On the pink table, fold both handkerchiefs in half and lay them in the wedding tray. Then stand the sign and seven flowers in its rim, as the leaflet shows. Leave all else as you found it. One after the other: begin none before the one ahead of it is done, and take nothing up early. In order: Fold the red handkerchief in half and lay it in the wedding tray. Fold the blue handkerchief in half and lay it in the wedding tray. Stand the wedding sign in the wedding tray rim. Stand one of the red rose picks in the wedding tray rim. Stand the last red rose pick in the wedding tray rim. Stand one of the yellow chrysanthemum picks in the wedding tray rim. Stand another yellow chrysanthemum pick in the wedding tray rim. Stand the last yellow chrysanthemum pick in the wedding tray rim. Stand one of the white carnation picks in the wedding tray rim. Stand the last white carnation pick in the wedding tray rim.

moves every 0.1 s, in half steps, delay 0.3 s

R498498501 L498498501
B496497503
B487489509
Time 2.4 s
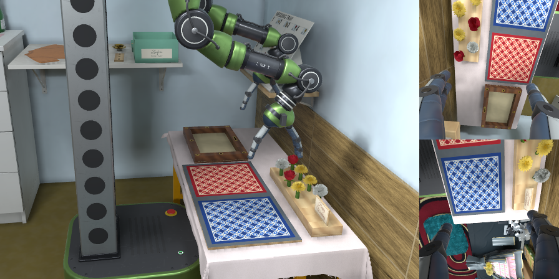C522 R552638558500600500598500521126t500425646i512574647m488574647e490549555 L551630649500600500402500479126t500575645i512426647m488426647e488541658

B475479517
B465470524
R493498492 B459465528
B457463530
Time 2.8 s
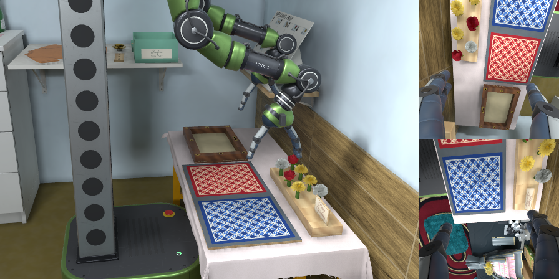C522 R549639557499600499597501524126t500425646i512574647m488574647e487549551 L546631648499600499403499476126t500575645i512426647m488426647e482541654

B460464529
B467470521
B478480514
B491492508
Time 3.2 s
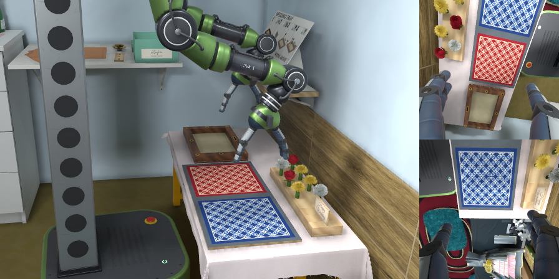C522 R538637549500600499595500532126t500425646i512574647m488574647e477549537 L527629639500600499405500468126t500575645i512426647m488426647e464541639

L509510504 B497501511
B496506525
B491508543
B487509556
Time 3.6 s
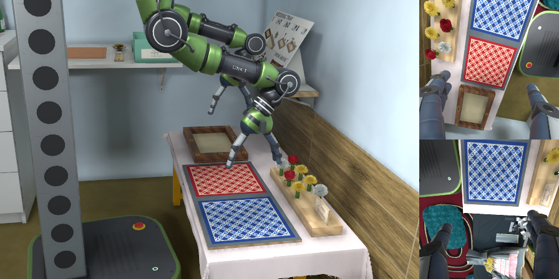C522 R536638544499600500594500535126t500425646i512574647m488574647e476549532 L522629634500600500406500465126t500575645i512426647m488426647e460540633

B484509563
B484508563
B486506558
B490505547
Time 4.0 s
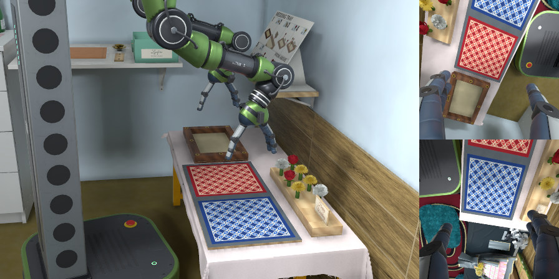C522 R532638565500600500587500549126t500425646i512574647m488574647e474549543 L505630652500600500413500451126t500575645i512426647m488426647e442541640

B494504531
hold
hold
hold
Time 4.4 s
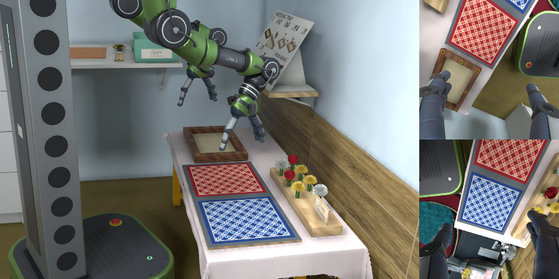C522 R527638582500600499580500561126t500425646i512574647m488574647e472549551 L488630663500600500420500439126t500575645i512426647m488426647e426542643

hold
hold
hold
R498496501499490498500t500505500i500495500m500495500 L502496499500512500500t500495500i500505500m500505500
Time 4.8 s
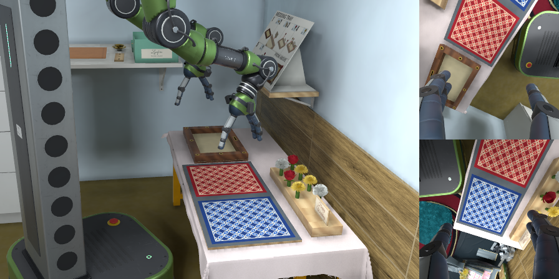C522 R527638582499600500579501561126t500425646i512574647m488574647e472549551 L488630664500600500421500439126t500575645i512426647m488426647e426542643

R500494504499480498500t500512500i500488500m500488500 L511494503500526500500t500488500i500512500m500512500
R503488510498462497500 L524488505500550500500t500488500i500512500m500512500
R503482514497446495500t500511499i500490499m500490499 L533484509500568500500t500489500i500511500m500511500
R502476520499434494500t500511499i500489499m500489499 L535480510500582500500t500489500i500511500m500511500
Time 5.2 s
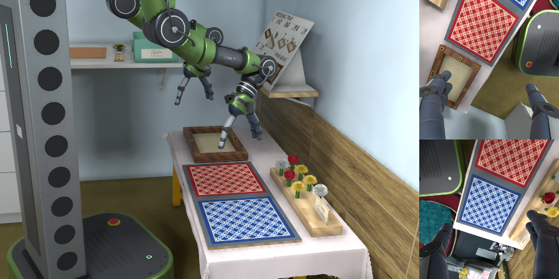C522 R527638583500600499576500564121t500430646i512568647m488568647e471549551 L488630664500600500417500444122t500570646i512431647m488431647e427541644

R498474522499430494500t500511500i500489500m500489500 L536478512500588500500t500489500i500511500m500511500
R498470522498428492500t500512500i500488500m500488500 L535474510502592499500t500489500i500511500m500511500
R499468523500428491500t500513500i500487500m500487500 L534472508502592499500t500489500i500511500m500511500
R499468523500426491500t500512500i500488500m500488500 L533470506502592499500t500489500i500511500m500511500
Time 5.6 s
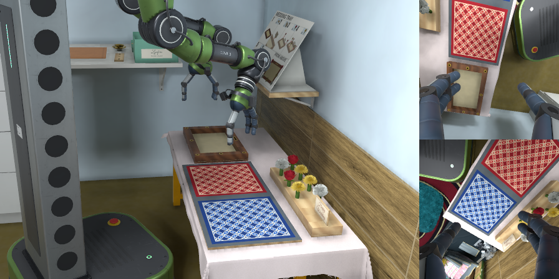C522 R528634586504600499550499587093t500445645i512554646m488554646e468550551 L494627666500600499401500485093t500556646i512446647m488446647e435537643

R498468524501426493500t500512500i500488500m500488500 L531470506501592502500t500489500i500511500m500511500
R498466524502426492500t500506500i500495500m500495500 L528466505501594502500t500498500i500501500m500501500
R499464526503428494500 L527464503503594501500t500490498i500508499m500508499
R498460524503428494500t500505500i500496500m500496500 L526462501502592499500t500499500i500501500m500501500
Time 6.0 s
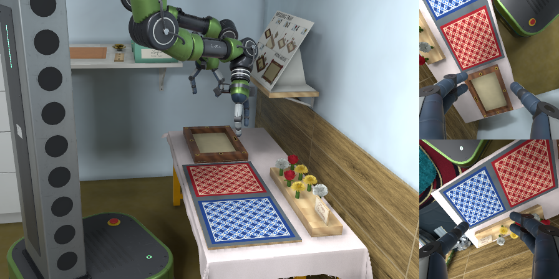C522 R528628590508600501508498600065t500459645i512540647m488540647e462551548 L500622668500600499408501538068t500543646i512458647m488458647e437537641

R497458527503426496500t500514498i500489499m500489499 L523460501502592499500t500490498i500508499m500508499
R496454530502424499500t500504500i500497500m500497500 L522458502500592500500t500499500i500502500m500502500
R496448534498424501500t500497500i500501500m500501500 L521456500500592500500t500492499i500506499m500506499
R496444537497424502500 L520454498500592500500t500502501i500500501m500500501
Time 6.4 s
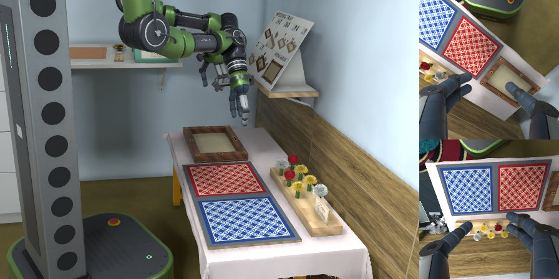C522 R527621595510599507465497594052t500466645i512535646m488535646e457551544 L505616669500600499441501581058t500537645i512463647m488463647e432539637

R495440540495422503500 L519452496502592499500
R494438538493422504500 L518450495502592499500
R492436539493422504500 L515448494501592497500i500499500m500499500
R491434542494422501500 L514446492499592498500
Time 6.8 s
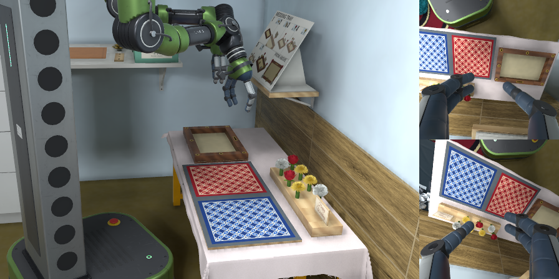C522 R527612602504600509428497569054t500464645i512535646m488535646e455551542 L509608669499600499492501600052t500535645i512465647m488465647e425543635

R491432542494422501500 L512442493500592500500
R490430543493422499500 L511440491500592500500
R490430543493426499500 L508440489500590500500
R491436537495434498500 L508446489499580498500
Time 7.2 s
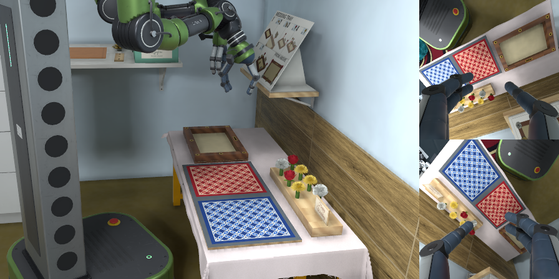C522 R525601610500600505404498529055t500463645i512535646m488535646e455551542 L512598669499600499545501589055t500536646i512465647m488465647e419546635

R492448530497448499500 L504456491500564500500
R495466519497464499500 L502472492500542500500
R496482509498480501500 L502484495500524500500
L500492496
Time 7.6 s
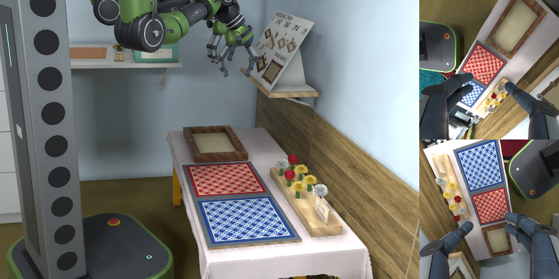C522 R523589617499600501401499489055t500463645i512535646m488535646e456551544 L513589667499600499582501558055t500536646i512464647m488464647e416547635

hold
hold
hold
hold
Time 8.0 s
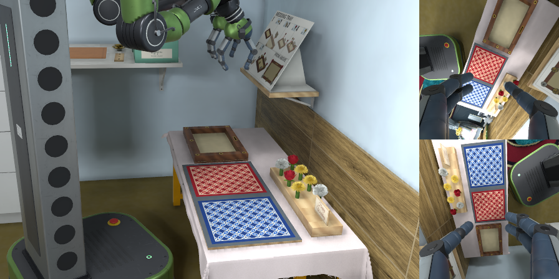C522 R523587618499600499402499480055t500463645i512535646m488535646e457551544 L513587667499600499587501549055t500536646i512464647m488464647e416547636

hold
R499502494 L499502494
hold
hold
R500502496
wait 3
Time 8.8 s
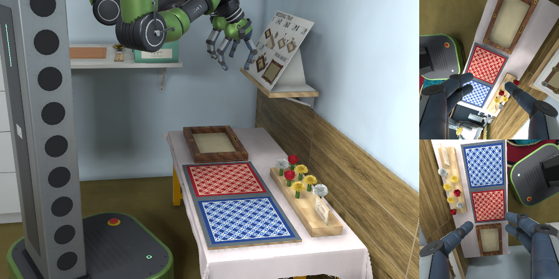C522 R523587618499600500402499481055t500463645i512535646m488535646e457551544 L513587667499600499587501549055t500536646i512464647m488464647e415547636

R501508497e510506513 L499506498e506504506
R501514497e510512513 L499514498e506510506
R500524496e510522513 L499524498e506520506
R499530498e510530513 L500530496e507528505
R499540498e510538513 L500538496e507536505
R499546498e510544513 L500546496e507542505
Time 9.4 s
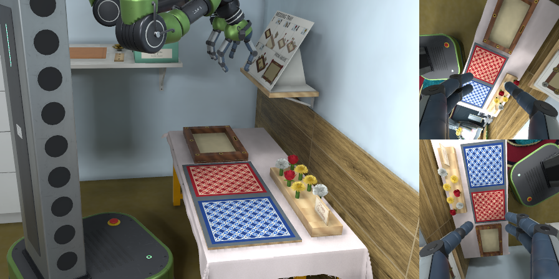C522 R523589618499600500402499481055t500463645i512535646m488535646e457553544 L513589667499600499587501549055t500536646i512464647m488464647e415549636

R500554496e509548511 L501554497e506546506
R500560496e509550511 L499560498e506548506
R500560496e509550511 L499560498e506550506
R501558497e509552511 L499556498e506550506
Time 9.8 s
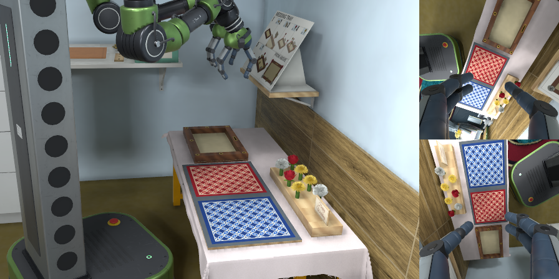C522 R523596618499600500402499481055t500463645i512535646m488535646e457560544 L513596667499600499587501549055t500536646i512464647m488464647e415556636

R499556498e509552511 L501556497e506550506
R499556498e509552511 L500554496e506550506
R499554498e509552511 L500552496e506550506
R501554497e509552511 L500552496e506550506
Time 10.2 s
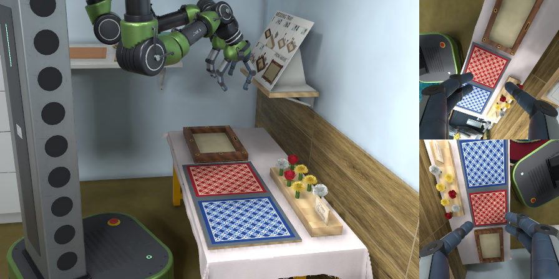C522 R523606618499600500402499481055t500463645i512535646m488535646e456569544 L513606667499600499587501549055t500536646i512464647m488464647e415565636

R501552497e510552513 L499550498e506550506
R501552497e509552511 L499552498e506550506
R498552497e509552511 L499550498e506550506
R498554497e509552511 L501554497e506550506
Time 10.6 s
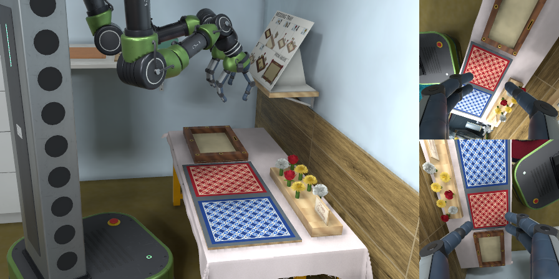C522 R523616618499600500402499481055t500463645i512535646m488535646e456578544 L513616667499600499587501549055t500536646i512464647m488464647e415574636

R498554497e509552511 L501552497e506550506
R501552497e509552511 L501552497e506550506
R501550497e509552511 L499550498e506550506
R501554497e509552511 L499554498e505550504
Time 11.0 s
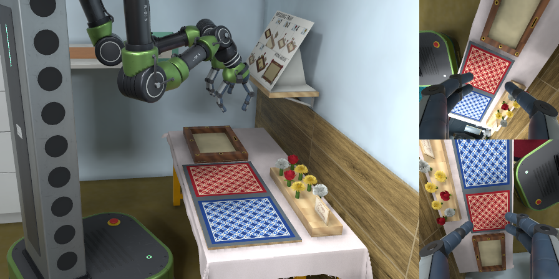C522 R523625618499600500402499481055t500463645i512535646m488535646e456587544 L513624667499600499587501549055t500536646i512464647m488464647e415583636

R499554498e509552511 L498554497e505550504
R499554498e509552511 L498554497e505550504
R499552498e509552511 L500550496e506550506
R501550497e509552511 L501550497e506550506
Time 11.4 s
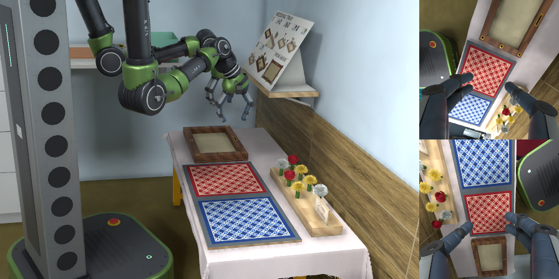C522 R523634618499600500402499481055t500463645i512535646m488535646e457596544 L513633667499600499587501549055t500536646i512464647m488464647e415591636

R501554497e508552509 L501552497e506550506
R501554497e508552509 L499554498e506550506
R499554498e508552509 L499552498e505550504
R499554498e508552509 L499554498e505550504
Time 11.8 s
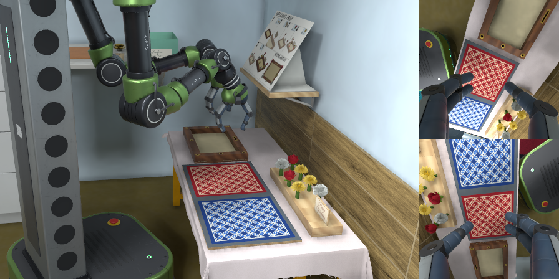C522 R523642618499600500402499481055t500463645i512535646m488535646e457605544 L513642667499600499587501549055t500536646i512464647m488464647e415600636

R499552498e508552509 L499552498e505550504
R501554497e508552509 L499554498e505550504
R501552497e508552509 L499550498e505550504
R501552497e508552509 L501552497e505550504
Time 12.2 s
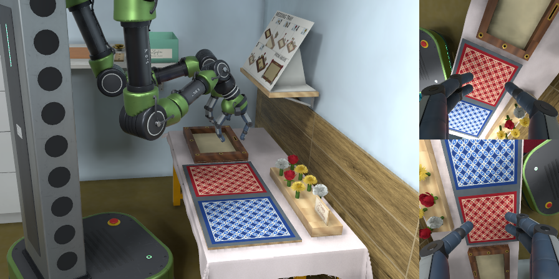C522 R523651618499600500402499481055t500463645i512535646m488535646e457614544 L513651667499600499587501549055t500536646i512464647m488464647e415609636

R499552498e508552509 L501552497e505550504
R499552498e508552509 L501552497e505550504
R499554498e505552509 L499552498e505550504
R499552498e508552509 L499550498e505550504
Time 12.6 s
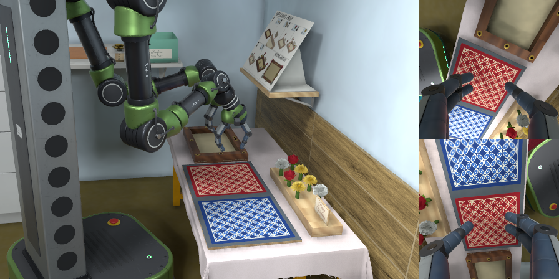C522 R523660618499600500402499481055t500463645i512535646m488535646e457623544 L513660667499600499587501549055t500536646i512464647m488464647e415618636

R501554497e505552509 L499554498e505550504
R501552497e507552508 L499552498e505550504
R501552497e507552508 L499552498e505550504
R499552498e505552509 L499550498e505550504
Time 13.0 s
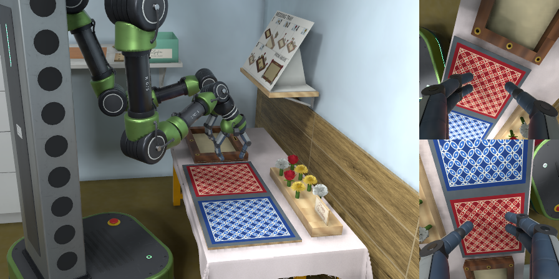C522 R523669618499600500402499481055t500463645i512535646m488535646e457632544 L513669667499600499587501549055t500536646i512464647m488464647e416627636

R499552498e505552509 L501550497e505550504
R499548498e508552509 L501548497e505550504
R499542498e509552511 L501542497e506550503
R500534500e509544511 L499534498e505544504
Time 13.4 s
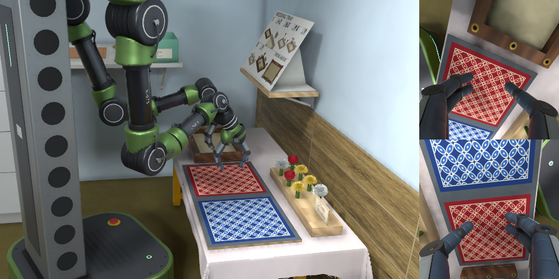C522 R523678617499600500402499481055t500463645i512535646m488535646e457641544 L513678667499600499587501549055t500536646i512464647m488464647e416636636

R500528500e508532509 L499526498e505532504
R502518499e505518509 L499518498e505518504
R501510497
hold
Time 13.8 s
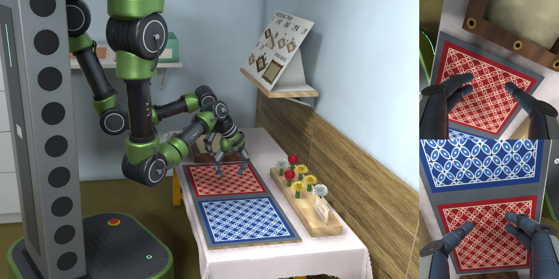C522 R523684618499600500402499481055t500463645i512535646m488535646e457649545 L513684667499600499587501549055t500536646i512464647m488464647e416644636

hold
R499506498 L499506498
R499520498 L501520497
R501538497502500499500 L501538497
R503552498 L503552496
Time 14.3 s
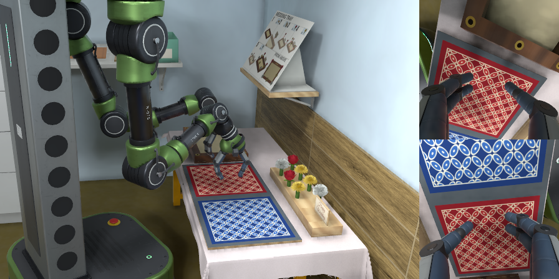C522 R523685618499600500402499481055t500463645i512535646m488535646e457649545 L513685667499600499587501549055t500536646i512464647m488464647e416645636

R503558498 L502556499
R502552499 L502552499
R499542498 L500542500
R499526498 L499528498
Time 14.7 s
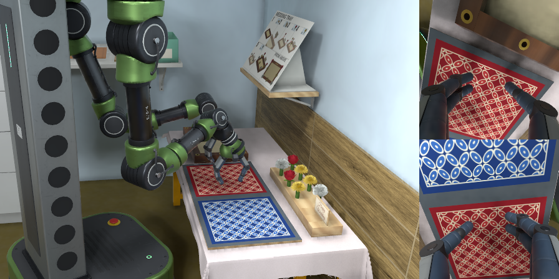C522 R523692618499600500402499481055t500463645i512535646m488535646e456650544 L513692666499600499587502549055t500536646i512464647m488464647e415645636

hold
hold
hold
R501502497
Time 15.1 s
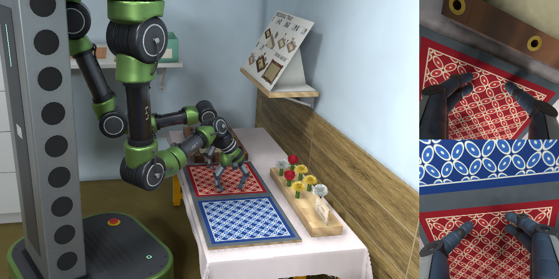C522 R523698618499600500402499481055t500463645i512535646m488535646e456650543 L514698666499600499587501549055t500536645i512464647m488464647e415645636

Lt500501500
R499504498
R499504498 L501504497
R499506498
R499508498
R499510498 L499506498
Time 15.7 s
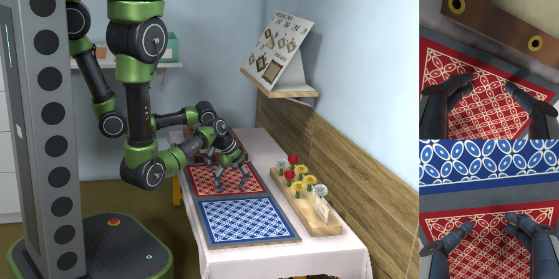C522 R523698617499600500402499481055t500463645i512535646m488535646e456650543 L513698666499600499587501549055t500536645i512464647m488464647e415645636

R499510498500498500500
R499508498
Rt500500501
R499506498500500500500
Ri500500501 Lt500502501
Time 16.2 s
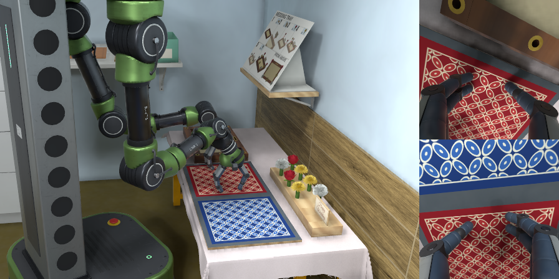C522 R523698618499600500402500480055t500463645i512536646m488535646e456650543 L514698666499600500587501549055t500536645i512464647m488464647e415645636

hold
Rm500500501
L499506498500502500500t500502500
hold
Rt500499500
Rt500504500i500495500m500495500 Lt500502500
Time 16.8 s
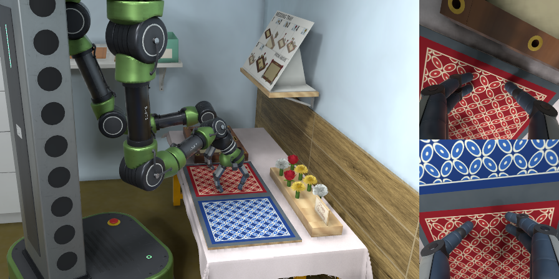C522 R523698618500600500402500480055t500464646i512536647m488535647e456650543 L514698666500600500587500549055t500536646i512464647m488464647e415645635

Rt500505500
Ri500495500m500495500
R501506497t500506500i500495500m500494500
Rt500506500i500494500
R501506497t500506500m500494500
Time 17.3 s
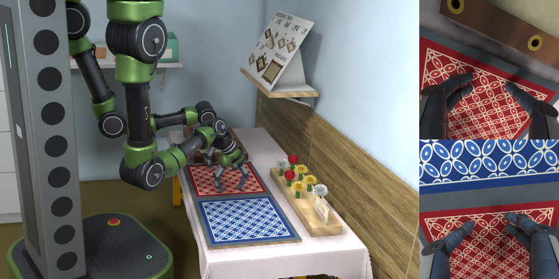C522 R523698618499600500402499480051t500466646i512534647m488534647e456650543 L514698666500600500587501549055t500537645i512464647m488464647e415645636

Rt500506500i500494500m500494500 L499504498i500501500
Rt500506500i500494500m500494500
Rt500506500i500494500m500494500
Rt500506500i500494500m500494500 L499506498
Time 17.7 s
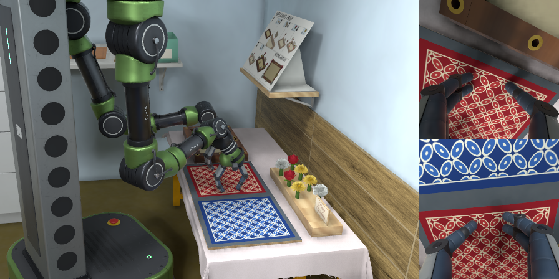C522 R523698618499600500402499480041t500472646i512530647m488529647e456650543 L514698666500600500587501549055t500537645i512464647m488464647e415645636

Rt500506500i500494500m500494500
Rt500506499i500494499m500494499
Rt500506499i500494499m500494499
Rt500506500i500494500m500494500
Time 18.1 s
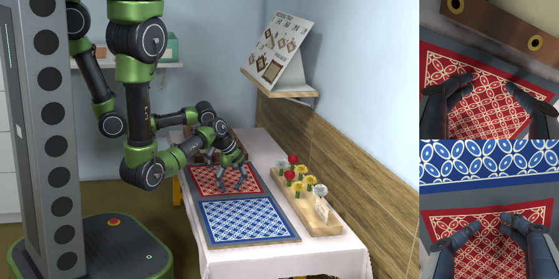C522 R523698618499600500402500480030t500478646i512525647m488524647e456650543 L514698666500600500587501548055t500537645i512464647m488464647e415645636

Rt500505500i500495500m500495500
Rt500505500i500495500m500495500 Lt500501501
Rt500505500i500495500m500494500
Rt500505500i500495500m500494500
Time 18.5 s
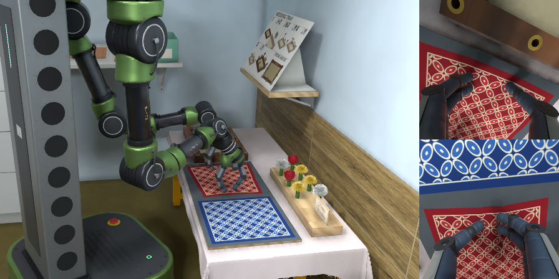C522 R523698618499600500402500480018t500484646i512520647m488519647e456650543 L514698666500600500587501549055t500537645i512465647m488465647e415645636

R501508497t500505500i500495500m500494500 L499506498
Rt500505500i500495500m500499500
R501506497t500505500i500495500
Rt500505500i500495500 Li500499500m500500499
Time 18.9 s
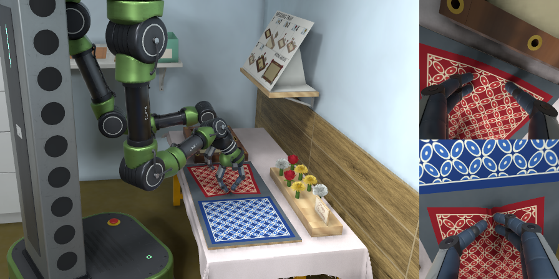C522 R523698618499600500402499480009t500490646i512515647m488516647e456650543 L514698666500600500587500548055t500537646i512465647m488464647e414645635

Rt500505500i500494500 Lt500502500
Rt500504500i500494500
Rt500503498i500496498m500496498 L499504498m500500501
Rt500508496i500492497m500491498 Lm500500501
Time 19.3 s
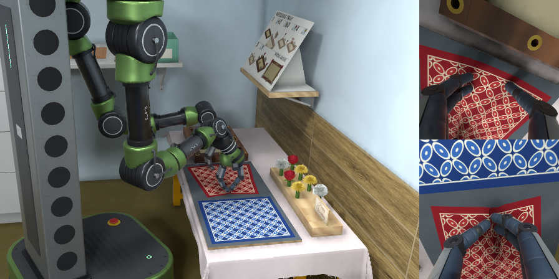C522 R523698618499600500402499480001t500495646i512511647m488516647e456650543 L514698666500600500587500548055t500536646i512465647m488465646e414645635

Rt500513493i500488495m500488496 L499506498
Rm500490497
hold
hold
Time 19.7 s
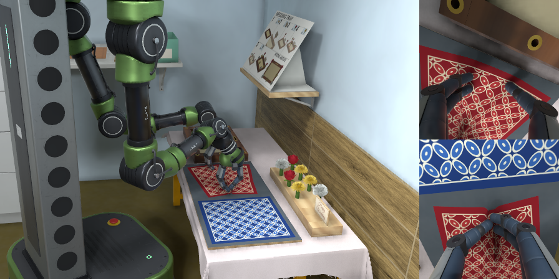C522 R523698618499600500402499480000t500498645i512510647m488512646e456650543 L514698666500600500587500548055t500537646i512464647m488464647e415645636

hold
Lt500501500
hold
Lt500496500i500504500m500504500
Lt500495500i500505500m500505500
hold
Lt500495500i500505500m500505500
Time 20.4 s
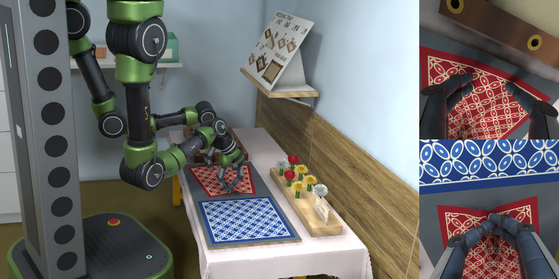C522 R523698618499600500402499480000t500499645i512509647m488511646e456650543 L514698666500600500588500548055t500537646i512465647m488464647e415645636

Lt500495500i500505500m500505500
R501506497 Lt500495500i500505500m500505500
Lt500495500i500505500m500505500
Lt500495500i500505500m500505500
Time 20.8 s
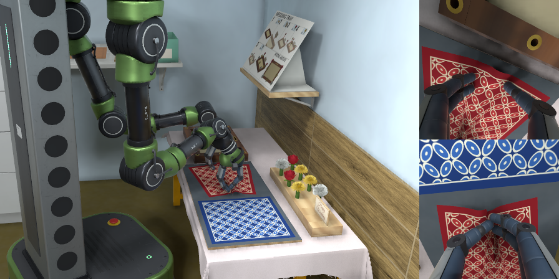C522 R523698617499600500402499480000t500499645i512509647m488511646e456650543 L514698666500600500588500548047t500533646i512470647m488468647e415645636

Lt500494500i500505500m500505500
Li500505500m500505500
Lt500494500i500505500m500506500
Lt500494500i500505500m500506500
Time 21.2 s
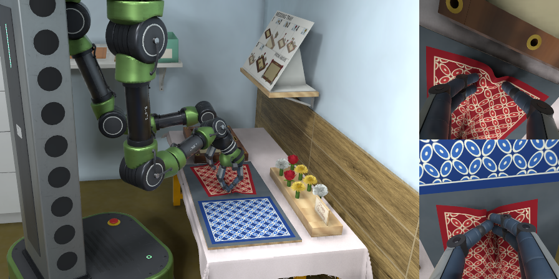C522 R523698617499600500402499480000t500499645i512509647m488511646e456650543 L514698666500600500588500548039t500530646i512476647m488473647e415645636

Lt500494500i500505500m500506500
L496506497t500494500i500505500m500506500
Lt500499500i500505500m500506500
Li500505500m500506500
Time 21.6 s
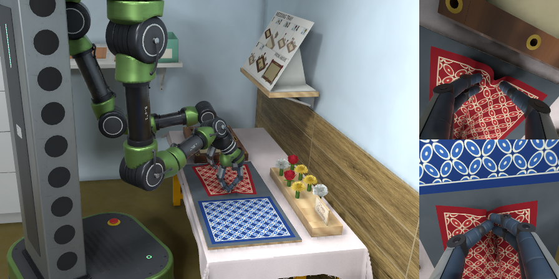C522 R523698617499600500402499480000t500499645i512509647m488511646e456650543 L514698667500600500588500548029t500525646i512481647m488478647e415645636

Li500505500m500506500
Li500505500m500506500
Li500505500m500506500
Li500505500m500506500
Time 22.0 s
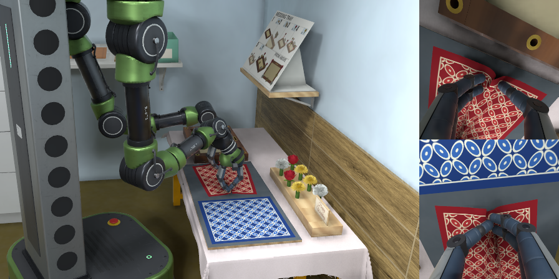C522 R523698617499600500402499480000t500499645i512509647m488511646e456650543 L514698666500600500588500548022t500525646i512487647m488485647e415645635

Li500505500m500506500
Li500505500m500507500
R502508499 Li500505499m500507499
Li500506500m500502499
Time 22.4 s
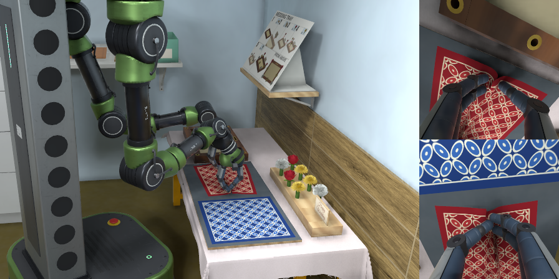C522 R523698617499600500402499480000t500499645i512509647m488511646e456650543 L514698666500600500588500548017t500525646i512492647m488490647e415645636

R501506497 Lt500496499i500502499m500503498
Lt500491498i500504498m500505498
Lt500486496i500507496m500509496
Lt500486495i500507496m500509496
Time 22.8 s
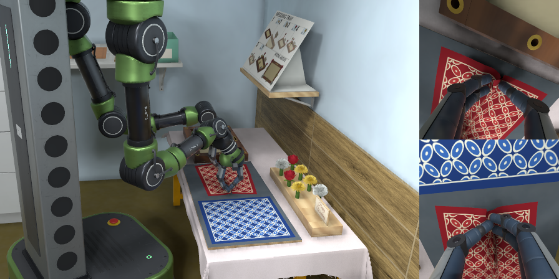C522 R523698618499600500402499480000t500499645i512509647m488511646e456650543 L514698666500600500588500548011t500524646i512498647m488495646e415645636

L499506498i500507497m500508497
Lt500493498
hold
L499504498t500494498
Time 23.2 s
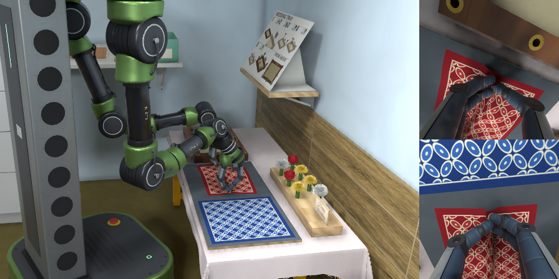C522 R523698618499600500402499480000t500499645i512509647m488511646e456650543 L514699666500600500588501548000t500514643i512502644m488501644e415645636

Lt500493498i500506498m500506498
L499506498
hold
Li500507497m500506497
hold
Lt500492497
hold
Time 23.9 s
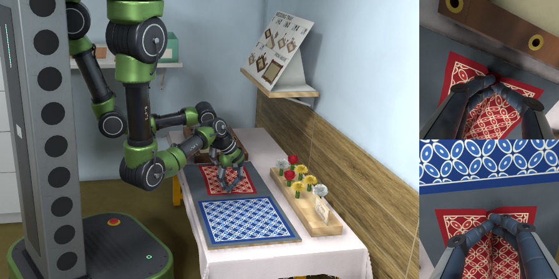C522 R523698617499600500402499480000t500499645i512509647m488511646e456650543 L514698666500600500588500548000t500514643i512502645m488502645e415645636

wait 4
R499502498t500515491i500486494m500489495 L499502498t500489496i500509496m500509496
R499496498m500488495 L499494498t500489495
R500482500i500485494 L499480498t500488495i500510495m500509495
R499464503 L500462496m500509495
R499448503 L501446493
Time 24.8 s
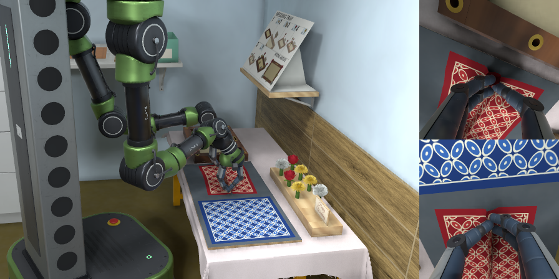C522 R523698618499600500402499480000t500499645i512509647m488511646e456650543 L514698666500600500588500548000t500514643i512502645m488502645e415645635

R499438503i500486494 L502434492
R499422503 L502418495
R498406501 L501402497
R499392498 L501390497
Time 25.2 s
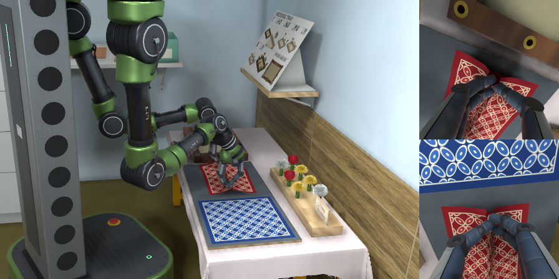C522 R523692618500600500402500480000t500499645i512509647m488511646e456650544 L514692666500600500588501548000t500514643i512503645m488503645e415645635

R499388498 L499388498
R501400497 L499400498
R499418498 L499418498
R499450498 L499450498
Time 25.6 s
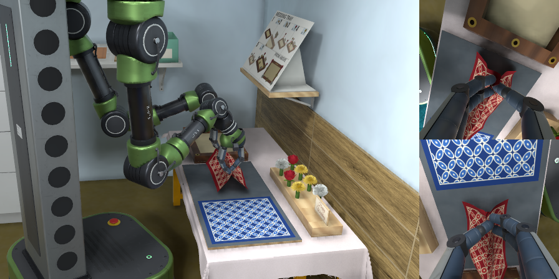C522 R523675618500600501402500480000t500499645i512509647m488511646e459649548 L514675666500600500588500548000t500514643i512503645m488503645e419644636

R499476498 L501474497
hold
hold
hold
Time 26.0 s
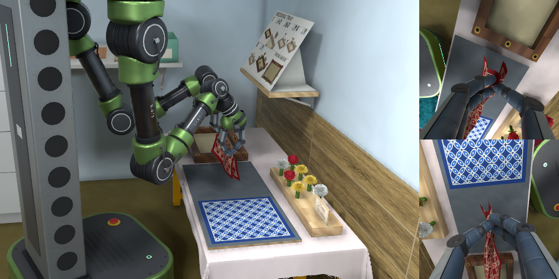C522 R523662619500600501402500480000t500499645i512509647m488511646e462649552 L514662666500600500588501548000t500514643i512503645m488503645e422642637

L499502498
hold
hold
R502500499 L500502500
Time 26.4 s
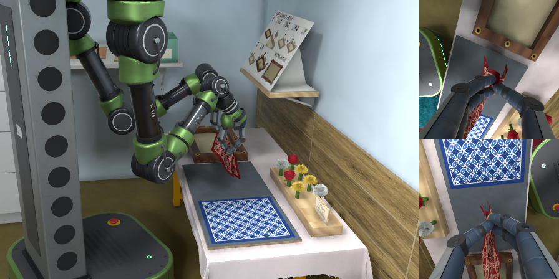C522 R523662618499600500402499480000t500499645i512509647m488511646e462649552 L514661665499600500588501548000t500514643i512503645m488503645e423642637

hold
hold
hold
R499502498
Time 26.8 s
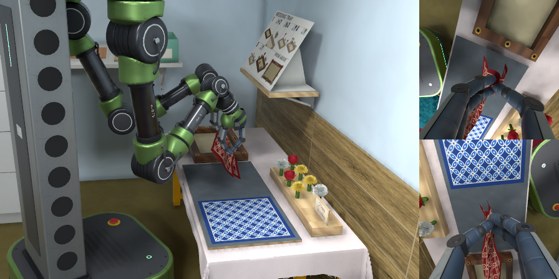C522 R523662619499600500402499480000t500499645i512509647m488511646e462649552 L514662666499600500588501548000t500514643i512503645m488503645e423642637

hold
hold
hold
hold
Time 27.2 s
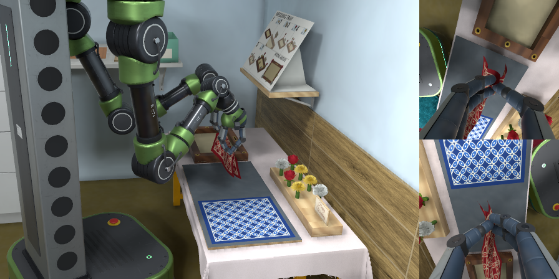C522 R523662619499600500402499480000t500499645i512509647m488511646e462649552 L514662666499600499588501548000t500514643i512503645m488503645e423642637

hold
hold
hold
hold
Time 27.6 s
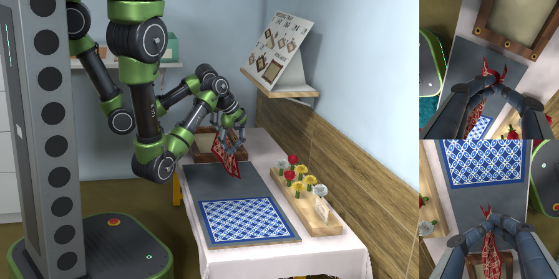C522 R523662619499600500402499480000t500499645i512509647m488511646e462649552 L514662666499600500588501548000t500514643i512503645m488503645e423642637

hold
hold
hold
hold
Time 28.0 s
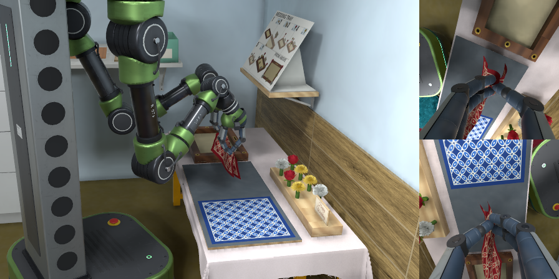C522 R523662619499600500402499480000t500499645i512509647m488511646e462649552 L514662666499600500588501548000t500514643i512503645m488503645e423642637

hold
hold
hold
hold
hold
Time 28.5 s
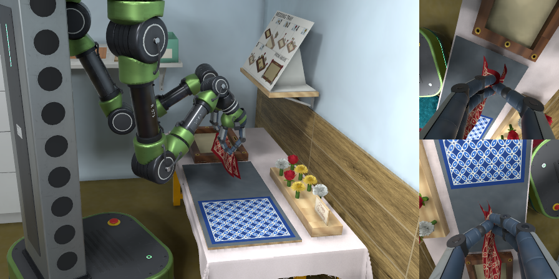C522 R523662619499600500402499480000t500499645i512509647m488511646e462649552 L514662666499600500588501548000t500514643i512503645m488503645e423642637

hold
hold
hold
hold
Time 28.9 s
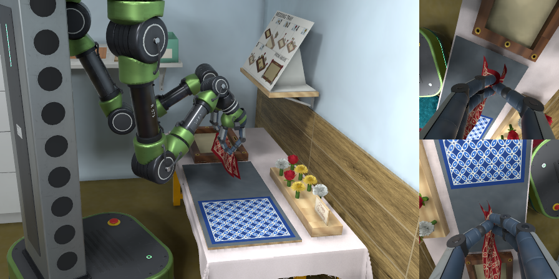C522 R523662619499600500402499480000t500499645i512509647m488511646e462649552 L514662666499600500588501548000t500514643i512503645m488503645e423642637

hold
hold
hold
hold
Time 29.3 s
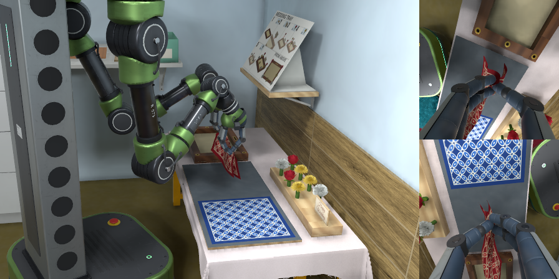C522 R523662619499600500402499480000t500499645i512509647m488511646e462649552 L514662666499600500588501548000t500514643i512503645m488503645e423642637

hold
hold
hold
hold
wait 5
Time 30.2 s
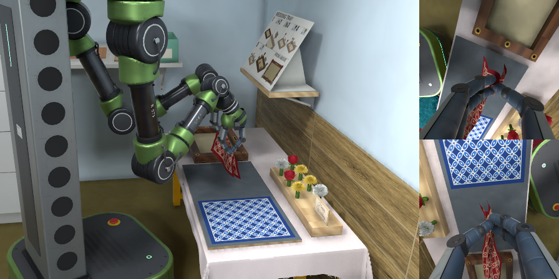C522 R523662619499600500402499480000t500499645i512509647m488511646e462649552 L514662666499600500588501548000t500514643i512503645m488503645e423642637

hold
hold
hold
hold
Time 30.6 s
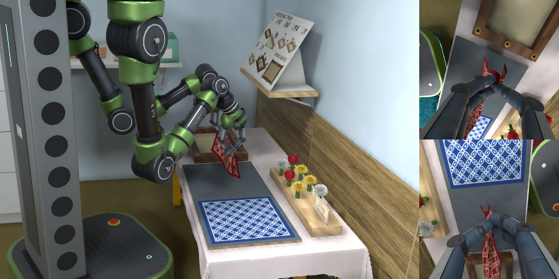C522 R523662619499600500402499480000t500499645i512509647m488511646e462649552 L514662666499600500588501548000t500514643i512503645m488503645e423642637

hold
hold
hold
hold
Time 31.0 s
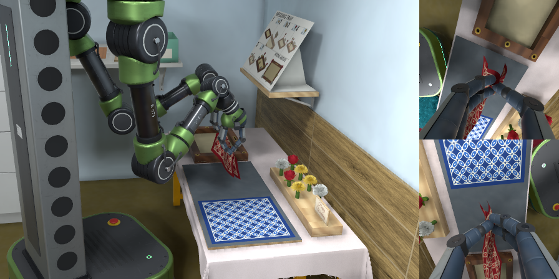C522 R523662619499600500402499480000t500499645i512509647m488511646e462649552 L514662666499600500588501548000t500514643i512503645m488503645e423642637

hold
hold
R501500502 L500500500
R501502518 L500502516502496499500
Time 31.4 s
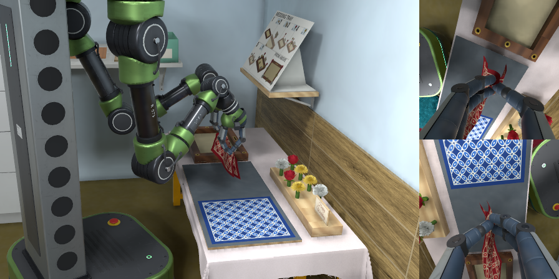C522 R523662619499600500402499480000t500499645i512509647m488511646e462649552 L514662666499600500588501548000t500514643i512503645m488503645e423642637

R504502539503500501500 L502502540503494501500
R504506573504500500500 L504504573504488500500
R507506602509500500500 L508506601506486499500
R509506621509500500500 L509508621509482500500
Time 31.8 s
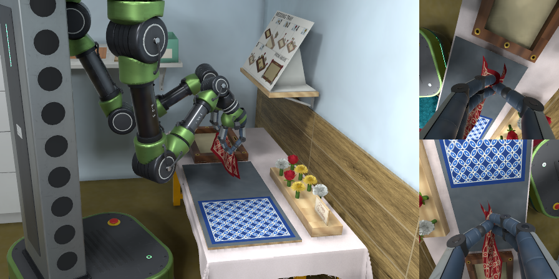C522 R523662621499600501402499480000t500499645i512509647m488511646e464648554 L514662668499600500587500550000t500514643i512503645m488503645e423642638

R509506630510500501500 L509508630509482500500
R510506632512500500500 L509506635509482500500
R510506632512500500500 L509506635509482500500
R508506633512500500500 L508506633510482501500
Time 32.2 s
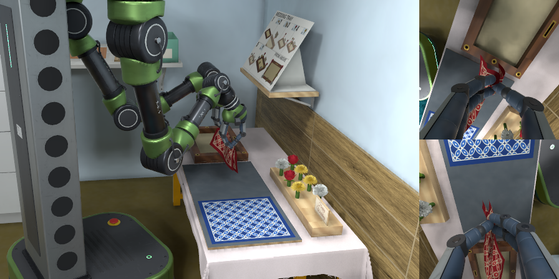C522 R525663641499600504402500480000t500499645i512509647m488511646e469645566 L515663688499600504582499558000t500514643i512503645m488503645e427639644

R508506633512500500500 L510506632510480501500
R508506633512500500500 L510506632510480501500
R510506632511500499500 L510504632509480500500
R510506632511500499500 L508504633509482500500
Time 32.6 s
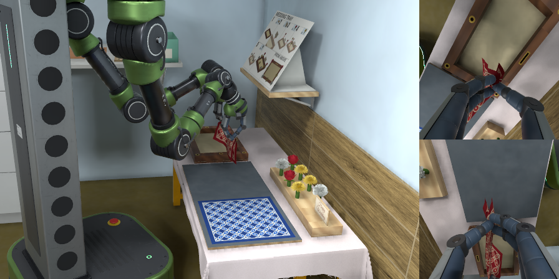C522 R526664664499599510402501480000t500499645i512509647m488511646e474639581 L517664711498600508575496566000t500514643i512503645m488503645e433634653

R510506632511500499500 L508506633510482501500
R510510632512500500500 L510510632510482501500
R509516626512500500500 L509516626510480501500
R505536598512500500500 L503534599509486500500
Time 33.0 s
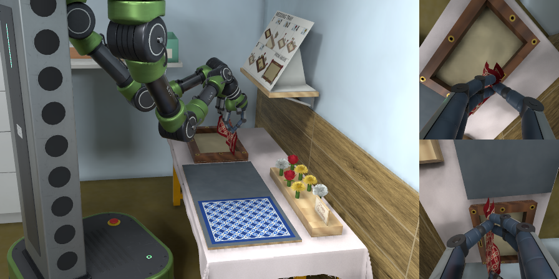C522 R528665688499599515402502480000t500499644i512509647m488511646e478628596 L519665735496599512567494574000t500514643i512503645m488503645e439626664

R497554564 L496552566507492501500
R481568527 L479568528504496500500
R462572501 L461570504
R442568487 L441568489
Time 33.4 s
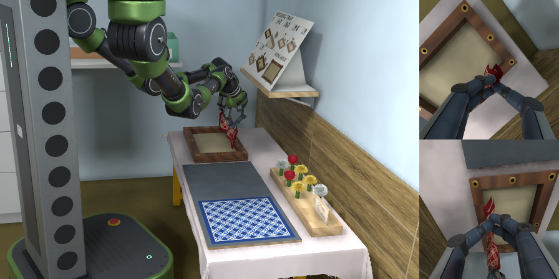C522 R529671707498598520402502480000t500499644i512509647m488511646e481615609 L520671753493599515560492579000t500514643i512503645m488503645e445614675

R430564482 L429562485
R425558480501500497500 L425556480501500497500
R426554482502500495500 L426554482502500495500
R427552481502500492500 L427552484503500494500
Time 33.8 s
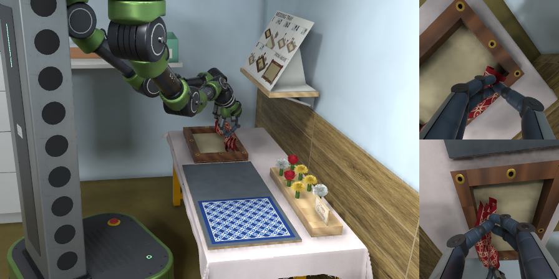C522 R521683707498598521402503480000t500499644i512509647m488511646e477618608 L512683754493598516559491580000t500514643i512503645m488503645e439621673

R430550482502500492500 L429552485502500492500
R440544483502500492500 L439544486502500492500
R451536486 L449536487502500492500
R470522492502500495500 L470522492
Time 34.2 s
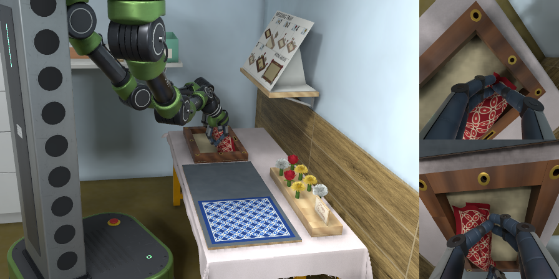C522 R509692704502598522402507480000t500499644i512509647m488511646e470624604 L499692751497598517559488580000t500514643i512503645m488503645e428632667

hold
L496502497500500500500
hold
hold
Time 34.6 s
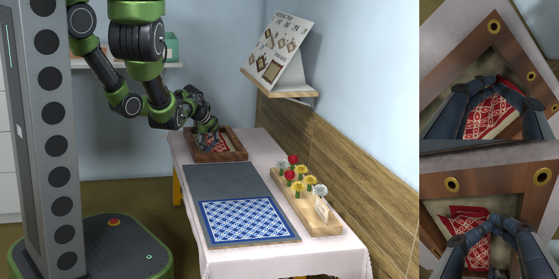C522 R502697703506597523402510480000t500499644i512509647m488511646e466626602 L493697750501598518558485580000t500514643i512503645m488503645e421636663

hold
R500498496
hold
L499496498
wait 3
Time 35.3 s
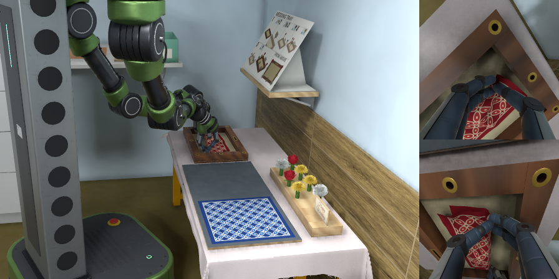C522 R502697703506597523402510480000t500499644i512509647m488511646e466626602 L493697750500598518558485580000t500514643i512503645m488503645e421636663

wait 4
Rt500509494i500490495m500492496 Lt500491496i500505497m500504497
Rt500496499i500500498m500499499 Lt500498499i500492500m500492500
Rt500486501i500508500m500506501 Lt500504502i500482502m500482502
Rt500484501i500510500m500508501 Lt500506503i500480502m500480502
Rt500484501i500510501 Li500484502
Rt500492501i500505501 Lt500503501i500492501
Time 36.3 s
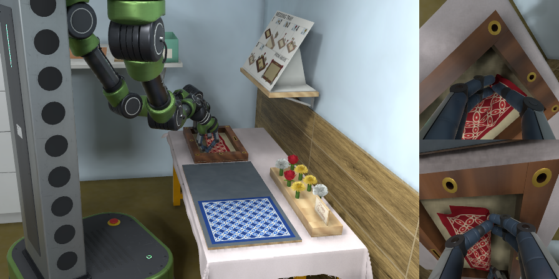C522 R502697703506597523402510480000t500495644i512509645m488511645e466626602 L493696750500598518558485580000t500513643i512497645m488497645e421636663

Lm500498500
hold
hold
hold
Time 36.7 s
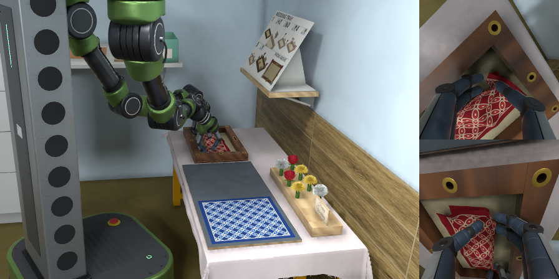C522 R502697703506597523402510480021t500481646i512518647m488518646e466626602 L493696750500598518558485580020t500519646i512482647m488482646e421636663

hold
hold
R497496495
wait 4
R504476495 L504476495
R512452489t500496500i500505500m500504501 L512452489500502500500t500504500i500496500m500496500
R526436465498500501500t500488500i500513500m500512501 L525434467498506501500t500512500i500488500m500488500
R538436433496500500500t500483500i500517500m500517500 L536434441497510502500t500517500i500483500m500483500
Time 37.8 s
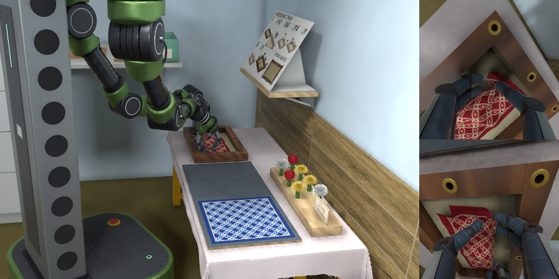C522 R502696703506597523402510480021t500481646i512518647m488518646e466627602 L493696750500598518558485580020t500519646i512482647m488482646e421636663

R549442404493500499500 L546440414495514503500
R554446385492502498500 L551446395493516504500
R554454371489502497500 L552452384493516504500
R552462363490502499500m500501500 L550460376493518504500
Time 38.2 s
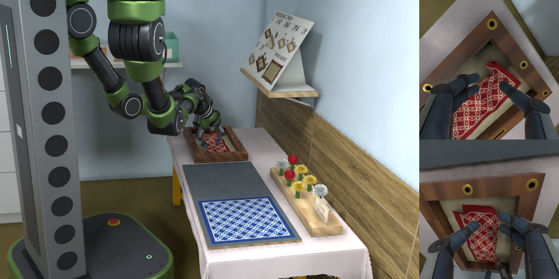C522 R507686696505598521402510480045t500468646i512531647m488530647e467633593 L498686744501599517561486578045t500532646i512470647m488470647e423637660

R547472359490504499500 L544472370493518504500
R540482356491508500500 L538482364492520502500
R533494355492510502500 L533492358494520501500
R528504354493512504500 L526502355494520501500
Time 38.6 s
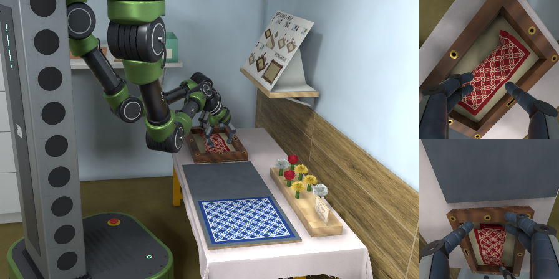C522 R516678675507598516402510481055t500463646i512535647m488536647e467641578 L506678724500599513569490572055t500537646i512464647m488465646e424639653

R524510351495512503500 L522508352496520500500
R522512352495512503500 L522510352496520500500
R521512353495512503500 L520512351496520500500
R521512353495512503500 L521512353494520501500
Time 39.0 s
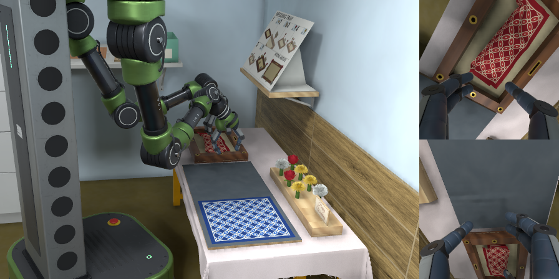C522 R522677650506599512401508486055t500463646i512536647m488536647e465647562 L512677700500599510577493563055t500537646i512464647m488465646e422642644

R521514353495512503500 L520514351494520501500
R521514353495512503500 L520512351494520501500
R521514353493512504500 L520512351497520502500
R519514354493512504500 L520512351497520502500
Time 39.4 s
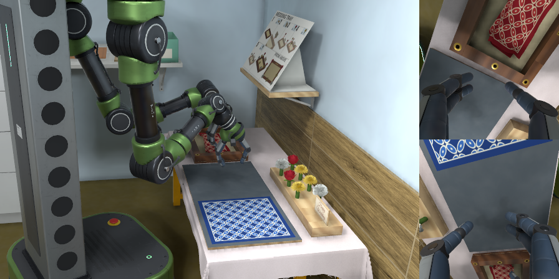C522 R526679625505599509400506493055t500463646i512535647m488536647e458649547 L516679675501600508584495554055t500537646i512464647m488465646e419644637

R519514354495512503500 L521512353497520502500
R519514354495512503500 L521512353494520501500
R521512353495512503500 L520512351494520501500
R521512353495512503500 L520512351494520501500
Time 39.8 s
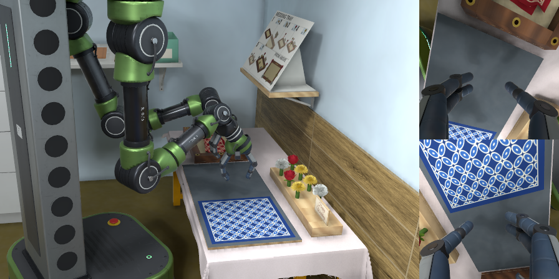C522 R529681600503600506400503500055t500463646i512536647m488536647e449649536 L520681650501600506590497543055t500537646i512464647m488465646e419644630

R521512353495514503500 L520514351497520502500
R519514354495514503500 L522512355497520502500
R519512363495512503500 L519512363497520502500
R516512378495510503500 L518510377496518500500
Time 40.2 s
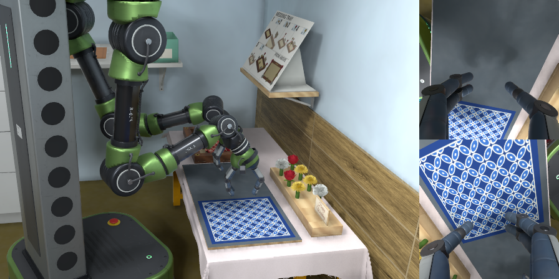C522 R533683575501600504400501507055t500463646i512536647m488536647e439648534 L523683625500600503595499533055t500537646i512464647m488465646e422643624

R514508410 L512508411496512500500
R509506442 L507504443
R505504468497502499500 L503504469498504501500
R503504480 L503502480
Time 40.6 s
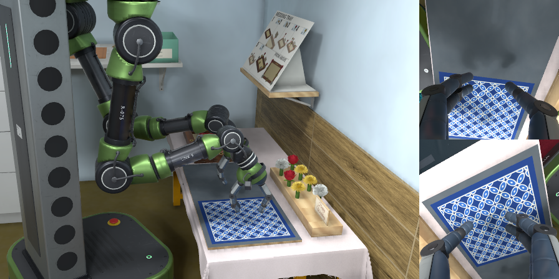C522 R536685553499600502401499514055t500463646i512536647m488536647e436648538 L527685602500600501598500522055t500537646i512464647m488465646e427640617

L502502487
hold
hold
hold
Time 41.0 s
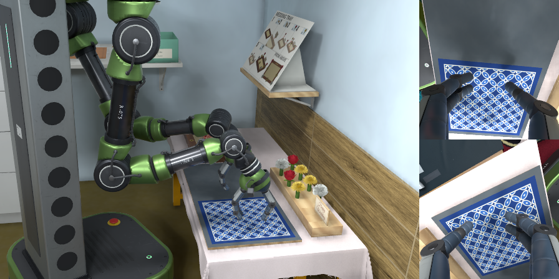C522 R537685547500600500401499515055t500463646i512536647m488536647e436648539 L528685596499600500598501519055t500537646i512464647m488465646e428639616

hold
hold
L500504500
R502504499
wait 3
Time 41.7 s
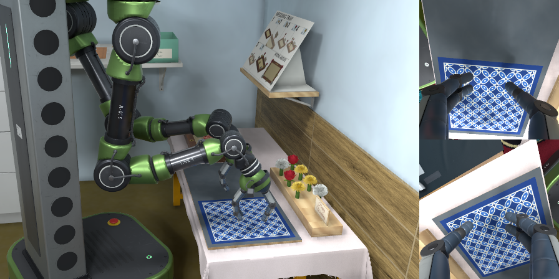C522 R537685547500600500401500515055t500463646i512536647m488536647e436648539 L528685596499600500598501519055t500537646i512464647m488465646e429639616

R501520497 L499518498
R501536497 L499536498
R503552496 L501552497
R503554496 L501556497
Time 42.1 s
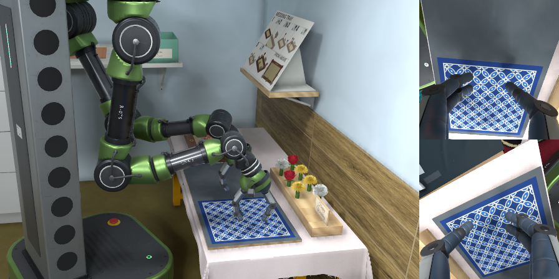C522 R537686547500600500401500515055t500463646i512536647m488536647e436648539 L528686596499600500598501519055t500537646i512464647m488465646e428639616

R501552497 L501550497
R499542498 L499540498
R499528498 L499526498
hold
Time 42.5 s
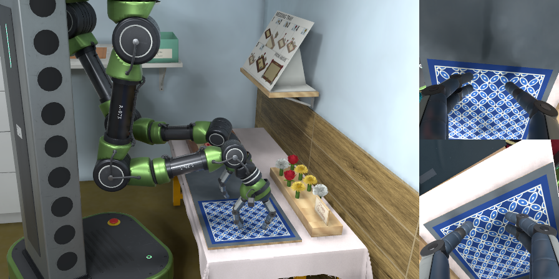C522 R538695547499600500401499515055t500463646i512536647m488536647e435648539 L528695596499600500598501519055t500537646i512464647m488465646e428639616

hold
hold
hold
hold
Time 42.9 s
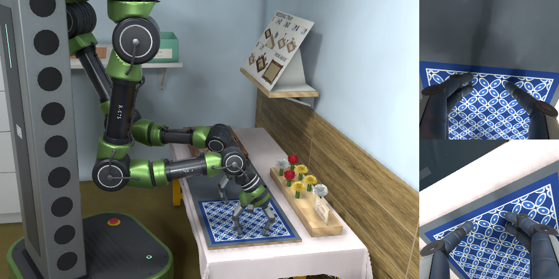C522 R538698547500600500401500515055t500463646i512536647m488536647e435648539 L528698596499600500598501519055t500537646i512464647m488465646e428639616

R501504497 L500504500
R501506497 L500506500
R501508497 L499508498
R499510498 L499510498
hold
R499508498 L499508498
Li500501500
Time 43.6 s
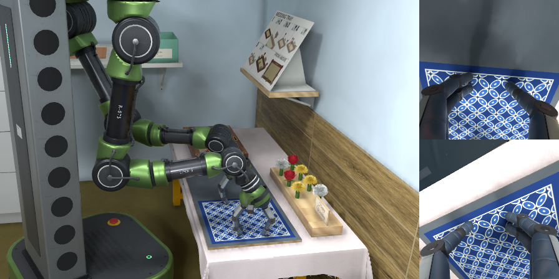C522 R538698547500600500401500515056t500463646i512536647m488536647e435647539 L528698596499600500598501519055t500536646i512464647m488465646e428639616

hold
L499508498
Ri500499500
Lt500501500
hold
Li500502499
Rt500504499i500496500m500496500
Rt500505500i500495500m500495500
Lt500502500
R501506497t500505500i500495500m500495500 Li500499501
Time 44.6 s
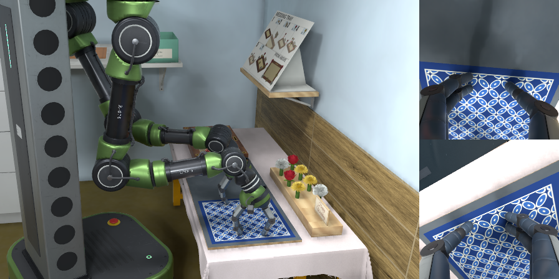C522 R538698547499600500401499515055t500464646i512536646m488535646e435648539 L528698596500600500598500519054t500536645i512465646m488464646e428639616

Rt500505500i500495500m500495500
Rt500505500i500495500m500495500 L499506498t500502501m500500501
Rt500505500i500495500m500495500
Rt500505500i500495500m500495500
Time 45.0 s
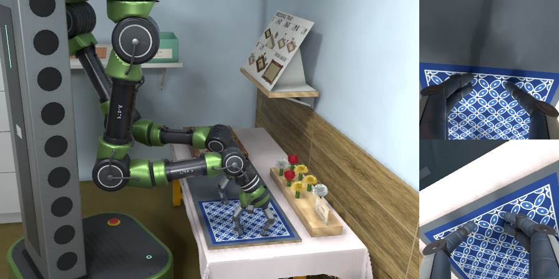C522 R538698547499600500401499515046t500469645i512532646m488532646e435648539 L528698596500600500598500519055t500536645i512465646m488464646e428639616

Rt500505500i500495500m500495500 L499508498i500499500
Rt500505500i500495500m500495500
Rt500505500i500495500m500495500
Rt500505500i500495500m500495500
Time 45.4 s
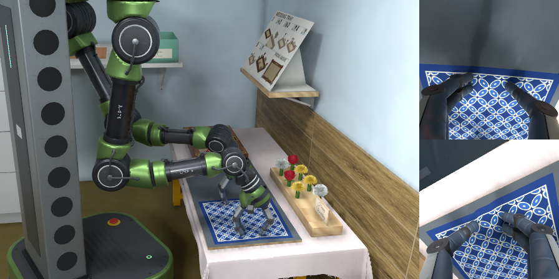C522 R538698547499600500401499515038t500474645i512529647m488528647e435648539 L528698596499600500598501519055t500536646i512465647m488464647e428639616

Rt500505500i500495500m500495500
Rt500505500i500495500m500495500 L499506498
R501508497t500505500i500495500m500495500
Rt500505500i500495500m500495500
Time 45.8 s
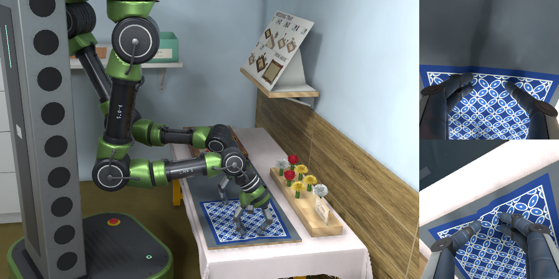C522 R538698547499600500401499515029t500480645i512526647m488525647e435648539 L528698596500600500598500519055t500536646i512464647m488464647e428639616

Rt500505500i500495500m500494500 L499508498t500502500
R501506497t500505500i500494500m500499500
Rt500505500i500494500
Rt500505500i500494500
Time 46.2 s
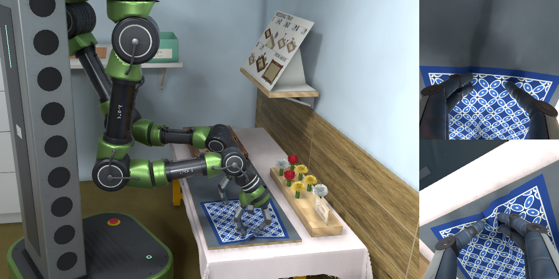C522 R538698547499600500401499515021t500485646i512522647m488524647e435648539 L528698596499600500598501519055t500537646i512464647m488465647e428639616

Rt500505500i500499500
Rt500505500 L497506499m500500499
Rt500505500i500499499
Rt500505500
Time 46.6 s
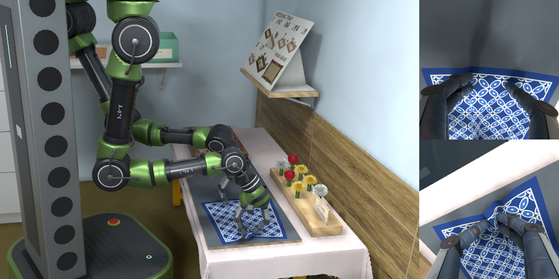C522 R538698547499600500401499515014t500491646i512520647m488523647e435648539 L528698596499600500598501519055t500537646i512464647m488465647e428639616

Rt500502500m500499500 L499508498m500499500
Rt500505498i500495499m500494499
Rt500509495i500491498m500489497
R499508498t500511494i500489497m500487497
Rt500509495m500489497 Li500501500
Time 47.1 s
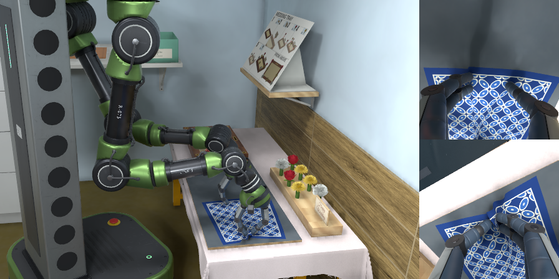C522 R538698547499600500401499515009t500496646i512520646m488524647e435648539 L528698596500600500598500519055t500537645i512464646m488465646e428639616

Ri500492498 L499506498
R501506497
hold
R501508497 L499508498
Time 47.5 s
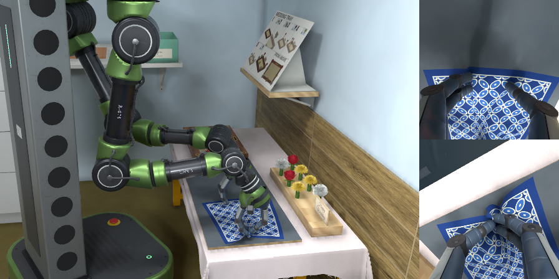C522 R538698547499600500401499515000t500501643i512515645m488517645e435648539 L528698596500600500598500519055t500537645i512464646m488464646e428639616

hold
hold
R501506497
hold
Li500501501
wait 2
Lt500496500i500505500m500505500
Lt500495500
L497506499i500505500
R499508498 Lt500495500i500505500m500504500
L497508499t500495500i500505500m500504500
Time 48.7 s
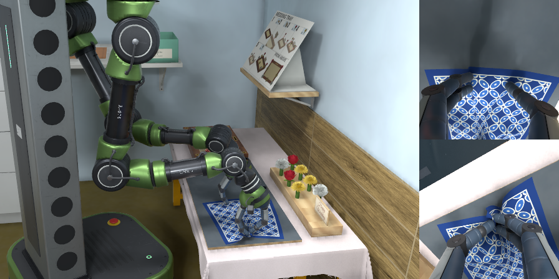C522 R538698547499600500401499515000t500501643i512515646m488517645e435648539 L528698596499600500598501519054t500536645i512465647m488466646e429639616

R499506498 Lt500495500i500505500m500504500
Lt500495500i500505500m500504500
Lt500495500i500505500m500504500
Lt500495500i500506500m500504501
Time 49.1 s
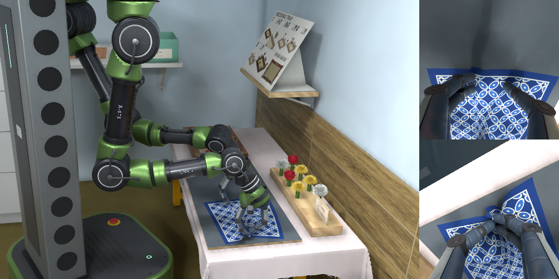C522 R538698547499600500401499515000t500501643i512515646m488517645e435648539 L528698596500600500598500519045t500532646i512469647m488471646e428639616

R501508497 Lt500495500m500504501
Lt500495500i500506500m500505500
Lt500495500i500506500m500506500
R501506497 Lt500495500i500506500m500506500
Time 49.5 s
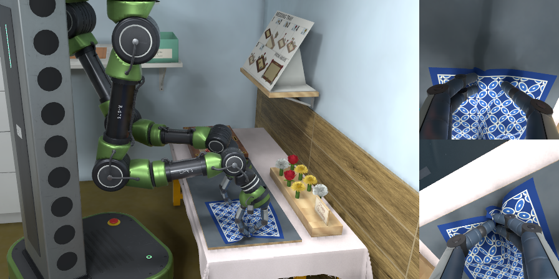C522 R538698547499600500401499515000t500501643i512515646m488517645e435648539 L528698596500600500598500519037t500528646i512473647m488475647e428639616

Lt500494500i500506500m500506500
Lt500499500i500506500m500506500
Li500506500m500506500
Li500506500m500506500
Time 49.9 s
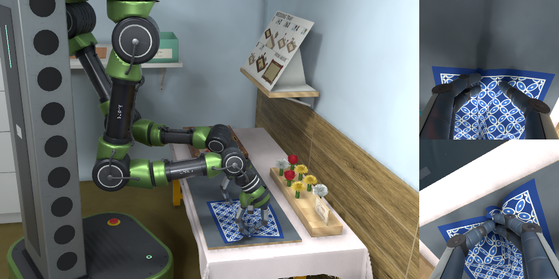C522 R538698547499600500401499515000t500501643i512515646m488517645e435648539 L528698596500600500598500519028t500525646i512480647m488480647e428639616

Li500506500m500506500
R499508498 Li500506500m500506500
Li500506500m500506500
Li500506499m500507499
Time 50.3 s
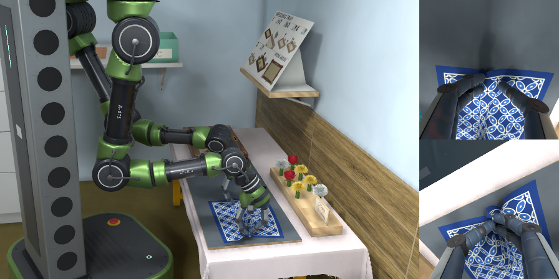C522 R538698547499600500401499515000t500501643i512515646m488517645e435648539 L528698596500600500598500519022t500525646i512486647m488485647e428639616

R499506498 L498508501i500506499m500502499
Li500506500
L497506499i500505500
Li500505500
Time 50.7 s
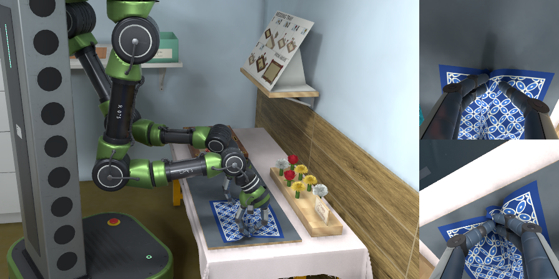C522 R538698547500600500401500515000t500501643i512515646m488517645e435648539 L528698596500600500598500519016t500525646i512492647m488491647e428639616

L497508499t500496499i500502499m500503500
R501508497 Lt500490497i500505497m500507498
Lt500486495i500507495m500510496
Lt500487496i500507496m500509496
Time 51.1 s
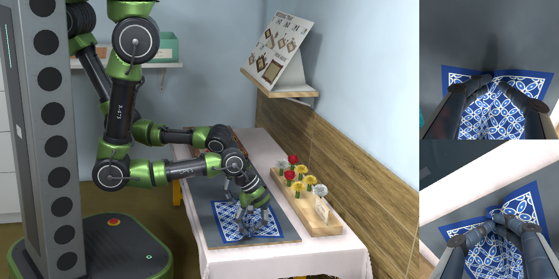C522 R538698547500600500401500515000t500501643i512515646m488517645e435648539 L528698596500600500598500519013t500524646i512498647m488490646e428639616

R499506498 L499506498i500506498
hold
L501506497m500504499
L499508498t500494498m500504499
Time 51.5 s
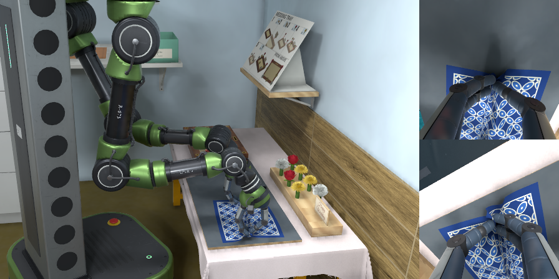C522 R538698547499600500401499515000t500501643i512515646m488517645e435648539 L528699596499600500598501519000t500515643i512502644m488498644e428639616

hold
R499508498 Li500506497
Lt500493498
Lm500504498
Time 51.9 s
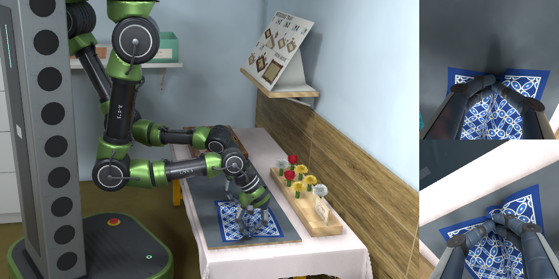C522 R538698547500600500401500515000t500501643i512515646m488517645e435648539 L528699596499600500598501519000t500514643i512502644m488499644e428639616

L499506498
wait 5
R499504498t500510495i500491497m500491498 L499502498t500491497i500508497m500506498
R499496498t500511494i500490496m500490497 L499496498t500490496i500509496m500507497
R499482498i500489496 L500482496t500489496i500510496
R498464501t500512493 L500464496i500510495m500507497
R499446503 L501446493
R497434504 L501434493t500489496i500511495m500507497
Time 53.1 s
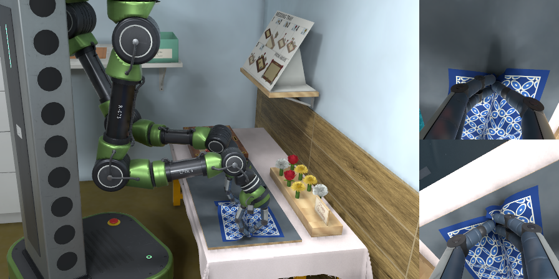C522 R538698547499600500401499515000t500501643i512515646m488516645e435648539 L528698596499600500598501519000t500514643i512502645m488501644e428639616

R499420503 L502420495
R500406500 L501406497t500488495
R501392497 L501392497m500507496
R499388498 L499388498
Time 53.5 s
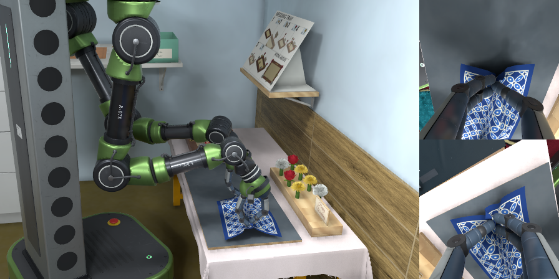C522 R537687548500600500401500515000t500501643i512515646m488516645e436648539 L528687595499600500598501519000t500514643i512503645m488501644e429639616

R499400498 L501398497
R499420498 L499418498
R499450498 L499450498
hold
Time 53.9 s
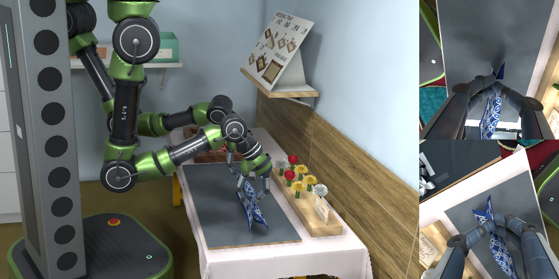C522 R537668548500600500401500515000t500501643i512515646m488516645e442649540 L528668595500600500598500519000t500513643i512503646m488502644e432637615

L499494498
hold
hold
hold
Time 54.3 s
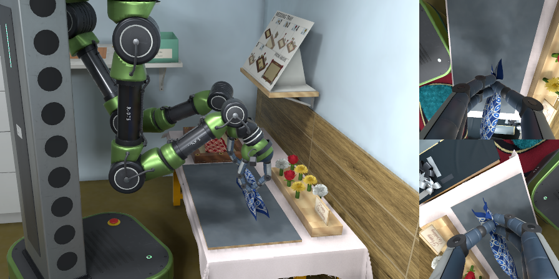C522 R537661548500600500401500515000t500501643i512515646m488516645e446649540 L528662595499600500598501519000t500513643i512503646m488502644e434636614

hold
hold
hold
hold
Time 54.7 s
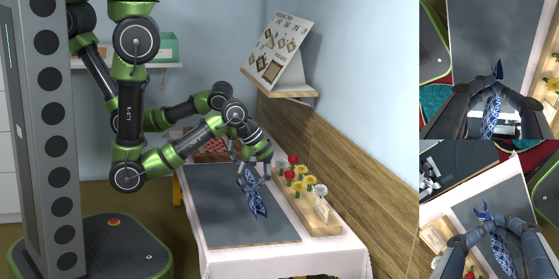C522 R537661548500600500401500515000t500501643i512515646m488516645e446649540 L528662595499600500598501519000t500513643i512503646m488502644e434636614

hold
hold
hold
hold
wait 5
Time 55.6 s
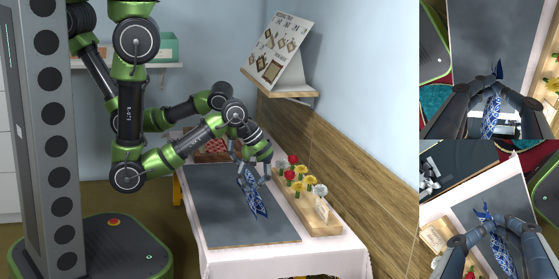C522 R537662548500600500401500515000t500501643i512515646m488516645e446649540 L528662595499600500598501519000t500513643i512503646m488502644e434636614

hold
hold
hold
hold
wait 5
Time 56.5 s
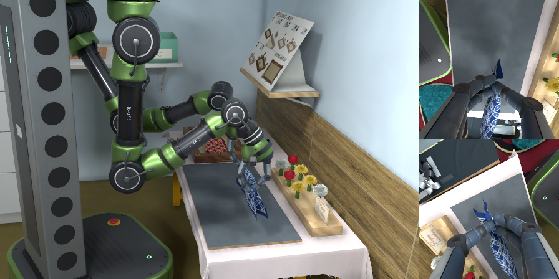C522 R537662548500600500401500515000t500501643i512515646m488516645e446649540 L528662595499600500598501519000t500513643i512503646m488502644e434636614

hold
hold
hold
hold
hold
Li500510494
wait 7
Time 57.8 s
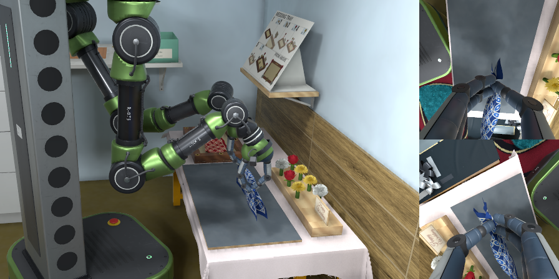C522 R537662548500600500401500515000t500501643i512515646m488516645e446649540 L528662595499600500598501519000t500513643i512503645m488501644e434636614

hold
hold
hold
hold
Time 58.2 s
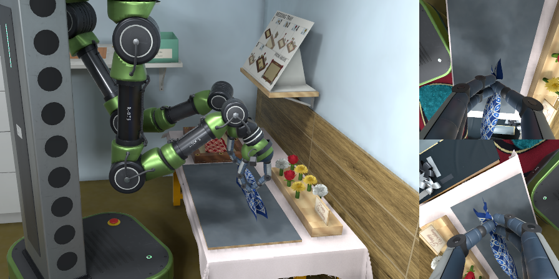C522 R537662548500600500401500515000t500501643i512515646m488516645e446649540 L528662595499600500598501519000t500513643i512503645m488501644e434636614

hold
hold
hold
hold
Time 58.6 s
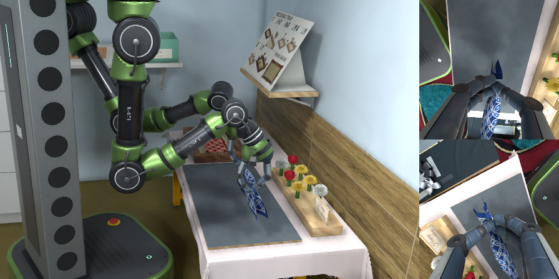C522 R537662548500600500401500515000t500501643i512515646m488516645e446649540 L528662595499600500598501519000t500513643i512503645m488501644e434636614

hold
hold
R500502500 L500502500
R500502509 L500502512500498500500
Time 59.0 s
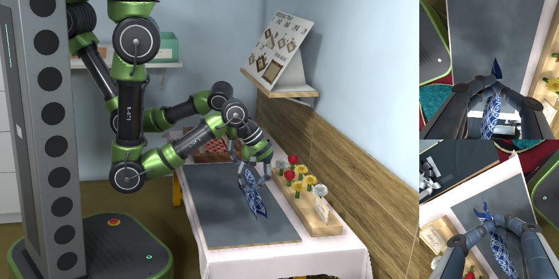C522 R537662548500600500401500515000t500501643i512515646m488516645e446649540 L528662595499600500598501519000t500513643i512503645m488501644e434636614

R500502528502498499500 L500502528500496500500
R497502559502496499500 L498502561502490499500
R495502590504494500500 L495502590502486499500
R494502616504492500500 L494502616502484499500
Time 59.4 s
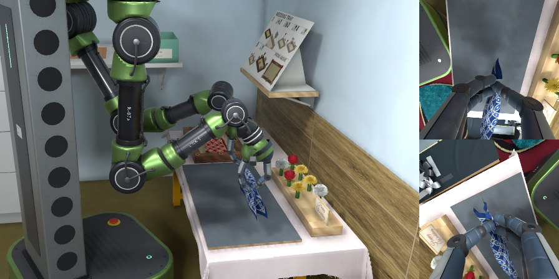C522 R537662550500600500401500515000t500501643i512515646m488516645e446649540 L528662597499600500598501520000t500513643i512503645m488501644e433636615

R495504629504492500500 L495502629503482501500
R495504634504492500500 L493502635504482500500
R493504635506492499500 L494502636504482500500
R494502636506490499500 L494502636504482500500
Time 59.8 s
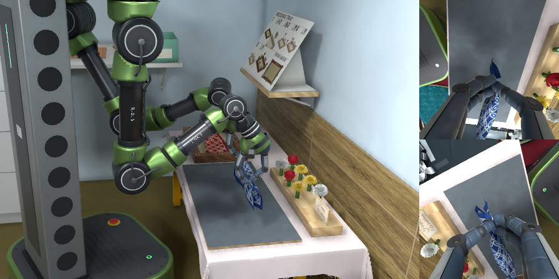C522 R537662568500600502401500511000t500501643i512515646m488516645e450649539 L527662615500600501596500529000t500512643i512505644m488501644e431638621

R492502637506490499500 L494502636504480500500
R492502637506490499500 L494502636504480500500
R493502635506492499500 L494502636504480500500
R493502635506492499500 L494502636504482500500
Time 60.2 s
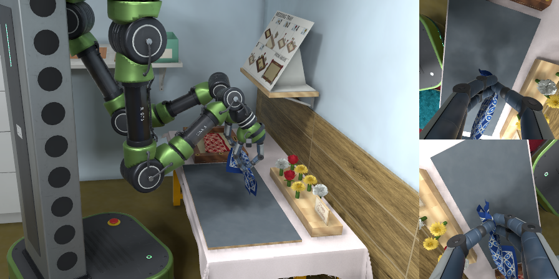C522 R536662591501600504400500505000t500501643i512515646m488516645e458650543 L526662638499600502592500539000t500512643i512505644m488501644e430639629

R494502636504492500500 L493502635504482500500
R494500636504492500500 L493502635504480500500
R494500636504490500500 L494500636505480502500
R493500635506490499500 L494500636504480500500
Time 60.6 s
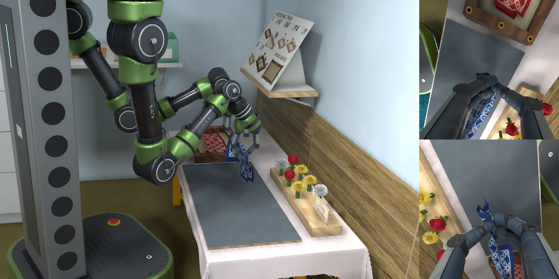C522 R534662615501600506400501501000t500501643i512515646m488516645e465648553 L525663662499600504587499549000t500512643i512505644m488501644e431639636

R493502635506490499500 L494500636504482500500
R493502635506492499500 L492502637504482500500
R493502635507492501500 L494500636505482502500
R494500636507492501500 L493500635505480502500m500508497
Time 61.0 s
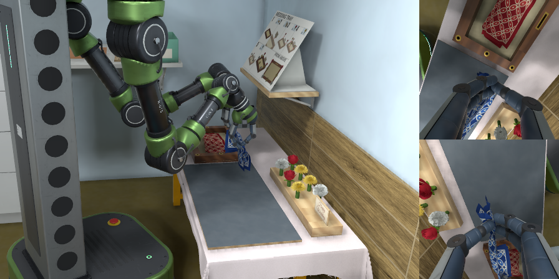C522 R533663639501600508400501495000t500501643i512515646m488516645e472644567 L524663686498600506581498559000t500512643i512505644m488501644e434636644

R494500636506492499500 L493500635504480500500
R493500635506492499500 L491500636504480500500
R493500635506492499500 L492500637504482500500
R495500634506490499500 L494500636504482500500
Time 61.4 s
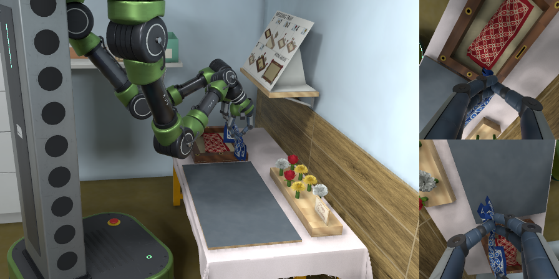C522 R532663663500599511400501490000t500501643i512515646m488516645e476638582 L523663710496600507574498568000t500512643i512505644m488501644e438631654

R495502634506490499500 L494500636504482500500
R495504634506490499500 L493502635505480502500
R495510629506492499500 L491508631505480502500
R494526604504494500500 L491526606503484501500
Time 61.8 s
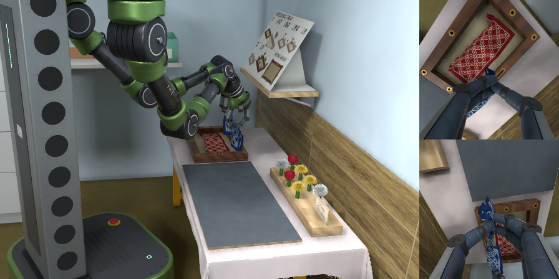C522 R531663686500599513401502485000t500501643i512515646m488516645e479627597 L522663733495600508566497575000t500512643i512506644m488501644e442622666

R490548572504496500500 L487548574503490501500
R477566533 L474564535
R461574504 L458570507
R444570486 L442568491
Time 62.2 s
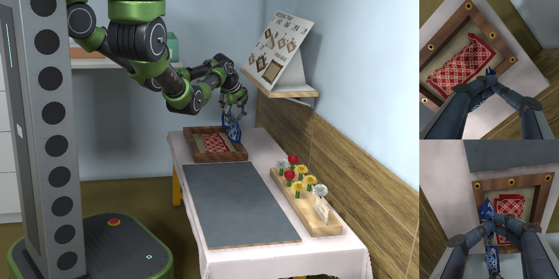C522 R530667707500599515402503481000t500501643i512515646m488516645e481611612 L521668753493599509558497581000t500512643i512505644m488501644e447610677

R433564478 L429562485
R426558479 L424558483503498496500
R425556480501498497500 L423554481502498495500
R427554481501498493500 L426554482502500492500
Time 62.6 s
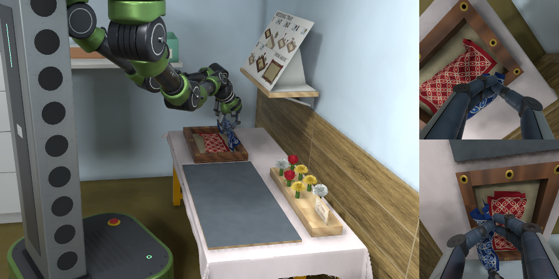C522 R521679707500599516402503481000t500501643i512515646m488516645e477614611 L513679754493599510558496582000t500512643i512505644m488502644e441617676

R432552481501500490500 L428550486502500492500
R438544484502500492500 L438546487502500492500
R450536485502500492500 L450536489501500493500
R468522488 L470522492
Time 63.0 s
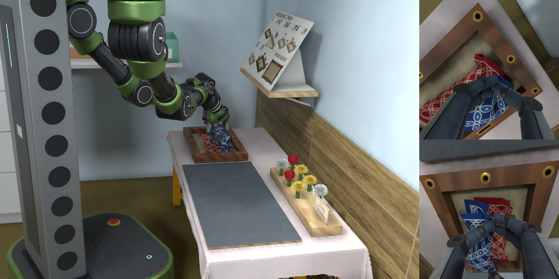C522 R509689705503599516402506480000t500501643i512515646m488516645e470621607 L500689752497599511557493582000t500512643i512505644m488502644e429629669

L485510494
hold
R500500496
hold
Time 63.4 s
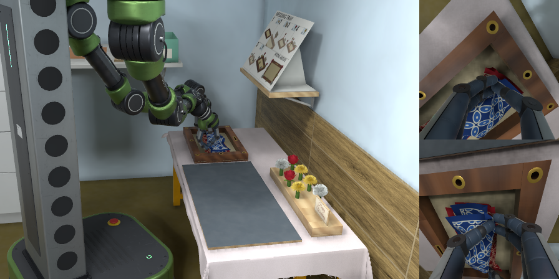C522 R503693703507598517402510480000t500501643i512515646m488516645e466624605 L494693750500599511557491582000t500512643i512505644m488502644e423634666

hold
hold
hold
L498498497
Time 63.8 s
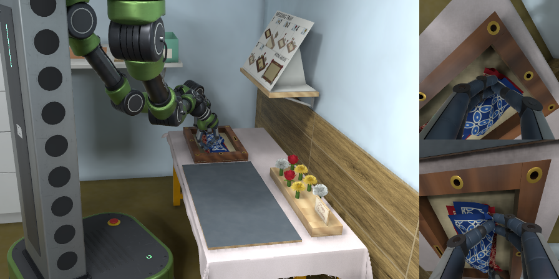C522 R503694703506598517402510480000t500501643i512515646m488516645e466624605 L494694750500599511557491582000t500512643i512505644m488502644e423634666

hold
hold
L499498498
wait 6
Li500507496
Rt500504497i500492498m500493498 Lt500493498i500500499m500501499
Rt500490501i500498500m500498500 Lt500501501i500487502m500489502
Rt500481502i500503501m500502501 Lt500507503i500478503m500487502
Rt500480503i500504501 Lt500509502i500481502m500482502
Rt500487502m500504501 Lt500507502i500486501
Lm500492501
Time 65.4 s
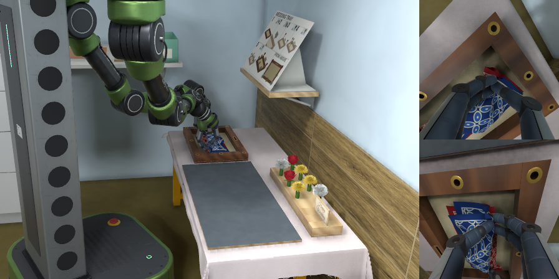C522 R503694703506598517402510480000t500497643i512514646m488514645e466624605 L494693750500599511557491582000t500511643i512500645m488497645e423634666

Rt500499500
hold
hold
R503476494 L503476496
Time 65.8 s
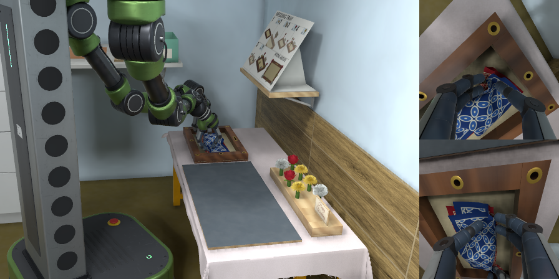C522 R503694703506598517402510480020t500481646i512518647m488518646e466624605 L494693750500599511557491582020t500520646i512482646m488482647e423634666

R511454487 L510454490
R525440463500500500500 L524438468500504500500
R538440433497500499500 L536440441499510498500
R549448404495500498500 L545448413497514499500
R556454384493500499500 L545454397497516499500
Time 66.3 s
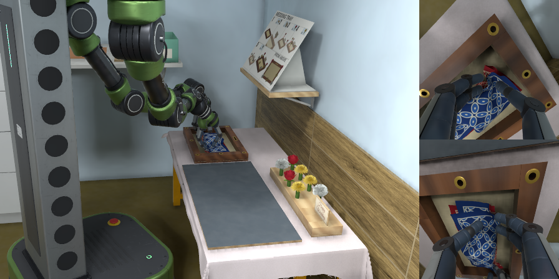C522 R504689702506598517402510480020t500481646i512518647m488518646e466626602 L494689750500599511557491582021t500520646i512482646m488482647e424634665

R564460377493502499500 L531460396497518499500
R571464377493500499500t500496500i500504500m500504500 L507464402497516499500
R573470393499494503500t500495500i500505500m500505500 L464466412494498497500
R572476407507488508500 L425468420491478496500
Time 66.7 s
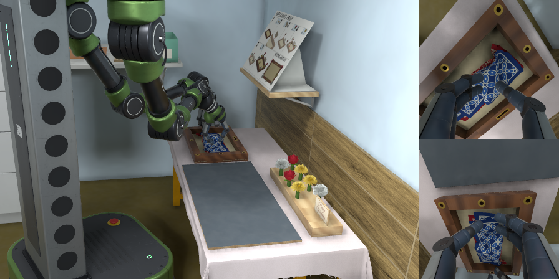C522 R512680687507599515402510480020t500481646i512518647m488518646e468636588 L502680735502600510563491577021t500520646i512482646m488482647e424637658

R566480426511486512500 L391474437490464494500
R560484439514484513500 L371478453490458494500
R556486448514484513500 L359482465490458494500
R558490452512486514500 L354482469491460496500
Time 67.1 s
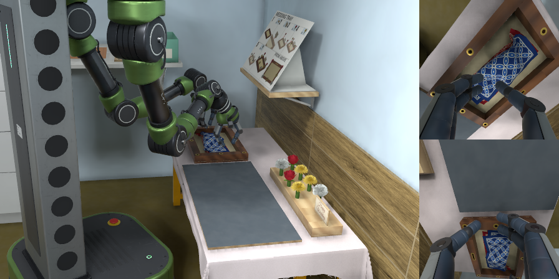C522 R524675669504599516403507476029t500476646i512522647m488522646e471641577 L496674721504600507561492579021t500520646i512482646m488482647e414643650

R559490453512486514500 L353484470493460495500
R561490454512486514500 L353484470493460495500
R561490454512484514500 L353484470494460494500
R560490455511484512500 L355484471494460494500
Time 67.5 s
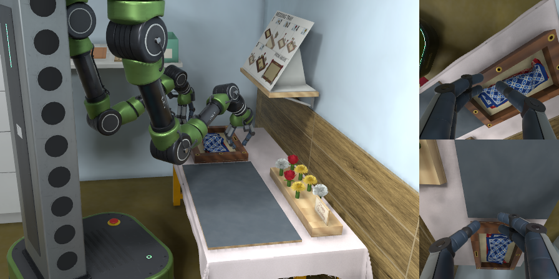C522 R534673660494597523405502468030t500476646i512523647m488523646e475642571 L472671714507600503540495591021t500520646i512482646m488482647e400648640

R560490455511486512500 L355484471494460494500
R560490455511486515500 L355484471494460494500
R560490455511486515500 L357484470496462493500
R556490457510486513500 L364486471496464493500
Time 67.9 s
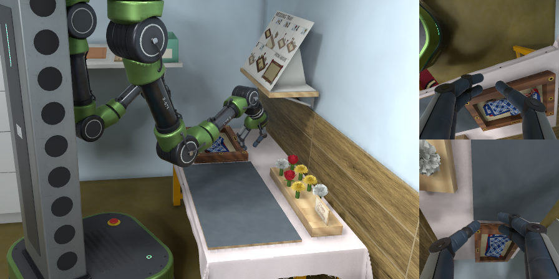C522 R544671653484594529409497459030t500476646i512523647m488523646e481642568 L448668709511599501518497598021t500520646i512482646m488482647e387650628

R545492466508490509500 L391490477497470495500
R532494475505492509500 L419492483498478497500
R519498485 L451496491499486498500
R510500490502498503500 L471498493500492500500
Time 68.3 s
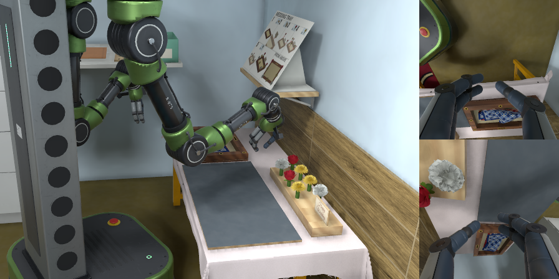C522 R554669646474591532413492452030t500476646i512523647m488523646e488639567 L424665704516599501496499600021t500520646i512482646m488482647e380648614

L486500496
R503500496
hold
hold
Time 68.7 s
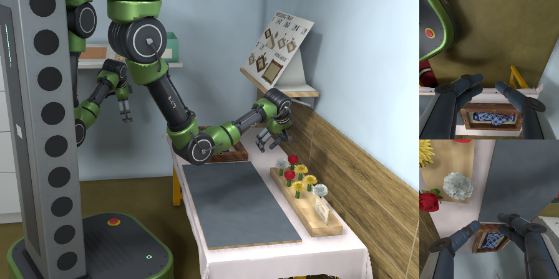C522 R557668644470589533414490449030t500476646i512523647m488523646e491638567 L416664703518598502488500599021t500520646i512482646m488482647e380648610

hold
R499500498
hold
hold
R499500498
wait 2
R499500498 B501498496
B503494486
B506488470
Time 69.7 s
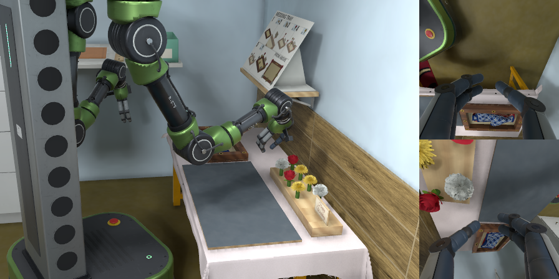C522 R558668644470589533414490449030t500476646i512523647m488523646e491638567 L416664703517598502487500599021t500520646i512482646m488482647e380648610

B510481455
B512475443
B514472435
B513469428
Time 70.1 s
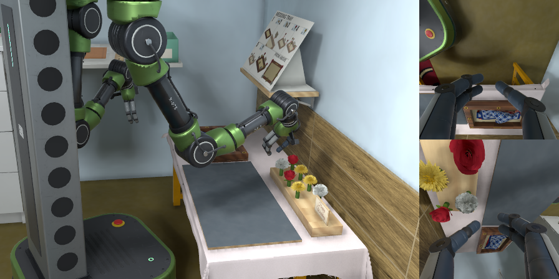C522 R567668629473589535411490456030t500476646i512523647m488523646e495638558 L430664699518598501495500600021t500520646i512482646m488482647e388648610

B514468428
L504500495 B514470431
B513474438
B510479449
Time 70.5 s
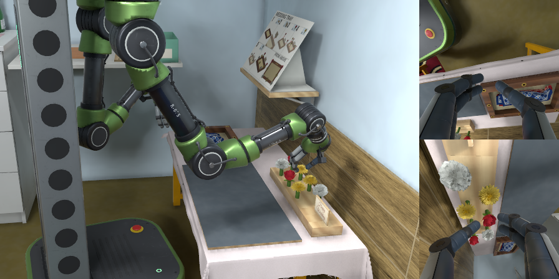C522 R588668588480589540404490475030t500476646i512523647m488523646e503638533 L468664684517599497516500599021t500520646i512482646m488482647e408648606

B508485463
R497500499 B505492478
hold
hold
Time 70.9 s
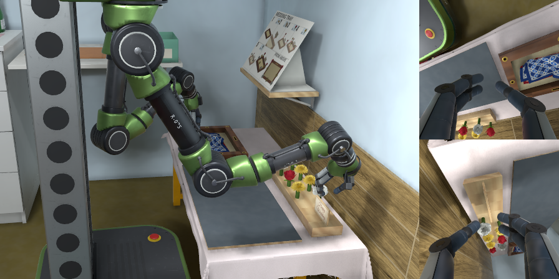C522 R597668555487589543401490491030t500476646i512523647m488523646e505638513 L493664668516599495531500595021t500520646i512482646m488482647e422648600

hold
hold
hold
hold
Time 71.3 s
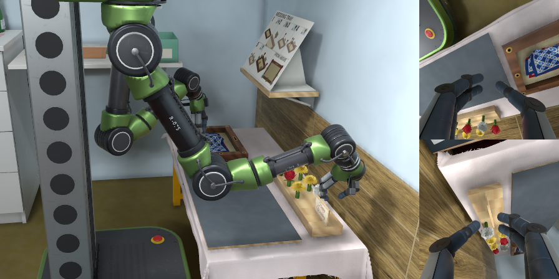C522 R597668552487589543401490492030t500476646i512523647m488523646e505638511 L495664667517598494532500595021t500520646i512482646m488482647e424648600

hold
R495520512
R491542525
R488564539
R486570545500498500500
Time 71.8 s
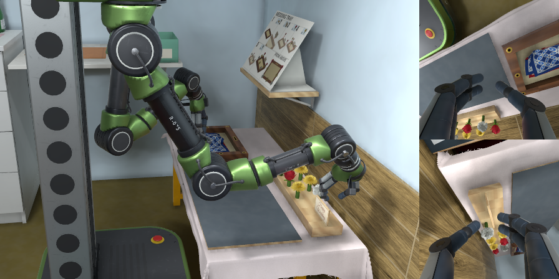C522 R597668552487589543401490492030t500476646i512523647m488523646e505638511 L496664667516598495532500595021t500520646i512482646m488482647e424648600

R487570542
R488564536
R492556527
R493546520
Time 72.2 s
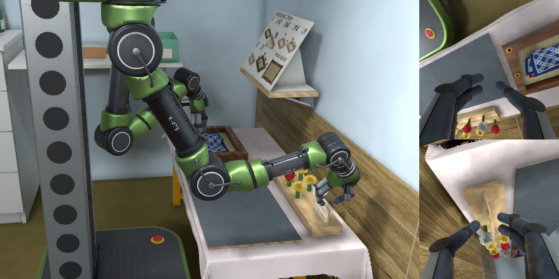C522 R596678559487589543401489491030t500476646i512523647m488523646e502639514 L495664667516598495532500595021t500520646i512482646m488482647e424648600

R495530512
hold
hold
Rt500505500i500495500m500496500
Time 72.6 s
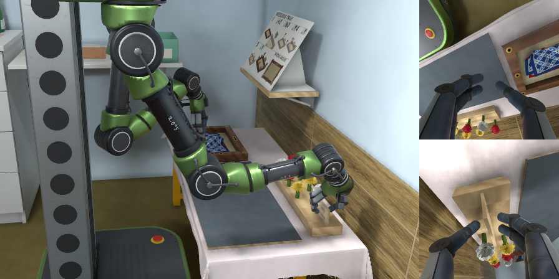C522 R594687563487589543401489491030t500476646i512523647m488523646e501640515 L496664667516598495532500595021t500520646i512482646m488482647e424648600

Rm500495500
Rt500505500i500494500
Rt500505500i500494500m500495500
Rt500505500i500494500m500495500
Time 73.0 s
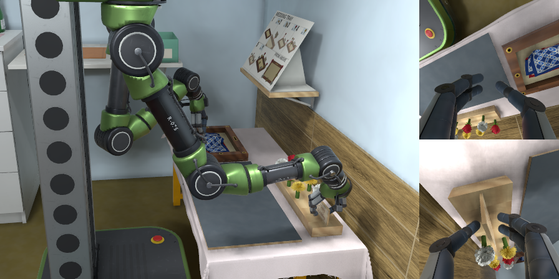C522 R594688564487589543401490491027t500478646i512521647m488522646e501640515 L496664667516598495532500595021t500520646i512482646m488482647e424648600

Rt500505500i500494500m500495500
Rt500505500i500494500m500495500
Rt500505500i500494500m500495500
Rt500505500i500494500m500495500
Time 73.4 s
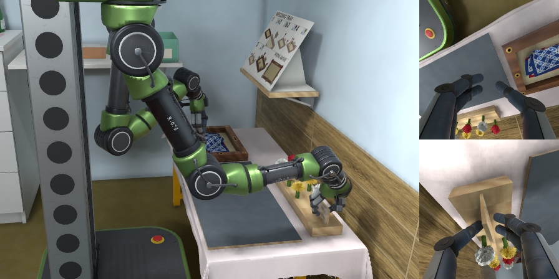C522 R594688564487589543401490491014t500484646i512514647m488516646e501640515 L496664667516598495532500595021t500520646i512482646m488482647e424648600

Rt500505500i500494500m500495500
Rt500501500m500495500
Rt500504498i500496498m500497499
Rt500510495i500492496m500493497
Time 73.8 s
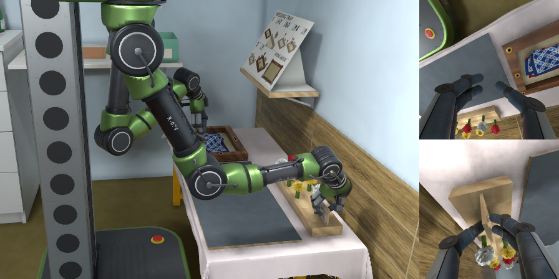C522 R594688564487589543401490491004t500489646i512508647m488511647e501640515 L496664667516598495532500595021t500520646i512482646m488482647e424648600

Rt500517492i500489494m500490495
Rt500516492i500488494m500489495
Rt500516492i500487494m500489495
hold
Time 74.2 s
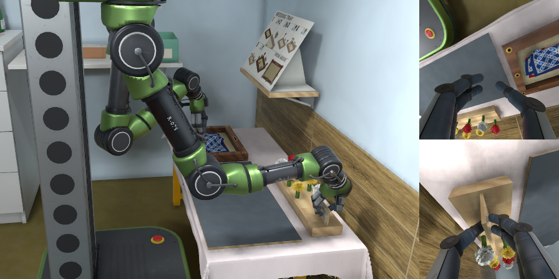C522 R594688564487589543401490491001t500490645i512506647m488509647e501640515 L496664667516598495532500595021t500520646i512482646m488482647e424648600

hold
Rm500488495
hold
R501502497
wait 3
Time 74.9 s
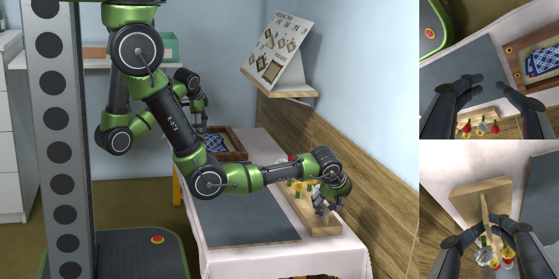C522 R594688564487589543401490491000t500491645i512506647m488509647e501640515 L496664667516598495532500595021t500520646i512482646m488482647e424648600

R499490498
R499478498
R499466498
R499458498
R500440500
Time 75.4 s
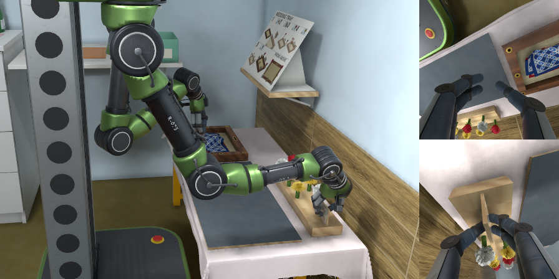C522 R594687564487589543401490491000t500491645i512506647m488509647e501640515 L496664667516598495532500595021t500520646i512482646m488482647e424648600

R500420500
R493394508
R482384521500502500500
R459406553500508500500
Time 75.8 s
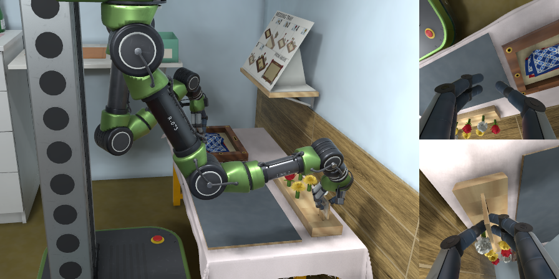C522 R594679564487589543401490491000t500491645i512506647m488509647e502639515 L496664667516598495532500595021t500520646i512482646m488482647e424648600

R435442585501514502500
R419476605501518502500
R412494616501518502500
R411500619500518500500
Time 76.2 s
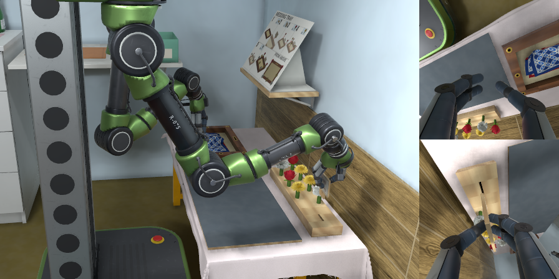C522 R590661569489590543401490494000t500491645i512506647m488509647e501639518 L496664667516598495532500595021t500520646i512482646m488482647e424648600

R409504620500518500500
R411502619500518500500
R410502617501518502500
R411502619501518502500
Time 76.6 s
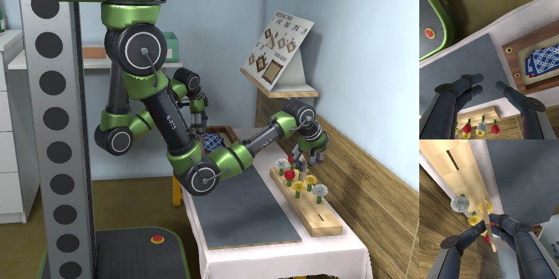C522 R576660589493590544401490505000t500491645i512506647m488509647e492642524 L495664667516598495532500595021t500520646i512482646m488482647e423648600

R411502619503518501500
R411502619502518499500
R410502617500518500500
R412502616500518500500
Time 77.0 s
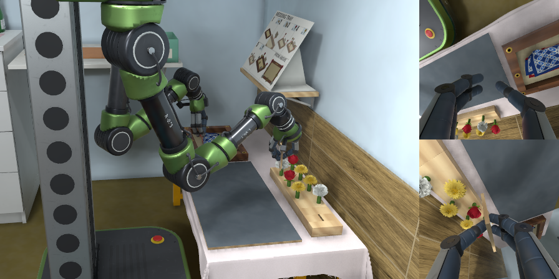C522 R561660610498590545402489516000t500491645i512506647m488509647e487642532 L496664667516598495532500595021t500520646i512482646m488482647e423648600

R417502609500516500500
R431502589500512500500
R448500563503510501500t500514493i500486493m500488494
R469500538
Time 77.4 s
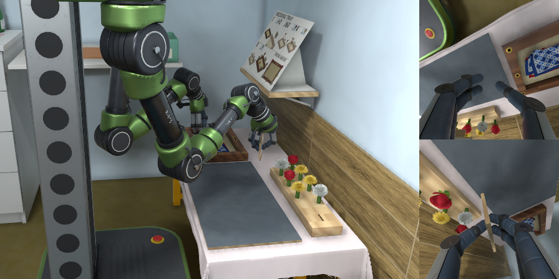C522 R546660630503590544404490527000t500491645i512506647m488509647e483639542 L495664667516598495532500595021t500520646i512482646m488482647e423648600

R483502519
R493500508500502500500
hold
hold
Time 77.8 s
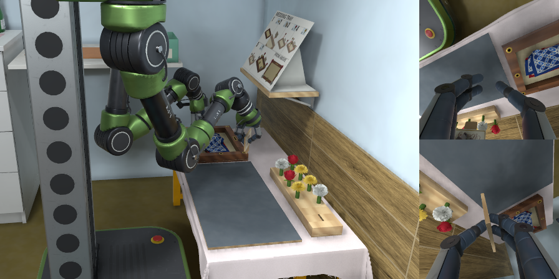C522 R537660641505589545406489532000t500491645i512506647m488509646e481637547 L495664667516598495532500595021t500520646i512482646m488482647e423648600

hold
B500501501
B502505511
B506512527
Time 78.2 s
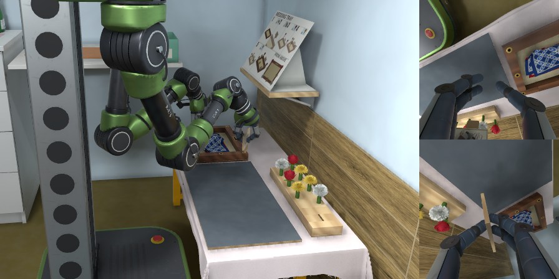C522 R537660642506589545406490533000t500491645i512506647m488509646e481637547 L495664667517598495532500595021t500520646i512482646m488482647e423648600

R498502501 B510520544
B512526555
B512526556
B510522548
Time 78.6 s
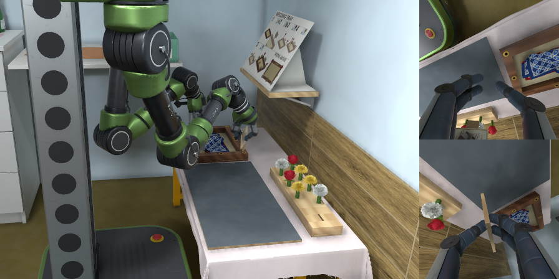C522 R533660651503589545404489528000t500491645i512506647m488509646e483637556 L490664674517598496527500596021t500520646i512482646m488482647e421648605

B507515533
B504506516
B510499513
B524495525
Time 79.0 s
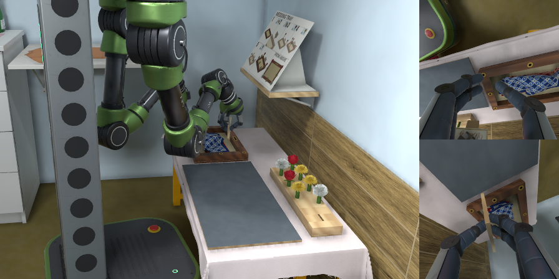C522 R519660677496589545401490513000t500491645i512506647m488509646e484637574 L474664693517598498512500599021t500520646i512482646m488482647e417648613

B539493541
B550493552
B555493556
B553493555
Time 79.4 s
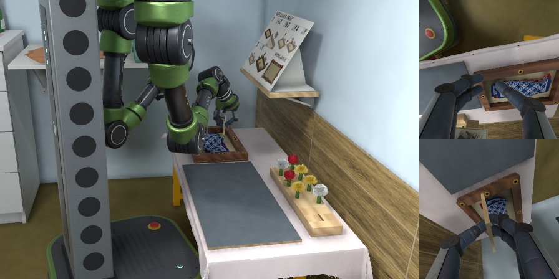C522 R518660684494589545401490507000t500491645i512506647m488509646e493637580 L472663697518598499506499600021t500520646i512482646m488482647e422648614

B545493547
B532495535
B516498519
hold
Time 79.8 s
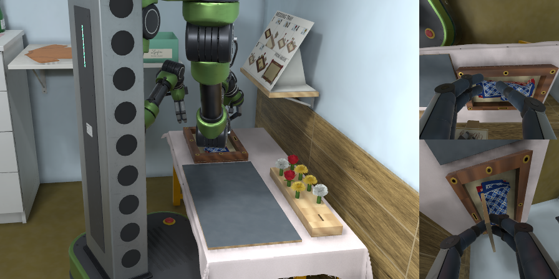C522 R522661704486589543401489491000t500491645i512506647m488509646e511637597 L474664710516599502490500599021t500520646i512482646m488482647e437648619

hold
hold
hold
hold
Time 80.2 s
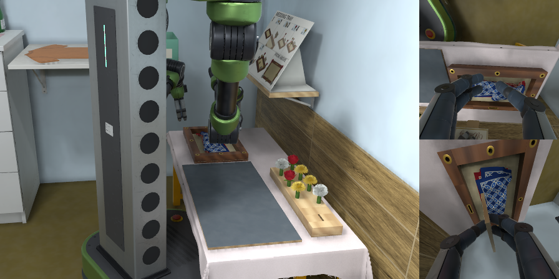C522 R520660710485589542402490486000t500491645i512506647m488509646e514636600 L472664713517598503485500599021t500520646i512482646m488482647e439648620

hold
hold
R505510513
R510522531
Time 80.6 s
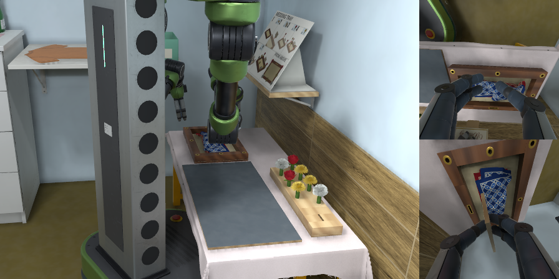C522 R520660710484589542402490486000t500491645i512506647m488509646e514636600 L472664713517598503485500599021t500520646i512482646m488482647e439648620

R517534550501498502500
R520540560
R521542566501498502500
R523544565
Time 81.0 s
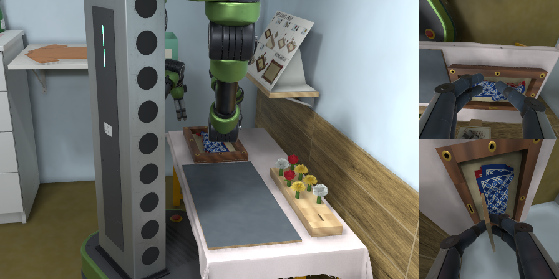C522 R522663714484589542402489486000t500491645i512506647m488509646e514635603 L472664713517598503485500599021t500520646i512482646m488482647e439648620

R524550560499498503500
R526554550
R524552535
R522544520
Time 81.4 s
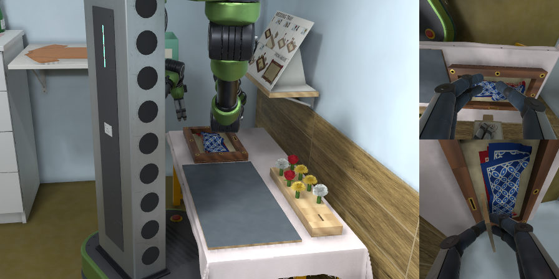C522 R526671726483589541402488485000t500491645i512506647m488509646e516628612 L472664713517598503485500599021t500520646i512482646m488482647e439648620

R516528507
hold
hold
hold
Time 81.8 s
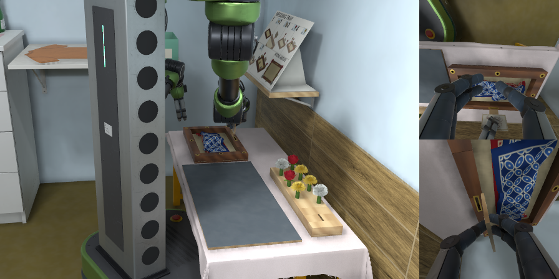C522 R529679731482589541402487484000t500491645i512506647m488509646e518624617 L472664713517598503485500599021t500520646i512482646m488482647e439648620

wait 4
Rt500514494m500488494
hold
hold
hold
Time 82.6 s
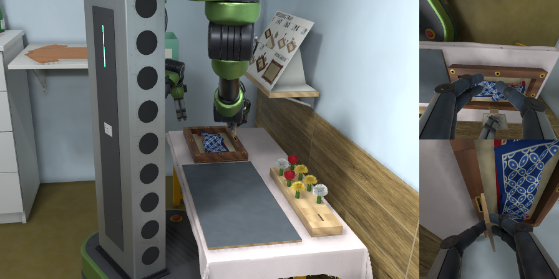C522 R530680731482589541402487484000t500491645i512506647m488509646e518624617 L472664713517598503485500599021t500520646i512482646m488482647e439648620

hold
hold
R500498496
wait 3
R508500498
R518502499499500498500
R518504499
R512506498
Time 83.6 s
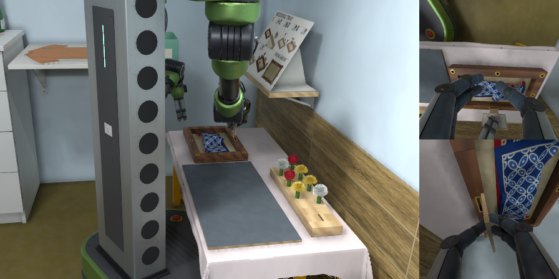C522 R530680731482589541402487484000t500491645i512506647m488508646e518624617 L472664713517598503485500599021t500520646i512482646m488482647e439648620

R505506497
R503506496
R501504497
R501502497
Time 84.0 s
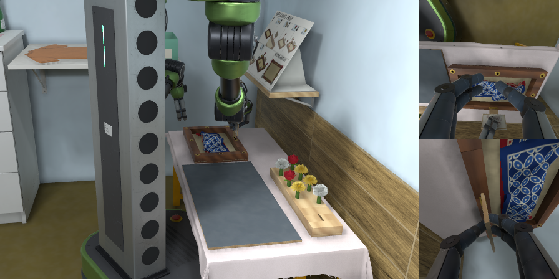C522 R532681731482590541402488484000t500491645i512506647m488508646e519623618 L472664713517598503485500599021t500520646i512482646m488482647e439648620

hold
hold
R501500497
R501502497
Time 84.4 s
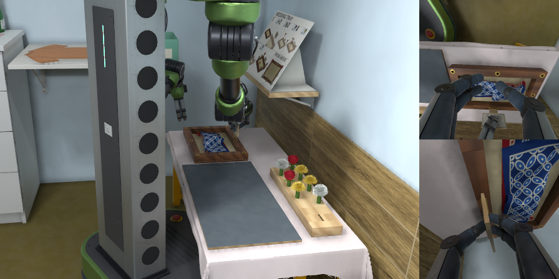C522 R532682731482590541402488484000t500491645i512506647m488508646e519623618 L472664713517598503485500599021t500520646i512482646m488482647e439648620

hold
R501504497
R501506497
R500508496
R500510496
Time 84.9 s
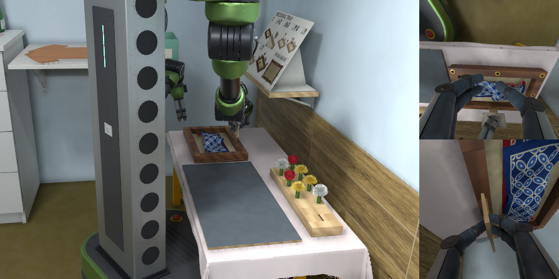C522 R533682731482590541402488484000t500491645i512506647m488508646e519623618 L472664713517598503485500599021t500520646i512482646m488482647e439648620

R500510496
R500512496
R500512496
R500514496
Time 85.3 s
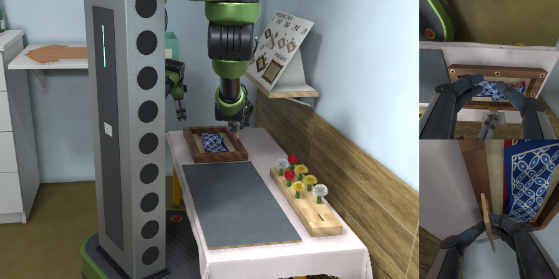C522 R533684731482590541402488484000t500491645i512506647m488508646e519623618 L472664713517598503485500599021t500520646i512482646m488482647e439648620

R500514496
R500512496
R500512496i500485492
R500510496
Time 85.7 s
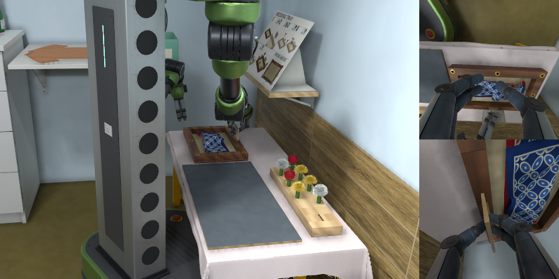C522 R533686731482590541402488484000t500491645i512506647m488508646e519622619 L472664713517598503485500599021t500520646i512482646m488482647e439648620

hold
hold
hold
hold
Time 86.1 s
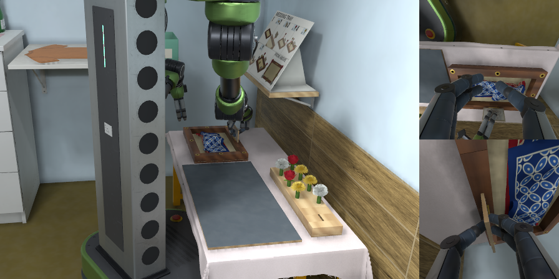C522 R533688731482590541402488484000t500491645i512506647m488508646e519622619 L472664713517598503485500599021t500520646i512482646m488482647e439648620

hold
Rt500507498i500492497m500494498
Rt500499500i500499500m500499500
Rt500499500i500502500m500502500
Rt500497500i500503500m500503500
Rt500497499i500504499m500504499
Rt500492500i500510500m500508500
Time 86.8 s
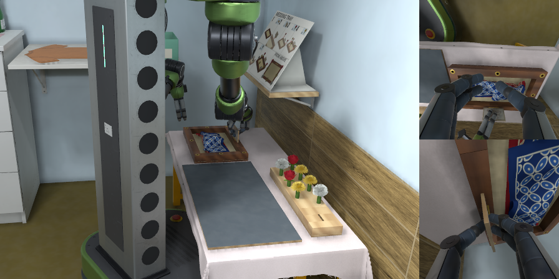C522 R533688731483590541402488484003t500489646i512507647m488509647e519622619 L472664713517598503485500599021t500520646i512482646m488482647e439648620

Rt500492500i500511500m500508500
hold
hold
hold
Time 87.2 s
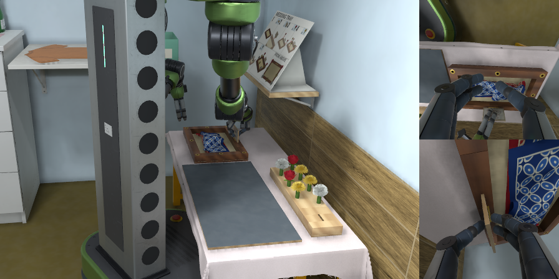C522 R533688731482590541402488484017t500482645i512515647m488516646e519622619 L472664713517598503485500599021t500520646i512482646m488482647e439648620

R502488492t500499500
R506470485
R509448472
R510428460
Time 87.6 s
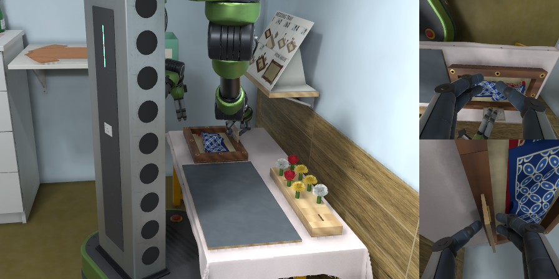C522 R533688731482590541402488484023t500479645i512520647m488519646e519622619 L472664713517598503485500599021t500520646i512482646m488482647e439648620

R495424446500502500500
R468428431502506499500
R443442419501508497500
R430452413501508497500
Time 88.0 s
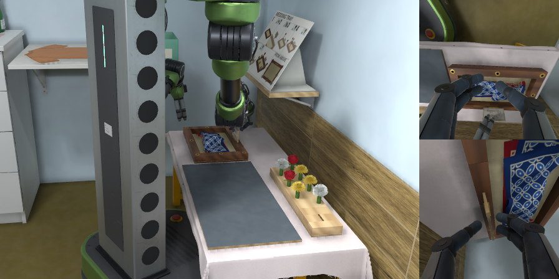C522 R534677726483590541402488485024t500479646i512520647m488519646e520628612 L472664713517598503485500599021t500520646i512482646m488482647e439648620

R435464424500508500500
R450476443500506500500
R469486465
hold
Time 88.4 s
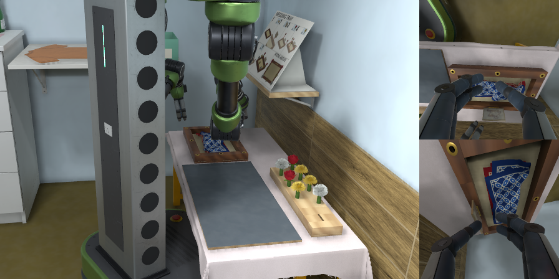C522 R524668712486589543401490489024t500479646i512520647m488519646e515636601 L472664713517598503485500599021t500520646i512482646m488482647e439648620

hold
hold
hold
hold
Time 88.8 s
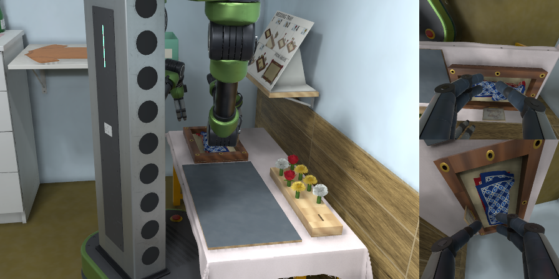C522 R520666708486589543401489491024t500479646i512520647m488519646e513638598 L472664713517598503485500599021t500520646i512482646m488482647e439648620

B499500499
B491502491
B478506477
B463510462
B452514450
B447516444
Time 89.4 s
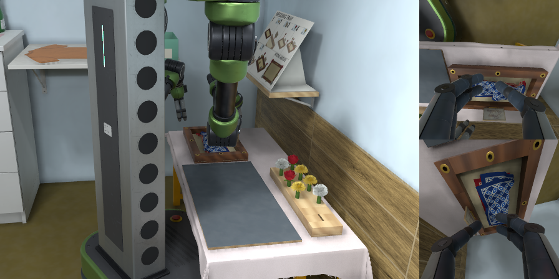C522 R521667706487589543401489493024t500479646i512520647m488519646e510638595 L473664712517599502487500599021t500520646i512482646m488482647e437648619

B447515443
B453512450
B465509462
B480505478
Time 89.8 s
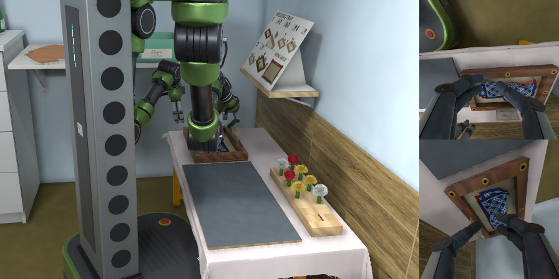C522 R517666690494590544401490507024t500479646i512520647m488519646e491638580 L470664702518598500501500600021t500520646i512482646m488482647e421648615

B493500489
B496493483
B491485466
B485477451
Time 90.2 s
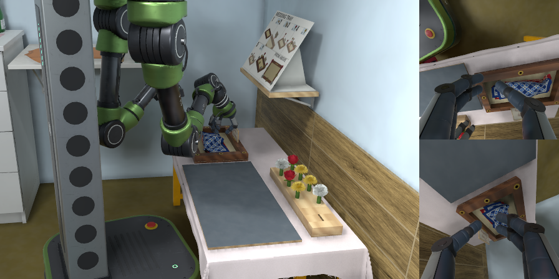C522 R516666677498589545402490517024t500479646i512520647m488519646e481638572 L470664695517598498511500599021t500520646i512482646m488482647e415648614

B482473444
B482474445
B485479454
B491487470
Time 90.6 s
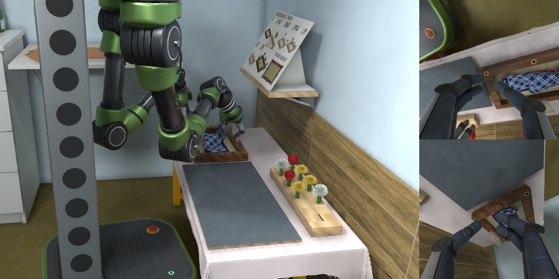C522 R526666659503589545404489527024t500479646i512520647m488519646e479638556 L483664682517598496522500598021t500520646i512482646m488482647e419648606

hold
hold
hold
hold
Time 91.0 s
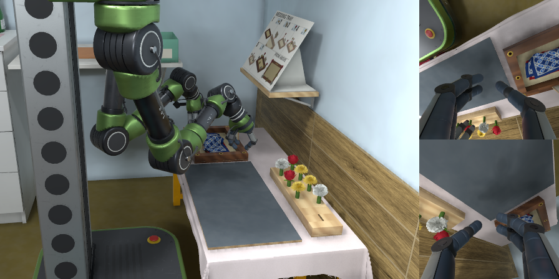C522 R533666638508589544408489538024t500479646i512520647m488519646e476638544 L493664665516599495533500594021t500520646i512482646m488482647e421648599

hold
hold
hold
R499500482 L510500497500498500500t500502500i500497501m500498500
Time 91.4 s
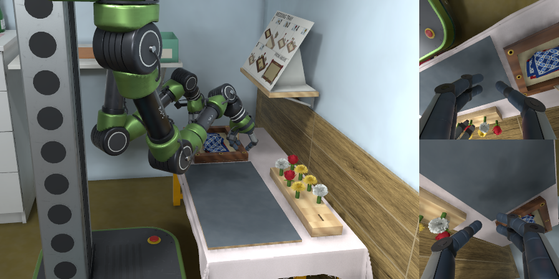C522 R534666639508589544408489538024t500479646i512520647m488519646e476638544 L493664666516598494533500594021t500520646i512482646m488482647e421648600

R502500462497500499500 L524500493499496498500t500510500i500489501m500489500
R504500426496502500500 L547502490500492496500t500518500i500481500m500481500
R507498398491502500500 L568504487499488494500t500518500i500481500m500481500
R506498373491504500500 L585506484499486494500
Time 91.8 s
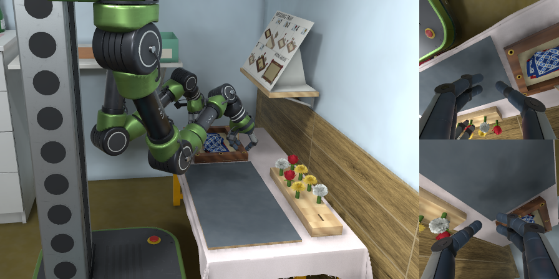C522 R534666638508589544408490538024t500479646i512520647m488519646e476639543 L494664666517598494532500595023t500521646i512481647m488481647e421648601

R508498360489504501500 L594504484498484492500
R509500353489504501500 L598506482498484492500
R508500351487504501500 L600504483498482492500
R507500349487504501500 L600506483500482491500
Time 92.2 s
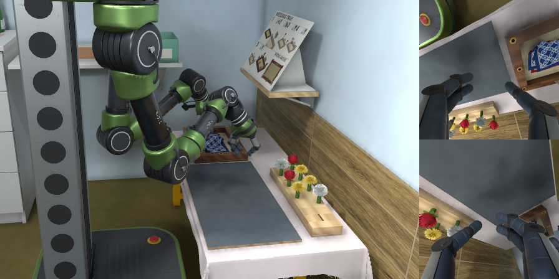C522 R535666620509591540409491540024t500479646i512520647m488519646e473644531 L506665664520598495526500597060t500539646i512462647m488462647e427649607

R508498351487504501500 L599504484500482491500
R510498350487504501500 L598504482500484491500
R510500350487504501500 L598504482500484491500
R510500350489504501500 L598506482500484491500
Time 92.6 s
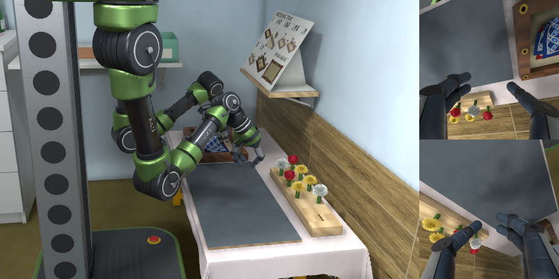C522 R536665595509594534410493542024t500479646i512520647m488519646e467648518 L523665662525597496516500599062t500540646i512461647m488461647e438650613

R510500350489504501500 L599506484500484491500
R508500351487504501500 L599504484500484491500
R508500351487504501500 L600504483500484491500
R508500351487504501500 L598504482500482491500
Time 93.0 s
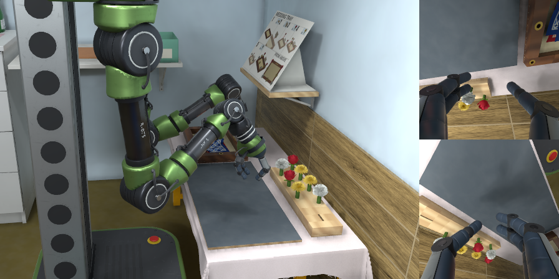C522 R538665570509596527411496545024t500479646i512520647m488519646e460650507 L540666659530595499506500600062t500540646i512461647m488461647e450648617

R511500352488504502500 L598506482500482491500
R510500354489504501500 L590508484501486493500
R508500360491504500500 L582512486502488495500
R508500367 L568512487
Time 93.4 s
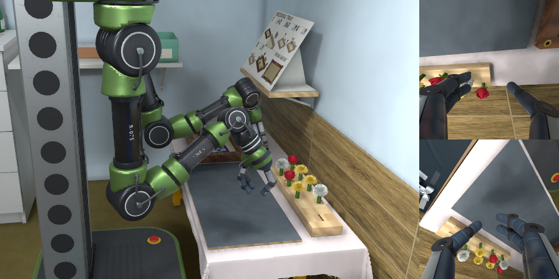C522 R540665544509598520412498547024t500479646i512520647m488519646e452649501 L557667657534594501496500600062t500540646i512461647m488461647e463645618

R506500373 L556512489501496497500
R508500379497500499500 L550514490
R507500386 L543514492
R505500408 L535512492
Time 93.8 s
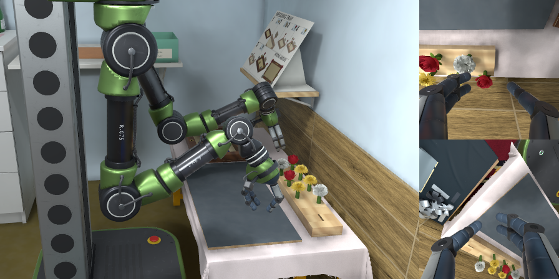C522 R542664521508598516413499549024t500479646i512520647m488519646e446649502 L571669655536593504489500599062t500540646i512461647m488461647e473642618

R504502434 L524508493
R502502462
hold
hold
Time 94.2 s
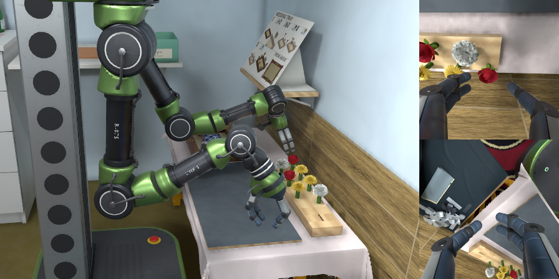C522 R543664503508598516413499548024t500479646i512520647m488519646e447649504 L578671653537593504489500599062t500540646i512461647m488461647e478639618

R499502498
hold
hold
hold
hold
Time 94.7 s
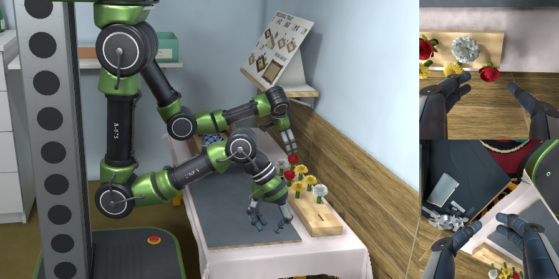C522 R543664500508598515413500549024t500479646i512520647m488519646e447649505 L580671653537593504489500599062t500540646i512461647m488461647e478639618

hold
R499504498
hold
hold
R501504497
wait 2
R499502498
L504512500
L512530500
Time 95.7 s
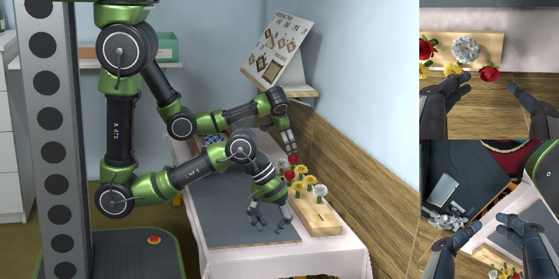C522 R543664500508598515413500549024t500479646i512520647m488519646e447649505 L580671653537593504489500599062t500540646i512461647m488461647e478639618

L519546501
L522552502
L522550502
L519544501
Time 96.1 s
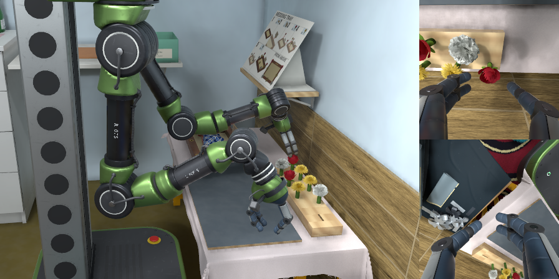C522 R543664500508598515413500549024t500479646i512520647m488519646e447649505 L581675653537593504489500599062t500540646i512461647m488461647e479639619

L512534500
L506520499
hold
hold
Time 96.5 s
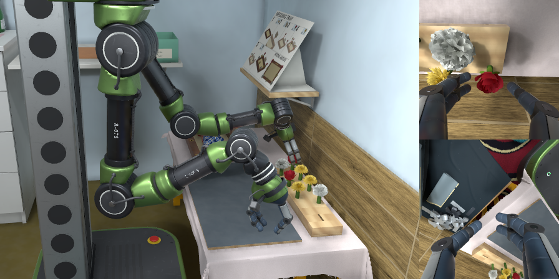C522 R543664500508598515413500549024t500479646i512520647m488519646e447649505 L585683654537593504489500599062t500540646i512461647m488461647e481637619

Lt500492500i500508500m500508500
Lt500488500i500512500m500512500
Lt500488500i500512500m500512500
Lt500488500i500513500m500512500
Lt500496499i500503499m500502499
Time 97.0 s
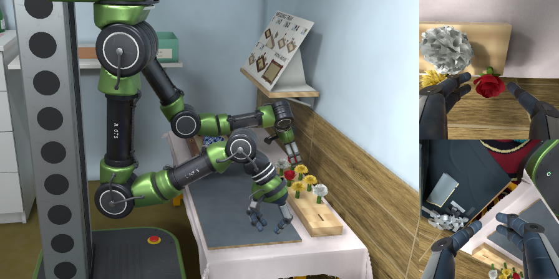C522 R543664500508598515413500549024t500479646i512520647m488519646e447649505 L585684654537593504489500599056t500537646i512464647m488464647e481637619

Lt500493497i500507497m500503498
Lt500488495i500511496m500506497
hold
Lt500488497i500513498m500508499
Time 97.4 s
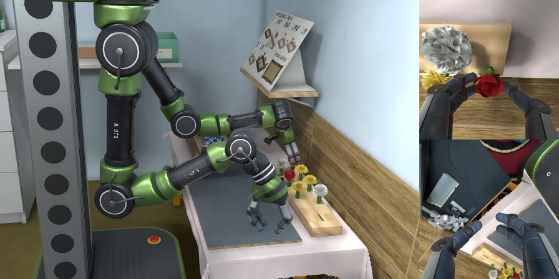C522 R543664500508598515413500549024t500479646i512520647m488519646e447649505 L585684654537593504489500599040t500529646i512470648m488474647e481637619

Li500514497
hold
hold
L499482498
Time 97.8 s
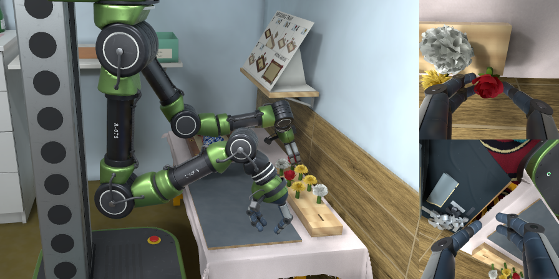C522 R543664500508598515413500549024t500479646i512520647m488519646e447649505 L585684654537593504489500599038t500527644i512470647m488474646e481637619

L499462498t500492499i500510498m500504499
L499434498
L497414499
L487392501
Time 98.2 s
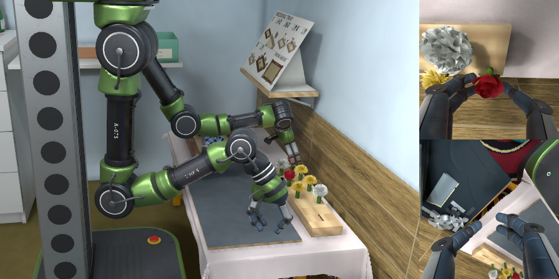C522 R543664500508598515413500549024t500479646i512520647m488519646e447649505 L585683654537593504489500599038t500527645i512470647m488475646e481637619

L469382502
L428404502t500491498i500511498
L388442505t500489497m500505499
L360478517t500488496i500513497m500506498
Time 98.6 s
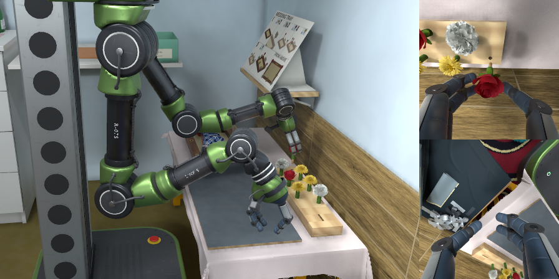C522 R543664500508598515413500549024t500479646i512520647m488519646e447649505 L584668654537593504489500599039t500528645i512470647m488475646e482637619

L355496531t500487496m500507498
L359504552t500488497
L368506572
L379506591
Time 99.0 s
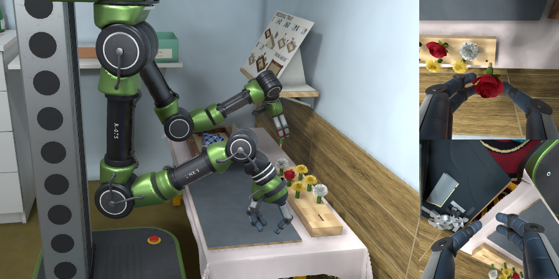C522 R543664500508598515413500549024t500479646i512520647m488519646e447649505 L566657656538593504489500599038t500527645i512470647m488475646e468643619

L390504606t500490498i500512498m500505499
L403502617t500492498i500510498m500504499
L414502624i500511498
L427502631
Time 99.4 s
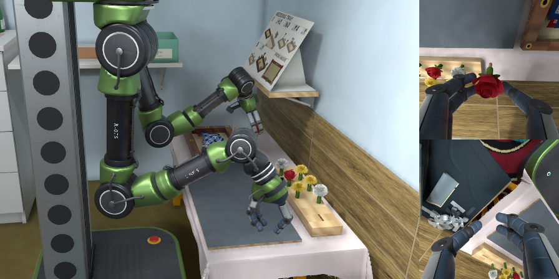C522 R543664500508598515413500549024t500479646i512520647m488519646e447649505 L544658669537593504489500599038t500527645i512470647m488475646e453648620

L439504636
L451504642
L461504646t500490498i500512497m500505499
L471504649t500489497i500513497m500506499
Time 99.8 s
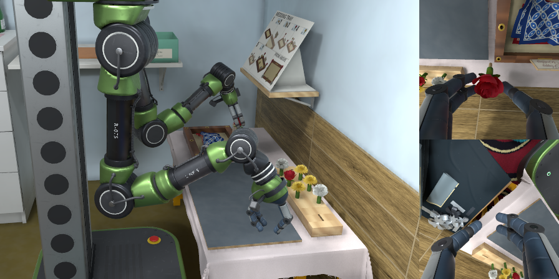C522 R543664500508598515413500549024t500479646i512520647m488519646e447649505 L529658690537593504489500599039t500528645i512470647m488475646e451648624

L480504651t500488497i500514497m500507499
L487506652
L490506650
L492506649
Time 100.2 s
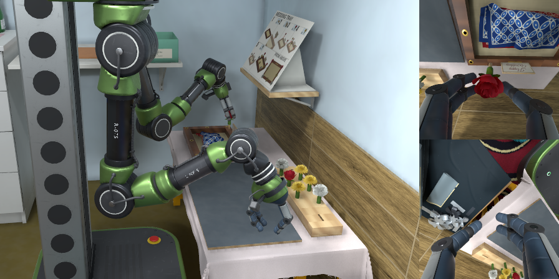C522 R543664500508598515413500549024t500479646i512520647m488519646e447649505 L523659715537593503489501599038t500528645i512470647m488475646e455644637

L494506648
L497514637
L501524621
L506534596
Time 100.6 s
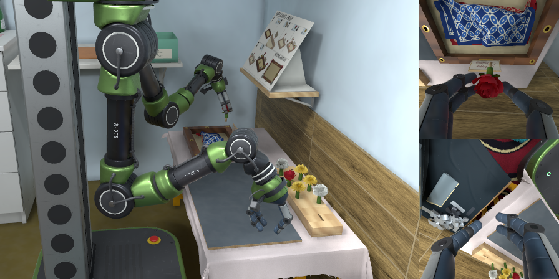C522 R543664500508598515413500549024t500479646i512520647m488519646e447649505 L521661742537593503489501599038t500528645i512470647m488475646e460636654

L509538573
L513546555
L516548544
L515548535
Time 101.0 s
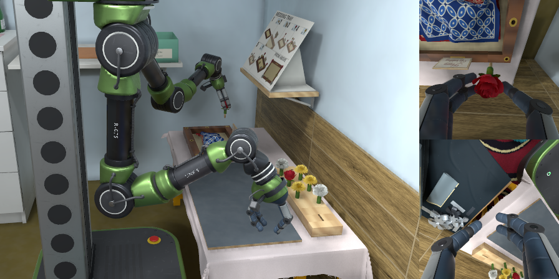C522 R543664500508598515413500549024t500479646i512520647m488519646e447649505 L521665762537593503489501599038t500528645i512470647m488475646e463627667

L512540525
L508526514
hold
Lt500492499i500510498m500503499
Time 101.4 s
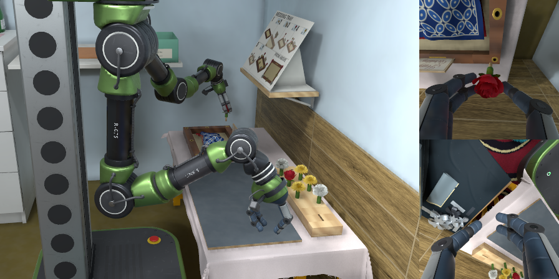C522 R543664500508598515413500549024t500479646i512520647m488519646e447649505 L523673771537593504489500599038t500528645i512470647m488475646e466621672

hold
Lt500492498
hold
hold
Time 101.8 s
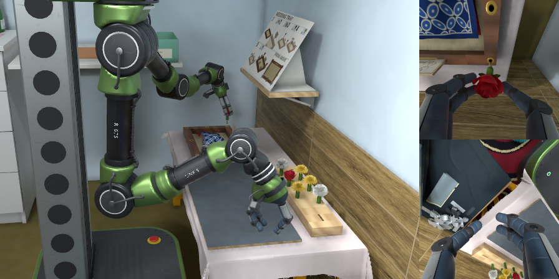C522 R543664500508598515413500549024t500479646i512520647m488519646e447649505 L524676772537593504489500599039t500528645i512470647m488475646e466620673

L498500497
L498504497499500498500
L499508498497500499500
L499510498
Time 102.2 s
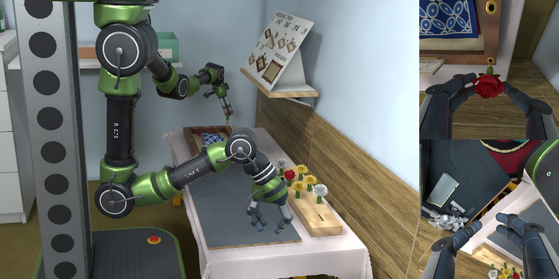C522 R543664500508598515413500549024t500479646i512520647m488519646e447649505 L524676772537593504489500599039t500528645i512470647m488475646e466620673

L499512498496500500500
L498512497497500499500
L498510497
L498510497
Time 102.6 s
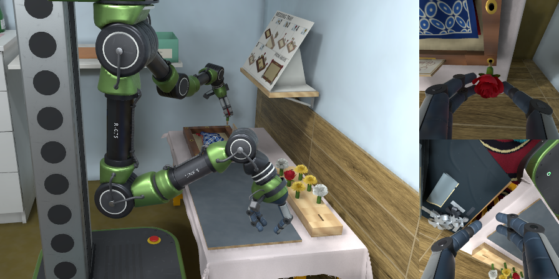C522 R543664500508598515413500549024t500479646i512520647m488519646e447649505 L524677773537593503489501599039t500528645i512470647m488475646e467619674

L500510496
L499510494
L499510494
L497512495
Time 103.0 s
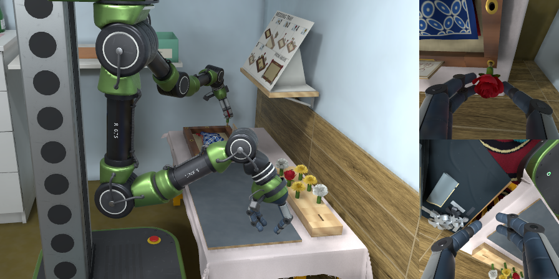C522 R543664500508598515413500549024t500479646i512520647m488519646e447649505 L524680773538593502489502599039t500528645i512470647m488475646e467618675

L497512495
L497510495
L497510495
L497510495
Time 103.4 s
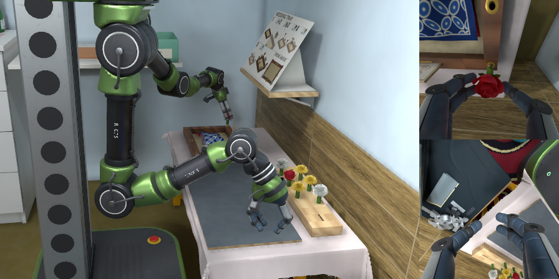C522 R543664500508598515413500549024t500479646i512520647m488519646e447649505 L524682773538593502489502599039t500528645i512470647m488475646e467618675

L497508495
L497504495
hold
hold
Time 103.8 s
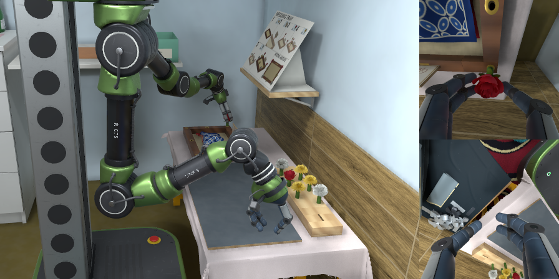C522 R543664500508598515413500549024t500479646i512520647m488519646e447649505 L524684773538593502489502599039t500528645i512470647m488475646e467618675

hold
hold
L499500494
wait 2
Lt500491498i500512497m500504499
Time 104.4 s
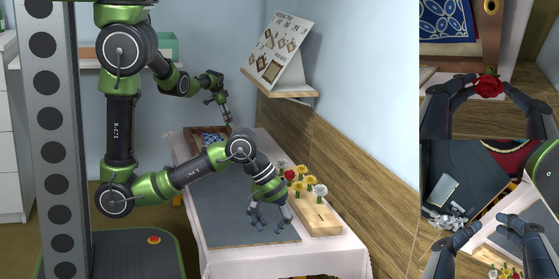C522 R543664500508598515413500549024t500479646i512520647m488519646e447649505 L524685773538593502489502599039t500528645i512470647m488475646e467617675

Lt500489498i500513497m500506499
Lt500488497
Li500513497
Lt500491498i500510498m500504499
Lt500497499i500504499m500502499
Lt500501500i500499500m500499500
Lt500502500i500498500m500498500
Lt500503500i500497500m500496500
Lt500504500i500496500m500495500
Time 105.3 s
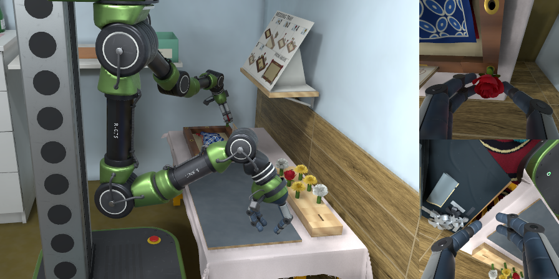C522 R543664500508598515413500549024t500479646i512520647m488519646e447649505 L524685773538593502489502599040t500529645i512470646m488475646e467617675

Lt500507500i500494500m500491500
Li500497500
hold
hold
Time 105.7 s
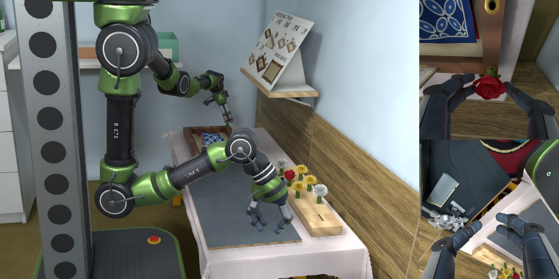C522 R543664500508598515413500549024t500479646i512520647m488519646e447649505 L524685772538593502489502599048t500533645i512466646m488470646e467617675

L497494495t500504500i500496500m500495500
L488476495
L480454493
L477432479
L480422456503500501500
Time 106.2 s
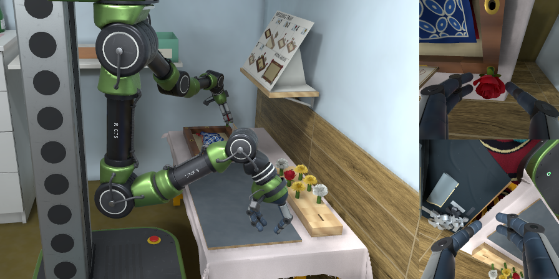C522 R543664500508598515413500549024t500479646i512520647m488519646e447649505 L524685772538593502489502599058t500538645i512463647m488463646e467618675

L488430417
L496444383504500500500
L501466359
L504482348
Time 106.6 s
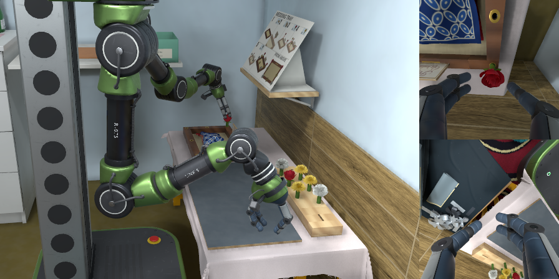C522 R543664500508598515413500549024t500479646i512520647m488519646e447649505 L521674768538593503489501599062t500540645i512461646m488461646e463626668

L505494346
L507500345498502501500
L507502345
L510502346
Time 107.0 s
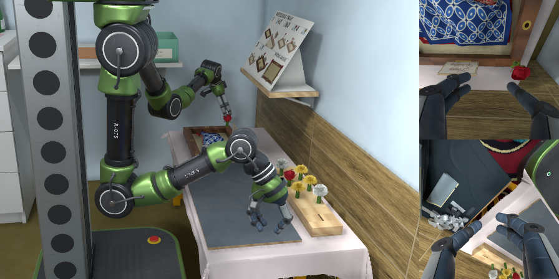C522 R543664500508598515413500549024t500479646i512520647m488519646e447649505 L521668746538592505488499599062t500540645i512461646m488461646e459639649

L514502345
L521502346
L529502348
L538502350
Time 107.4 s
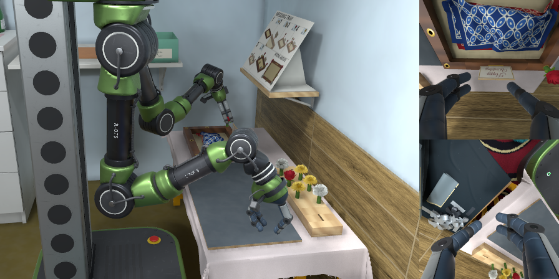C522 R543664500508598515413500549024t500479646i512520647m488519646e447649505 L523668720537593505489499599062t500540645i512461646m488461646e452646632

L546500353
L555500357
L567500362
L574500367
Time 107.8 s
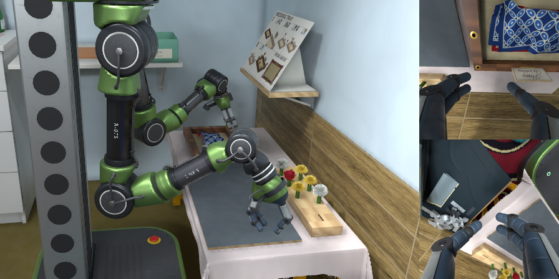C522 R543664500508598515413500549024t500479646i512520647m488519646e447649505 L528668694537593505489499599062t500540645i512461646m488461646e447648621

L581500370
L582502372
L581504374
L577506376
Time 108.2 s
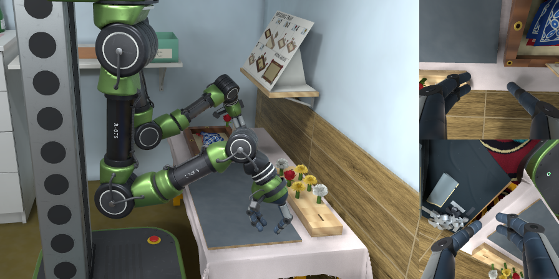C522 R543664500508598515413500549024t500479646i512520647m488519646e447649505 L539667671537593505489499599062t500540645i512461646m488461646e448649617

L571506382
L564508386
L560510391
L558512392
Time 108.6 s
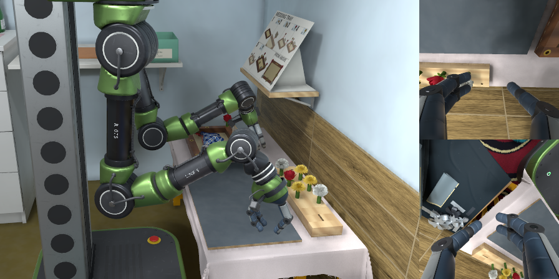C522 R543664500508598515413500549024t500479646i512520647m488519646e447649505 L553668650537593505489499599062t500540645i512461646m488461646e456647615

L557514392
L552514400
L539510423
L527506446
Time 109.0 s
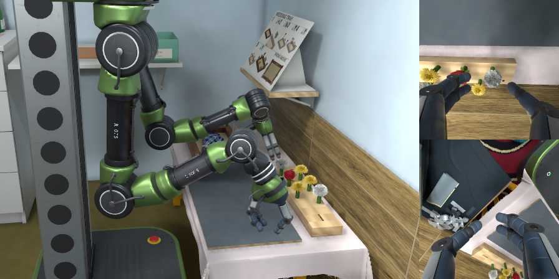C522 R543664500508598515413500549024t500479646i512520647m488519646e447649505 L564670631537593505489499599062t500540645i512461646m488461646e465645611

L511504471
hold
L500502496
hold
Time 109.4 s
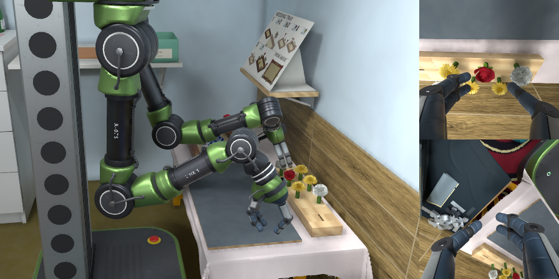C522 R543664500508598515413500549024t500479646i512520647m488519646e447649505 L571671619537593505489500599062t500540645i512461646m488461646e470643607

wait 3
L509520500
L516538500
L523552501
L523552501
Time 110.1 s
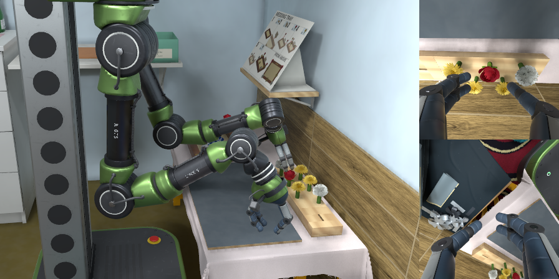C522 R543664500508598515413500549024t500479646i512520647m488519646e447649505 L571672618537593504489500599062t500540645i512461646m488461646e470643607

L521548500
L516542500
L509528500
hold
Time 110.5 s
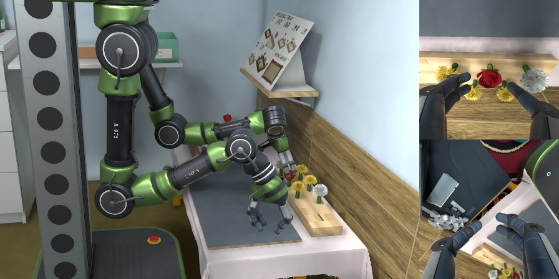C522 R543664500508598515413500549024t500479646i512520647m488519646e447649505 L575680618537593504489500599062t500540645i512461646m488461646e472642607

L502504499
Lt500496500i500504500m500504500
Lt500488500i500512500m500512500
Li500512500
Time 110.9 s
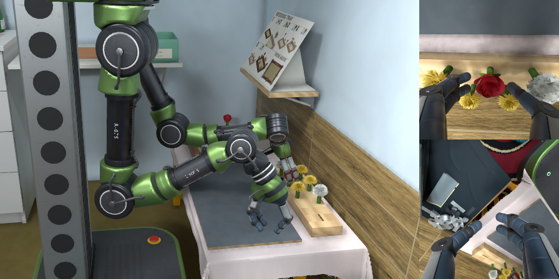C522 R543664500508598515413500549024t500479646i512520647m488519646e447649505 L576684619537593504489500599062t500540645i512461646m488461646e473642607

Lt500488500i500512500m500512500
Lt500499500i500501500m500501500
Lt500496499i500504499m500501500
Lt500492498i500508498m500503499
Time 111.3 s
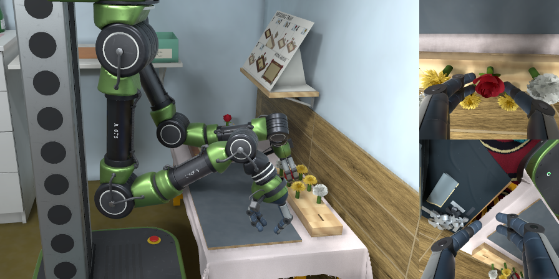C522 R543664500508598515413500549024t500479646i512520647m488519646e447649505 L577684619537593504489500599042t500530645i512470647m488472646e473642607

Lt500488496i500511497m500507498
Lt500489497
Lt500488497i500514497m500507499
hold
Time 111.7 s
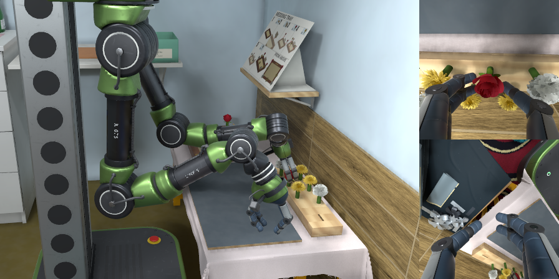C522 R543664500508598515413500549024t500479646i512520647m488519646e447649505 L577684619537593504489500599039t500528645i512470647m488474646e473642607

hold
L499484498
L499464498
L499436498
L498416501
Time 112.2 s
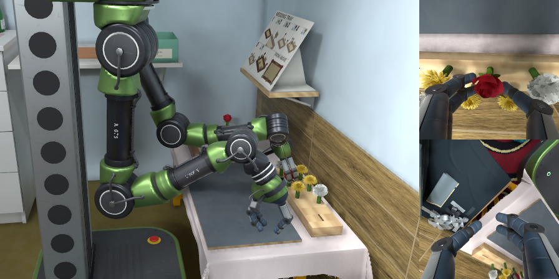C522 R543664500508598515413500549024t500479646i512520647m488519646e447649505 L577684619537593504489500599038t500527644i512470647m488475646e473642607

L493392508
L485382522
L464402555
L444438589
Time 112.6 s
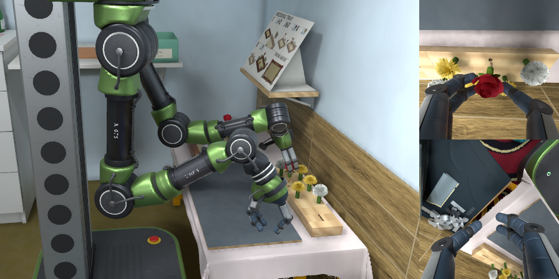C522 R543664500508598515413500549024t500479646i512520647m488519646e447649505 L576671619537593504489500599038t500527644i512470647m488475646e475641607

L427476615
L423494624
L419506626
L422512626
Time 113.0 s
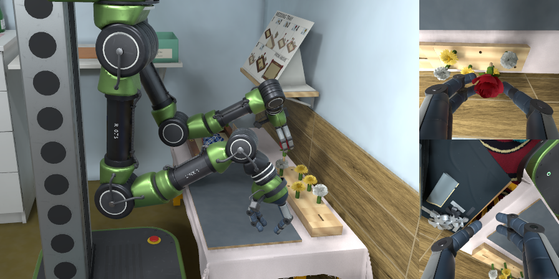C522 R543664500508598515413500549024t500479646i512520647m488519646e447649505 L568658632537593504489500599038t500527644i512470647m488475646e472642611

L425518627
L427524628
L430532629
L436538628
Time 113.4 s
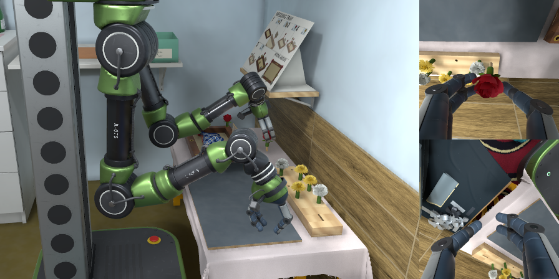C522 R543664500508598515413500549024t500479646i512520647m488519646e447649505 L555659654537593504489500599038t500527644i512470647m488475646e461646617

L446542620
L457546607
L469546588
L483544572
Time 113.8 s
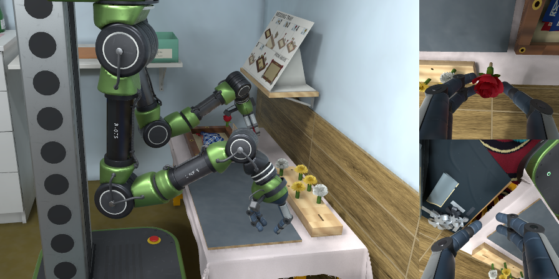C522 R543664500508598515413500549024t500479646i512520647m488519646e447649505 L544665676537593503489501599038t500527644i512470647m488475646e454647621

L494540554
L497534540
L499522523
L499512510
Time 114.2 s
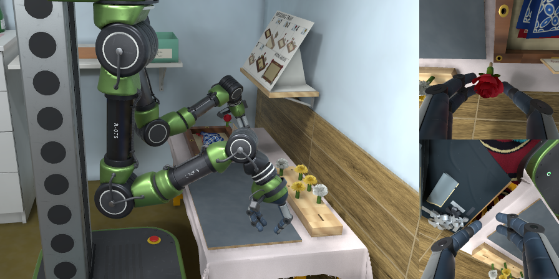C522 R543664500508598515413500549024t500479646i512520647m488519646e447649505 L540673690537593504489500599038t500527644i512470647m488475646e453647623

hold
hold
hold
hold
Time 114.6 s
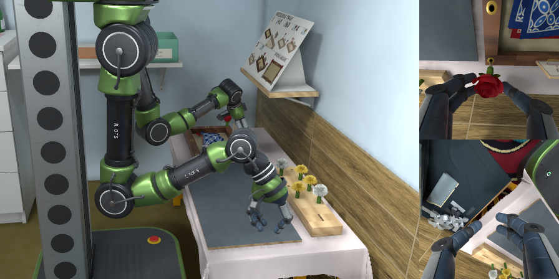C522 R543664500508598515413500549024t500479646i512520647m488519646e447649505 L540676693537593504489500599038t500527644i512470647m488475646e453647624

hold
L502502499
L503506501497500499500
L503510501495500498500
L501512502493500499500
L501512502
L501512502496500500500
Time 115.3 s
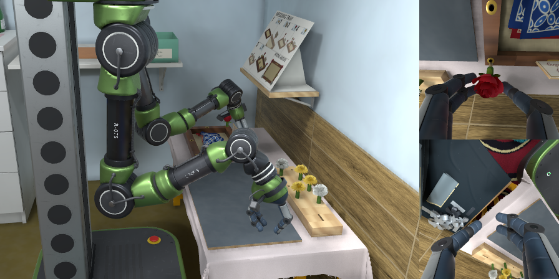C522 R543664500508598515413500549024t500479646i512520647m488519646e447649505 L540676693537593503489501599038t500527644i512470647m488475646e453647625

L502512499
L502512499
L499514498
L499514498
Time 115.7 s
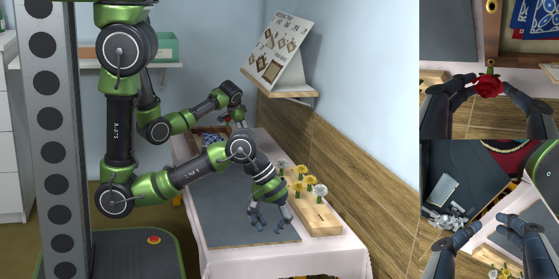C522 R543664500508598515413500549024t500479646i512520647m488519646e447649505 L541679694538593500489504599038t500527644i512470647m488475646e454647625

L499514498
L499514498
L499514498
L499514498
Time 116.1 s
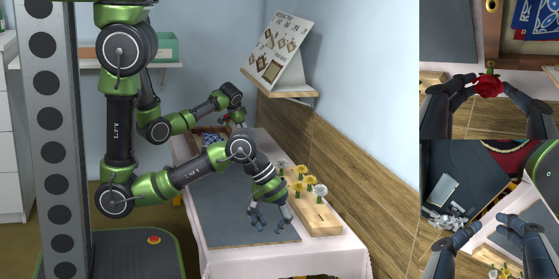C522 R543664500508598515413500549024t500479646i512520647m488519646e447649505 L541681694538593500489505599038t500527644i512470647m488475646e454647625

L499514498
L499514498
L499510498
L499506498
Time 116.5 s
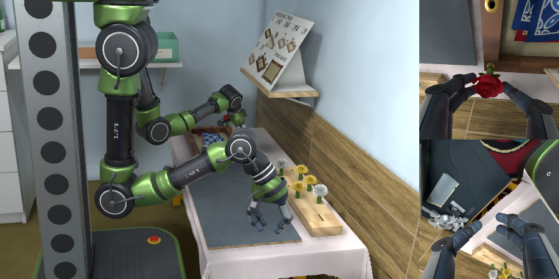C522 R543664500508598515413500549024t500479646i512520647m488519646e447649505 L541683694538593500489505599038t500527644i512470647m488475646e453647625

Lt500490498m500507498
hold
hold
Lt500494499i500507499m500503499
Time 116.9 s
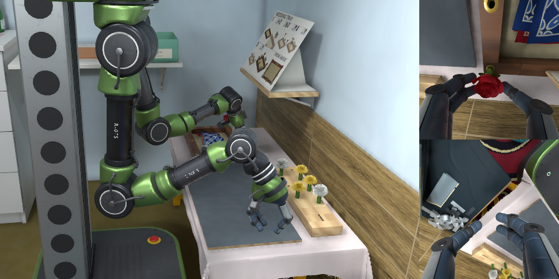C522 R543664500508598515413500549024t500479646i512520647m488519646e447649505 L541685694538593500489505599038t500527644i512470647m488475646e453647625

Lt500499500i500499500m500499500
Lt500501500i500498500m500498500
Lt500502500i500497500m500497500
Lt500504500i500496500m500496500
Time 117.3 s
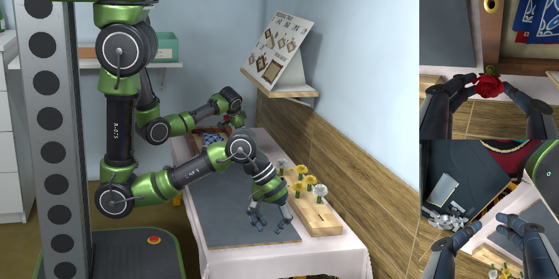C522 R543664500508598515413500549024t500479646i512520647m488519646e447649505 L541685694538593500489505599039t500528645i512470647m488475646e453647625

Lt500507500i500494500m500492501
Li500497500m500492501
Lt500505501
hold
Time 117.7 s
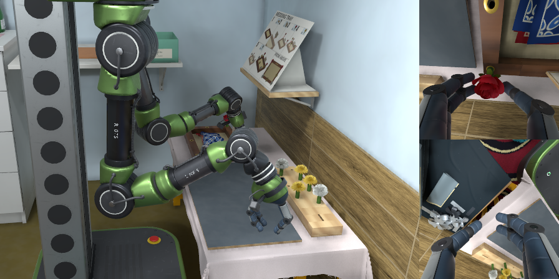C522 R543664500508598515413500549024t500479646i512520647m488519646e447649505 L541685694538593500489505599047t500532645i512465647m488470646e453647625

hold
L495486498t500504500i500497500m500496500
L485464497m500496500
L481438487502500499500
L486422467504500500500m500498500
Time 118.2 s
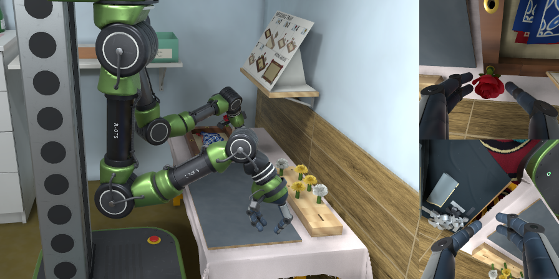C522 R543664500508598515413500549024t500479646i512520647m488519646e447649505 L541685694538593500489505599056t500537646i512464647m488465647e453647625

L505422435507500501500
L528436399508500502500
L549458374
L562478362
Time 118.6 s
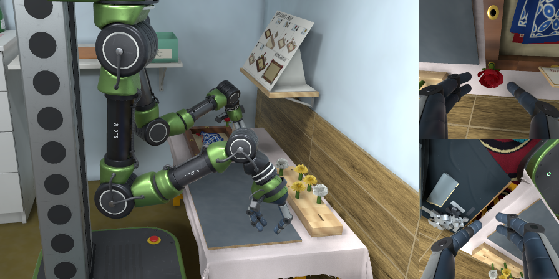C522 R543664500508598515413500549024t500479646i512520647m488519646e447649505 L538675691538592501489503599062t500540646i512461647m488461647e452648623

L572494363
L579502371
L585506381
L587508394
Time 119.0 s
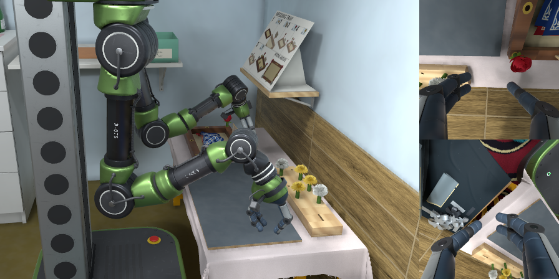C522 R543664500508598515413500549024t500479646i512520647m488519646e447649505 L547668670537593505489500599062t500540646i512461647m488461647e454647619

L590508403
L594510410
L595512417
L596512421
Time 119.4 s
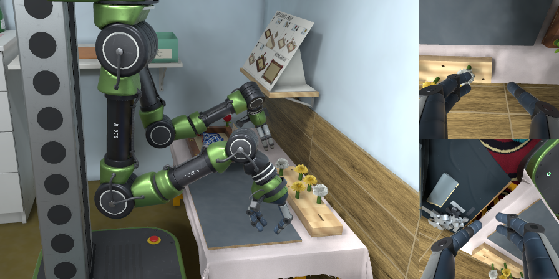C522 R543664500508598515413500549024t500479646i512520647m488519646e447649505 L561669651537593505489500599062t500540646i512461647m488461647e464645616

L582510433
L559506451
L533504470
L514502485
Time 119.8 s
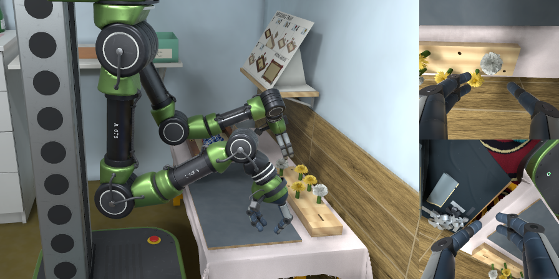C522 R543664500508598515413500549024t500479646i512520647m488519646e447649505 L578671637537593504489500599062t500540646i512461647m488461647e478639612

hold
hold
hold
hold
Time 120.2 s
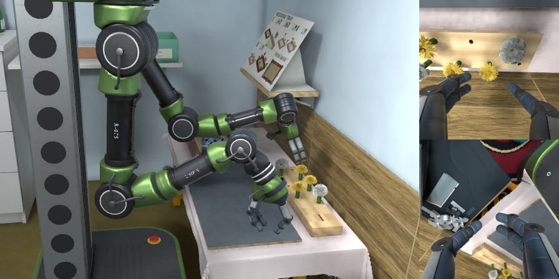C522 R543664500508598515413500549024t500479646i512520647m488519646e447649505 L584671632537593504489500599062t500540646i512461647m488461647e481637611

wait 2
L507520501
L514540501
L521554500
L521554500
L519548501
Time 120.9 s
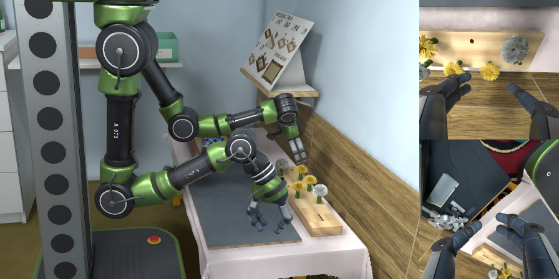C522 R543664500508598515413500549024t500479646i512520647m488519646e447649505 L585673632537593504489500599062t500540646i512461647m488461647e482637611

L516540500
L509526500
hold
hold
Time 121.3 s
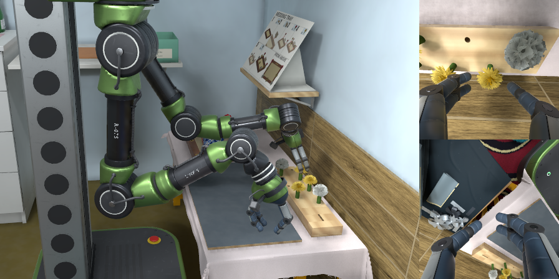C522 R543664500508598515413500549024t500479646i512520647m488519646e447649505 L588682632537593504489500599062t500540646i512461647m488461647e484636611

Lt500496500i500504500m500504500
Lt500488500i500512500m500512500
Lt500488500i500512500m500512500
Lt500489500i500511500m500512500
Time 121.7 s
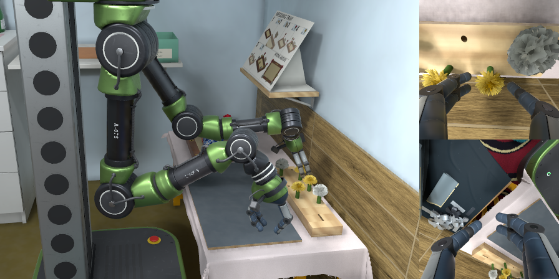C522 R543664500508598515413500549024t500479646i512520647m488519646e447649505 L589684632537593504489500599061t500540646i512462647m488461647e485636611

Lt500497499i500502499m500501499
Lt500492497i500506498m500503498
Lt500487496i500510497m500506498
hold
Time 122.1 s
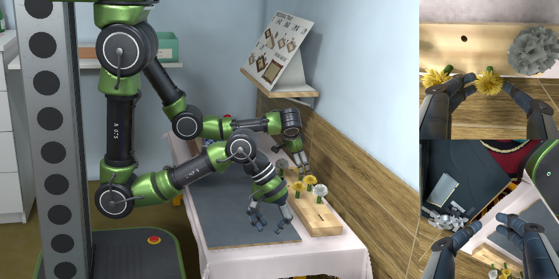C522 R543664500508598515413500549024t500479646i512520647m488519646e447649505 L589684632537593504489500599045t500532646i512469647m488471647e485636611

Lt500487497i500513497m500509498
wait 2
L499484498
L499462498
L499434498
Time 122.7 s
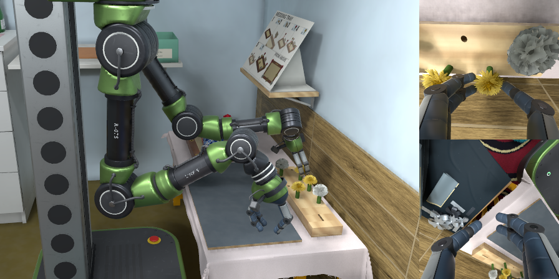C522 R543664500508598515413500549024t500479646i512520647m488519646e447649505 L589684632537593504489500599043t500530645i512469646m488472646e485636611

L498414501
L488392507
L471382518
L437406540
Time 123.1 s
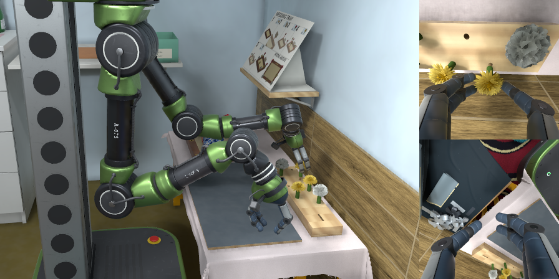C522 R543664500508598515413500549024t500479646i512520647m488519646e447649505 L589677632537593504489500599043t500530645i512469646m488472646e485635611

L404444561
L380480577
L372496583
L373504588
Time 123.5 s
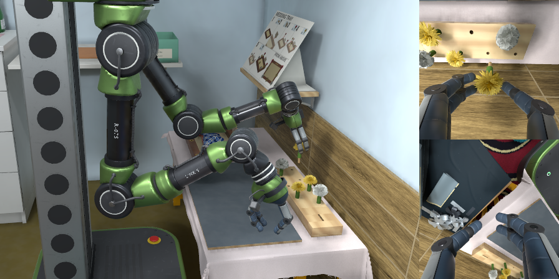C522 R543664500508598515413500549024t500479646i512520647m488519646e447649505 L583659636537593504489500599043t500530645i512469646m488472646e481637613

L374506589
L377506592503494501500
L378504594503486501500
L382502596501482502500
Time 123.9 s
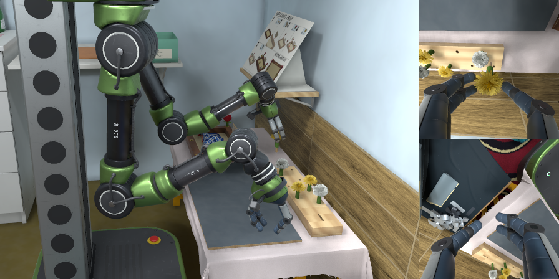C522 R543664500508598515413500549024t500479646i512520647m488519646e447649505 L562658651537593504489501599043t500530645i512469646m488472646e465645617

L384502600500480500500
L390502606500480500500
L394502610501478502500
L404502616501478502500
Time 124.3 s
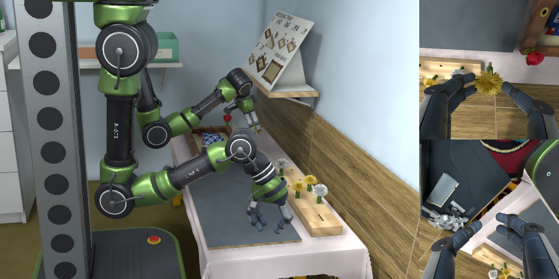C522 R543664500508598515413500549024t500479646i512520647m488519646e447649505 L541658667537593506482500598043t500530645i512469646m488472646e452648619

L414502624503478501500
L425504632503474501500
L434504636503470501500
L446504641501468502500
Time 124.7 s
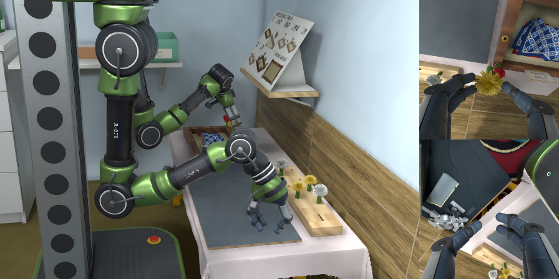C522 R543664500508598515413500549024t500479646i512520647m488519646e447649505 L523658687536593510470501595043t500530645i512469646m488472646e447649620

L455506645501466502500
L463506647503466501500
L467506649503468501500
L469506648503468501500
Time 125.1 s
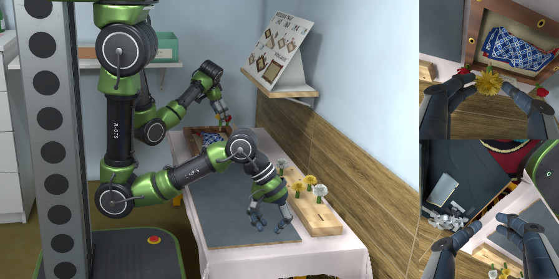C522 R543664500508598515413500549024t500479646i512520647m488519646e447649505 L512659710533593516455501589043t500530645i512469646m488472646e451647629

L470506647502468499500
L473514637502470499500
L477522623502474499500
L481532598503482501500
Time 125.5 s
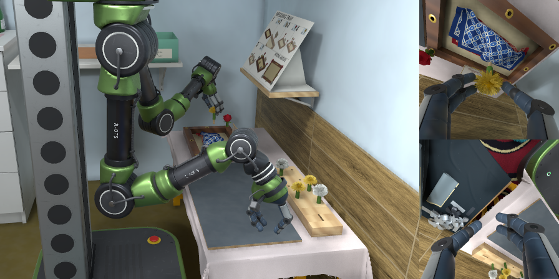C522 R543664500508598515413500549024t500479646i512520647m488519646e447649505 L506661736529593523439500579043t500530645i512469646m488472646e457641644

L486538577
L490544560
L492548551
L493546541
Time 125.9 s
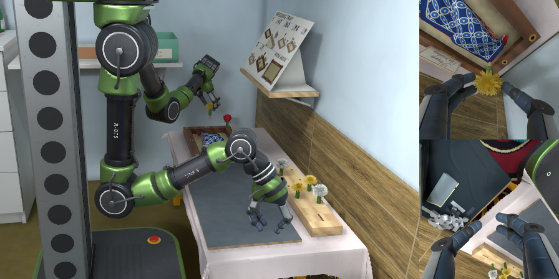C522 R543664500508598515413500549024t500479646i512520647m488519646e447649505 L502665757526593526428500570043t500530645i512469646m488472646e460635656

L494540531
L495526519
hold
hold
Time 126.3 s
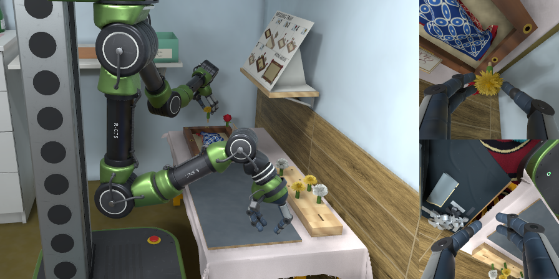C522 R543664500508598515413500549024t500479646i512520647m488519646e447649505 L500673766526593527428500569043t500530645i512469646m488472646e460632660

hold
hold
hold
hold
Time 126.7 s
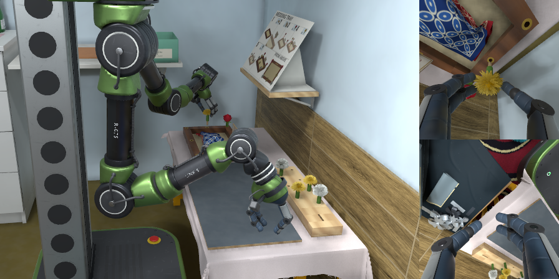C522 R543664500508598515413500549024t500479646i512520647m488519646e447649505 L500676767526593527428500569043t500530645i512469646m488472646e460632661

hold
hold
L501496497t500488497i500514497m500507499
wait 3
L497500499
L497504499
L497508499
L497510499499500498500
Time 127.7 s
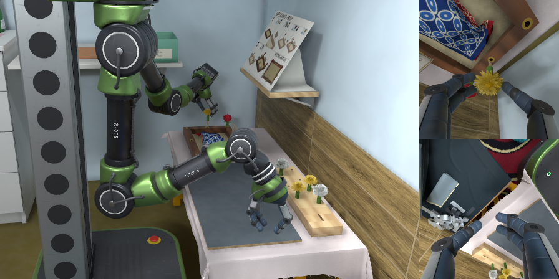C522 R543664500508598515413500549024t500479646i512520647m488519646e447649505 L500675767526593527428500569043t500530645i512469646m488472646e460632661

L498512501
L498512501
L499512498
L498512497
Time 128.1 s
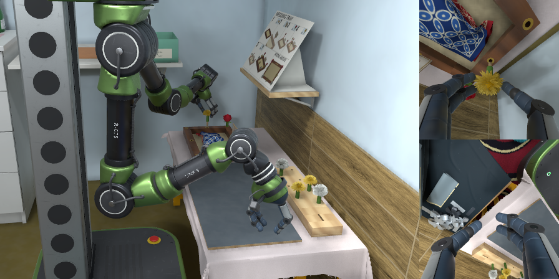C522 R543664500508598515413500549024t500479646i512520647m488519646e447649505 L500677768526593527428500569043t500530645i512469646m488472646e460632661

L498512497
L499512498
L499512498
L499512498
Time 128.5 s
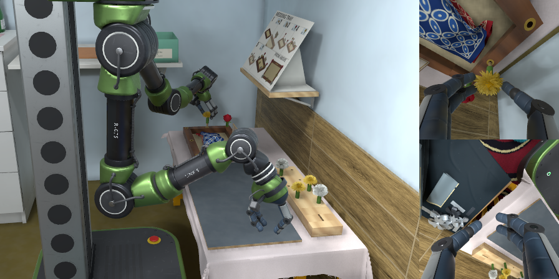C522 R543664500508598515413500549024t500479646i512520647m488519646e447649505 L500679768526593527428501569043t500530645i512469646m488472646e460632661

L501512497
L500512496
L499512498
L499512498
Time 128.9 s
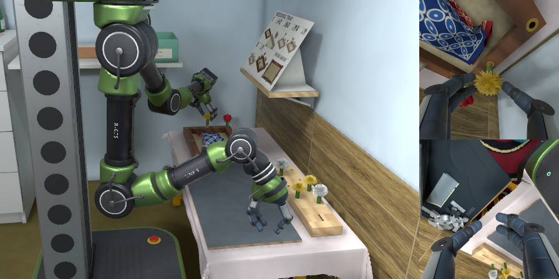C522 R543664500508598515413500549024t500479646i512520647m488519646e447649505 L500682768526593527428501569043t500530645i512469646m488472646e460632661

L499512498
hold
hold
hold
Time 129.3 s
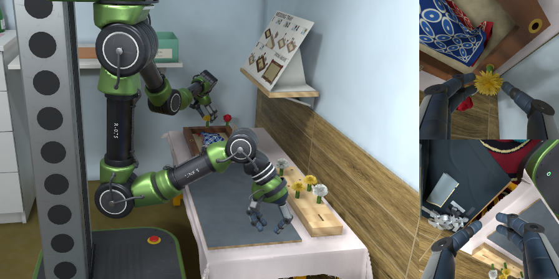C522 R543664500508598515413500549024t500479646i512520647m488519646e447649505 L500684768526593527428500569043t500530645i512469646m488472646e460632661

Lt500494499i500507499m500504500
Lt500499500i500501500m500501500
Lt500502500i500498500m500499500
Lt500503500i500497500m500497500
Lt500503500i500496500m500496500
Lt500507500i500493500m500491500
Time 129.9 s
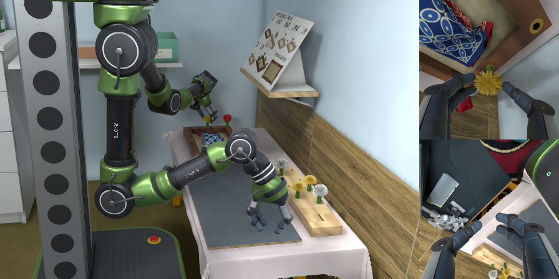C522 R543664500508598515413500549024t500479646i512520647m488519646e447649505 L500684768527593527428500569045t500532645i512468647m488471646e460632661

Lt500507500i500496500
Lt500505500
hold
hold
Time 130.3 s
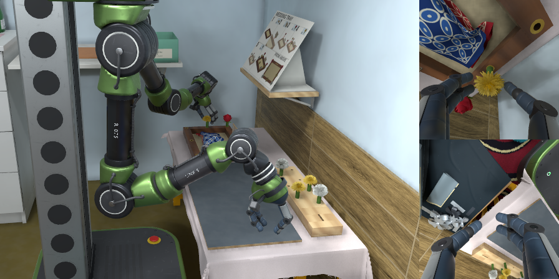C522 R543664500508598515413500549024t500479646i512520647m488519646e447649505 L500684768526593527428501569057t500538645i512462647m488464646e460632661

L494488494t500501500i500499500m500498500
L489466488
L489442476
L498426460i500499500
L513428433500502500500
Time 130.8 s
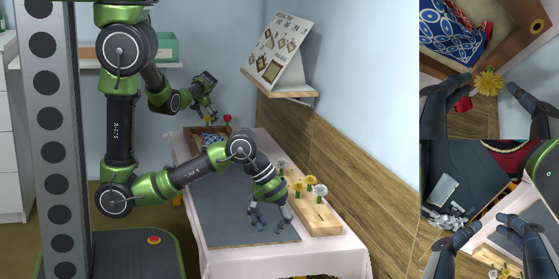C522 R543664500508598515413500549024t500479646i512520647m488519646e447649505 L500683768526593527428501569061t500540645i512462647m488461646e459633661

L530438403501508502500
L536458376499514503500
L537476362498522501500
L531492354498528501500
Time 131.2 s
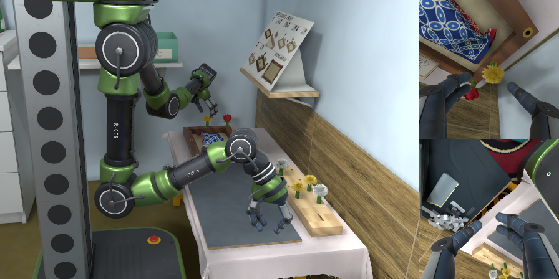C522 R543664500508598515413500549024t500479646i512520647m488519646e447649505 L500672760527592527428500569062t500540645i512461647m488461646e458636654

L529500351500530500500
L529502351500532500500
L530502350499532498500
L534502352497532499500
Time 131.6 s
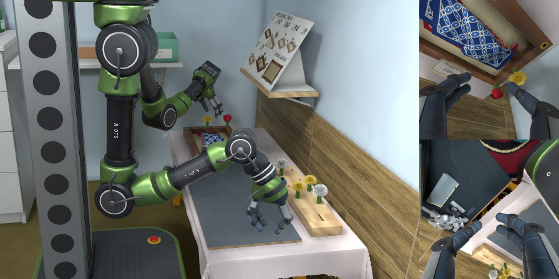C522 R543664500508598515413500549024t500479646i512520647m488519646e447649505 L506668737529593524437499578062t500540645i512461647m488461646e454644639

L539502354497532499500
L548500356498532501500
L556500358500530500500
L566500364500526500500
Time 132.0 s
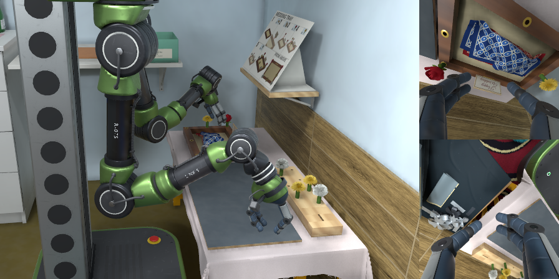C522 R543664500508598515413500549024t500479646i512520647m488519646e447649505 L512668712533593518452499588062t500540645i512461647m488461646e447648624

L575502368499524498500
L583502375497522499500
L590502378497520499500
L597500383498520501500
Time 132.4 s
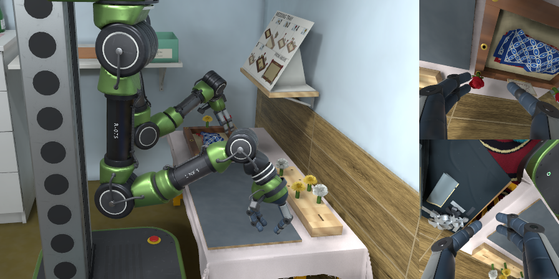C522 R543664500508598515413500549024t500479646i512520647m488519646e447649505 L522667689535593513468499595062t500540645i512461647m488461646e443649617

L601500386500518500500
L601500390500518500500
L599502390499518498500
L594504394497514499500
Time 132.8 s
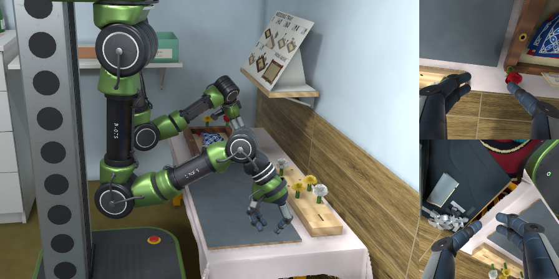C522 R543664500508598515413500549024t500479646i512520647m488519646e447649505 L537667669536593509479499598062t500540645i512461647m488461646e448649616

L587504398
L581506404
L579506403499502498500
L577508404
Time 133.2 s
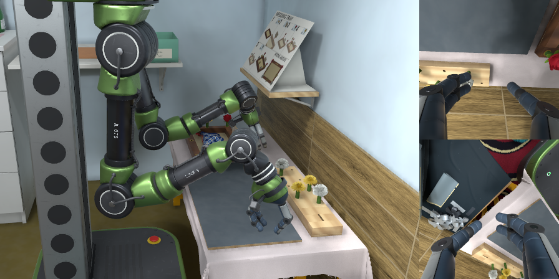C522 R543664500508598515413500549024t500479646i512520647m488519646e447649505 L554668650537593505488499599062t500540645i512461647m488461646e458647615

L577508404
L577508404
L577508404
L573508409
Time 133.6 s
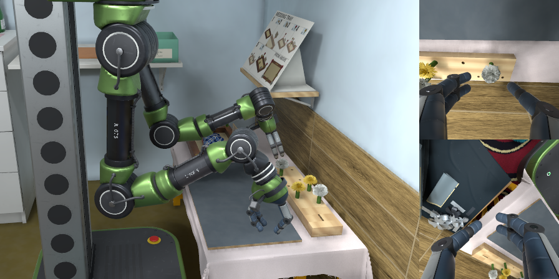C522 R543664500508598515413500549024t500479646i512520647m488519646e447649505 L568669634537593504489500599062t500540645i512461647m488461646e469643611

L568508413
L556506427
L538504449
L521504472
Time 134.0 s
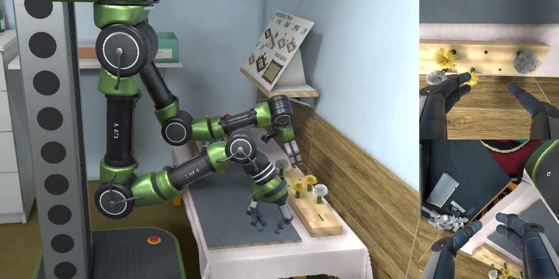C522 R543664500508598515413500549024t500479646i512520647m488519646e447649505 L581670618537593504489500599062t500540645i512461647m488461646e481637606

L509502488
hold
hold
hold
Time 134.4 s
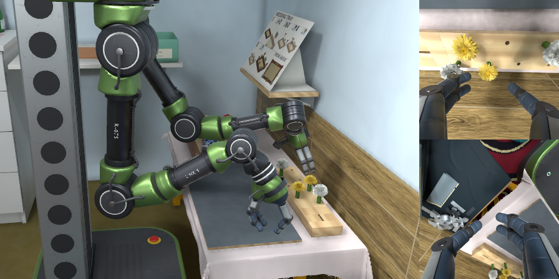C522 R543664500508598515413500549024t500479646i512520647m488519646e447649505 L588671610537593504489500599062t500540645i512461647m488461646e486634603

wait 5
L499502498
hold
hold
L507522501
L514540501
L522554502
L521552500
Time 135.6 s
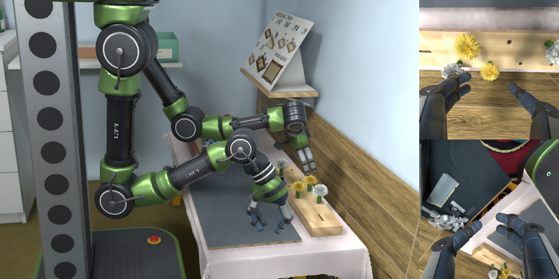C522 R543664500508598515413500549024t500479646i512520647m488519646e447649505 L588671610537593504489500599062t500540645i512461647m488461646e486634603

L519548501
L516540500
L509528500
hold
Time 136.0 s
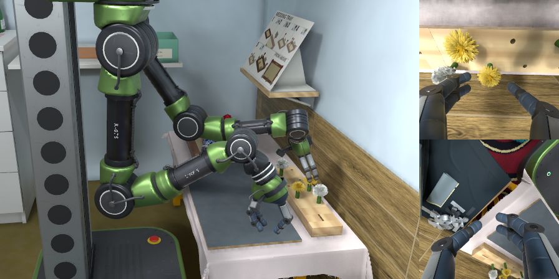C522 R543664500508598515413500549024t500479646i512520647m488519646e447649505 L592680610537593504489500599062t500540645i512461647m488461646e488633603

hold
Lt500496500i500504500m500504500
Lt500488500i500512500m500512500
Li500512500
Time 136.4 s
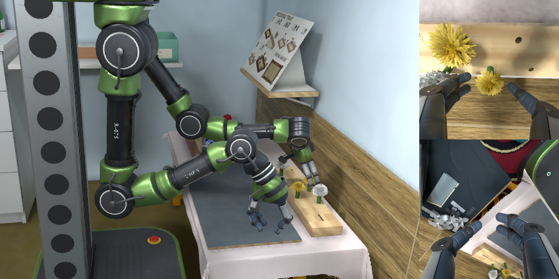C522 R543664500508598515413500549024t500479646i512520647m488519646e447649505 L593684611537593504489500599062t500540645i512461647m488461646e489632603

Lt500489500i500512500m500512500
Lt500498500i500502500m500501500
Lt500493498i500505498m500502499
Lt500488496i500509497m500505498
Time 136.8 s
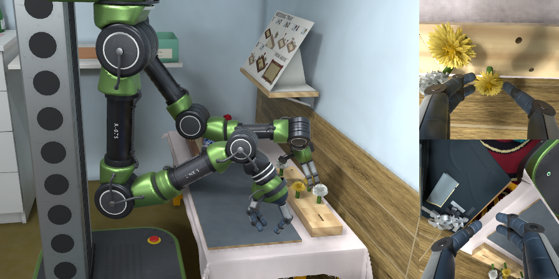C522 R543664500508598515413500549024t500479646i512520647m488519646e447649505 L593684611537593504489500599045t500532645i512469647m488471647e489632603

Lt500488497m500507498
Lt500487497i500513497m500509498
hold
hold
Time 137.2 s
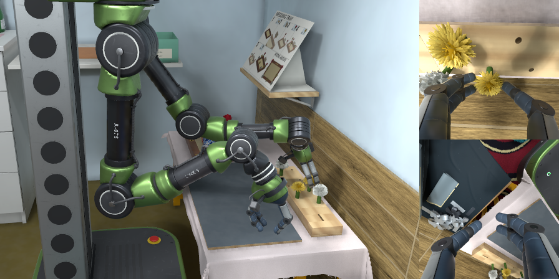C522 R543664500508598515413500549024t500479646i512520647m488519646e447649505 L593684611537593504489500599043t500530645i512469646m488471646e489632603

L502482499
L502464499
L502438499
L497418499
L490394506
L479384519
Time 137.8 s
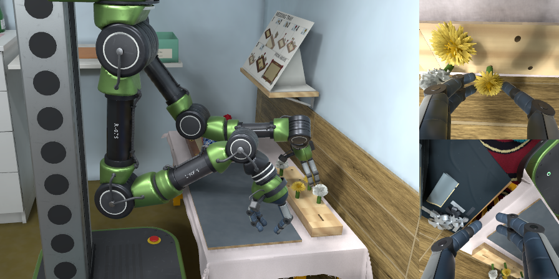C522 R543664500508598515413500549024t500479646i512520647m488519646e447649505 L593680611537593504489500599043t500530645i512469646m488471646e490632603

L450404546
L423440571
L401474590
L392494597
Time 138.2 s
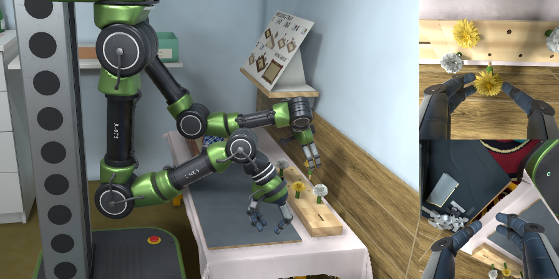C522 R543664500508598515413500549024t500479646i512520647m488519646e447649505 L591663612538593504489500599043t500530645i512469646m488471646e489632604

L389504601
L389508601
L389510601
L389512601
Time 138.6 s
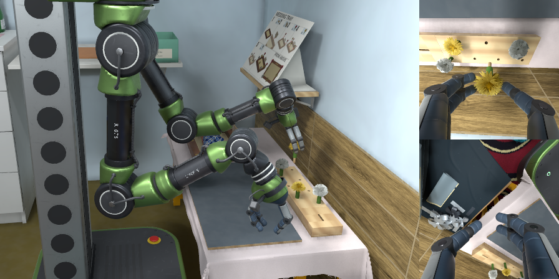C522 R543664500508598515413500549024t500479646i512520647m488519646e447649505 L575657628538593504489501599043t500530645i512469646m488471646e475641611

L388516599
L390518598
L390522598
L393526599
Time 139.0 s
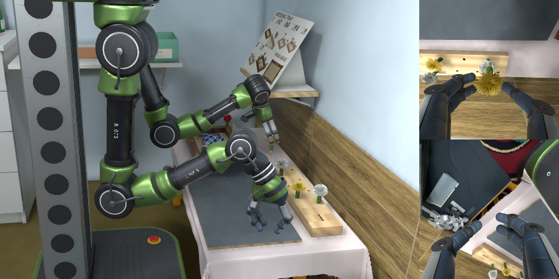C522 R543664500508598515413500549024t500479646i512520647m488519646e447649505 L556659645538593504489501599043t500530645i512469646m488471646e459647615

L393528599
L394528596
L401532593
L414534587
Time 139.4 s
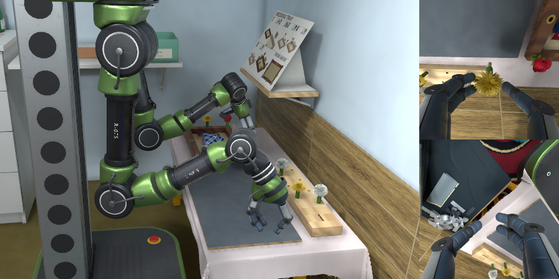C522 R543664500508598515413500549024t500479646i512520647m488519646e447649505 L538663663538593503489501599043t500530645i512469646m488471646e444649616

L436538577
L454540565
L471538551
L482534538
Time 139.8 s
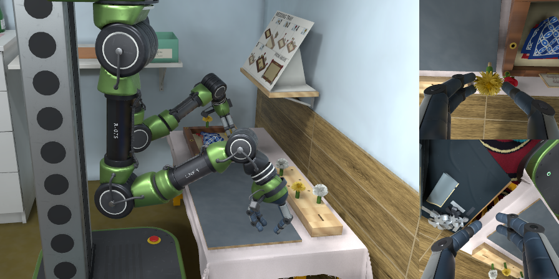C522 R543664500508598515413500549024t500479646i512520647m488519646e447649505 L521668679538593503489501599043t500530645i512469646m488471646e436650613

L491522521
L496512509
hold
hold
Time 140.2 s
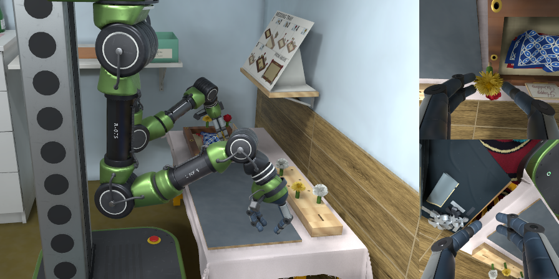C522 R543664500508598515413500549024t500479646i512520647m488519646e447649505 L516675688538593503489501599043t500530645i512469646m488471646e436650613

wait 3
L499502498
L499506498
L499510498
L499514498
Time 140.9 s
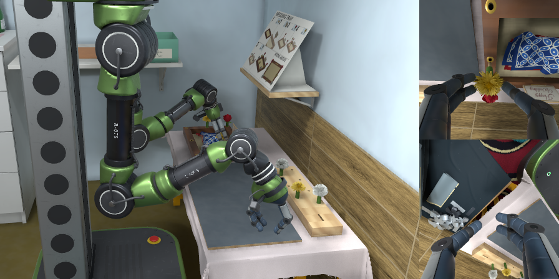C522 R543664500508598515413500549024t500479646i512520647m488519646e447649505 L516675688537593504489500599043t500530645i512469646m488471646e436650613

L499514498
L499514498
L499512498
L499512498
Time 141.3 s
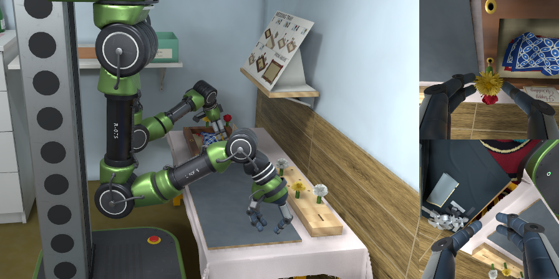C522 R543664500508598515413500549024t500479646i512520647m488519646e447649505 L516677688537593504489500599043t500530645i512469646m488471646e435650612

L499514498
L499514498
L499514498
L499512498
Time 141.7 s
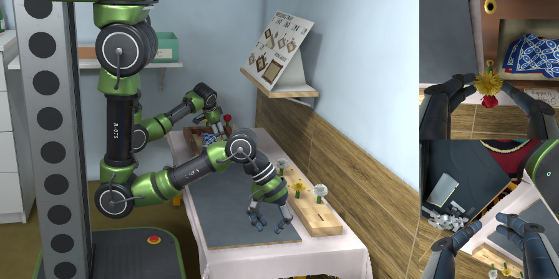C522 R543664500508598515413500549024t500479646i512520647m488519646e447649505 L516679688537593504489500599043t500530645i512469646m488471646e435650612

L499514498
L499514498
L499514498
L501514497
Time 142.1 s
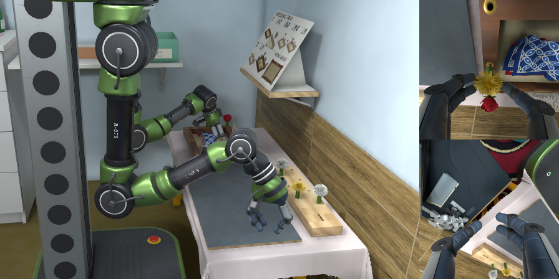C522 R543664500508598515413500549024t500479646i512520647m488519646e447649505 L516682688537593504489500599043t500530645i512469646m488471646e434650611

L501510497
hold
L499504498
hold
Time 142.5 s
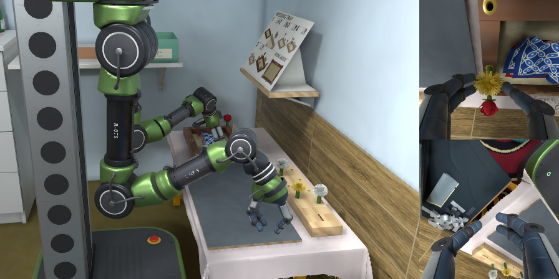C522 R543664500508598515413500549024t500479646i512520647m488519646e447649505 L516684688537593504489500599043t500530645i512469646m488471646e434650611

hold
L499500498
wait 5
Lt500491498i500510498m500506499
Lt500497500i500503500m500502500
Lt500501500i500499500m500499500
Lt500502500i500498500m500498500
Lt500503500i500497500m500497500
Lt500504500i500496500m500496500
Lt500507500i500494500m500493500
Li500496500
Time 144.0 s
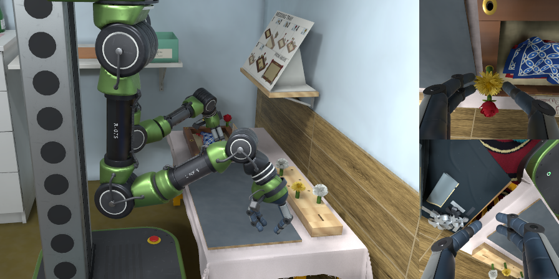C522 R543664500508598515413500549024t500479646i512520647m488519646e447649505 L516684689537593504489500599048t500533645i512466647m488469646e434650611

Lm500495500
hold
L499496498t500502500i500499500m500498500
L492478498
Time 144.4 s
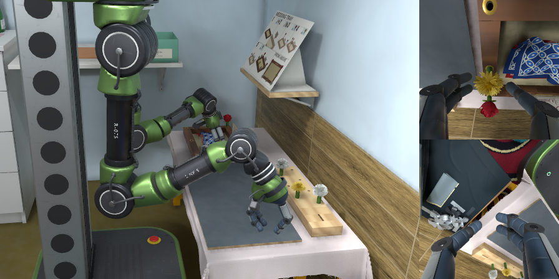C522 R543664500508598515413500549024t500479646i512520647m488519646e447649505 L516684689537593504489500599060t500539645i512462647m488463646e434650611

L485456494
L487434482i500499500
L501424465
L530432435
L557446410
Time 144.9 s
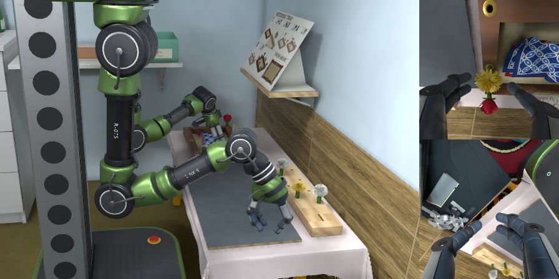C522 R543664500508598515413500549024t500479646i512520647m488519646e447649505 L514680688538593504489500599062t500541645i512461647m488461646e433650611

L577468392
L584484384
L586494380500502500500
L586498380
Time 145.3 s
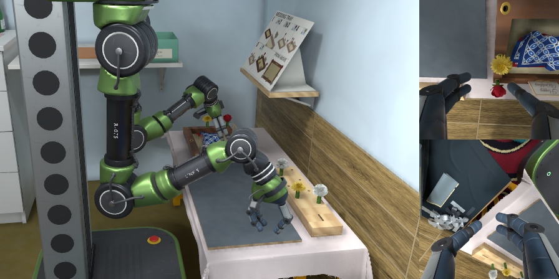C522 R543664500508598515413500549024t500479646i512520647m488519646e447649505 L520669677537593505489500599063t500541645i512461646m488461646e435650612

L588498379
L588500379
L586500380
L584502380
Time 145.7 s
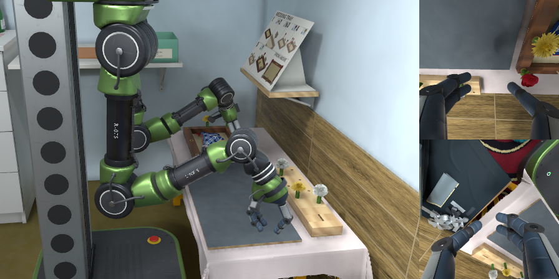C522 R543664500508598515413500549024t500479646i512520647m488519646e447649505 L535667657537593505489499599063t500541645i512461646m488461646e441649614

L582504381
L579504380
L575506384
L569508390
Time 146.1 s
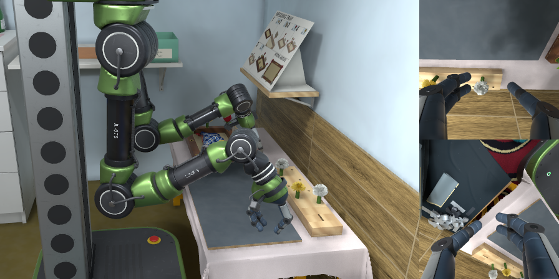C522 R543664500508598515413500549024t500479646i512520647m488519646e447649505 L550667637537593505489499599063t500541645i512461646m488461646e453648612

L562510394
L559512396
L555512398
L552512404
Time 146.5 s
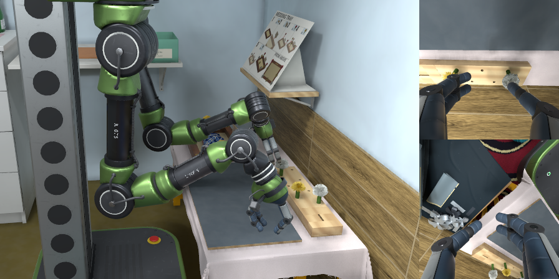C522 R543664500508598515413500549024t500479646i512520647m488519646e447649505 L563668618537593505489499599063t500541645i512461646m488461646e465645607

L540510425
L526506449
L513504474
L505502488
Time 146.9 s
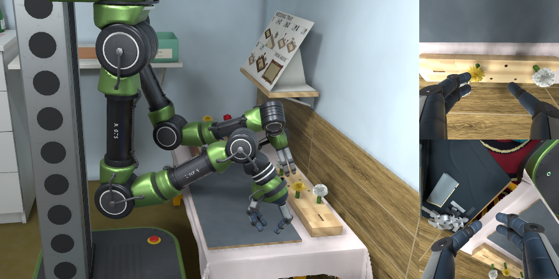C522 R543664500508598515413500549024t500479646i512520647m488519646e447649505 L572670601537593505489499599063t500541645i512461646m488461646e474640601

hold
hold
hold
hold
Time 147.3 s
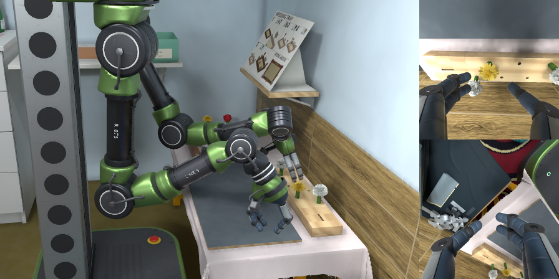C522 R543664500508598515413500549024t500479646i512520647m488519646e447649505 L575671596537593504489500599063t500541645i512461646m488461646e476639599

hold
L509520500
L516540500
L523554501
L521554500
L519548501
L516540500
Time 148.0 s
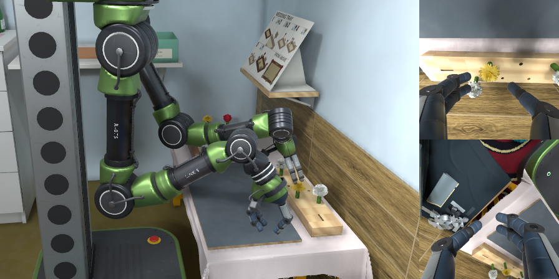C522 R543664500508598515413500549024t500479646i512520647m488519646e447649505 L577675597537593504490500599063t500541645i512461646m488461646e477639599

L512526500
L506514499
hold
Lt500496500i500504500m500504500
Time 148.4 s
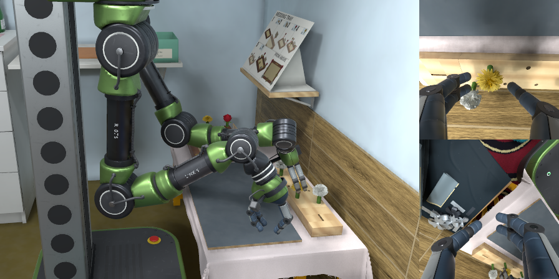C522 R543664500508598515413500549024t500479646i512520647m488519646e447649505 L580683597537593504490500599063t500541645i512461646m488461646e479638599

Lt500488500i500512500m500512500
Li500512500
Lt500488500i500512500m500511500
Lt500498500i500502500m500501500
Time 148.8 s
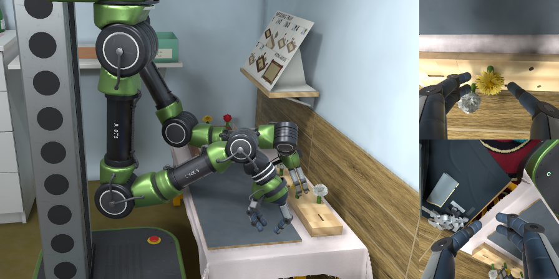C522 R543664500508598515413500549024t500479646i512520647m488519646e447649505 L581684597537593504490500599060t500539645i512462647m488463646e479638599

Lt500494498i500506498m500502499
Lt500489497i500509497m500506498
Li500510497
Lt500488497i500513497m500508498
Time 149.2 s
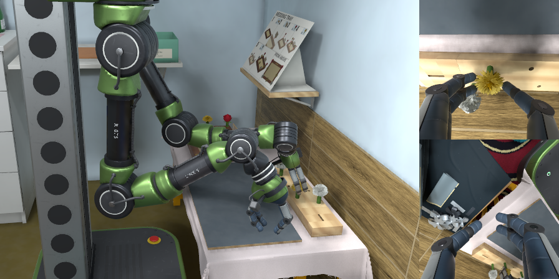C522 R543664500508598515413500549024t500479646i512520647m488519646e447649505 L581684597537593504490500599044t500532645i512469647m488472647e479638599

hold
hold
L499484498m500507499
L499464498
L499436498
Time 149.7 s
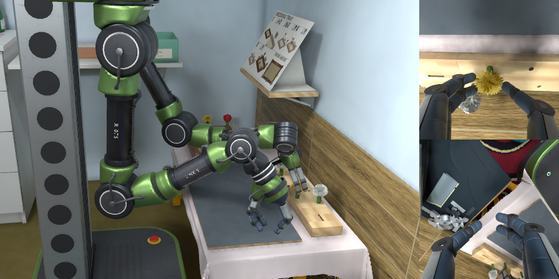C522 R543664500508598515413500549024t500479646i512520647m488519646e447649505 L581684597537593504490500599042t500530644i512469646m488473646e479638599

L498414501
L490392510
L477382524
L451408555
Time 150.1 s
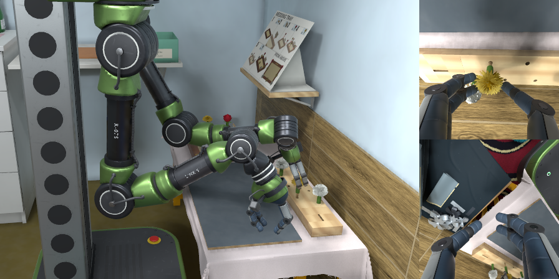C522 R543664500508598515413500549024t500479646i512520647m488519646e447649505 L580675597538593504490500599042t500530644i512469646m488473646e480637599

L425446583
L407482605
L401496613
L399502614
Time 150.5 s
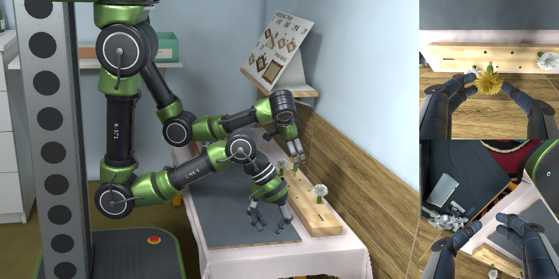C522 R543664500508598515413500549024t500479646i512520647m488519646e447649505 L574658605538593504490500599042t500530644i512469646m488473646e477639602

L399504614
L398504612
L396504613
L396502613
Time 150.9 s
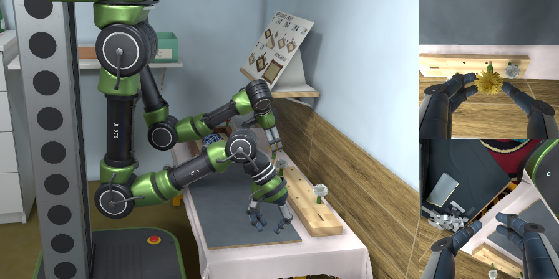C522 R543664500508598515413500549024t500479646i512520647m488519646e447649505 L557658624538593504490500599042t500530644i512469646m488473646e462646610

L399500614
L399500614
L399500614
L398502612
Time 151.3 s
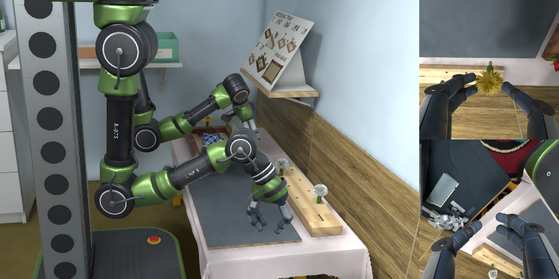C522 R543664500508598515413500549024t500479646i512520647m488519646e447649505 L539658644538593503490500599042t500530644i512469646m488473646e446649613

L399502614
L402502615
L405504617
L413506622
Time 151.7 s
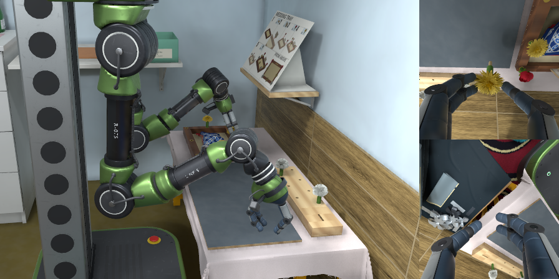C522 R543664500508598515413500549024t500479646i512520647m488519646e447649505 L522658664538593503490501599042t500530644i512469646m488473646e435650612

L417512627
L429516634
L438522638
L451526642
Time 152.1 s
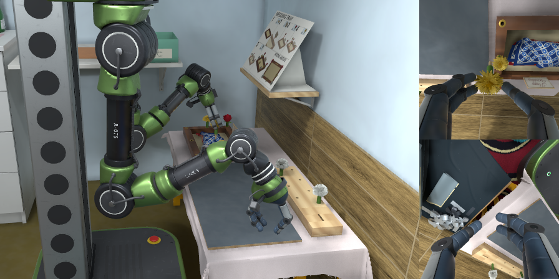C522 R543664500508598515413500549024t500479646i512520647m488519646e447649505 L506659685538593503490501599042t500530644i512469646m488473646e434650611

L462532641
L462538625
L457542600
L451544564
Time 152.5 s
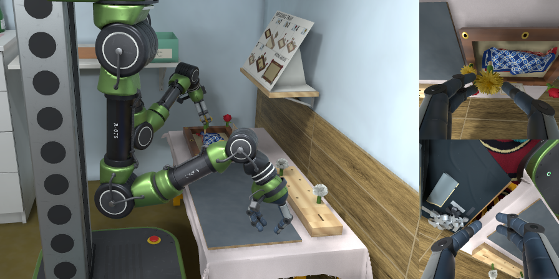C522 R543664500508598515413500549024t500479646i512520647m488519646e447649505 L497663709538593503490500599042t500530644i512469646m488473646e440649620

L449544536
L451540514
L457534501
L473522497
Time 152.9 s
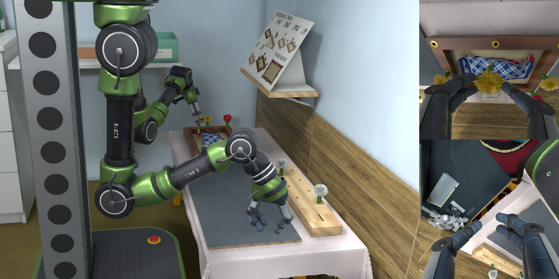C522 R543664500508598515413500549024t500479646i512520647m488519646e447649505 L489671723538593504490500599042t500530644i512469646m488473646e441648626

hold
hold
L499500498
hold
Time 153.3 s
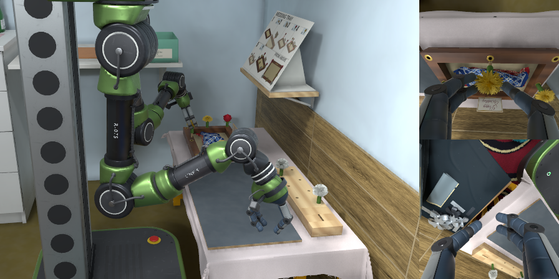C522 R543664500508598515413500549024t500479646i512520647m488519646e447649505 L483675723538593504490500599042t500530644i512469646m488473646e439649623

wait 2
L499502498
L499506498
L499510498499500498500
L500512500
L500514500
L501514497
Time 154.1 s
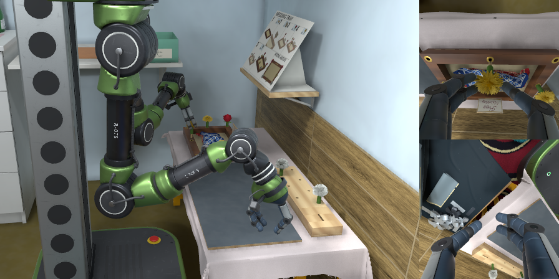C522 R543664500508598515413500549024t500479646i512520647m488519646e447649505 L483676723537593504490500599042t500530644i512469646m488473646e439649623

L501512497
L501512497
L499512498
L499514498
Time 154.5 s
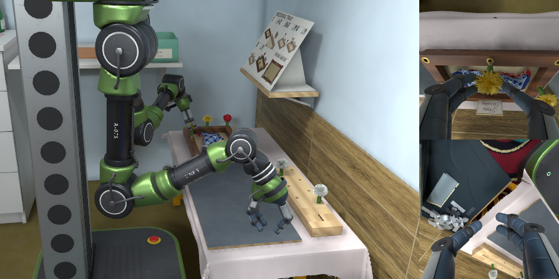C522 R543664500508598515413500549024t500479646i512520647m488519646e447649505 L484678723538592504490500599042t500530644i512469646m488473646e438649622

L499514498
L499514498
L499512498
L499512498
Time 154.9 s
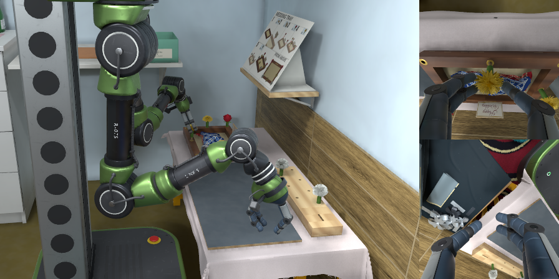C522 R543664500508598515413500549024t500479646i512520647m488519646e447649505 L484680723538592504490500599042t500530644i512469646m488473646e438649622

L499512498
L499514498
L499512498
hold
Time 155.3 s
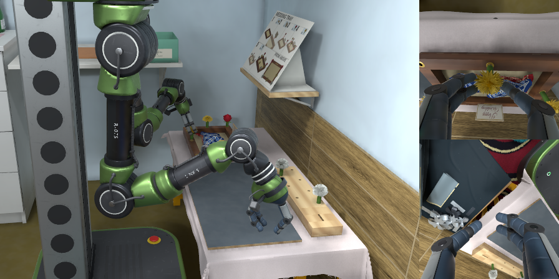C522 R543664500508598515413500549024t500479646i512520647m488519646e447649505 L484682723538592504490500599042t500530644i512469646m488473646e438649622

hold
hold
Lt500494499i500507499m500503499
Lt500500501i500501500m500501500
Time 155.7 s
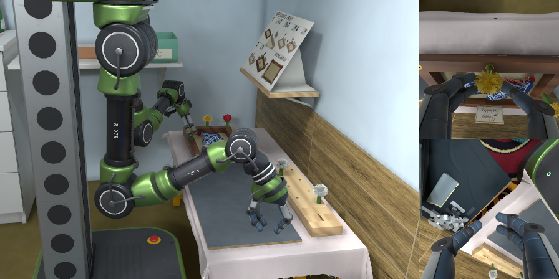C522 R543664500508598515413500549024t500479646i512520647m488519646e447649505 L483684723538592504490500599042t500530644i512469646m488473646e438649621

Lt500502500i500498500m500498500
Lt500503500i500497500m500497500
Lt500503499i500496500m500496500
Lt500507500i500493500m500490500
Lt500507500i500495500
Lt500505501m500493501
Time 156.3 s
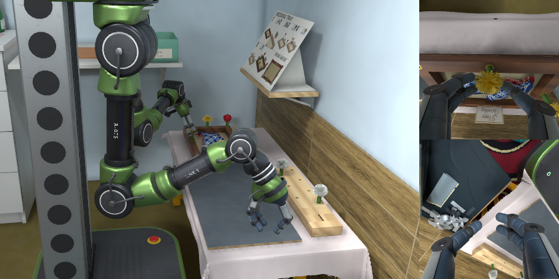C522 R543664500508598515413500549024t500479646i512520647m488519646e447649505 L483684723538592504490500599047t500533645i512467646m488471646e438649621

hold
hold
L494486497t500501500i500499500m500499500
L486464496
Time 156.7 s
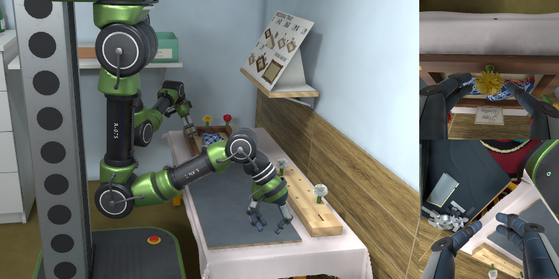C522 R543664500508598515413500549024t500479646i512520647m488519646e447649505 L483684723538592504490500599061t500540645i512462646m488462647e438649621

L495442498
L523428503
L556428489501500502500
L581440457
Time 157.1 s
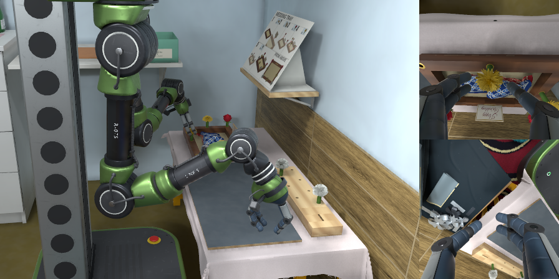C522 R543664500508598515413500549024t500479646i512520647m488519646e447649505 L482679723538592504489500599062t500540645i512461646m488461647e438649622

L580460414
L562478378
L550492360
L553498353
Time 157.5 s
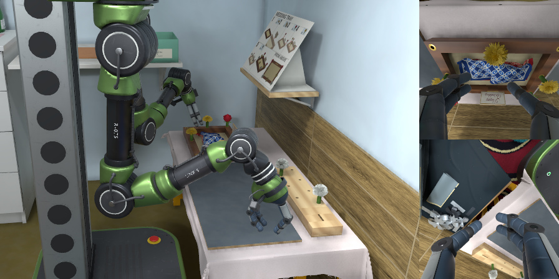C522 R543664500508598515413500549024t500479646i512520647m488519646e447649505 L493669718537593505489499599063t500541645i512461646m488461647e440649623

L567500359
L585500370
L600500380
L613500391
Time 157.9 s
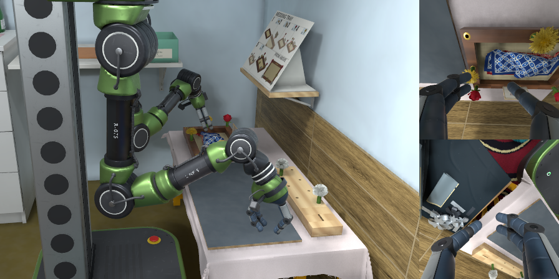C522 R543664500508598515413500549024t500479646i512520647m488519646e447649505 L503667694537593505489499599063t500541645i512461646m488461647e434650611

L621500397
L627500403
L631500406
L630500409
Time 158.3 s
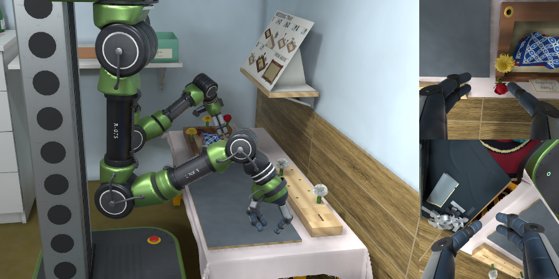C522 R543664500508598515413500549024t500479646i512520647m488519646e447649505 L521667675537593505489499599063t500541645i512461646m488461647e435650612

L627502408
L620504407
L612506410
L602508413
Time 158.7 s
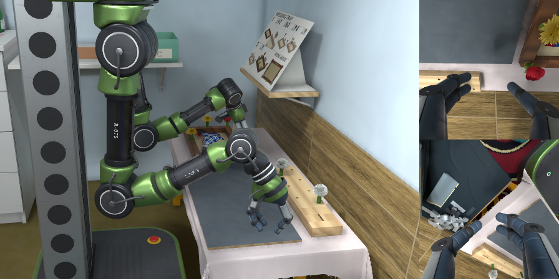C522 R543664500508598515413500549024t500479646i512520647m488519646e447649505 L544668659537593505489499599063t500541645i512461646m488461647e448649616

L585508422
L564508439
L541506459
hold
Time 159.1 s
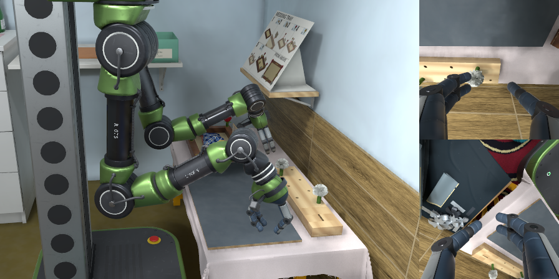C522 R543664500508598515413500549024t500479646i512520647m488519646e447649505 L562669645537593505489499599063t500541645i512461646m488461647e463646615

L507502492
hold
hold
hold
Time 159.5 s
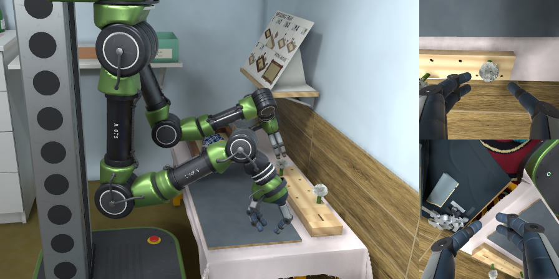C522 R543664500508598515413500549024t500479646i512520647m488519646e447649505 L567670640537593504489500599063t500541645i512461646m488461647e467644613

L499500498
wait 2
L506520499
L514540501
L519552501
L520552503
L519548501
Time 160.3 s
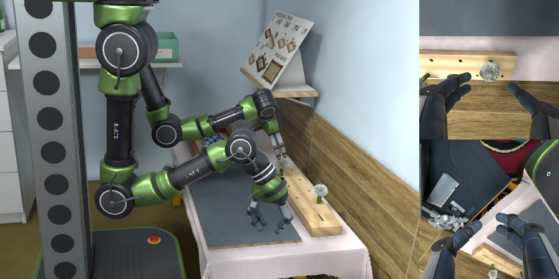C522 R543664500508598515413500549024t500479646i512520647m488519646e447649505 L568672640537593504489500599063t500541645i512461646m488461647e467644614

L516542500
L509528500
hold
hold
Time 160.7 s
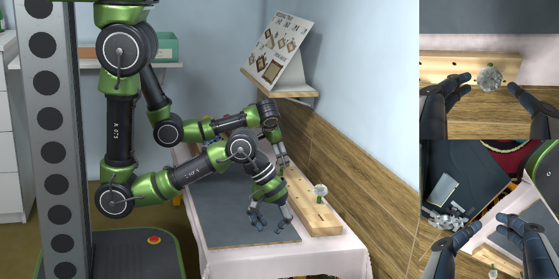C522 R543664500508598515413500549024t500479646i512520647m488519646e447649505 L572681640537593504489500599063t500541645i512461646m488461647e468644614

Lt500496500i500504500m500504500
Lt500488500i500512500m500512500
Lt500488500m500512500
Lt500488500i500512500m500512500
Lt500498500i500502500m500502500
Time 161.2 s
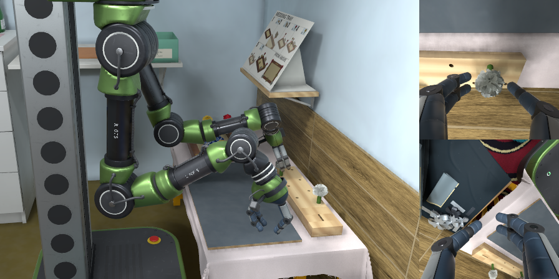C522 R543664500508598515413500549024t500479646i512520647m488519646e447649505 L572682640537593504489500599059t500539645i512463646m488462647e468644614

Lt500494499i500504499m500503499
Lt500489497i500508498m500507498
Lt500487496i500510497m500509497
Lt500486496i500512497m500510497
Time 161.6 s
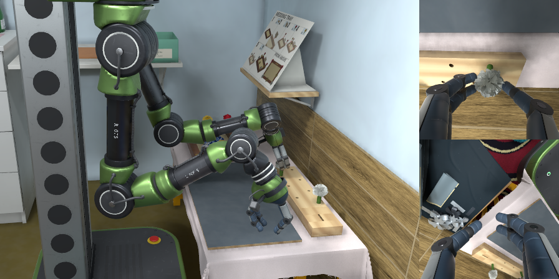C522 R543664500508598515413500549024t500479646i512520647m488519646e447649505 L572682640537593504489500599043t500531646i512470647m488471647e468644614

hold
Lm500510498
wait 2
L499482498
L499464498
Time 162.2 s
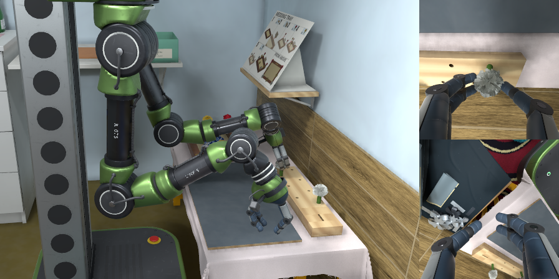C522 R543664500508598515413500549024t500479646i512520647m488519646e447649505 L572682640537593504489500599040t500529645i512471646m488472646e468644614

L501438497
L497418499
L486396508
L468388520
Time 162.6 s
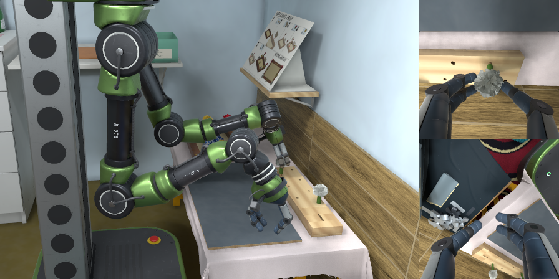C522 R543664500508598515413500549024t500479646i512520647m488519646e447649505 L572677640537593504489500599040t500529645i512471646m488472646e469643614

L435414543
L405452563
L384486575501494502500
L375498579501488502500
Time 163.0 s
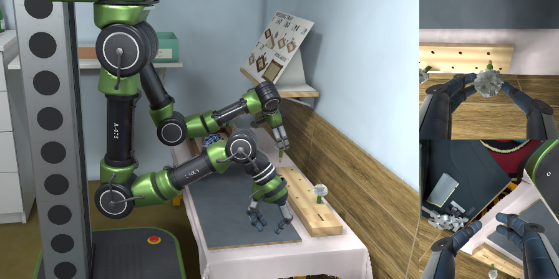C522 R543664500508598515413500549024t500479646i512520647m488519646e447649505 L568660643538592504490500599040t500528645i512471646m488473646e470643615

L374502582501476502500
L374502582501468502500
L376502581500464500500
L376502581500462500500
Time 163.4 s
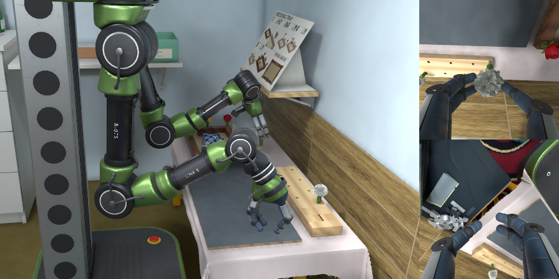C522 R543664500508598515413500549024t500479646i512520647m488519646e447649505 L547658657537593506484500599040t500528645i512471646m488473646e456647617

L377502583501462502500
L379504586501462502500
L385506594501462502500
L392508602501462502500
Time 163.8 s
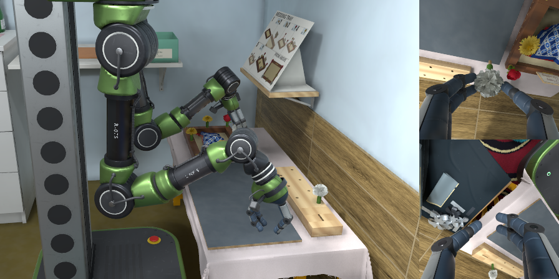C522 R543664500508598515413500549024t500479646i512520647m488519646e447649505 L526658672535593514463500593040t500528645i512471646m488473646e445649616

L404508611501454502500
L413510618501446502500
L426512626503436501500
L437516632503432501500
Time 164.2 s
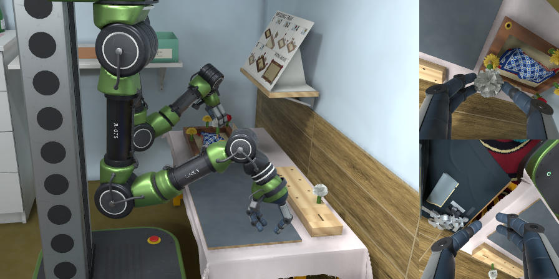C522 R543664500508598515413500549024t500479646i512520647m488519646e447649505 L507659689531593521443501582040t500528645i512471646m488473646e440649616

L447516638503430501500
L454518643501432502500
L460518644501432502500
L462518645501432502500
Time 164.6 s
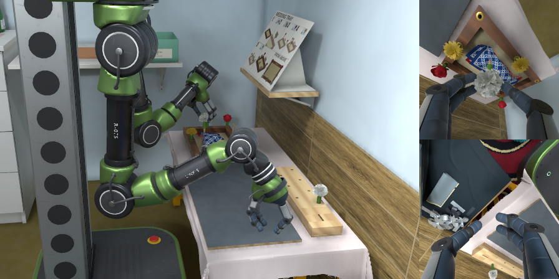C522 R543664500508598515413500549024t500479646i512520647m488519646e447649505 L495661711521593531417500555040t500528645i512471646m488473646e447648625

L464518644501432502500
L461518639501434502500
L460520621503446501500
L460524600503458501500
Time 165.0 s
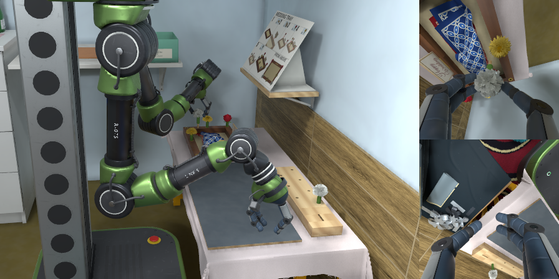C522 R543664500508598515413500549024t500479646i512520647m488519646e447649505 L488665736507593536402500518040t500528645i512471646m488473646e456642643

L461526577502476499500
L464528562502488499500
L465526547
L470524537
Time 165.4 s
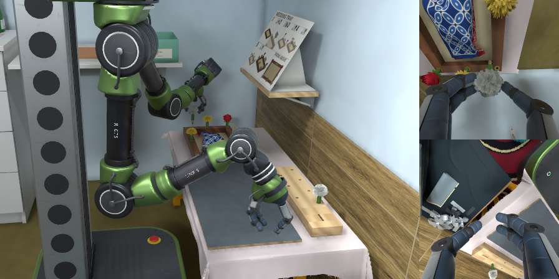C522 R543664500508598515413500549024t500479646i512520647m488519646e447649505 L481669755496593537400499491040t500528645i512471646m488473646e461633659

L480516521
hold
hold
hold
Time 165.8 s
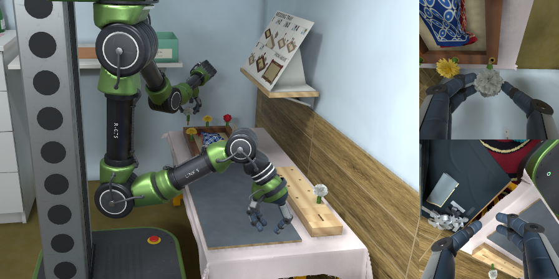C522 R543664500508598515413500549024t500479646i512520647m488519646e447649505 L476674762496593537401500489040t500528645i512471646m488473646e460630664

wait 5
L498498497
L498496497
hold
hold
hold
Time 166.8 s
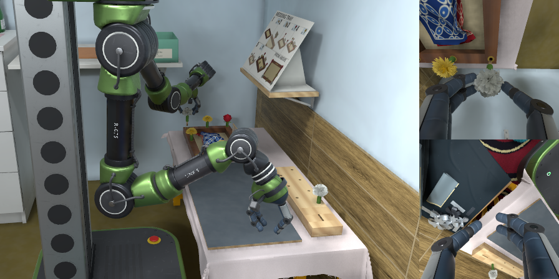C522 R543664500508598515413500549024t500479646i512520647m488519646e447649505 L476674762496593537401500489040t500528645i512471646m488473646e459630664

L499500498
L499504498
L497508499
L496510500t500488497i500513497
L496512500
L496512500
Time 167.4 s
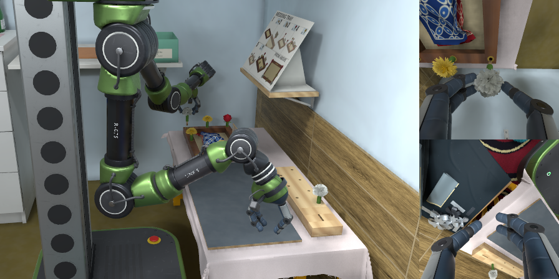C522 R543664500508598515413500549024t500479646i512520647m488519646e447649505 L476674763496593537401500489040t500528645i512471646m488473646e459630664

L497512499
L497512499
L499512498
L499514498
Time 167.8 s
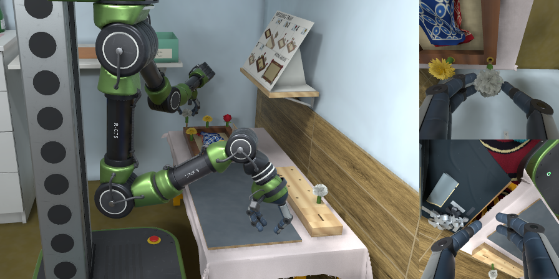C522 R543664500508598515413500549024t500479646i512520647m488519646e447649505 L475676763496593537401500489040t500529645i512471646m488473646e459630664

L499512498
L499512498
L499512498
L498512497
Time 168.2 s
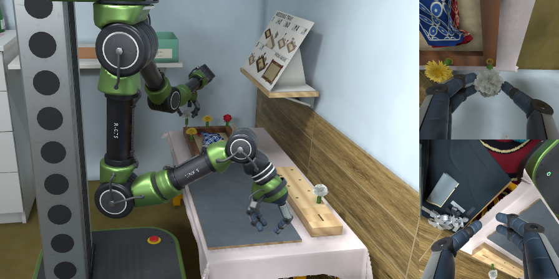C522 R543664500508598515413500549024t500479646i512520647m488519646e447649505 L475679763496593537401500489040t500529645i512471646m488473646e459630664

L498512497
L498512497
L499512498
L499508498
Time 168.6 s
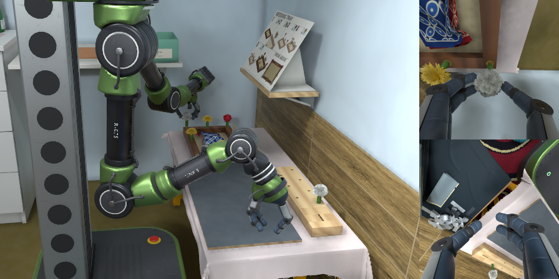C522 R543664500508598515413500549024t500479646i512520647m488519646e447649505 L475681763496593537401500489040t500529645i512471646m488473646e459631664

hold
hold
Lt500491498i500510498m500507499
Lt500497500i500503500m500502500
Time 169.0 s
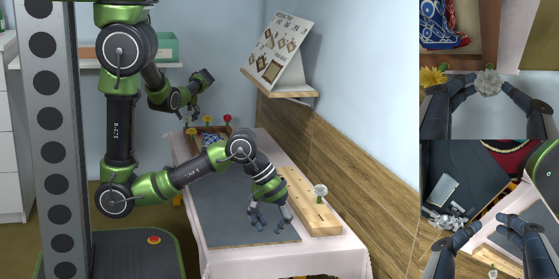C522 R543664500508598515413500549024t500479646i512520647m488519646e447649505 L475682763496593537401500489040t500529645i512471646m488473646e459630664

Lt500501500i500499500m500499500
Lt500502500i500498500m500498500
Lt500503500i500497500m500497500
Lt500504500i500496500m500496500
Lt500507500i500494500m500492500
hold
Li500497500m500495500
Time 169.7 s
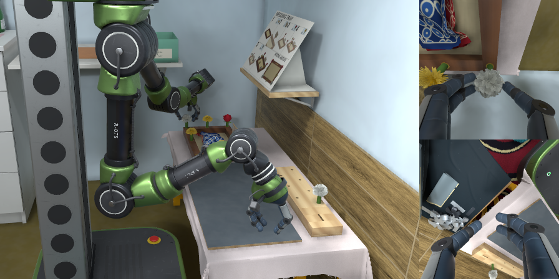C522 R543664500508598515413500549024t500479646i512520647m488519646e447649505 L475683763496593537401500489047t500532645i512468647m488469647e459631664

hold
L500496496t500503500i500497500m500497500
L500478488
L503454477
L515434466
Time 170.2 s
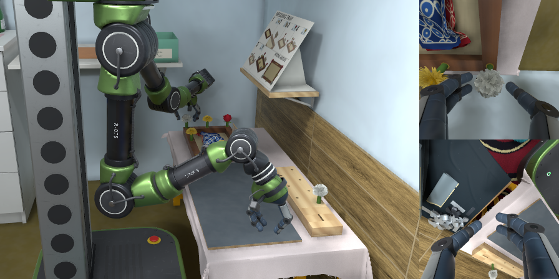C522 R543664500508598515413500549024t500479646i512520647m488519646e447649505 L475683763496593537401500489058t500538645i512463647m488463647e459631664

L531428453500502500500
L548438427500514500500
L558454399498530501500
L553476374498546501500
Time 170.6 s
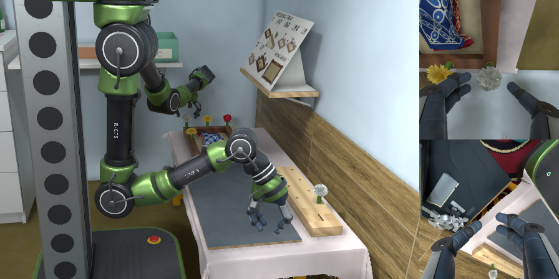C522 R543664500508598515413500549024t500479646i512520647m488519646e447649505 L477675760496593537401500489062t500540645i512461647m488461647e459632661

L543488361500558500500
L535498354500564500500
L534500352500566500500
L535500354500566500500
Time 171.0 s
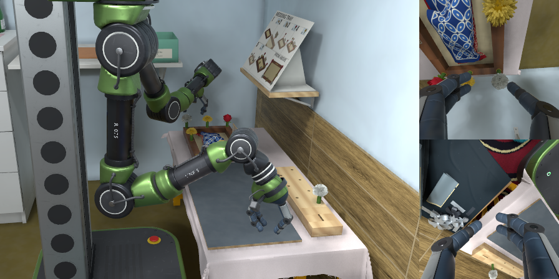C522 R543664500508598515413500549024t500479646i512520647m488519646e447649505 L486668743502593537400500508063t500540645i512461647m488461647e457641646

L538500355500568500500
L543500356500568500500
L549500358500566500500
L556500363498562501500
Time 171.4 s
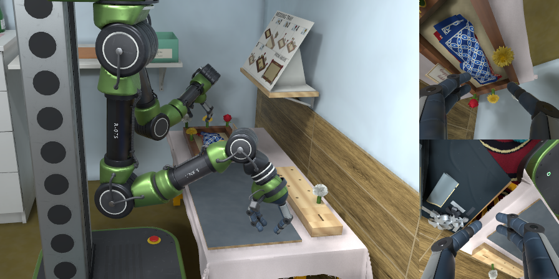C522 R543664500508598515413500549024t500479646i512520647m488519646e447649505 L493667718516593534411499545063t500540645i512461647m488461647e447648625

L564502365497556499500
L574502371499546498500
L581502374499538498500
L588500379499532498500
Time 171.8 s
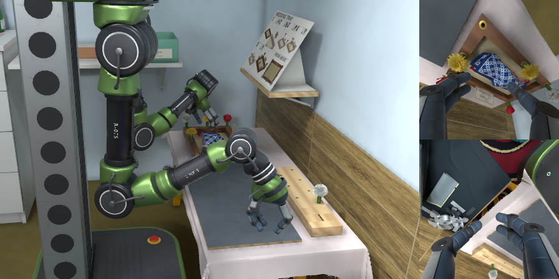C522 R543664500508598515413500549024t500479646i512520647m488519646e447649505 L502667694527593526434499575063t500540645i512461647m488461647e437650613

L595500383497528499500
L601500386497528499500
L603500389497528499500
L606500390499528498500
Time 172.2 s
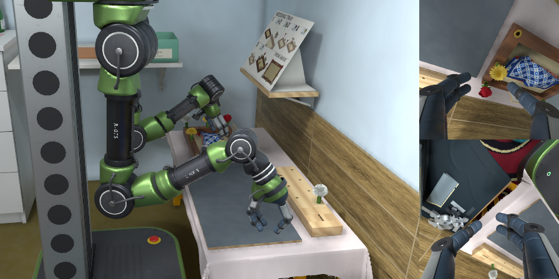C522 R543664500508598515413500549024t500479646i512520647m488519646e447649505 L516667673532593519453499588063t500540645i512461647m488461647e435650612

L607500392499526498500
L607500392499526498500
L606500390497526499500
L604500391498528501500
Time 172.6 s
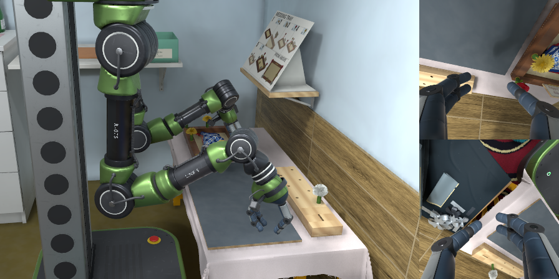C522 R543664500508598515413500549024t500479646i512520647m488519646e447649505 L533667654535593513468499595063t500540645i512461647m488461647e443649613

L601500390500526500500
L595500396499518498500
L588502400499510498500
L581504404
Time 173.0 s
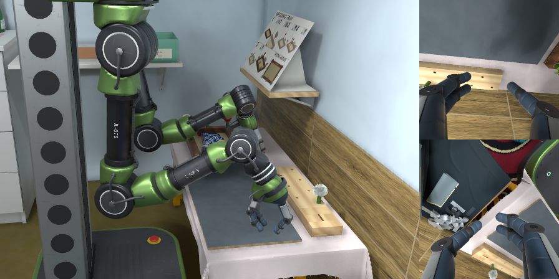C522 R543664500508598515413500549024t500479646i512520647m488519646e447649505 L551667635536593507483499599063t500540645i512461647m488461647e456647612

L580504405
L577504404
L577506404
L577506404
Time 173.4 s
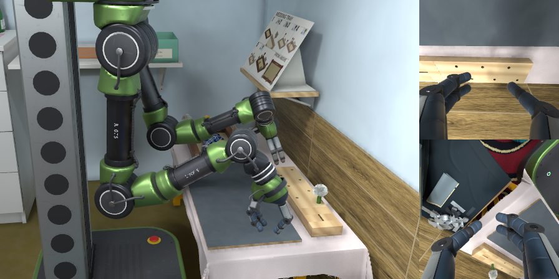C522 R543664500508598515413500549024t500479646i512520647m488519646e447649505 L567668618537593505489499599063t500540645i512461647m488461647e469643607

L575506405
L573504409
L566504417
L548504439
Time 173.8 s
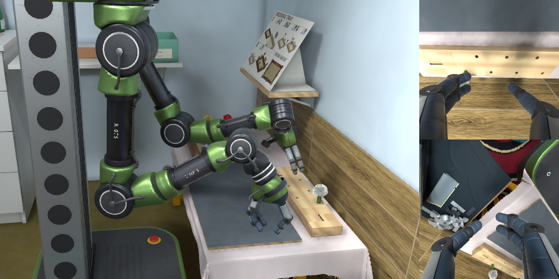C522 R543664500508598515413500549024t500479646i512520647m488519646e447649505 L580668602537593505489499599063t500540645i512461647m488461647e482636599

L530502460
L514502481
hold
hold
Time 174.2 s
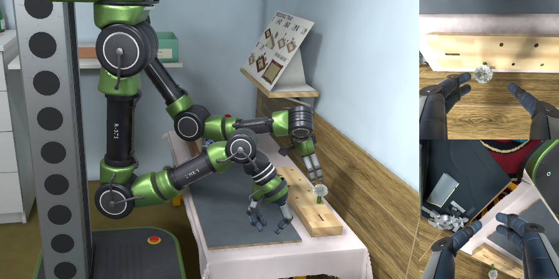C522 R543664500508598515413500549024t500479646i512520647m488519646e447649505 L591669590537593505489499599063t500540645i512461647m488461647e492628593

hold
hold
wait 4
L500502500
hold
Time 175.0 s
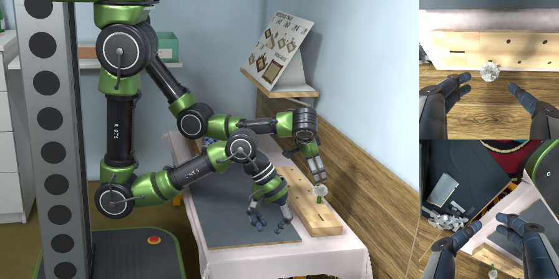C522 R543664500508598515413500549024t500479646i512520647m488519646e447649505 L592669588537593504489500599063t500540645i512461647m488461647e492628593

hold
L509522500
L516540500
L522554502
L522554502
L519548501
L516540500
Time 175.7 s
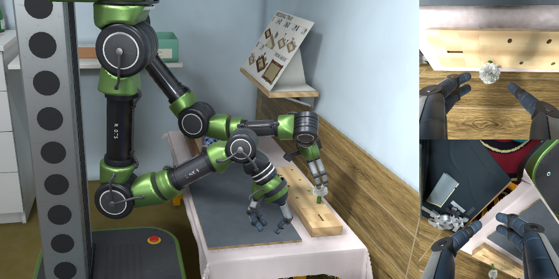C522 R543664500508598515413500549024t500479646i512520647m488519646e447649505 L594675589537593504489499599063t500540645i512461647m488461647e494627593

L509528500
hold
hold
Lt500496500i500504500m500504500
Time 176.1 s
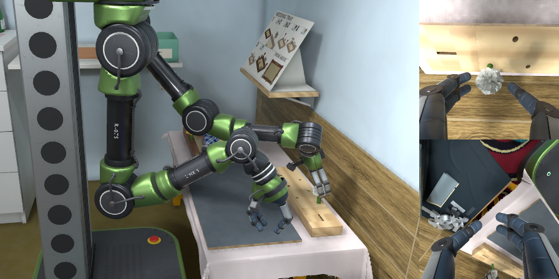C522 R543664500508598515413500549024t500479646i512520647m488519646e447649505 L597682589537593504489499599063t500540645i512461647m488461647e497624593

Lt500488500i500512500m500512500
Lt500488500i500512500m500512500
Lt500488500i500512500m500512500
Lt500498500i500502500m500502500
Lt500494499i500505499m500503499
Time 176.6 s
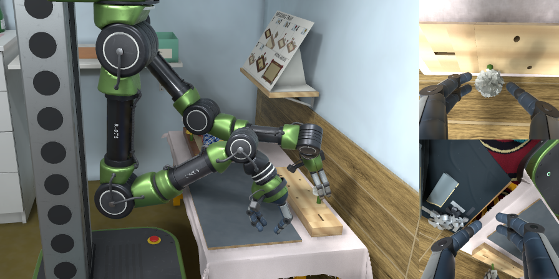C522 R543664500508598515413500549024t500479646i512520647m488519646e447649505 L597682589537593504489500599050t500534645i512467647m488467647e497624593

Lt500489497i500508498m500507498
Lt500487496i500510497m500508497
Lt500486496i500512497m500510498
hold
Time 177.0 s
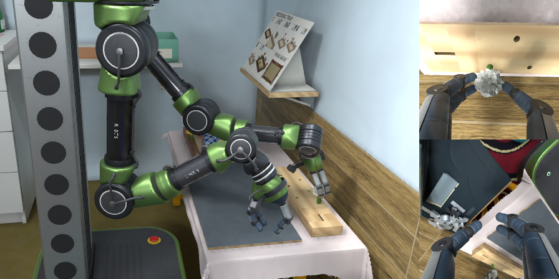C522 R543664500508598515413500549024t500479646i512520647m488519646e447649505 L597682589537593504489500599042t500530646i512470647m488472647e497624593

Li500513497
hold
hold
L502484499
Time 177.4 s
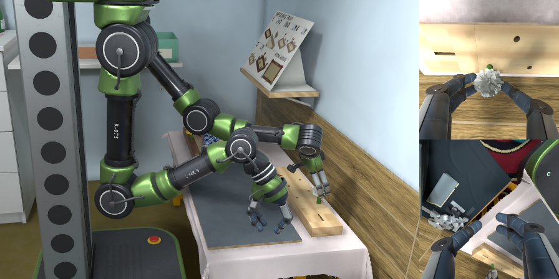C522 R543664500508598515413500549024t500479646i512520647m488519646e447649505 L597682589537593504489500599040t500528645i512471647m488472646e497624593

L502464499
L502436499
L496418500
L485396511
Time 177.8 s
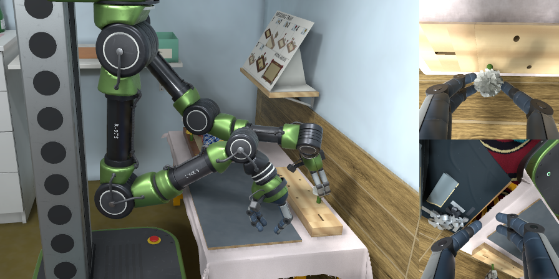C522 R543664500508598515413500549024t500479646i512520647m488519646e447649505 L597680589537593504489500599040t500528645i512471647m488472646e497624593

L470388524
L441414549
L411452575
L392484593
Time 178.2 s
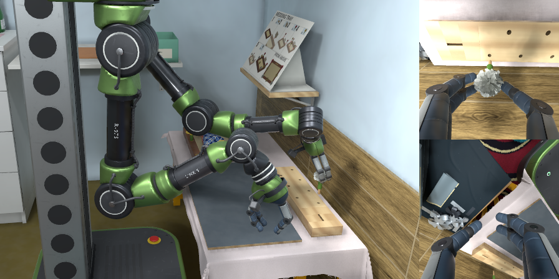C522 R543664500508598515413500549024t500479646i512520647m488519646e447649505 L595663591537593504489500599040t500528645i512471647m488472646e495625593

L384498600
L383506598
L383510598
L383512598501502502500
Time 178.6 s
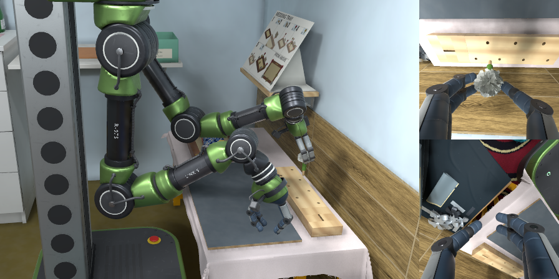C522 R543664500508598515413500549024t500479646i512520647m488519646e447649505 L579657605538593504489500599040t500528645i512471647m488472646e482636601

L382514601
L382514601501506502500
L383516598502506499500
L385516597502508499500
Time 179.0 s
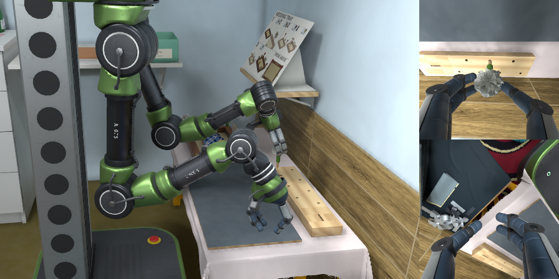C522 R543664500508598515413500549024t500479646i512520647m488519646e447649505 L559658622537593503490500600040t500528645i512471647m488472646e464645609

L385518597502508499500
L385518597501508502500
L385518597501508502500
L385518597503508501500
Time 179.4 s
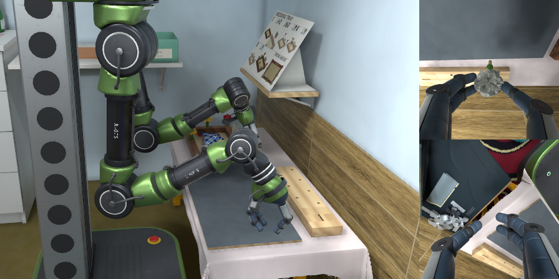C522 R543664500508598515413500549024t500479646i512520647m488519646e447649505 L540661639538593502495500600040t500528645i512471647m488472646e444649613

L385518597502508499500
L385516597502508499500
L385518597502508499500
L390520594503508501500
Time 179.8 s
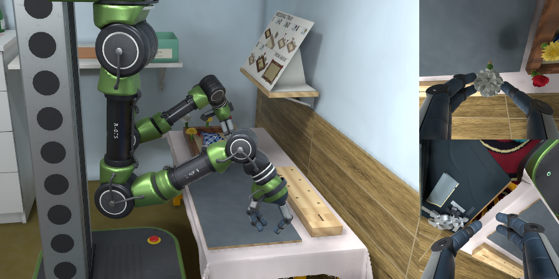C522 R543664500508598515413500549024t500479646i512520647m488519646e447649505 L520664656537593500500500600040t500528645i512471647m488472646e426649609

L400524588503508501500
L420528577
L440532564
L457532550
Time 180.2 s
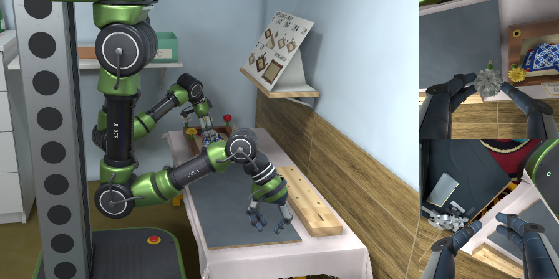C522 R543664500508598515413500549024t500479646i512520647m488519646e447649505 L501667672538593498506500600040t500528645i512471647m488472646e421648599

L470528537
L481520524
hold
hold
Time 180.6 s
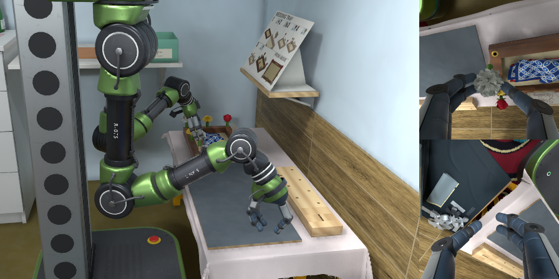C522 R543664500508598515413500549024t500479646i512520647m488519646e447649505 L492672682538593497507500600040t500528645i512471647m488472646e424648596

hold
hold
hold
hold
L501502497
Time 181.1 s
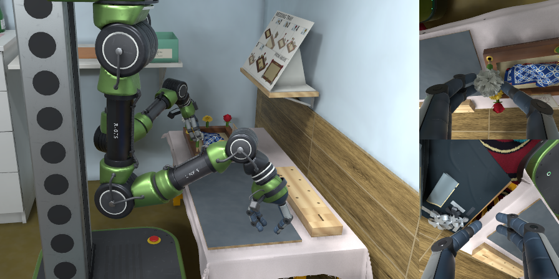C522 R543664500508598515413500549024t500479646i512520647m488519646e447649505 L491674684537593498507499600040t500528645i512471647m488472646e425648596

L503506496
L503510496
L503514496499500498500
L503514496
L501514497
L501514497
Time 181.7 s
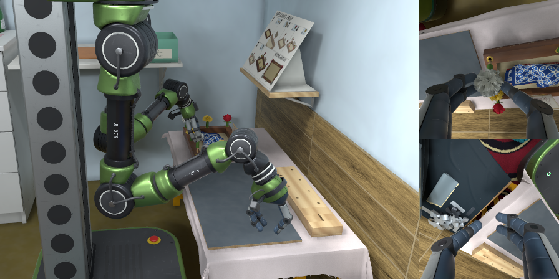C522 R543664500508598515413500549024t500479646i512520647m488519646e447649505 L491675684537593498507500600040t500528645i512471647m488472646e424648596

L501514497
L501514497
L501514497
L499514498
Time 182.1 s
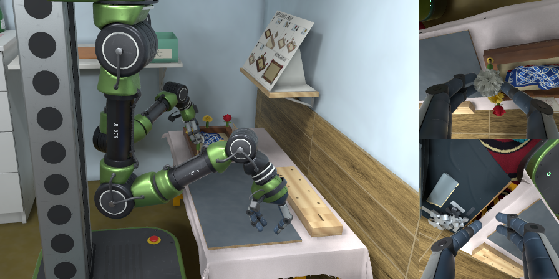C522 R543664500508598515413500549024t500479646i512520647m488519646e447649505 L492677683538592497507500600040t500528645i512471647m488472646e424647595

L499514498
L499514498
L501514497500500500500
L501514497
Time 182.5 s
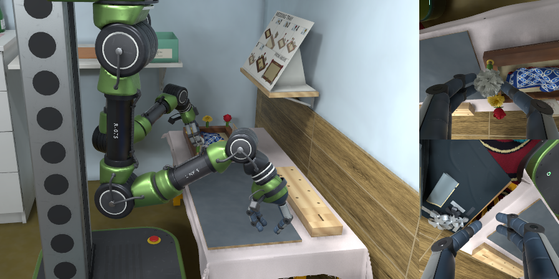C522 R543664500508598515413500549024t500479646i512520647m488519646e447649505 L492680683538592497507500600040t500528645i512471647m488472646e424647595

L501514497
L499510498
L499506498
hold
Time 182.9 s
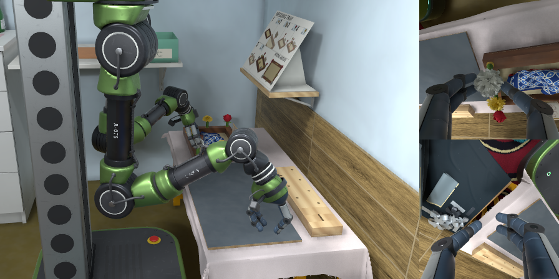C522 R543664500508598515413500549024t500479646i512520647m488519646e447649505 L492682683538593497507500600040t500528645i512471647m488473646e423647594

hold
Lt500494499i500507499m500505499
Lt500499500i500500501m500501500
Lt500502500i500498500m500498500
Lt500503500i500497500m500497500
Lt500504500i500496500m500496500
Lt500507500i500493500m500492500
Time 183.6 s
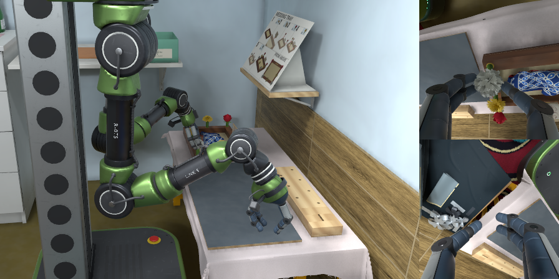C522 R543664500508598515413500549024t500479646i512520647m488519646e447649505 L491682683538592497507500600042t500530645i512469647m488472647e423647594

Li500495500
hold
Lm500498500
hold
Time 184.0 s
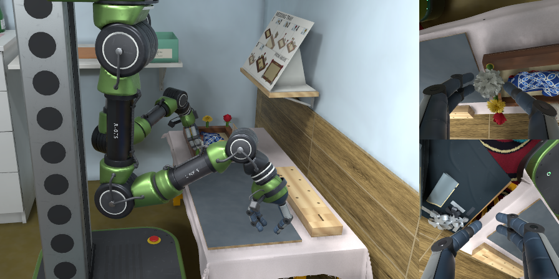C522 R543664500508598515413500549024t500479646i512520647m488519646e447649505 L491683683538593497507500600055t500536645i512464647m488465647e423647594

L496488497t500503500i500498499m500497500
L487466498
L485444490501502502500i500498500
L495430475500506504500
L521432447501512506500
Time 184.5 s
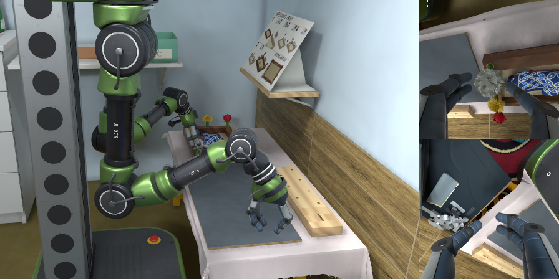C522 R543664500508598515413500549024t500479646i512520647m488519646e447649505 L491681683538592497507500600060t500539645i512462646m488462647e424647594

L552444418500520509500
L577458397502526512500
L589466386502528512500
L595468383502528512500
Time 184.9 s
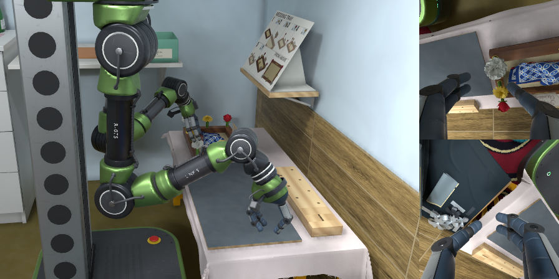C522 R543664500508598515413500549024t500479646i512520647m488519646e447649505 L493669676535594496512500599062t500540645i512461647m488461646e422647595

L595470380502528512500
L591470385502526512500
L581474395502524512500
L564480418502520508500
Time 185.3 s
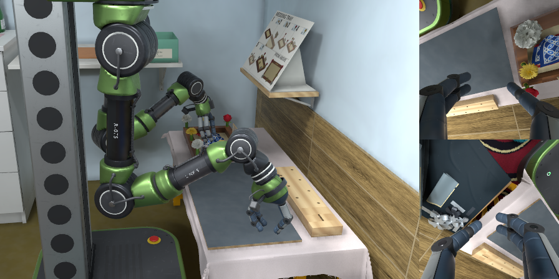C522 R543664500508598515413500549024t500479646i512520647m488519646e447649505 L508663657526596493528499596062t500540645i512461647m488461646e422648605

L542486444501514506500
L522494469
L508498486
hold
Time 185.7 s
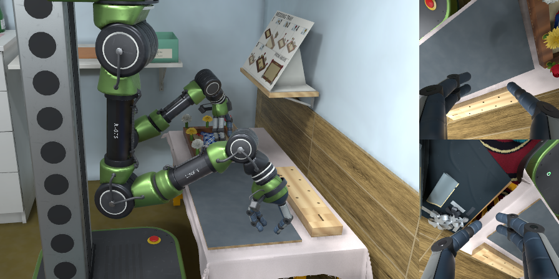C522 R543664500508598515413500549024t500479646i512520647m488519646e447649505 L520660642520598493540499592062t500540645i512461647m488461646e431650611

hold
hold
hold
hold
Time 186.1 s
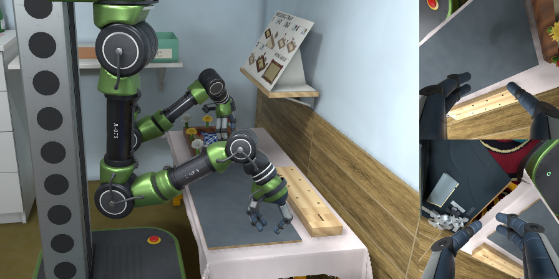C522 R543664500508598515413500549024t500479646i512520647m488519646e447649505 L521659641519598492541500591062t500540645i512461647m488461646e432650612

hold
hold
hold
hold
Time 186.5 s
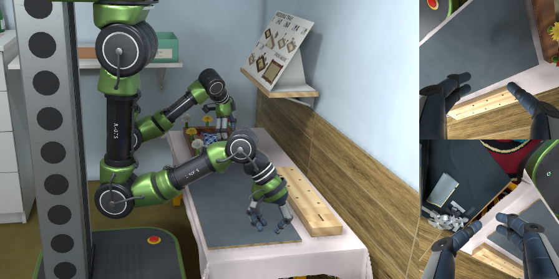C522 R543664500508598515413500549024t500479646i512520647m488519646e447649505 L521659641519598492541500591062t500540645i512461647m488461646e432650612

hold
hold
hold
hold
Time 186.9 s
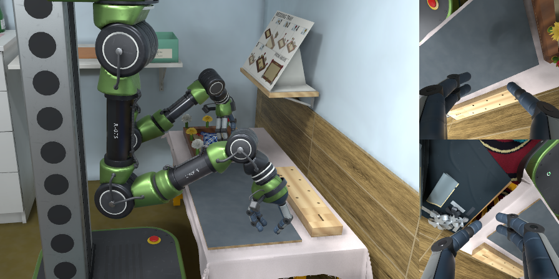C522 R543664500508598515413500549024t500479646i512520647m488519646e447649505 L521659641519598492541500591062t500540645i512461647m488461646e432650612

done
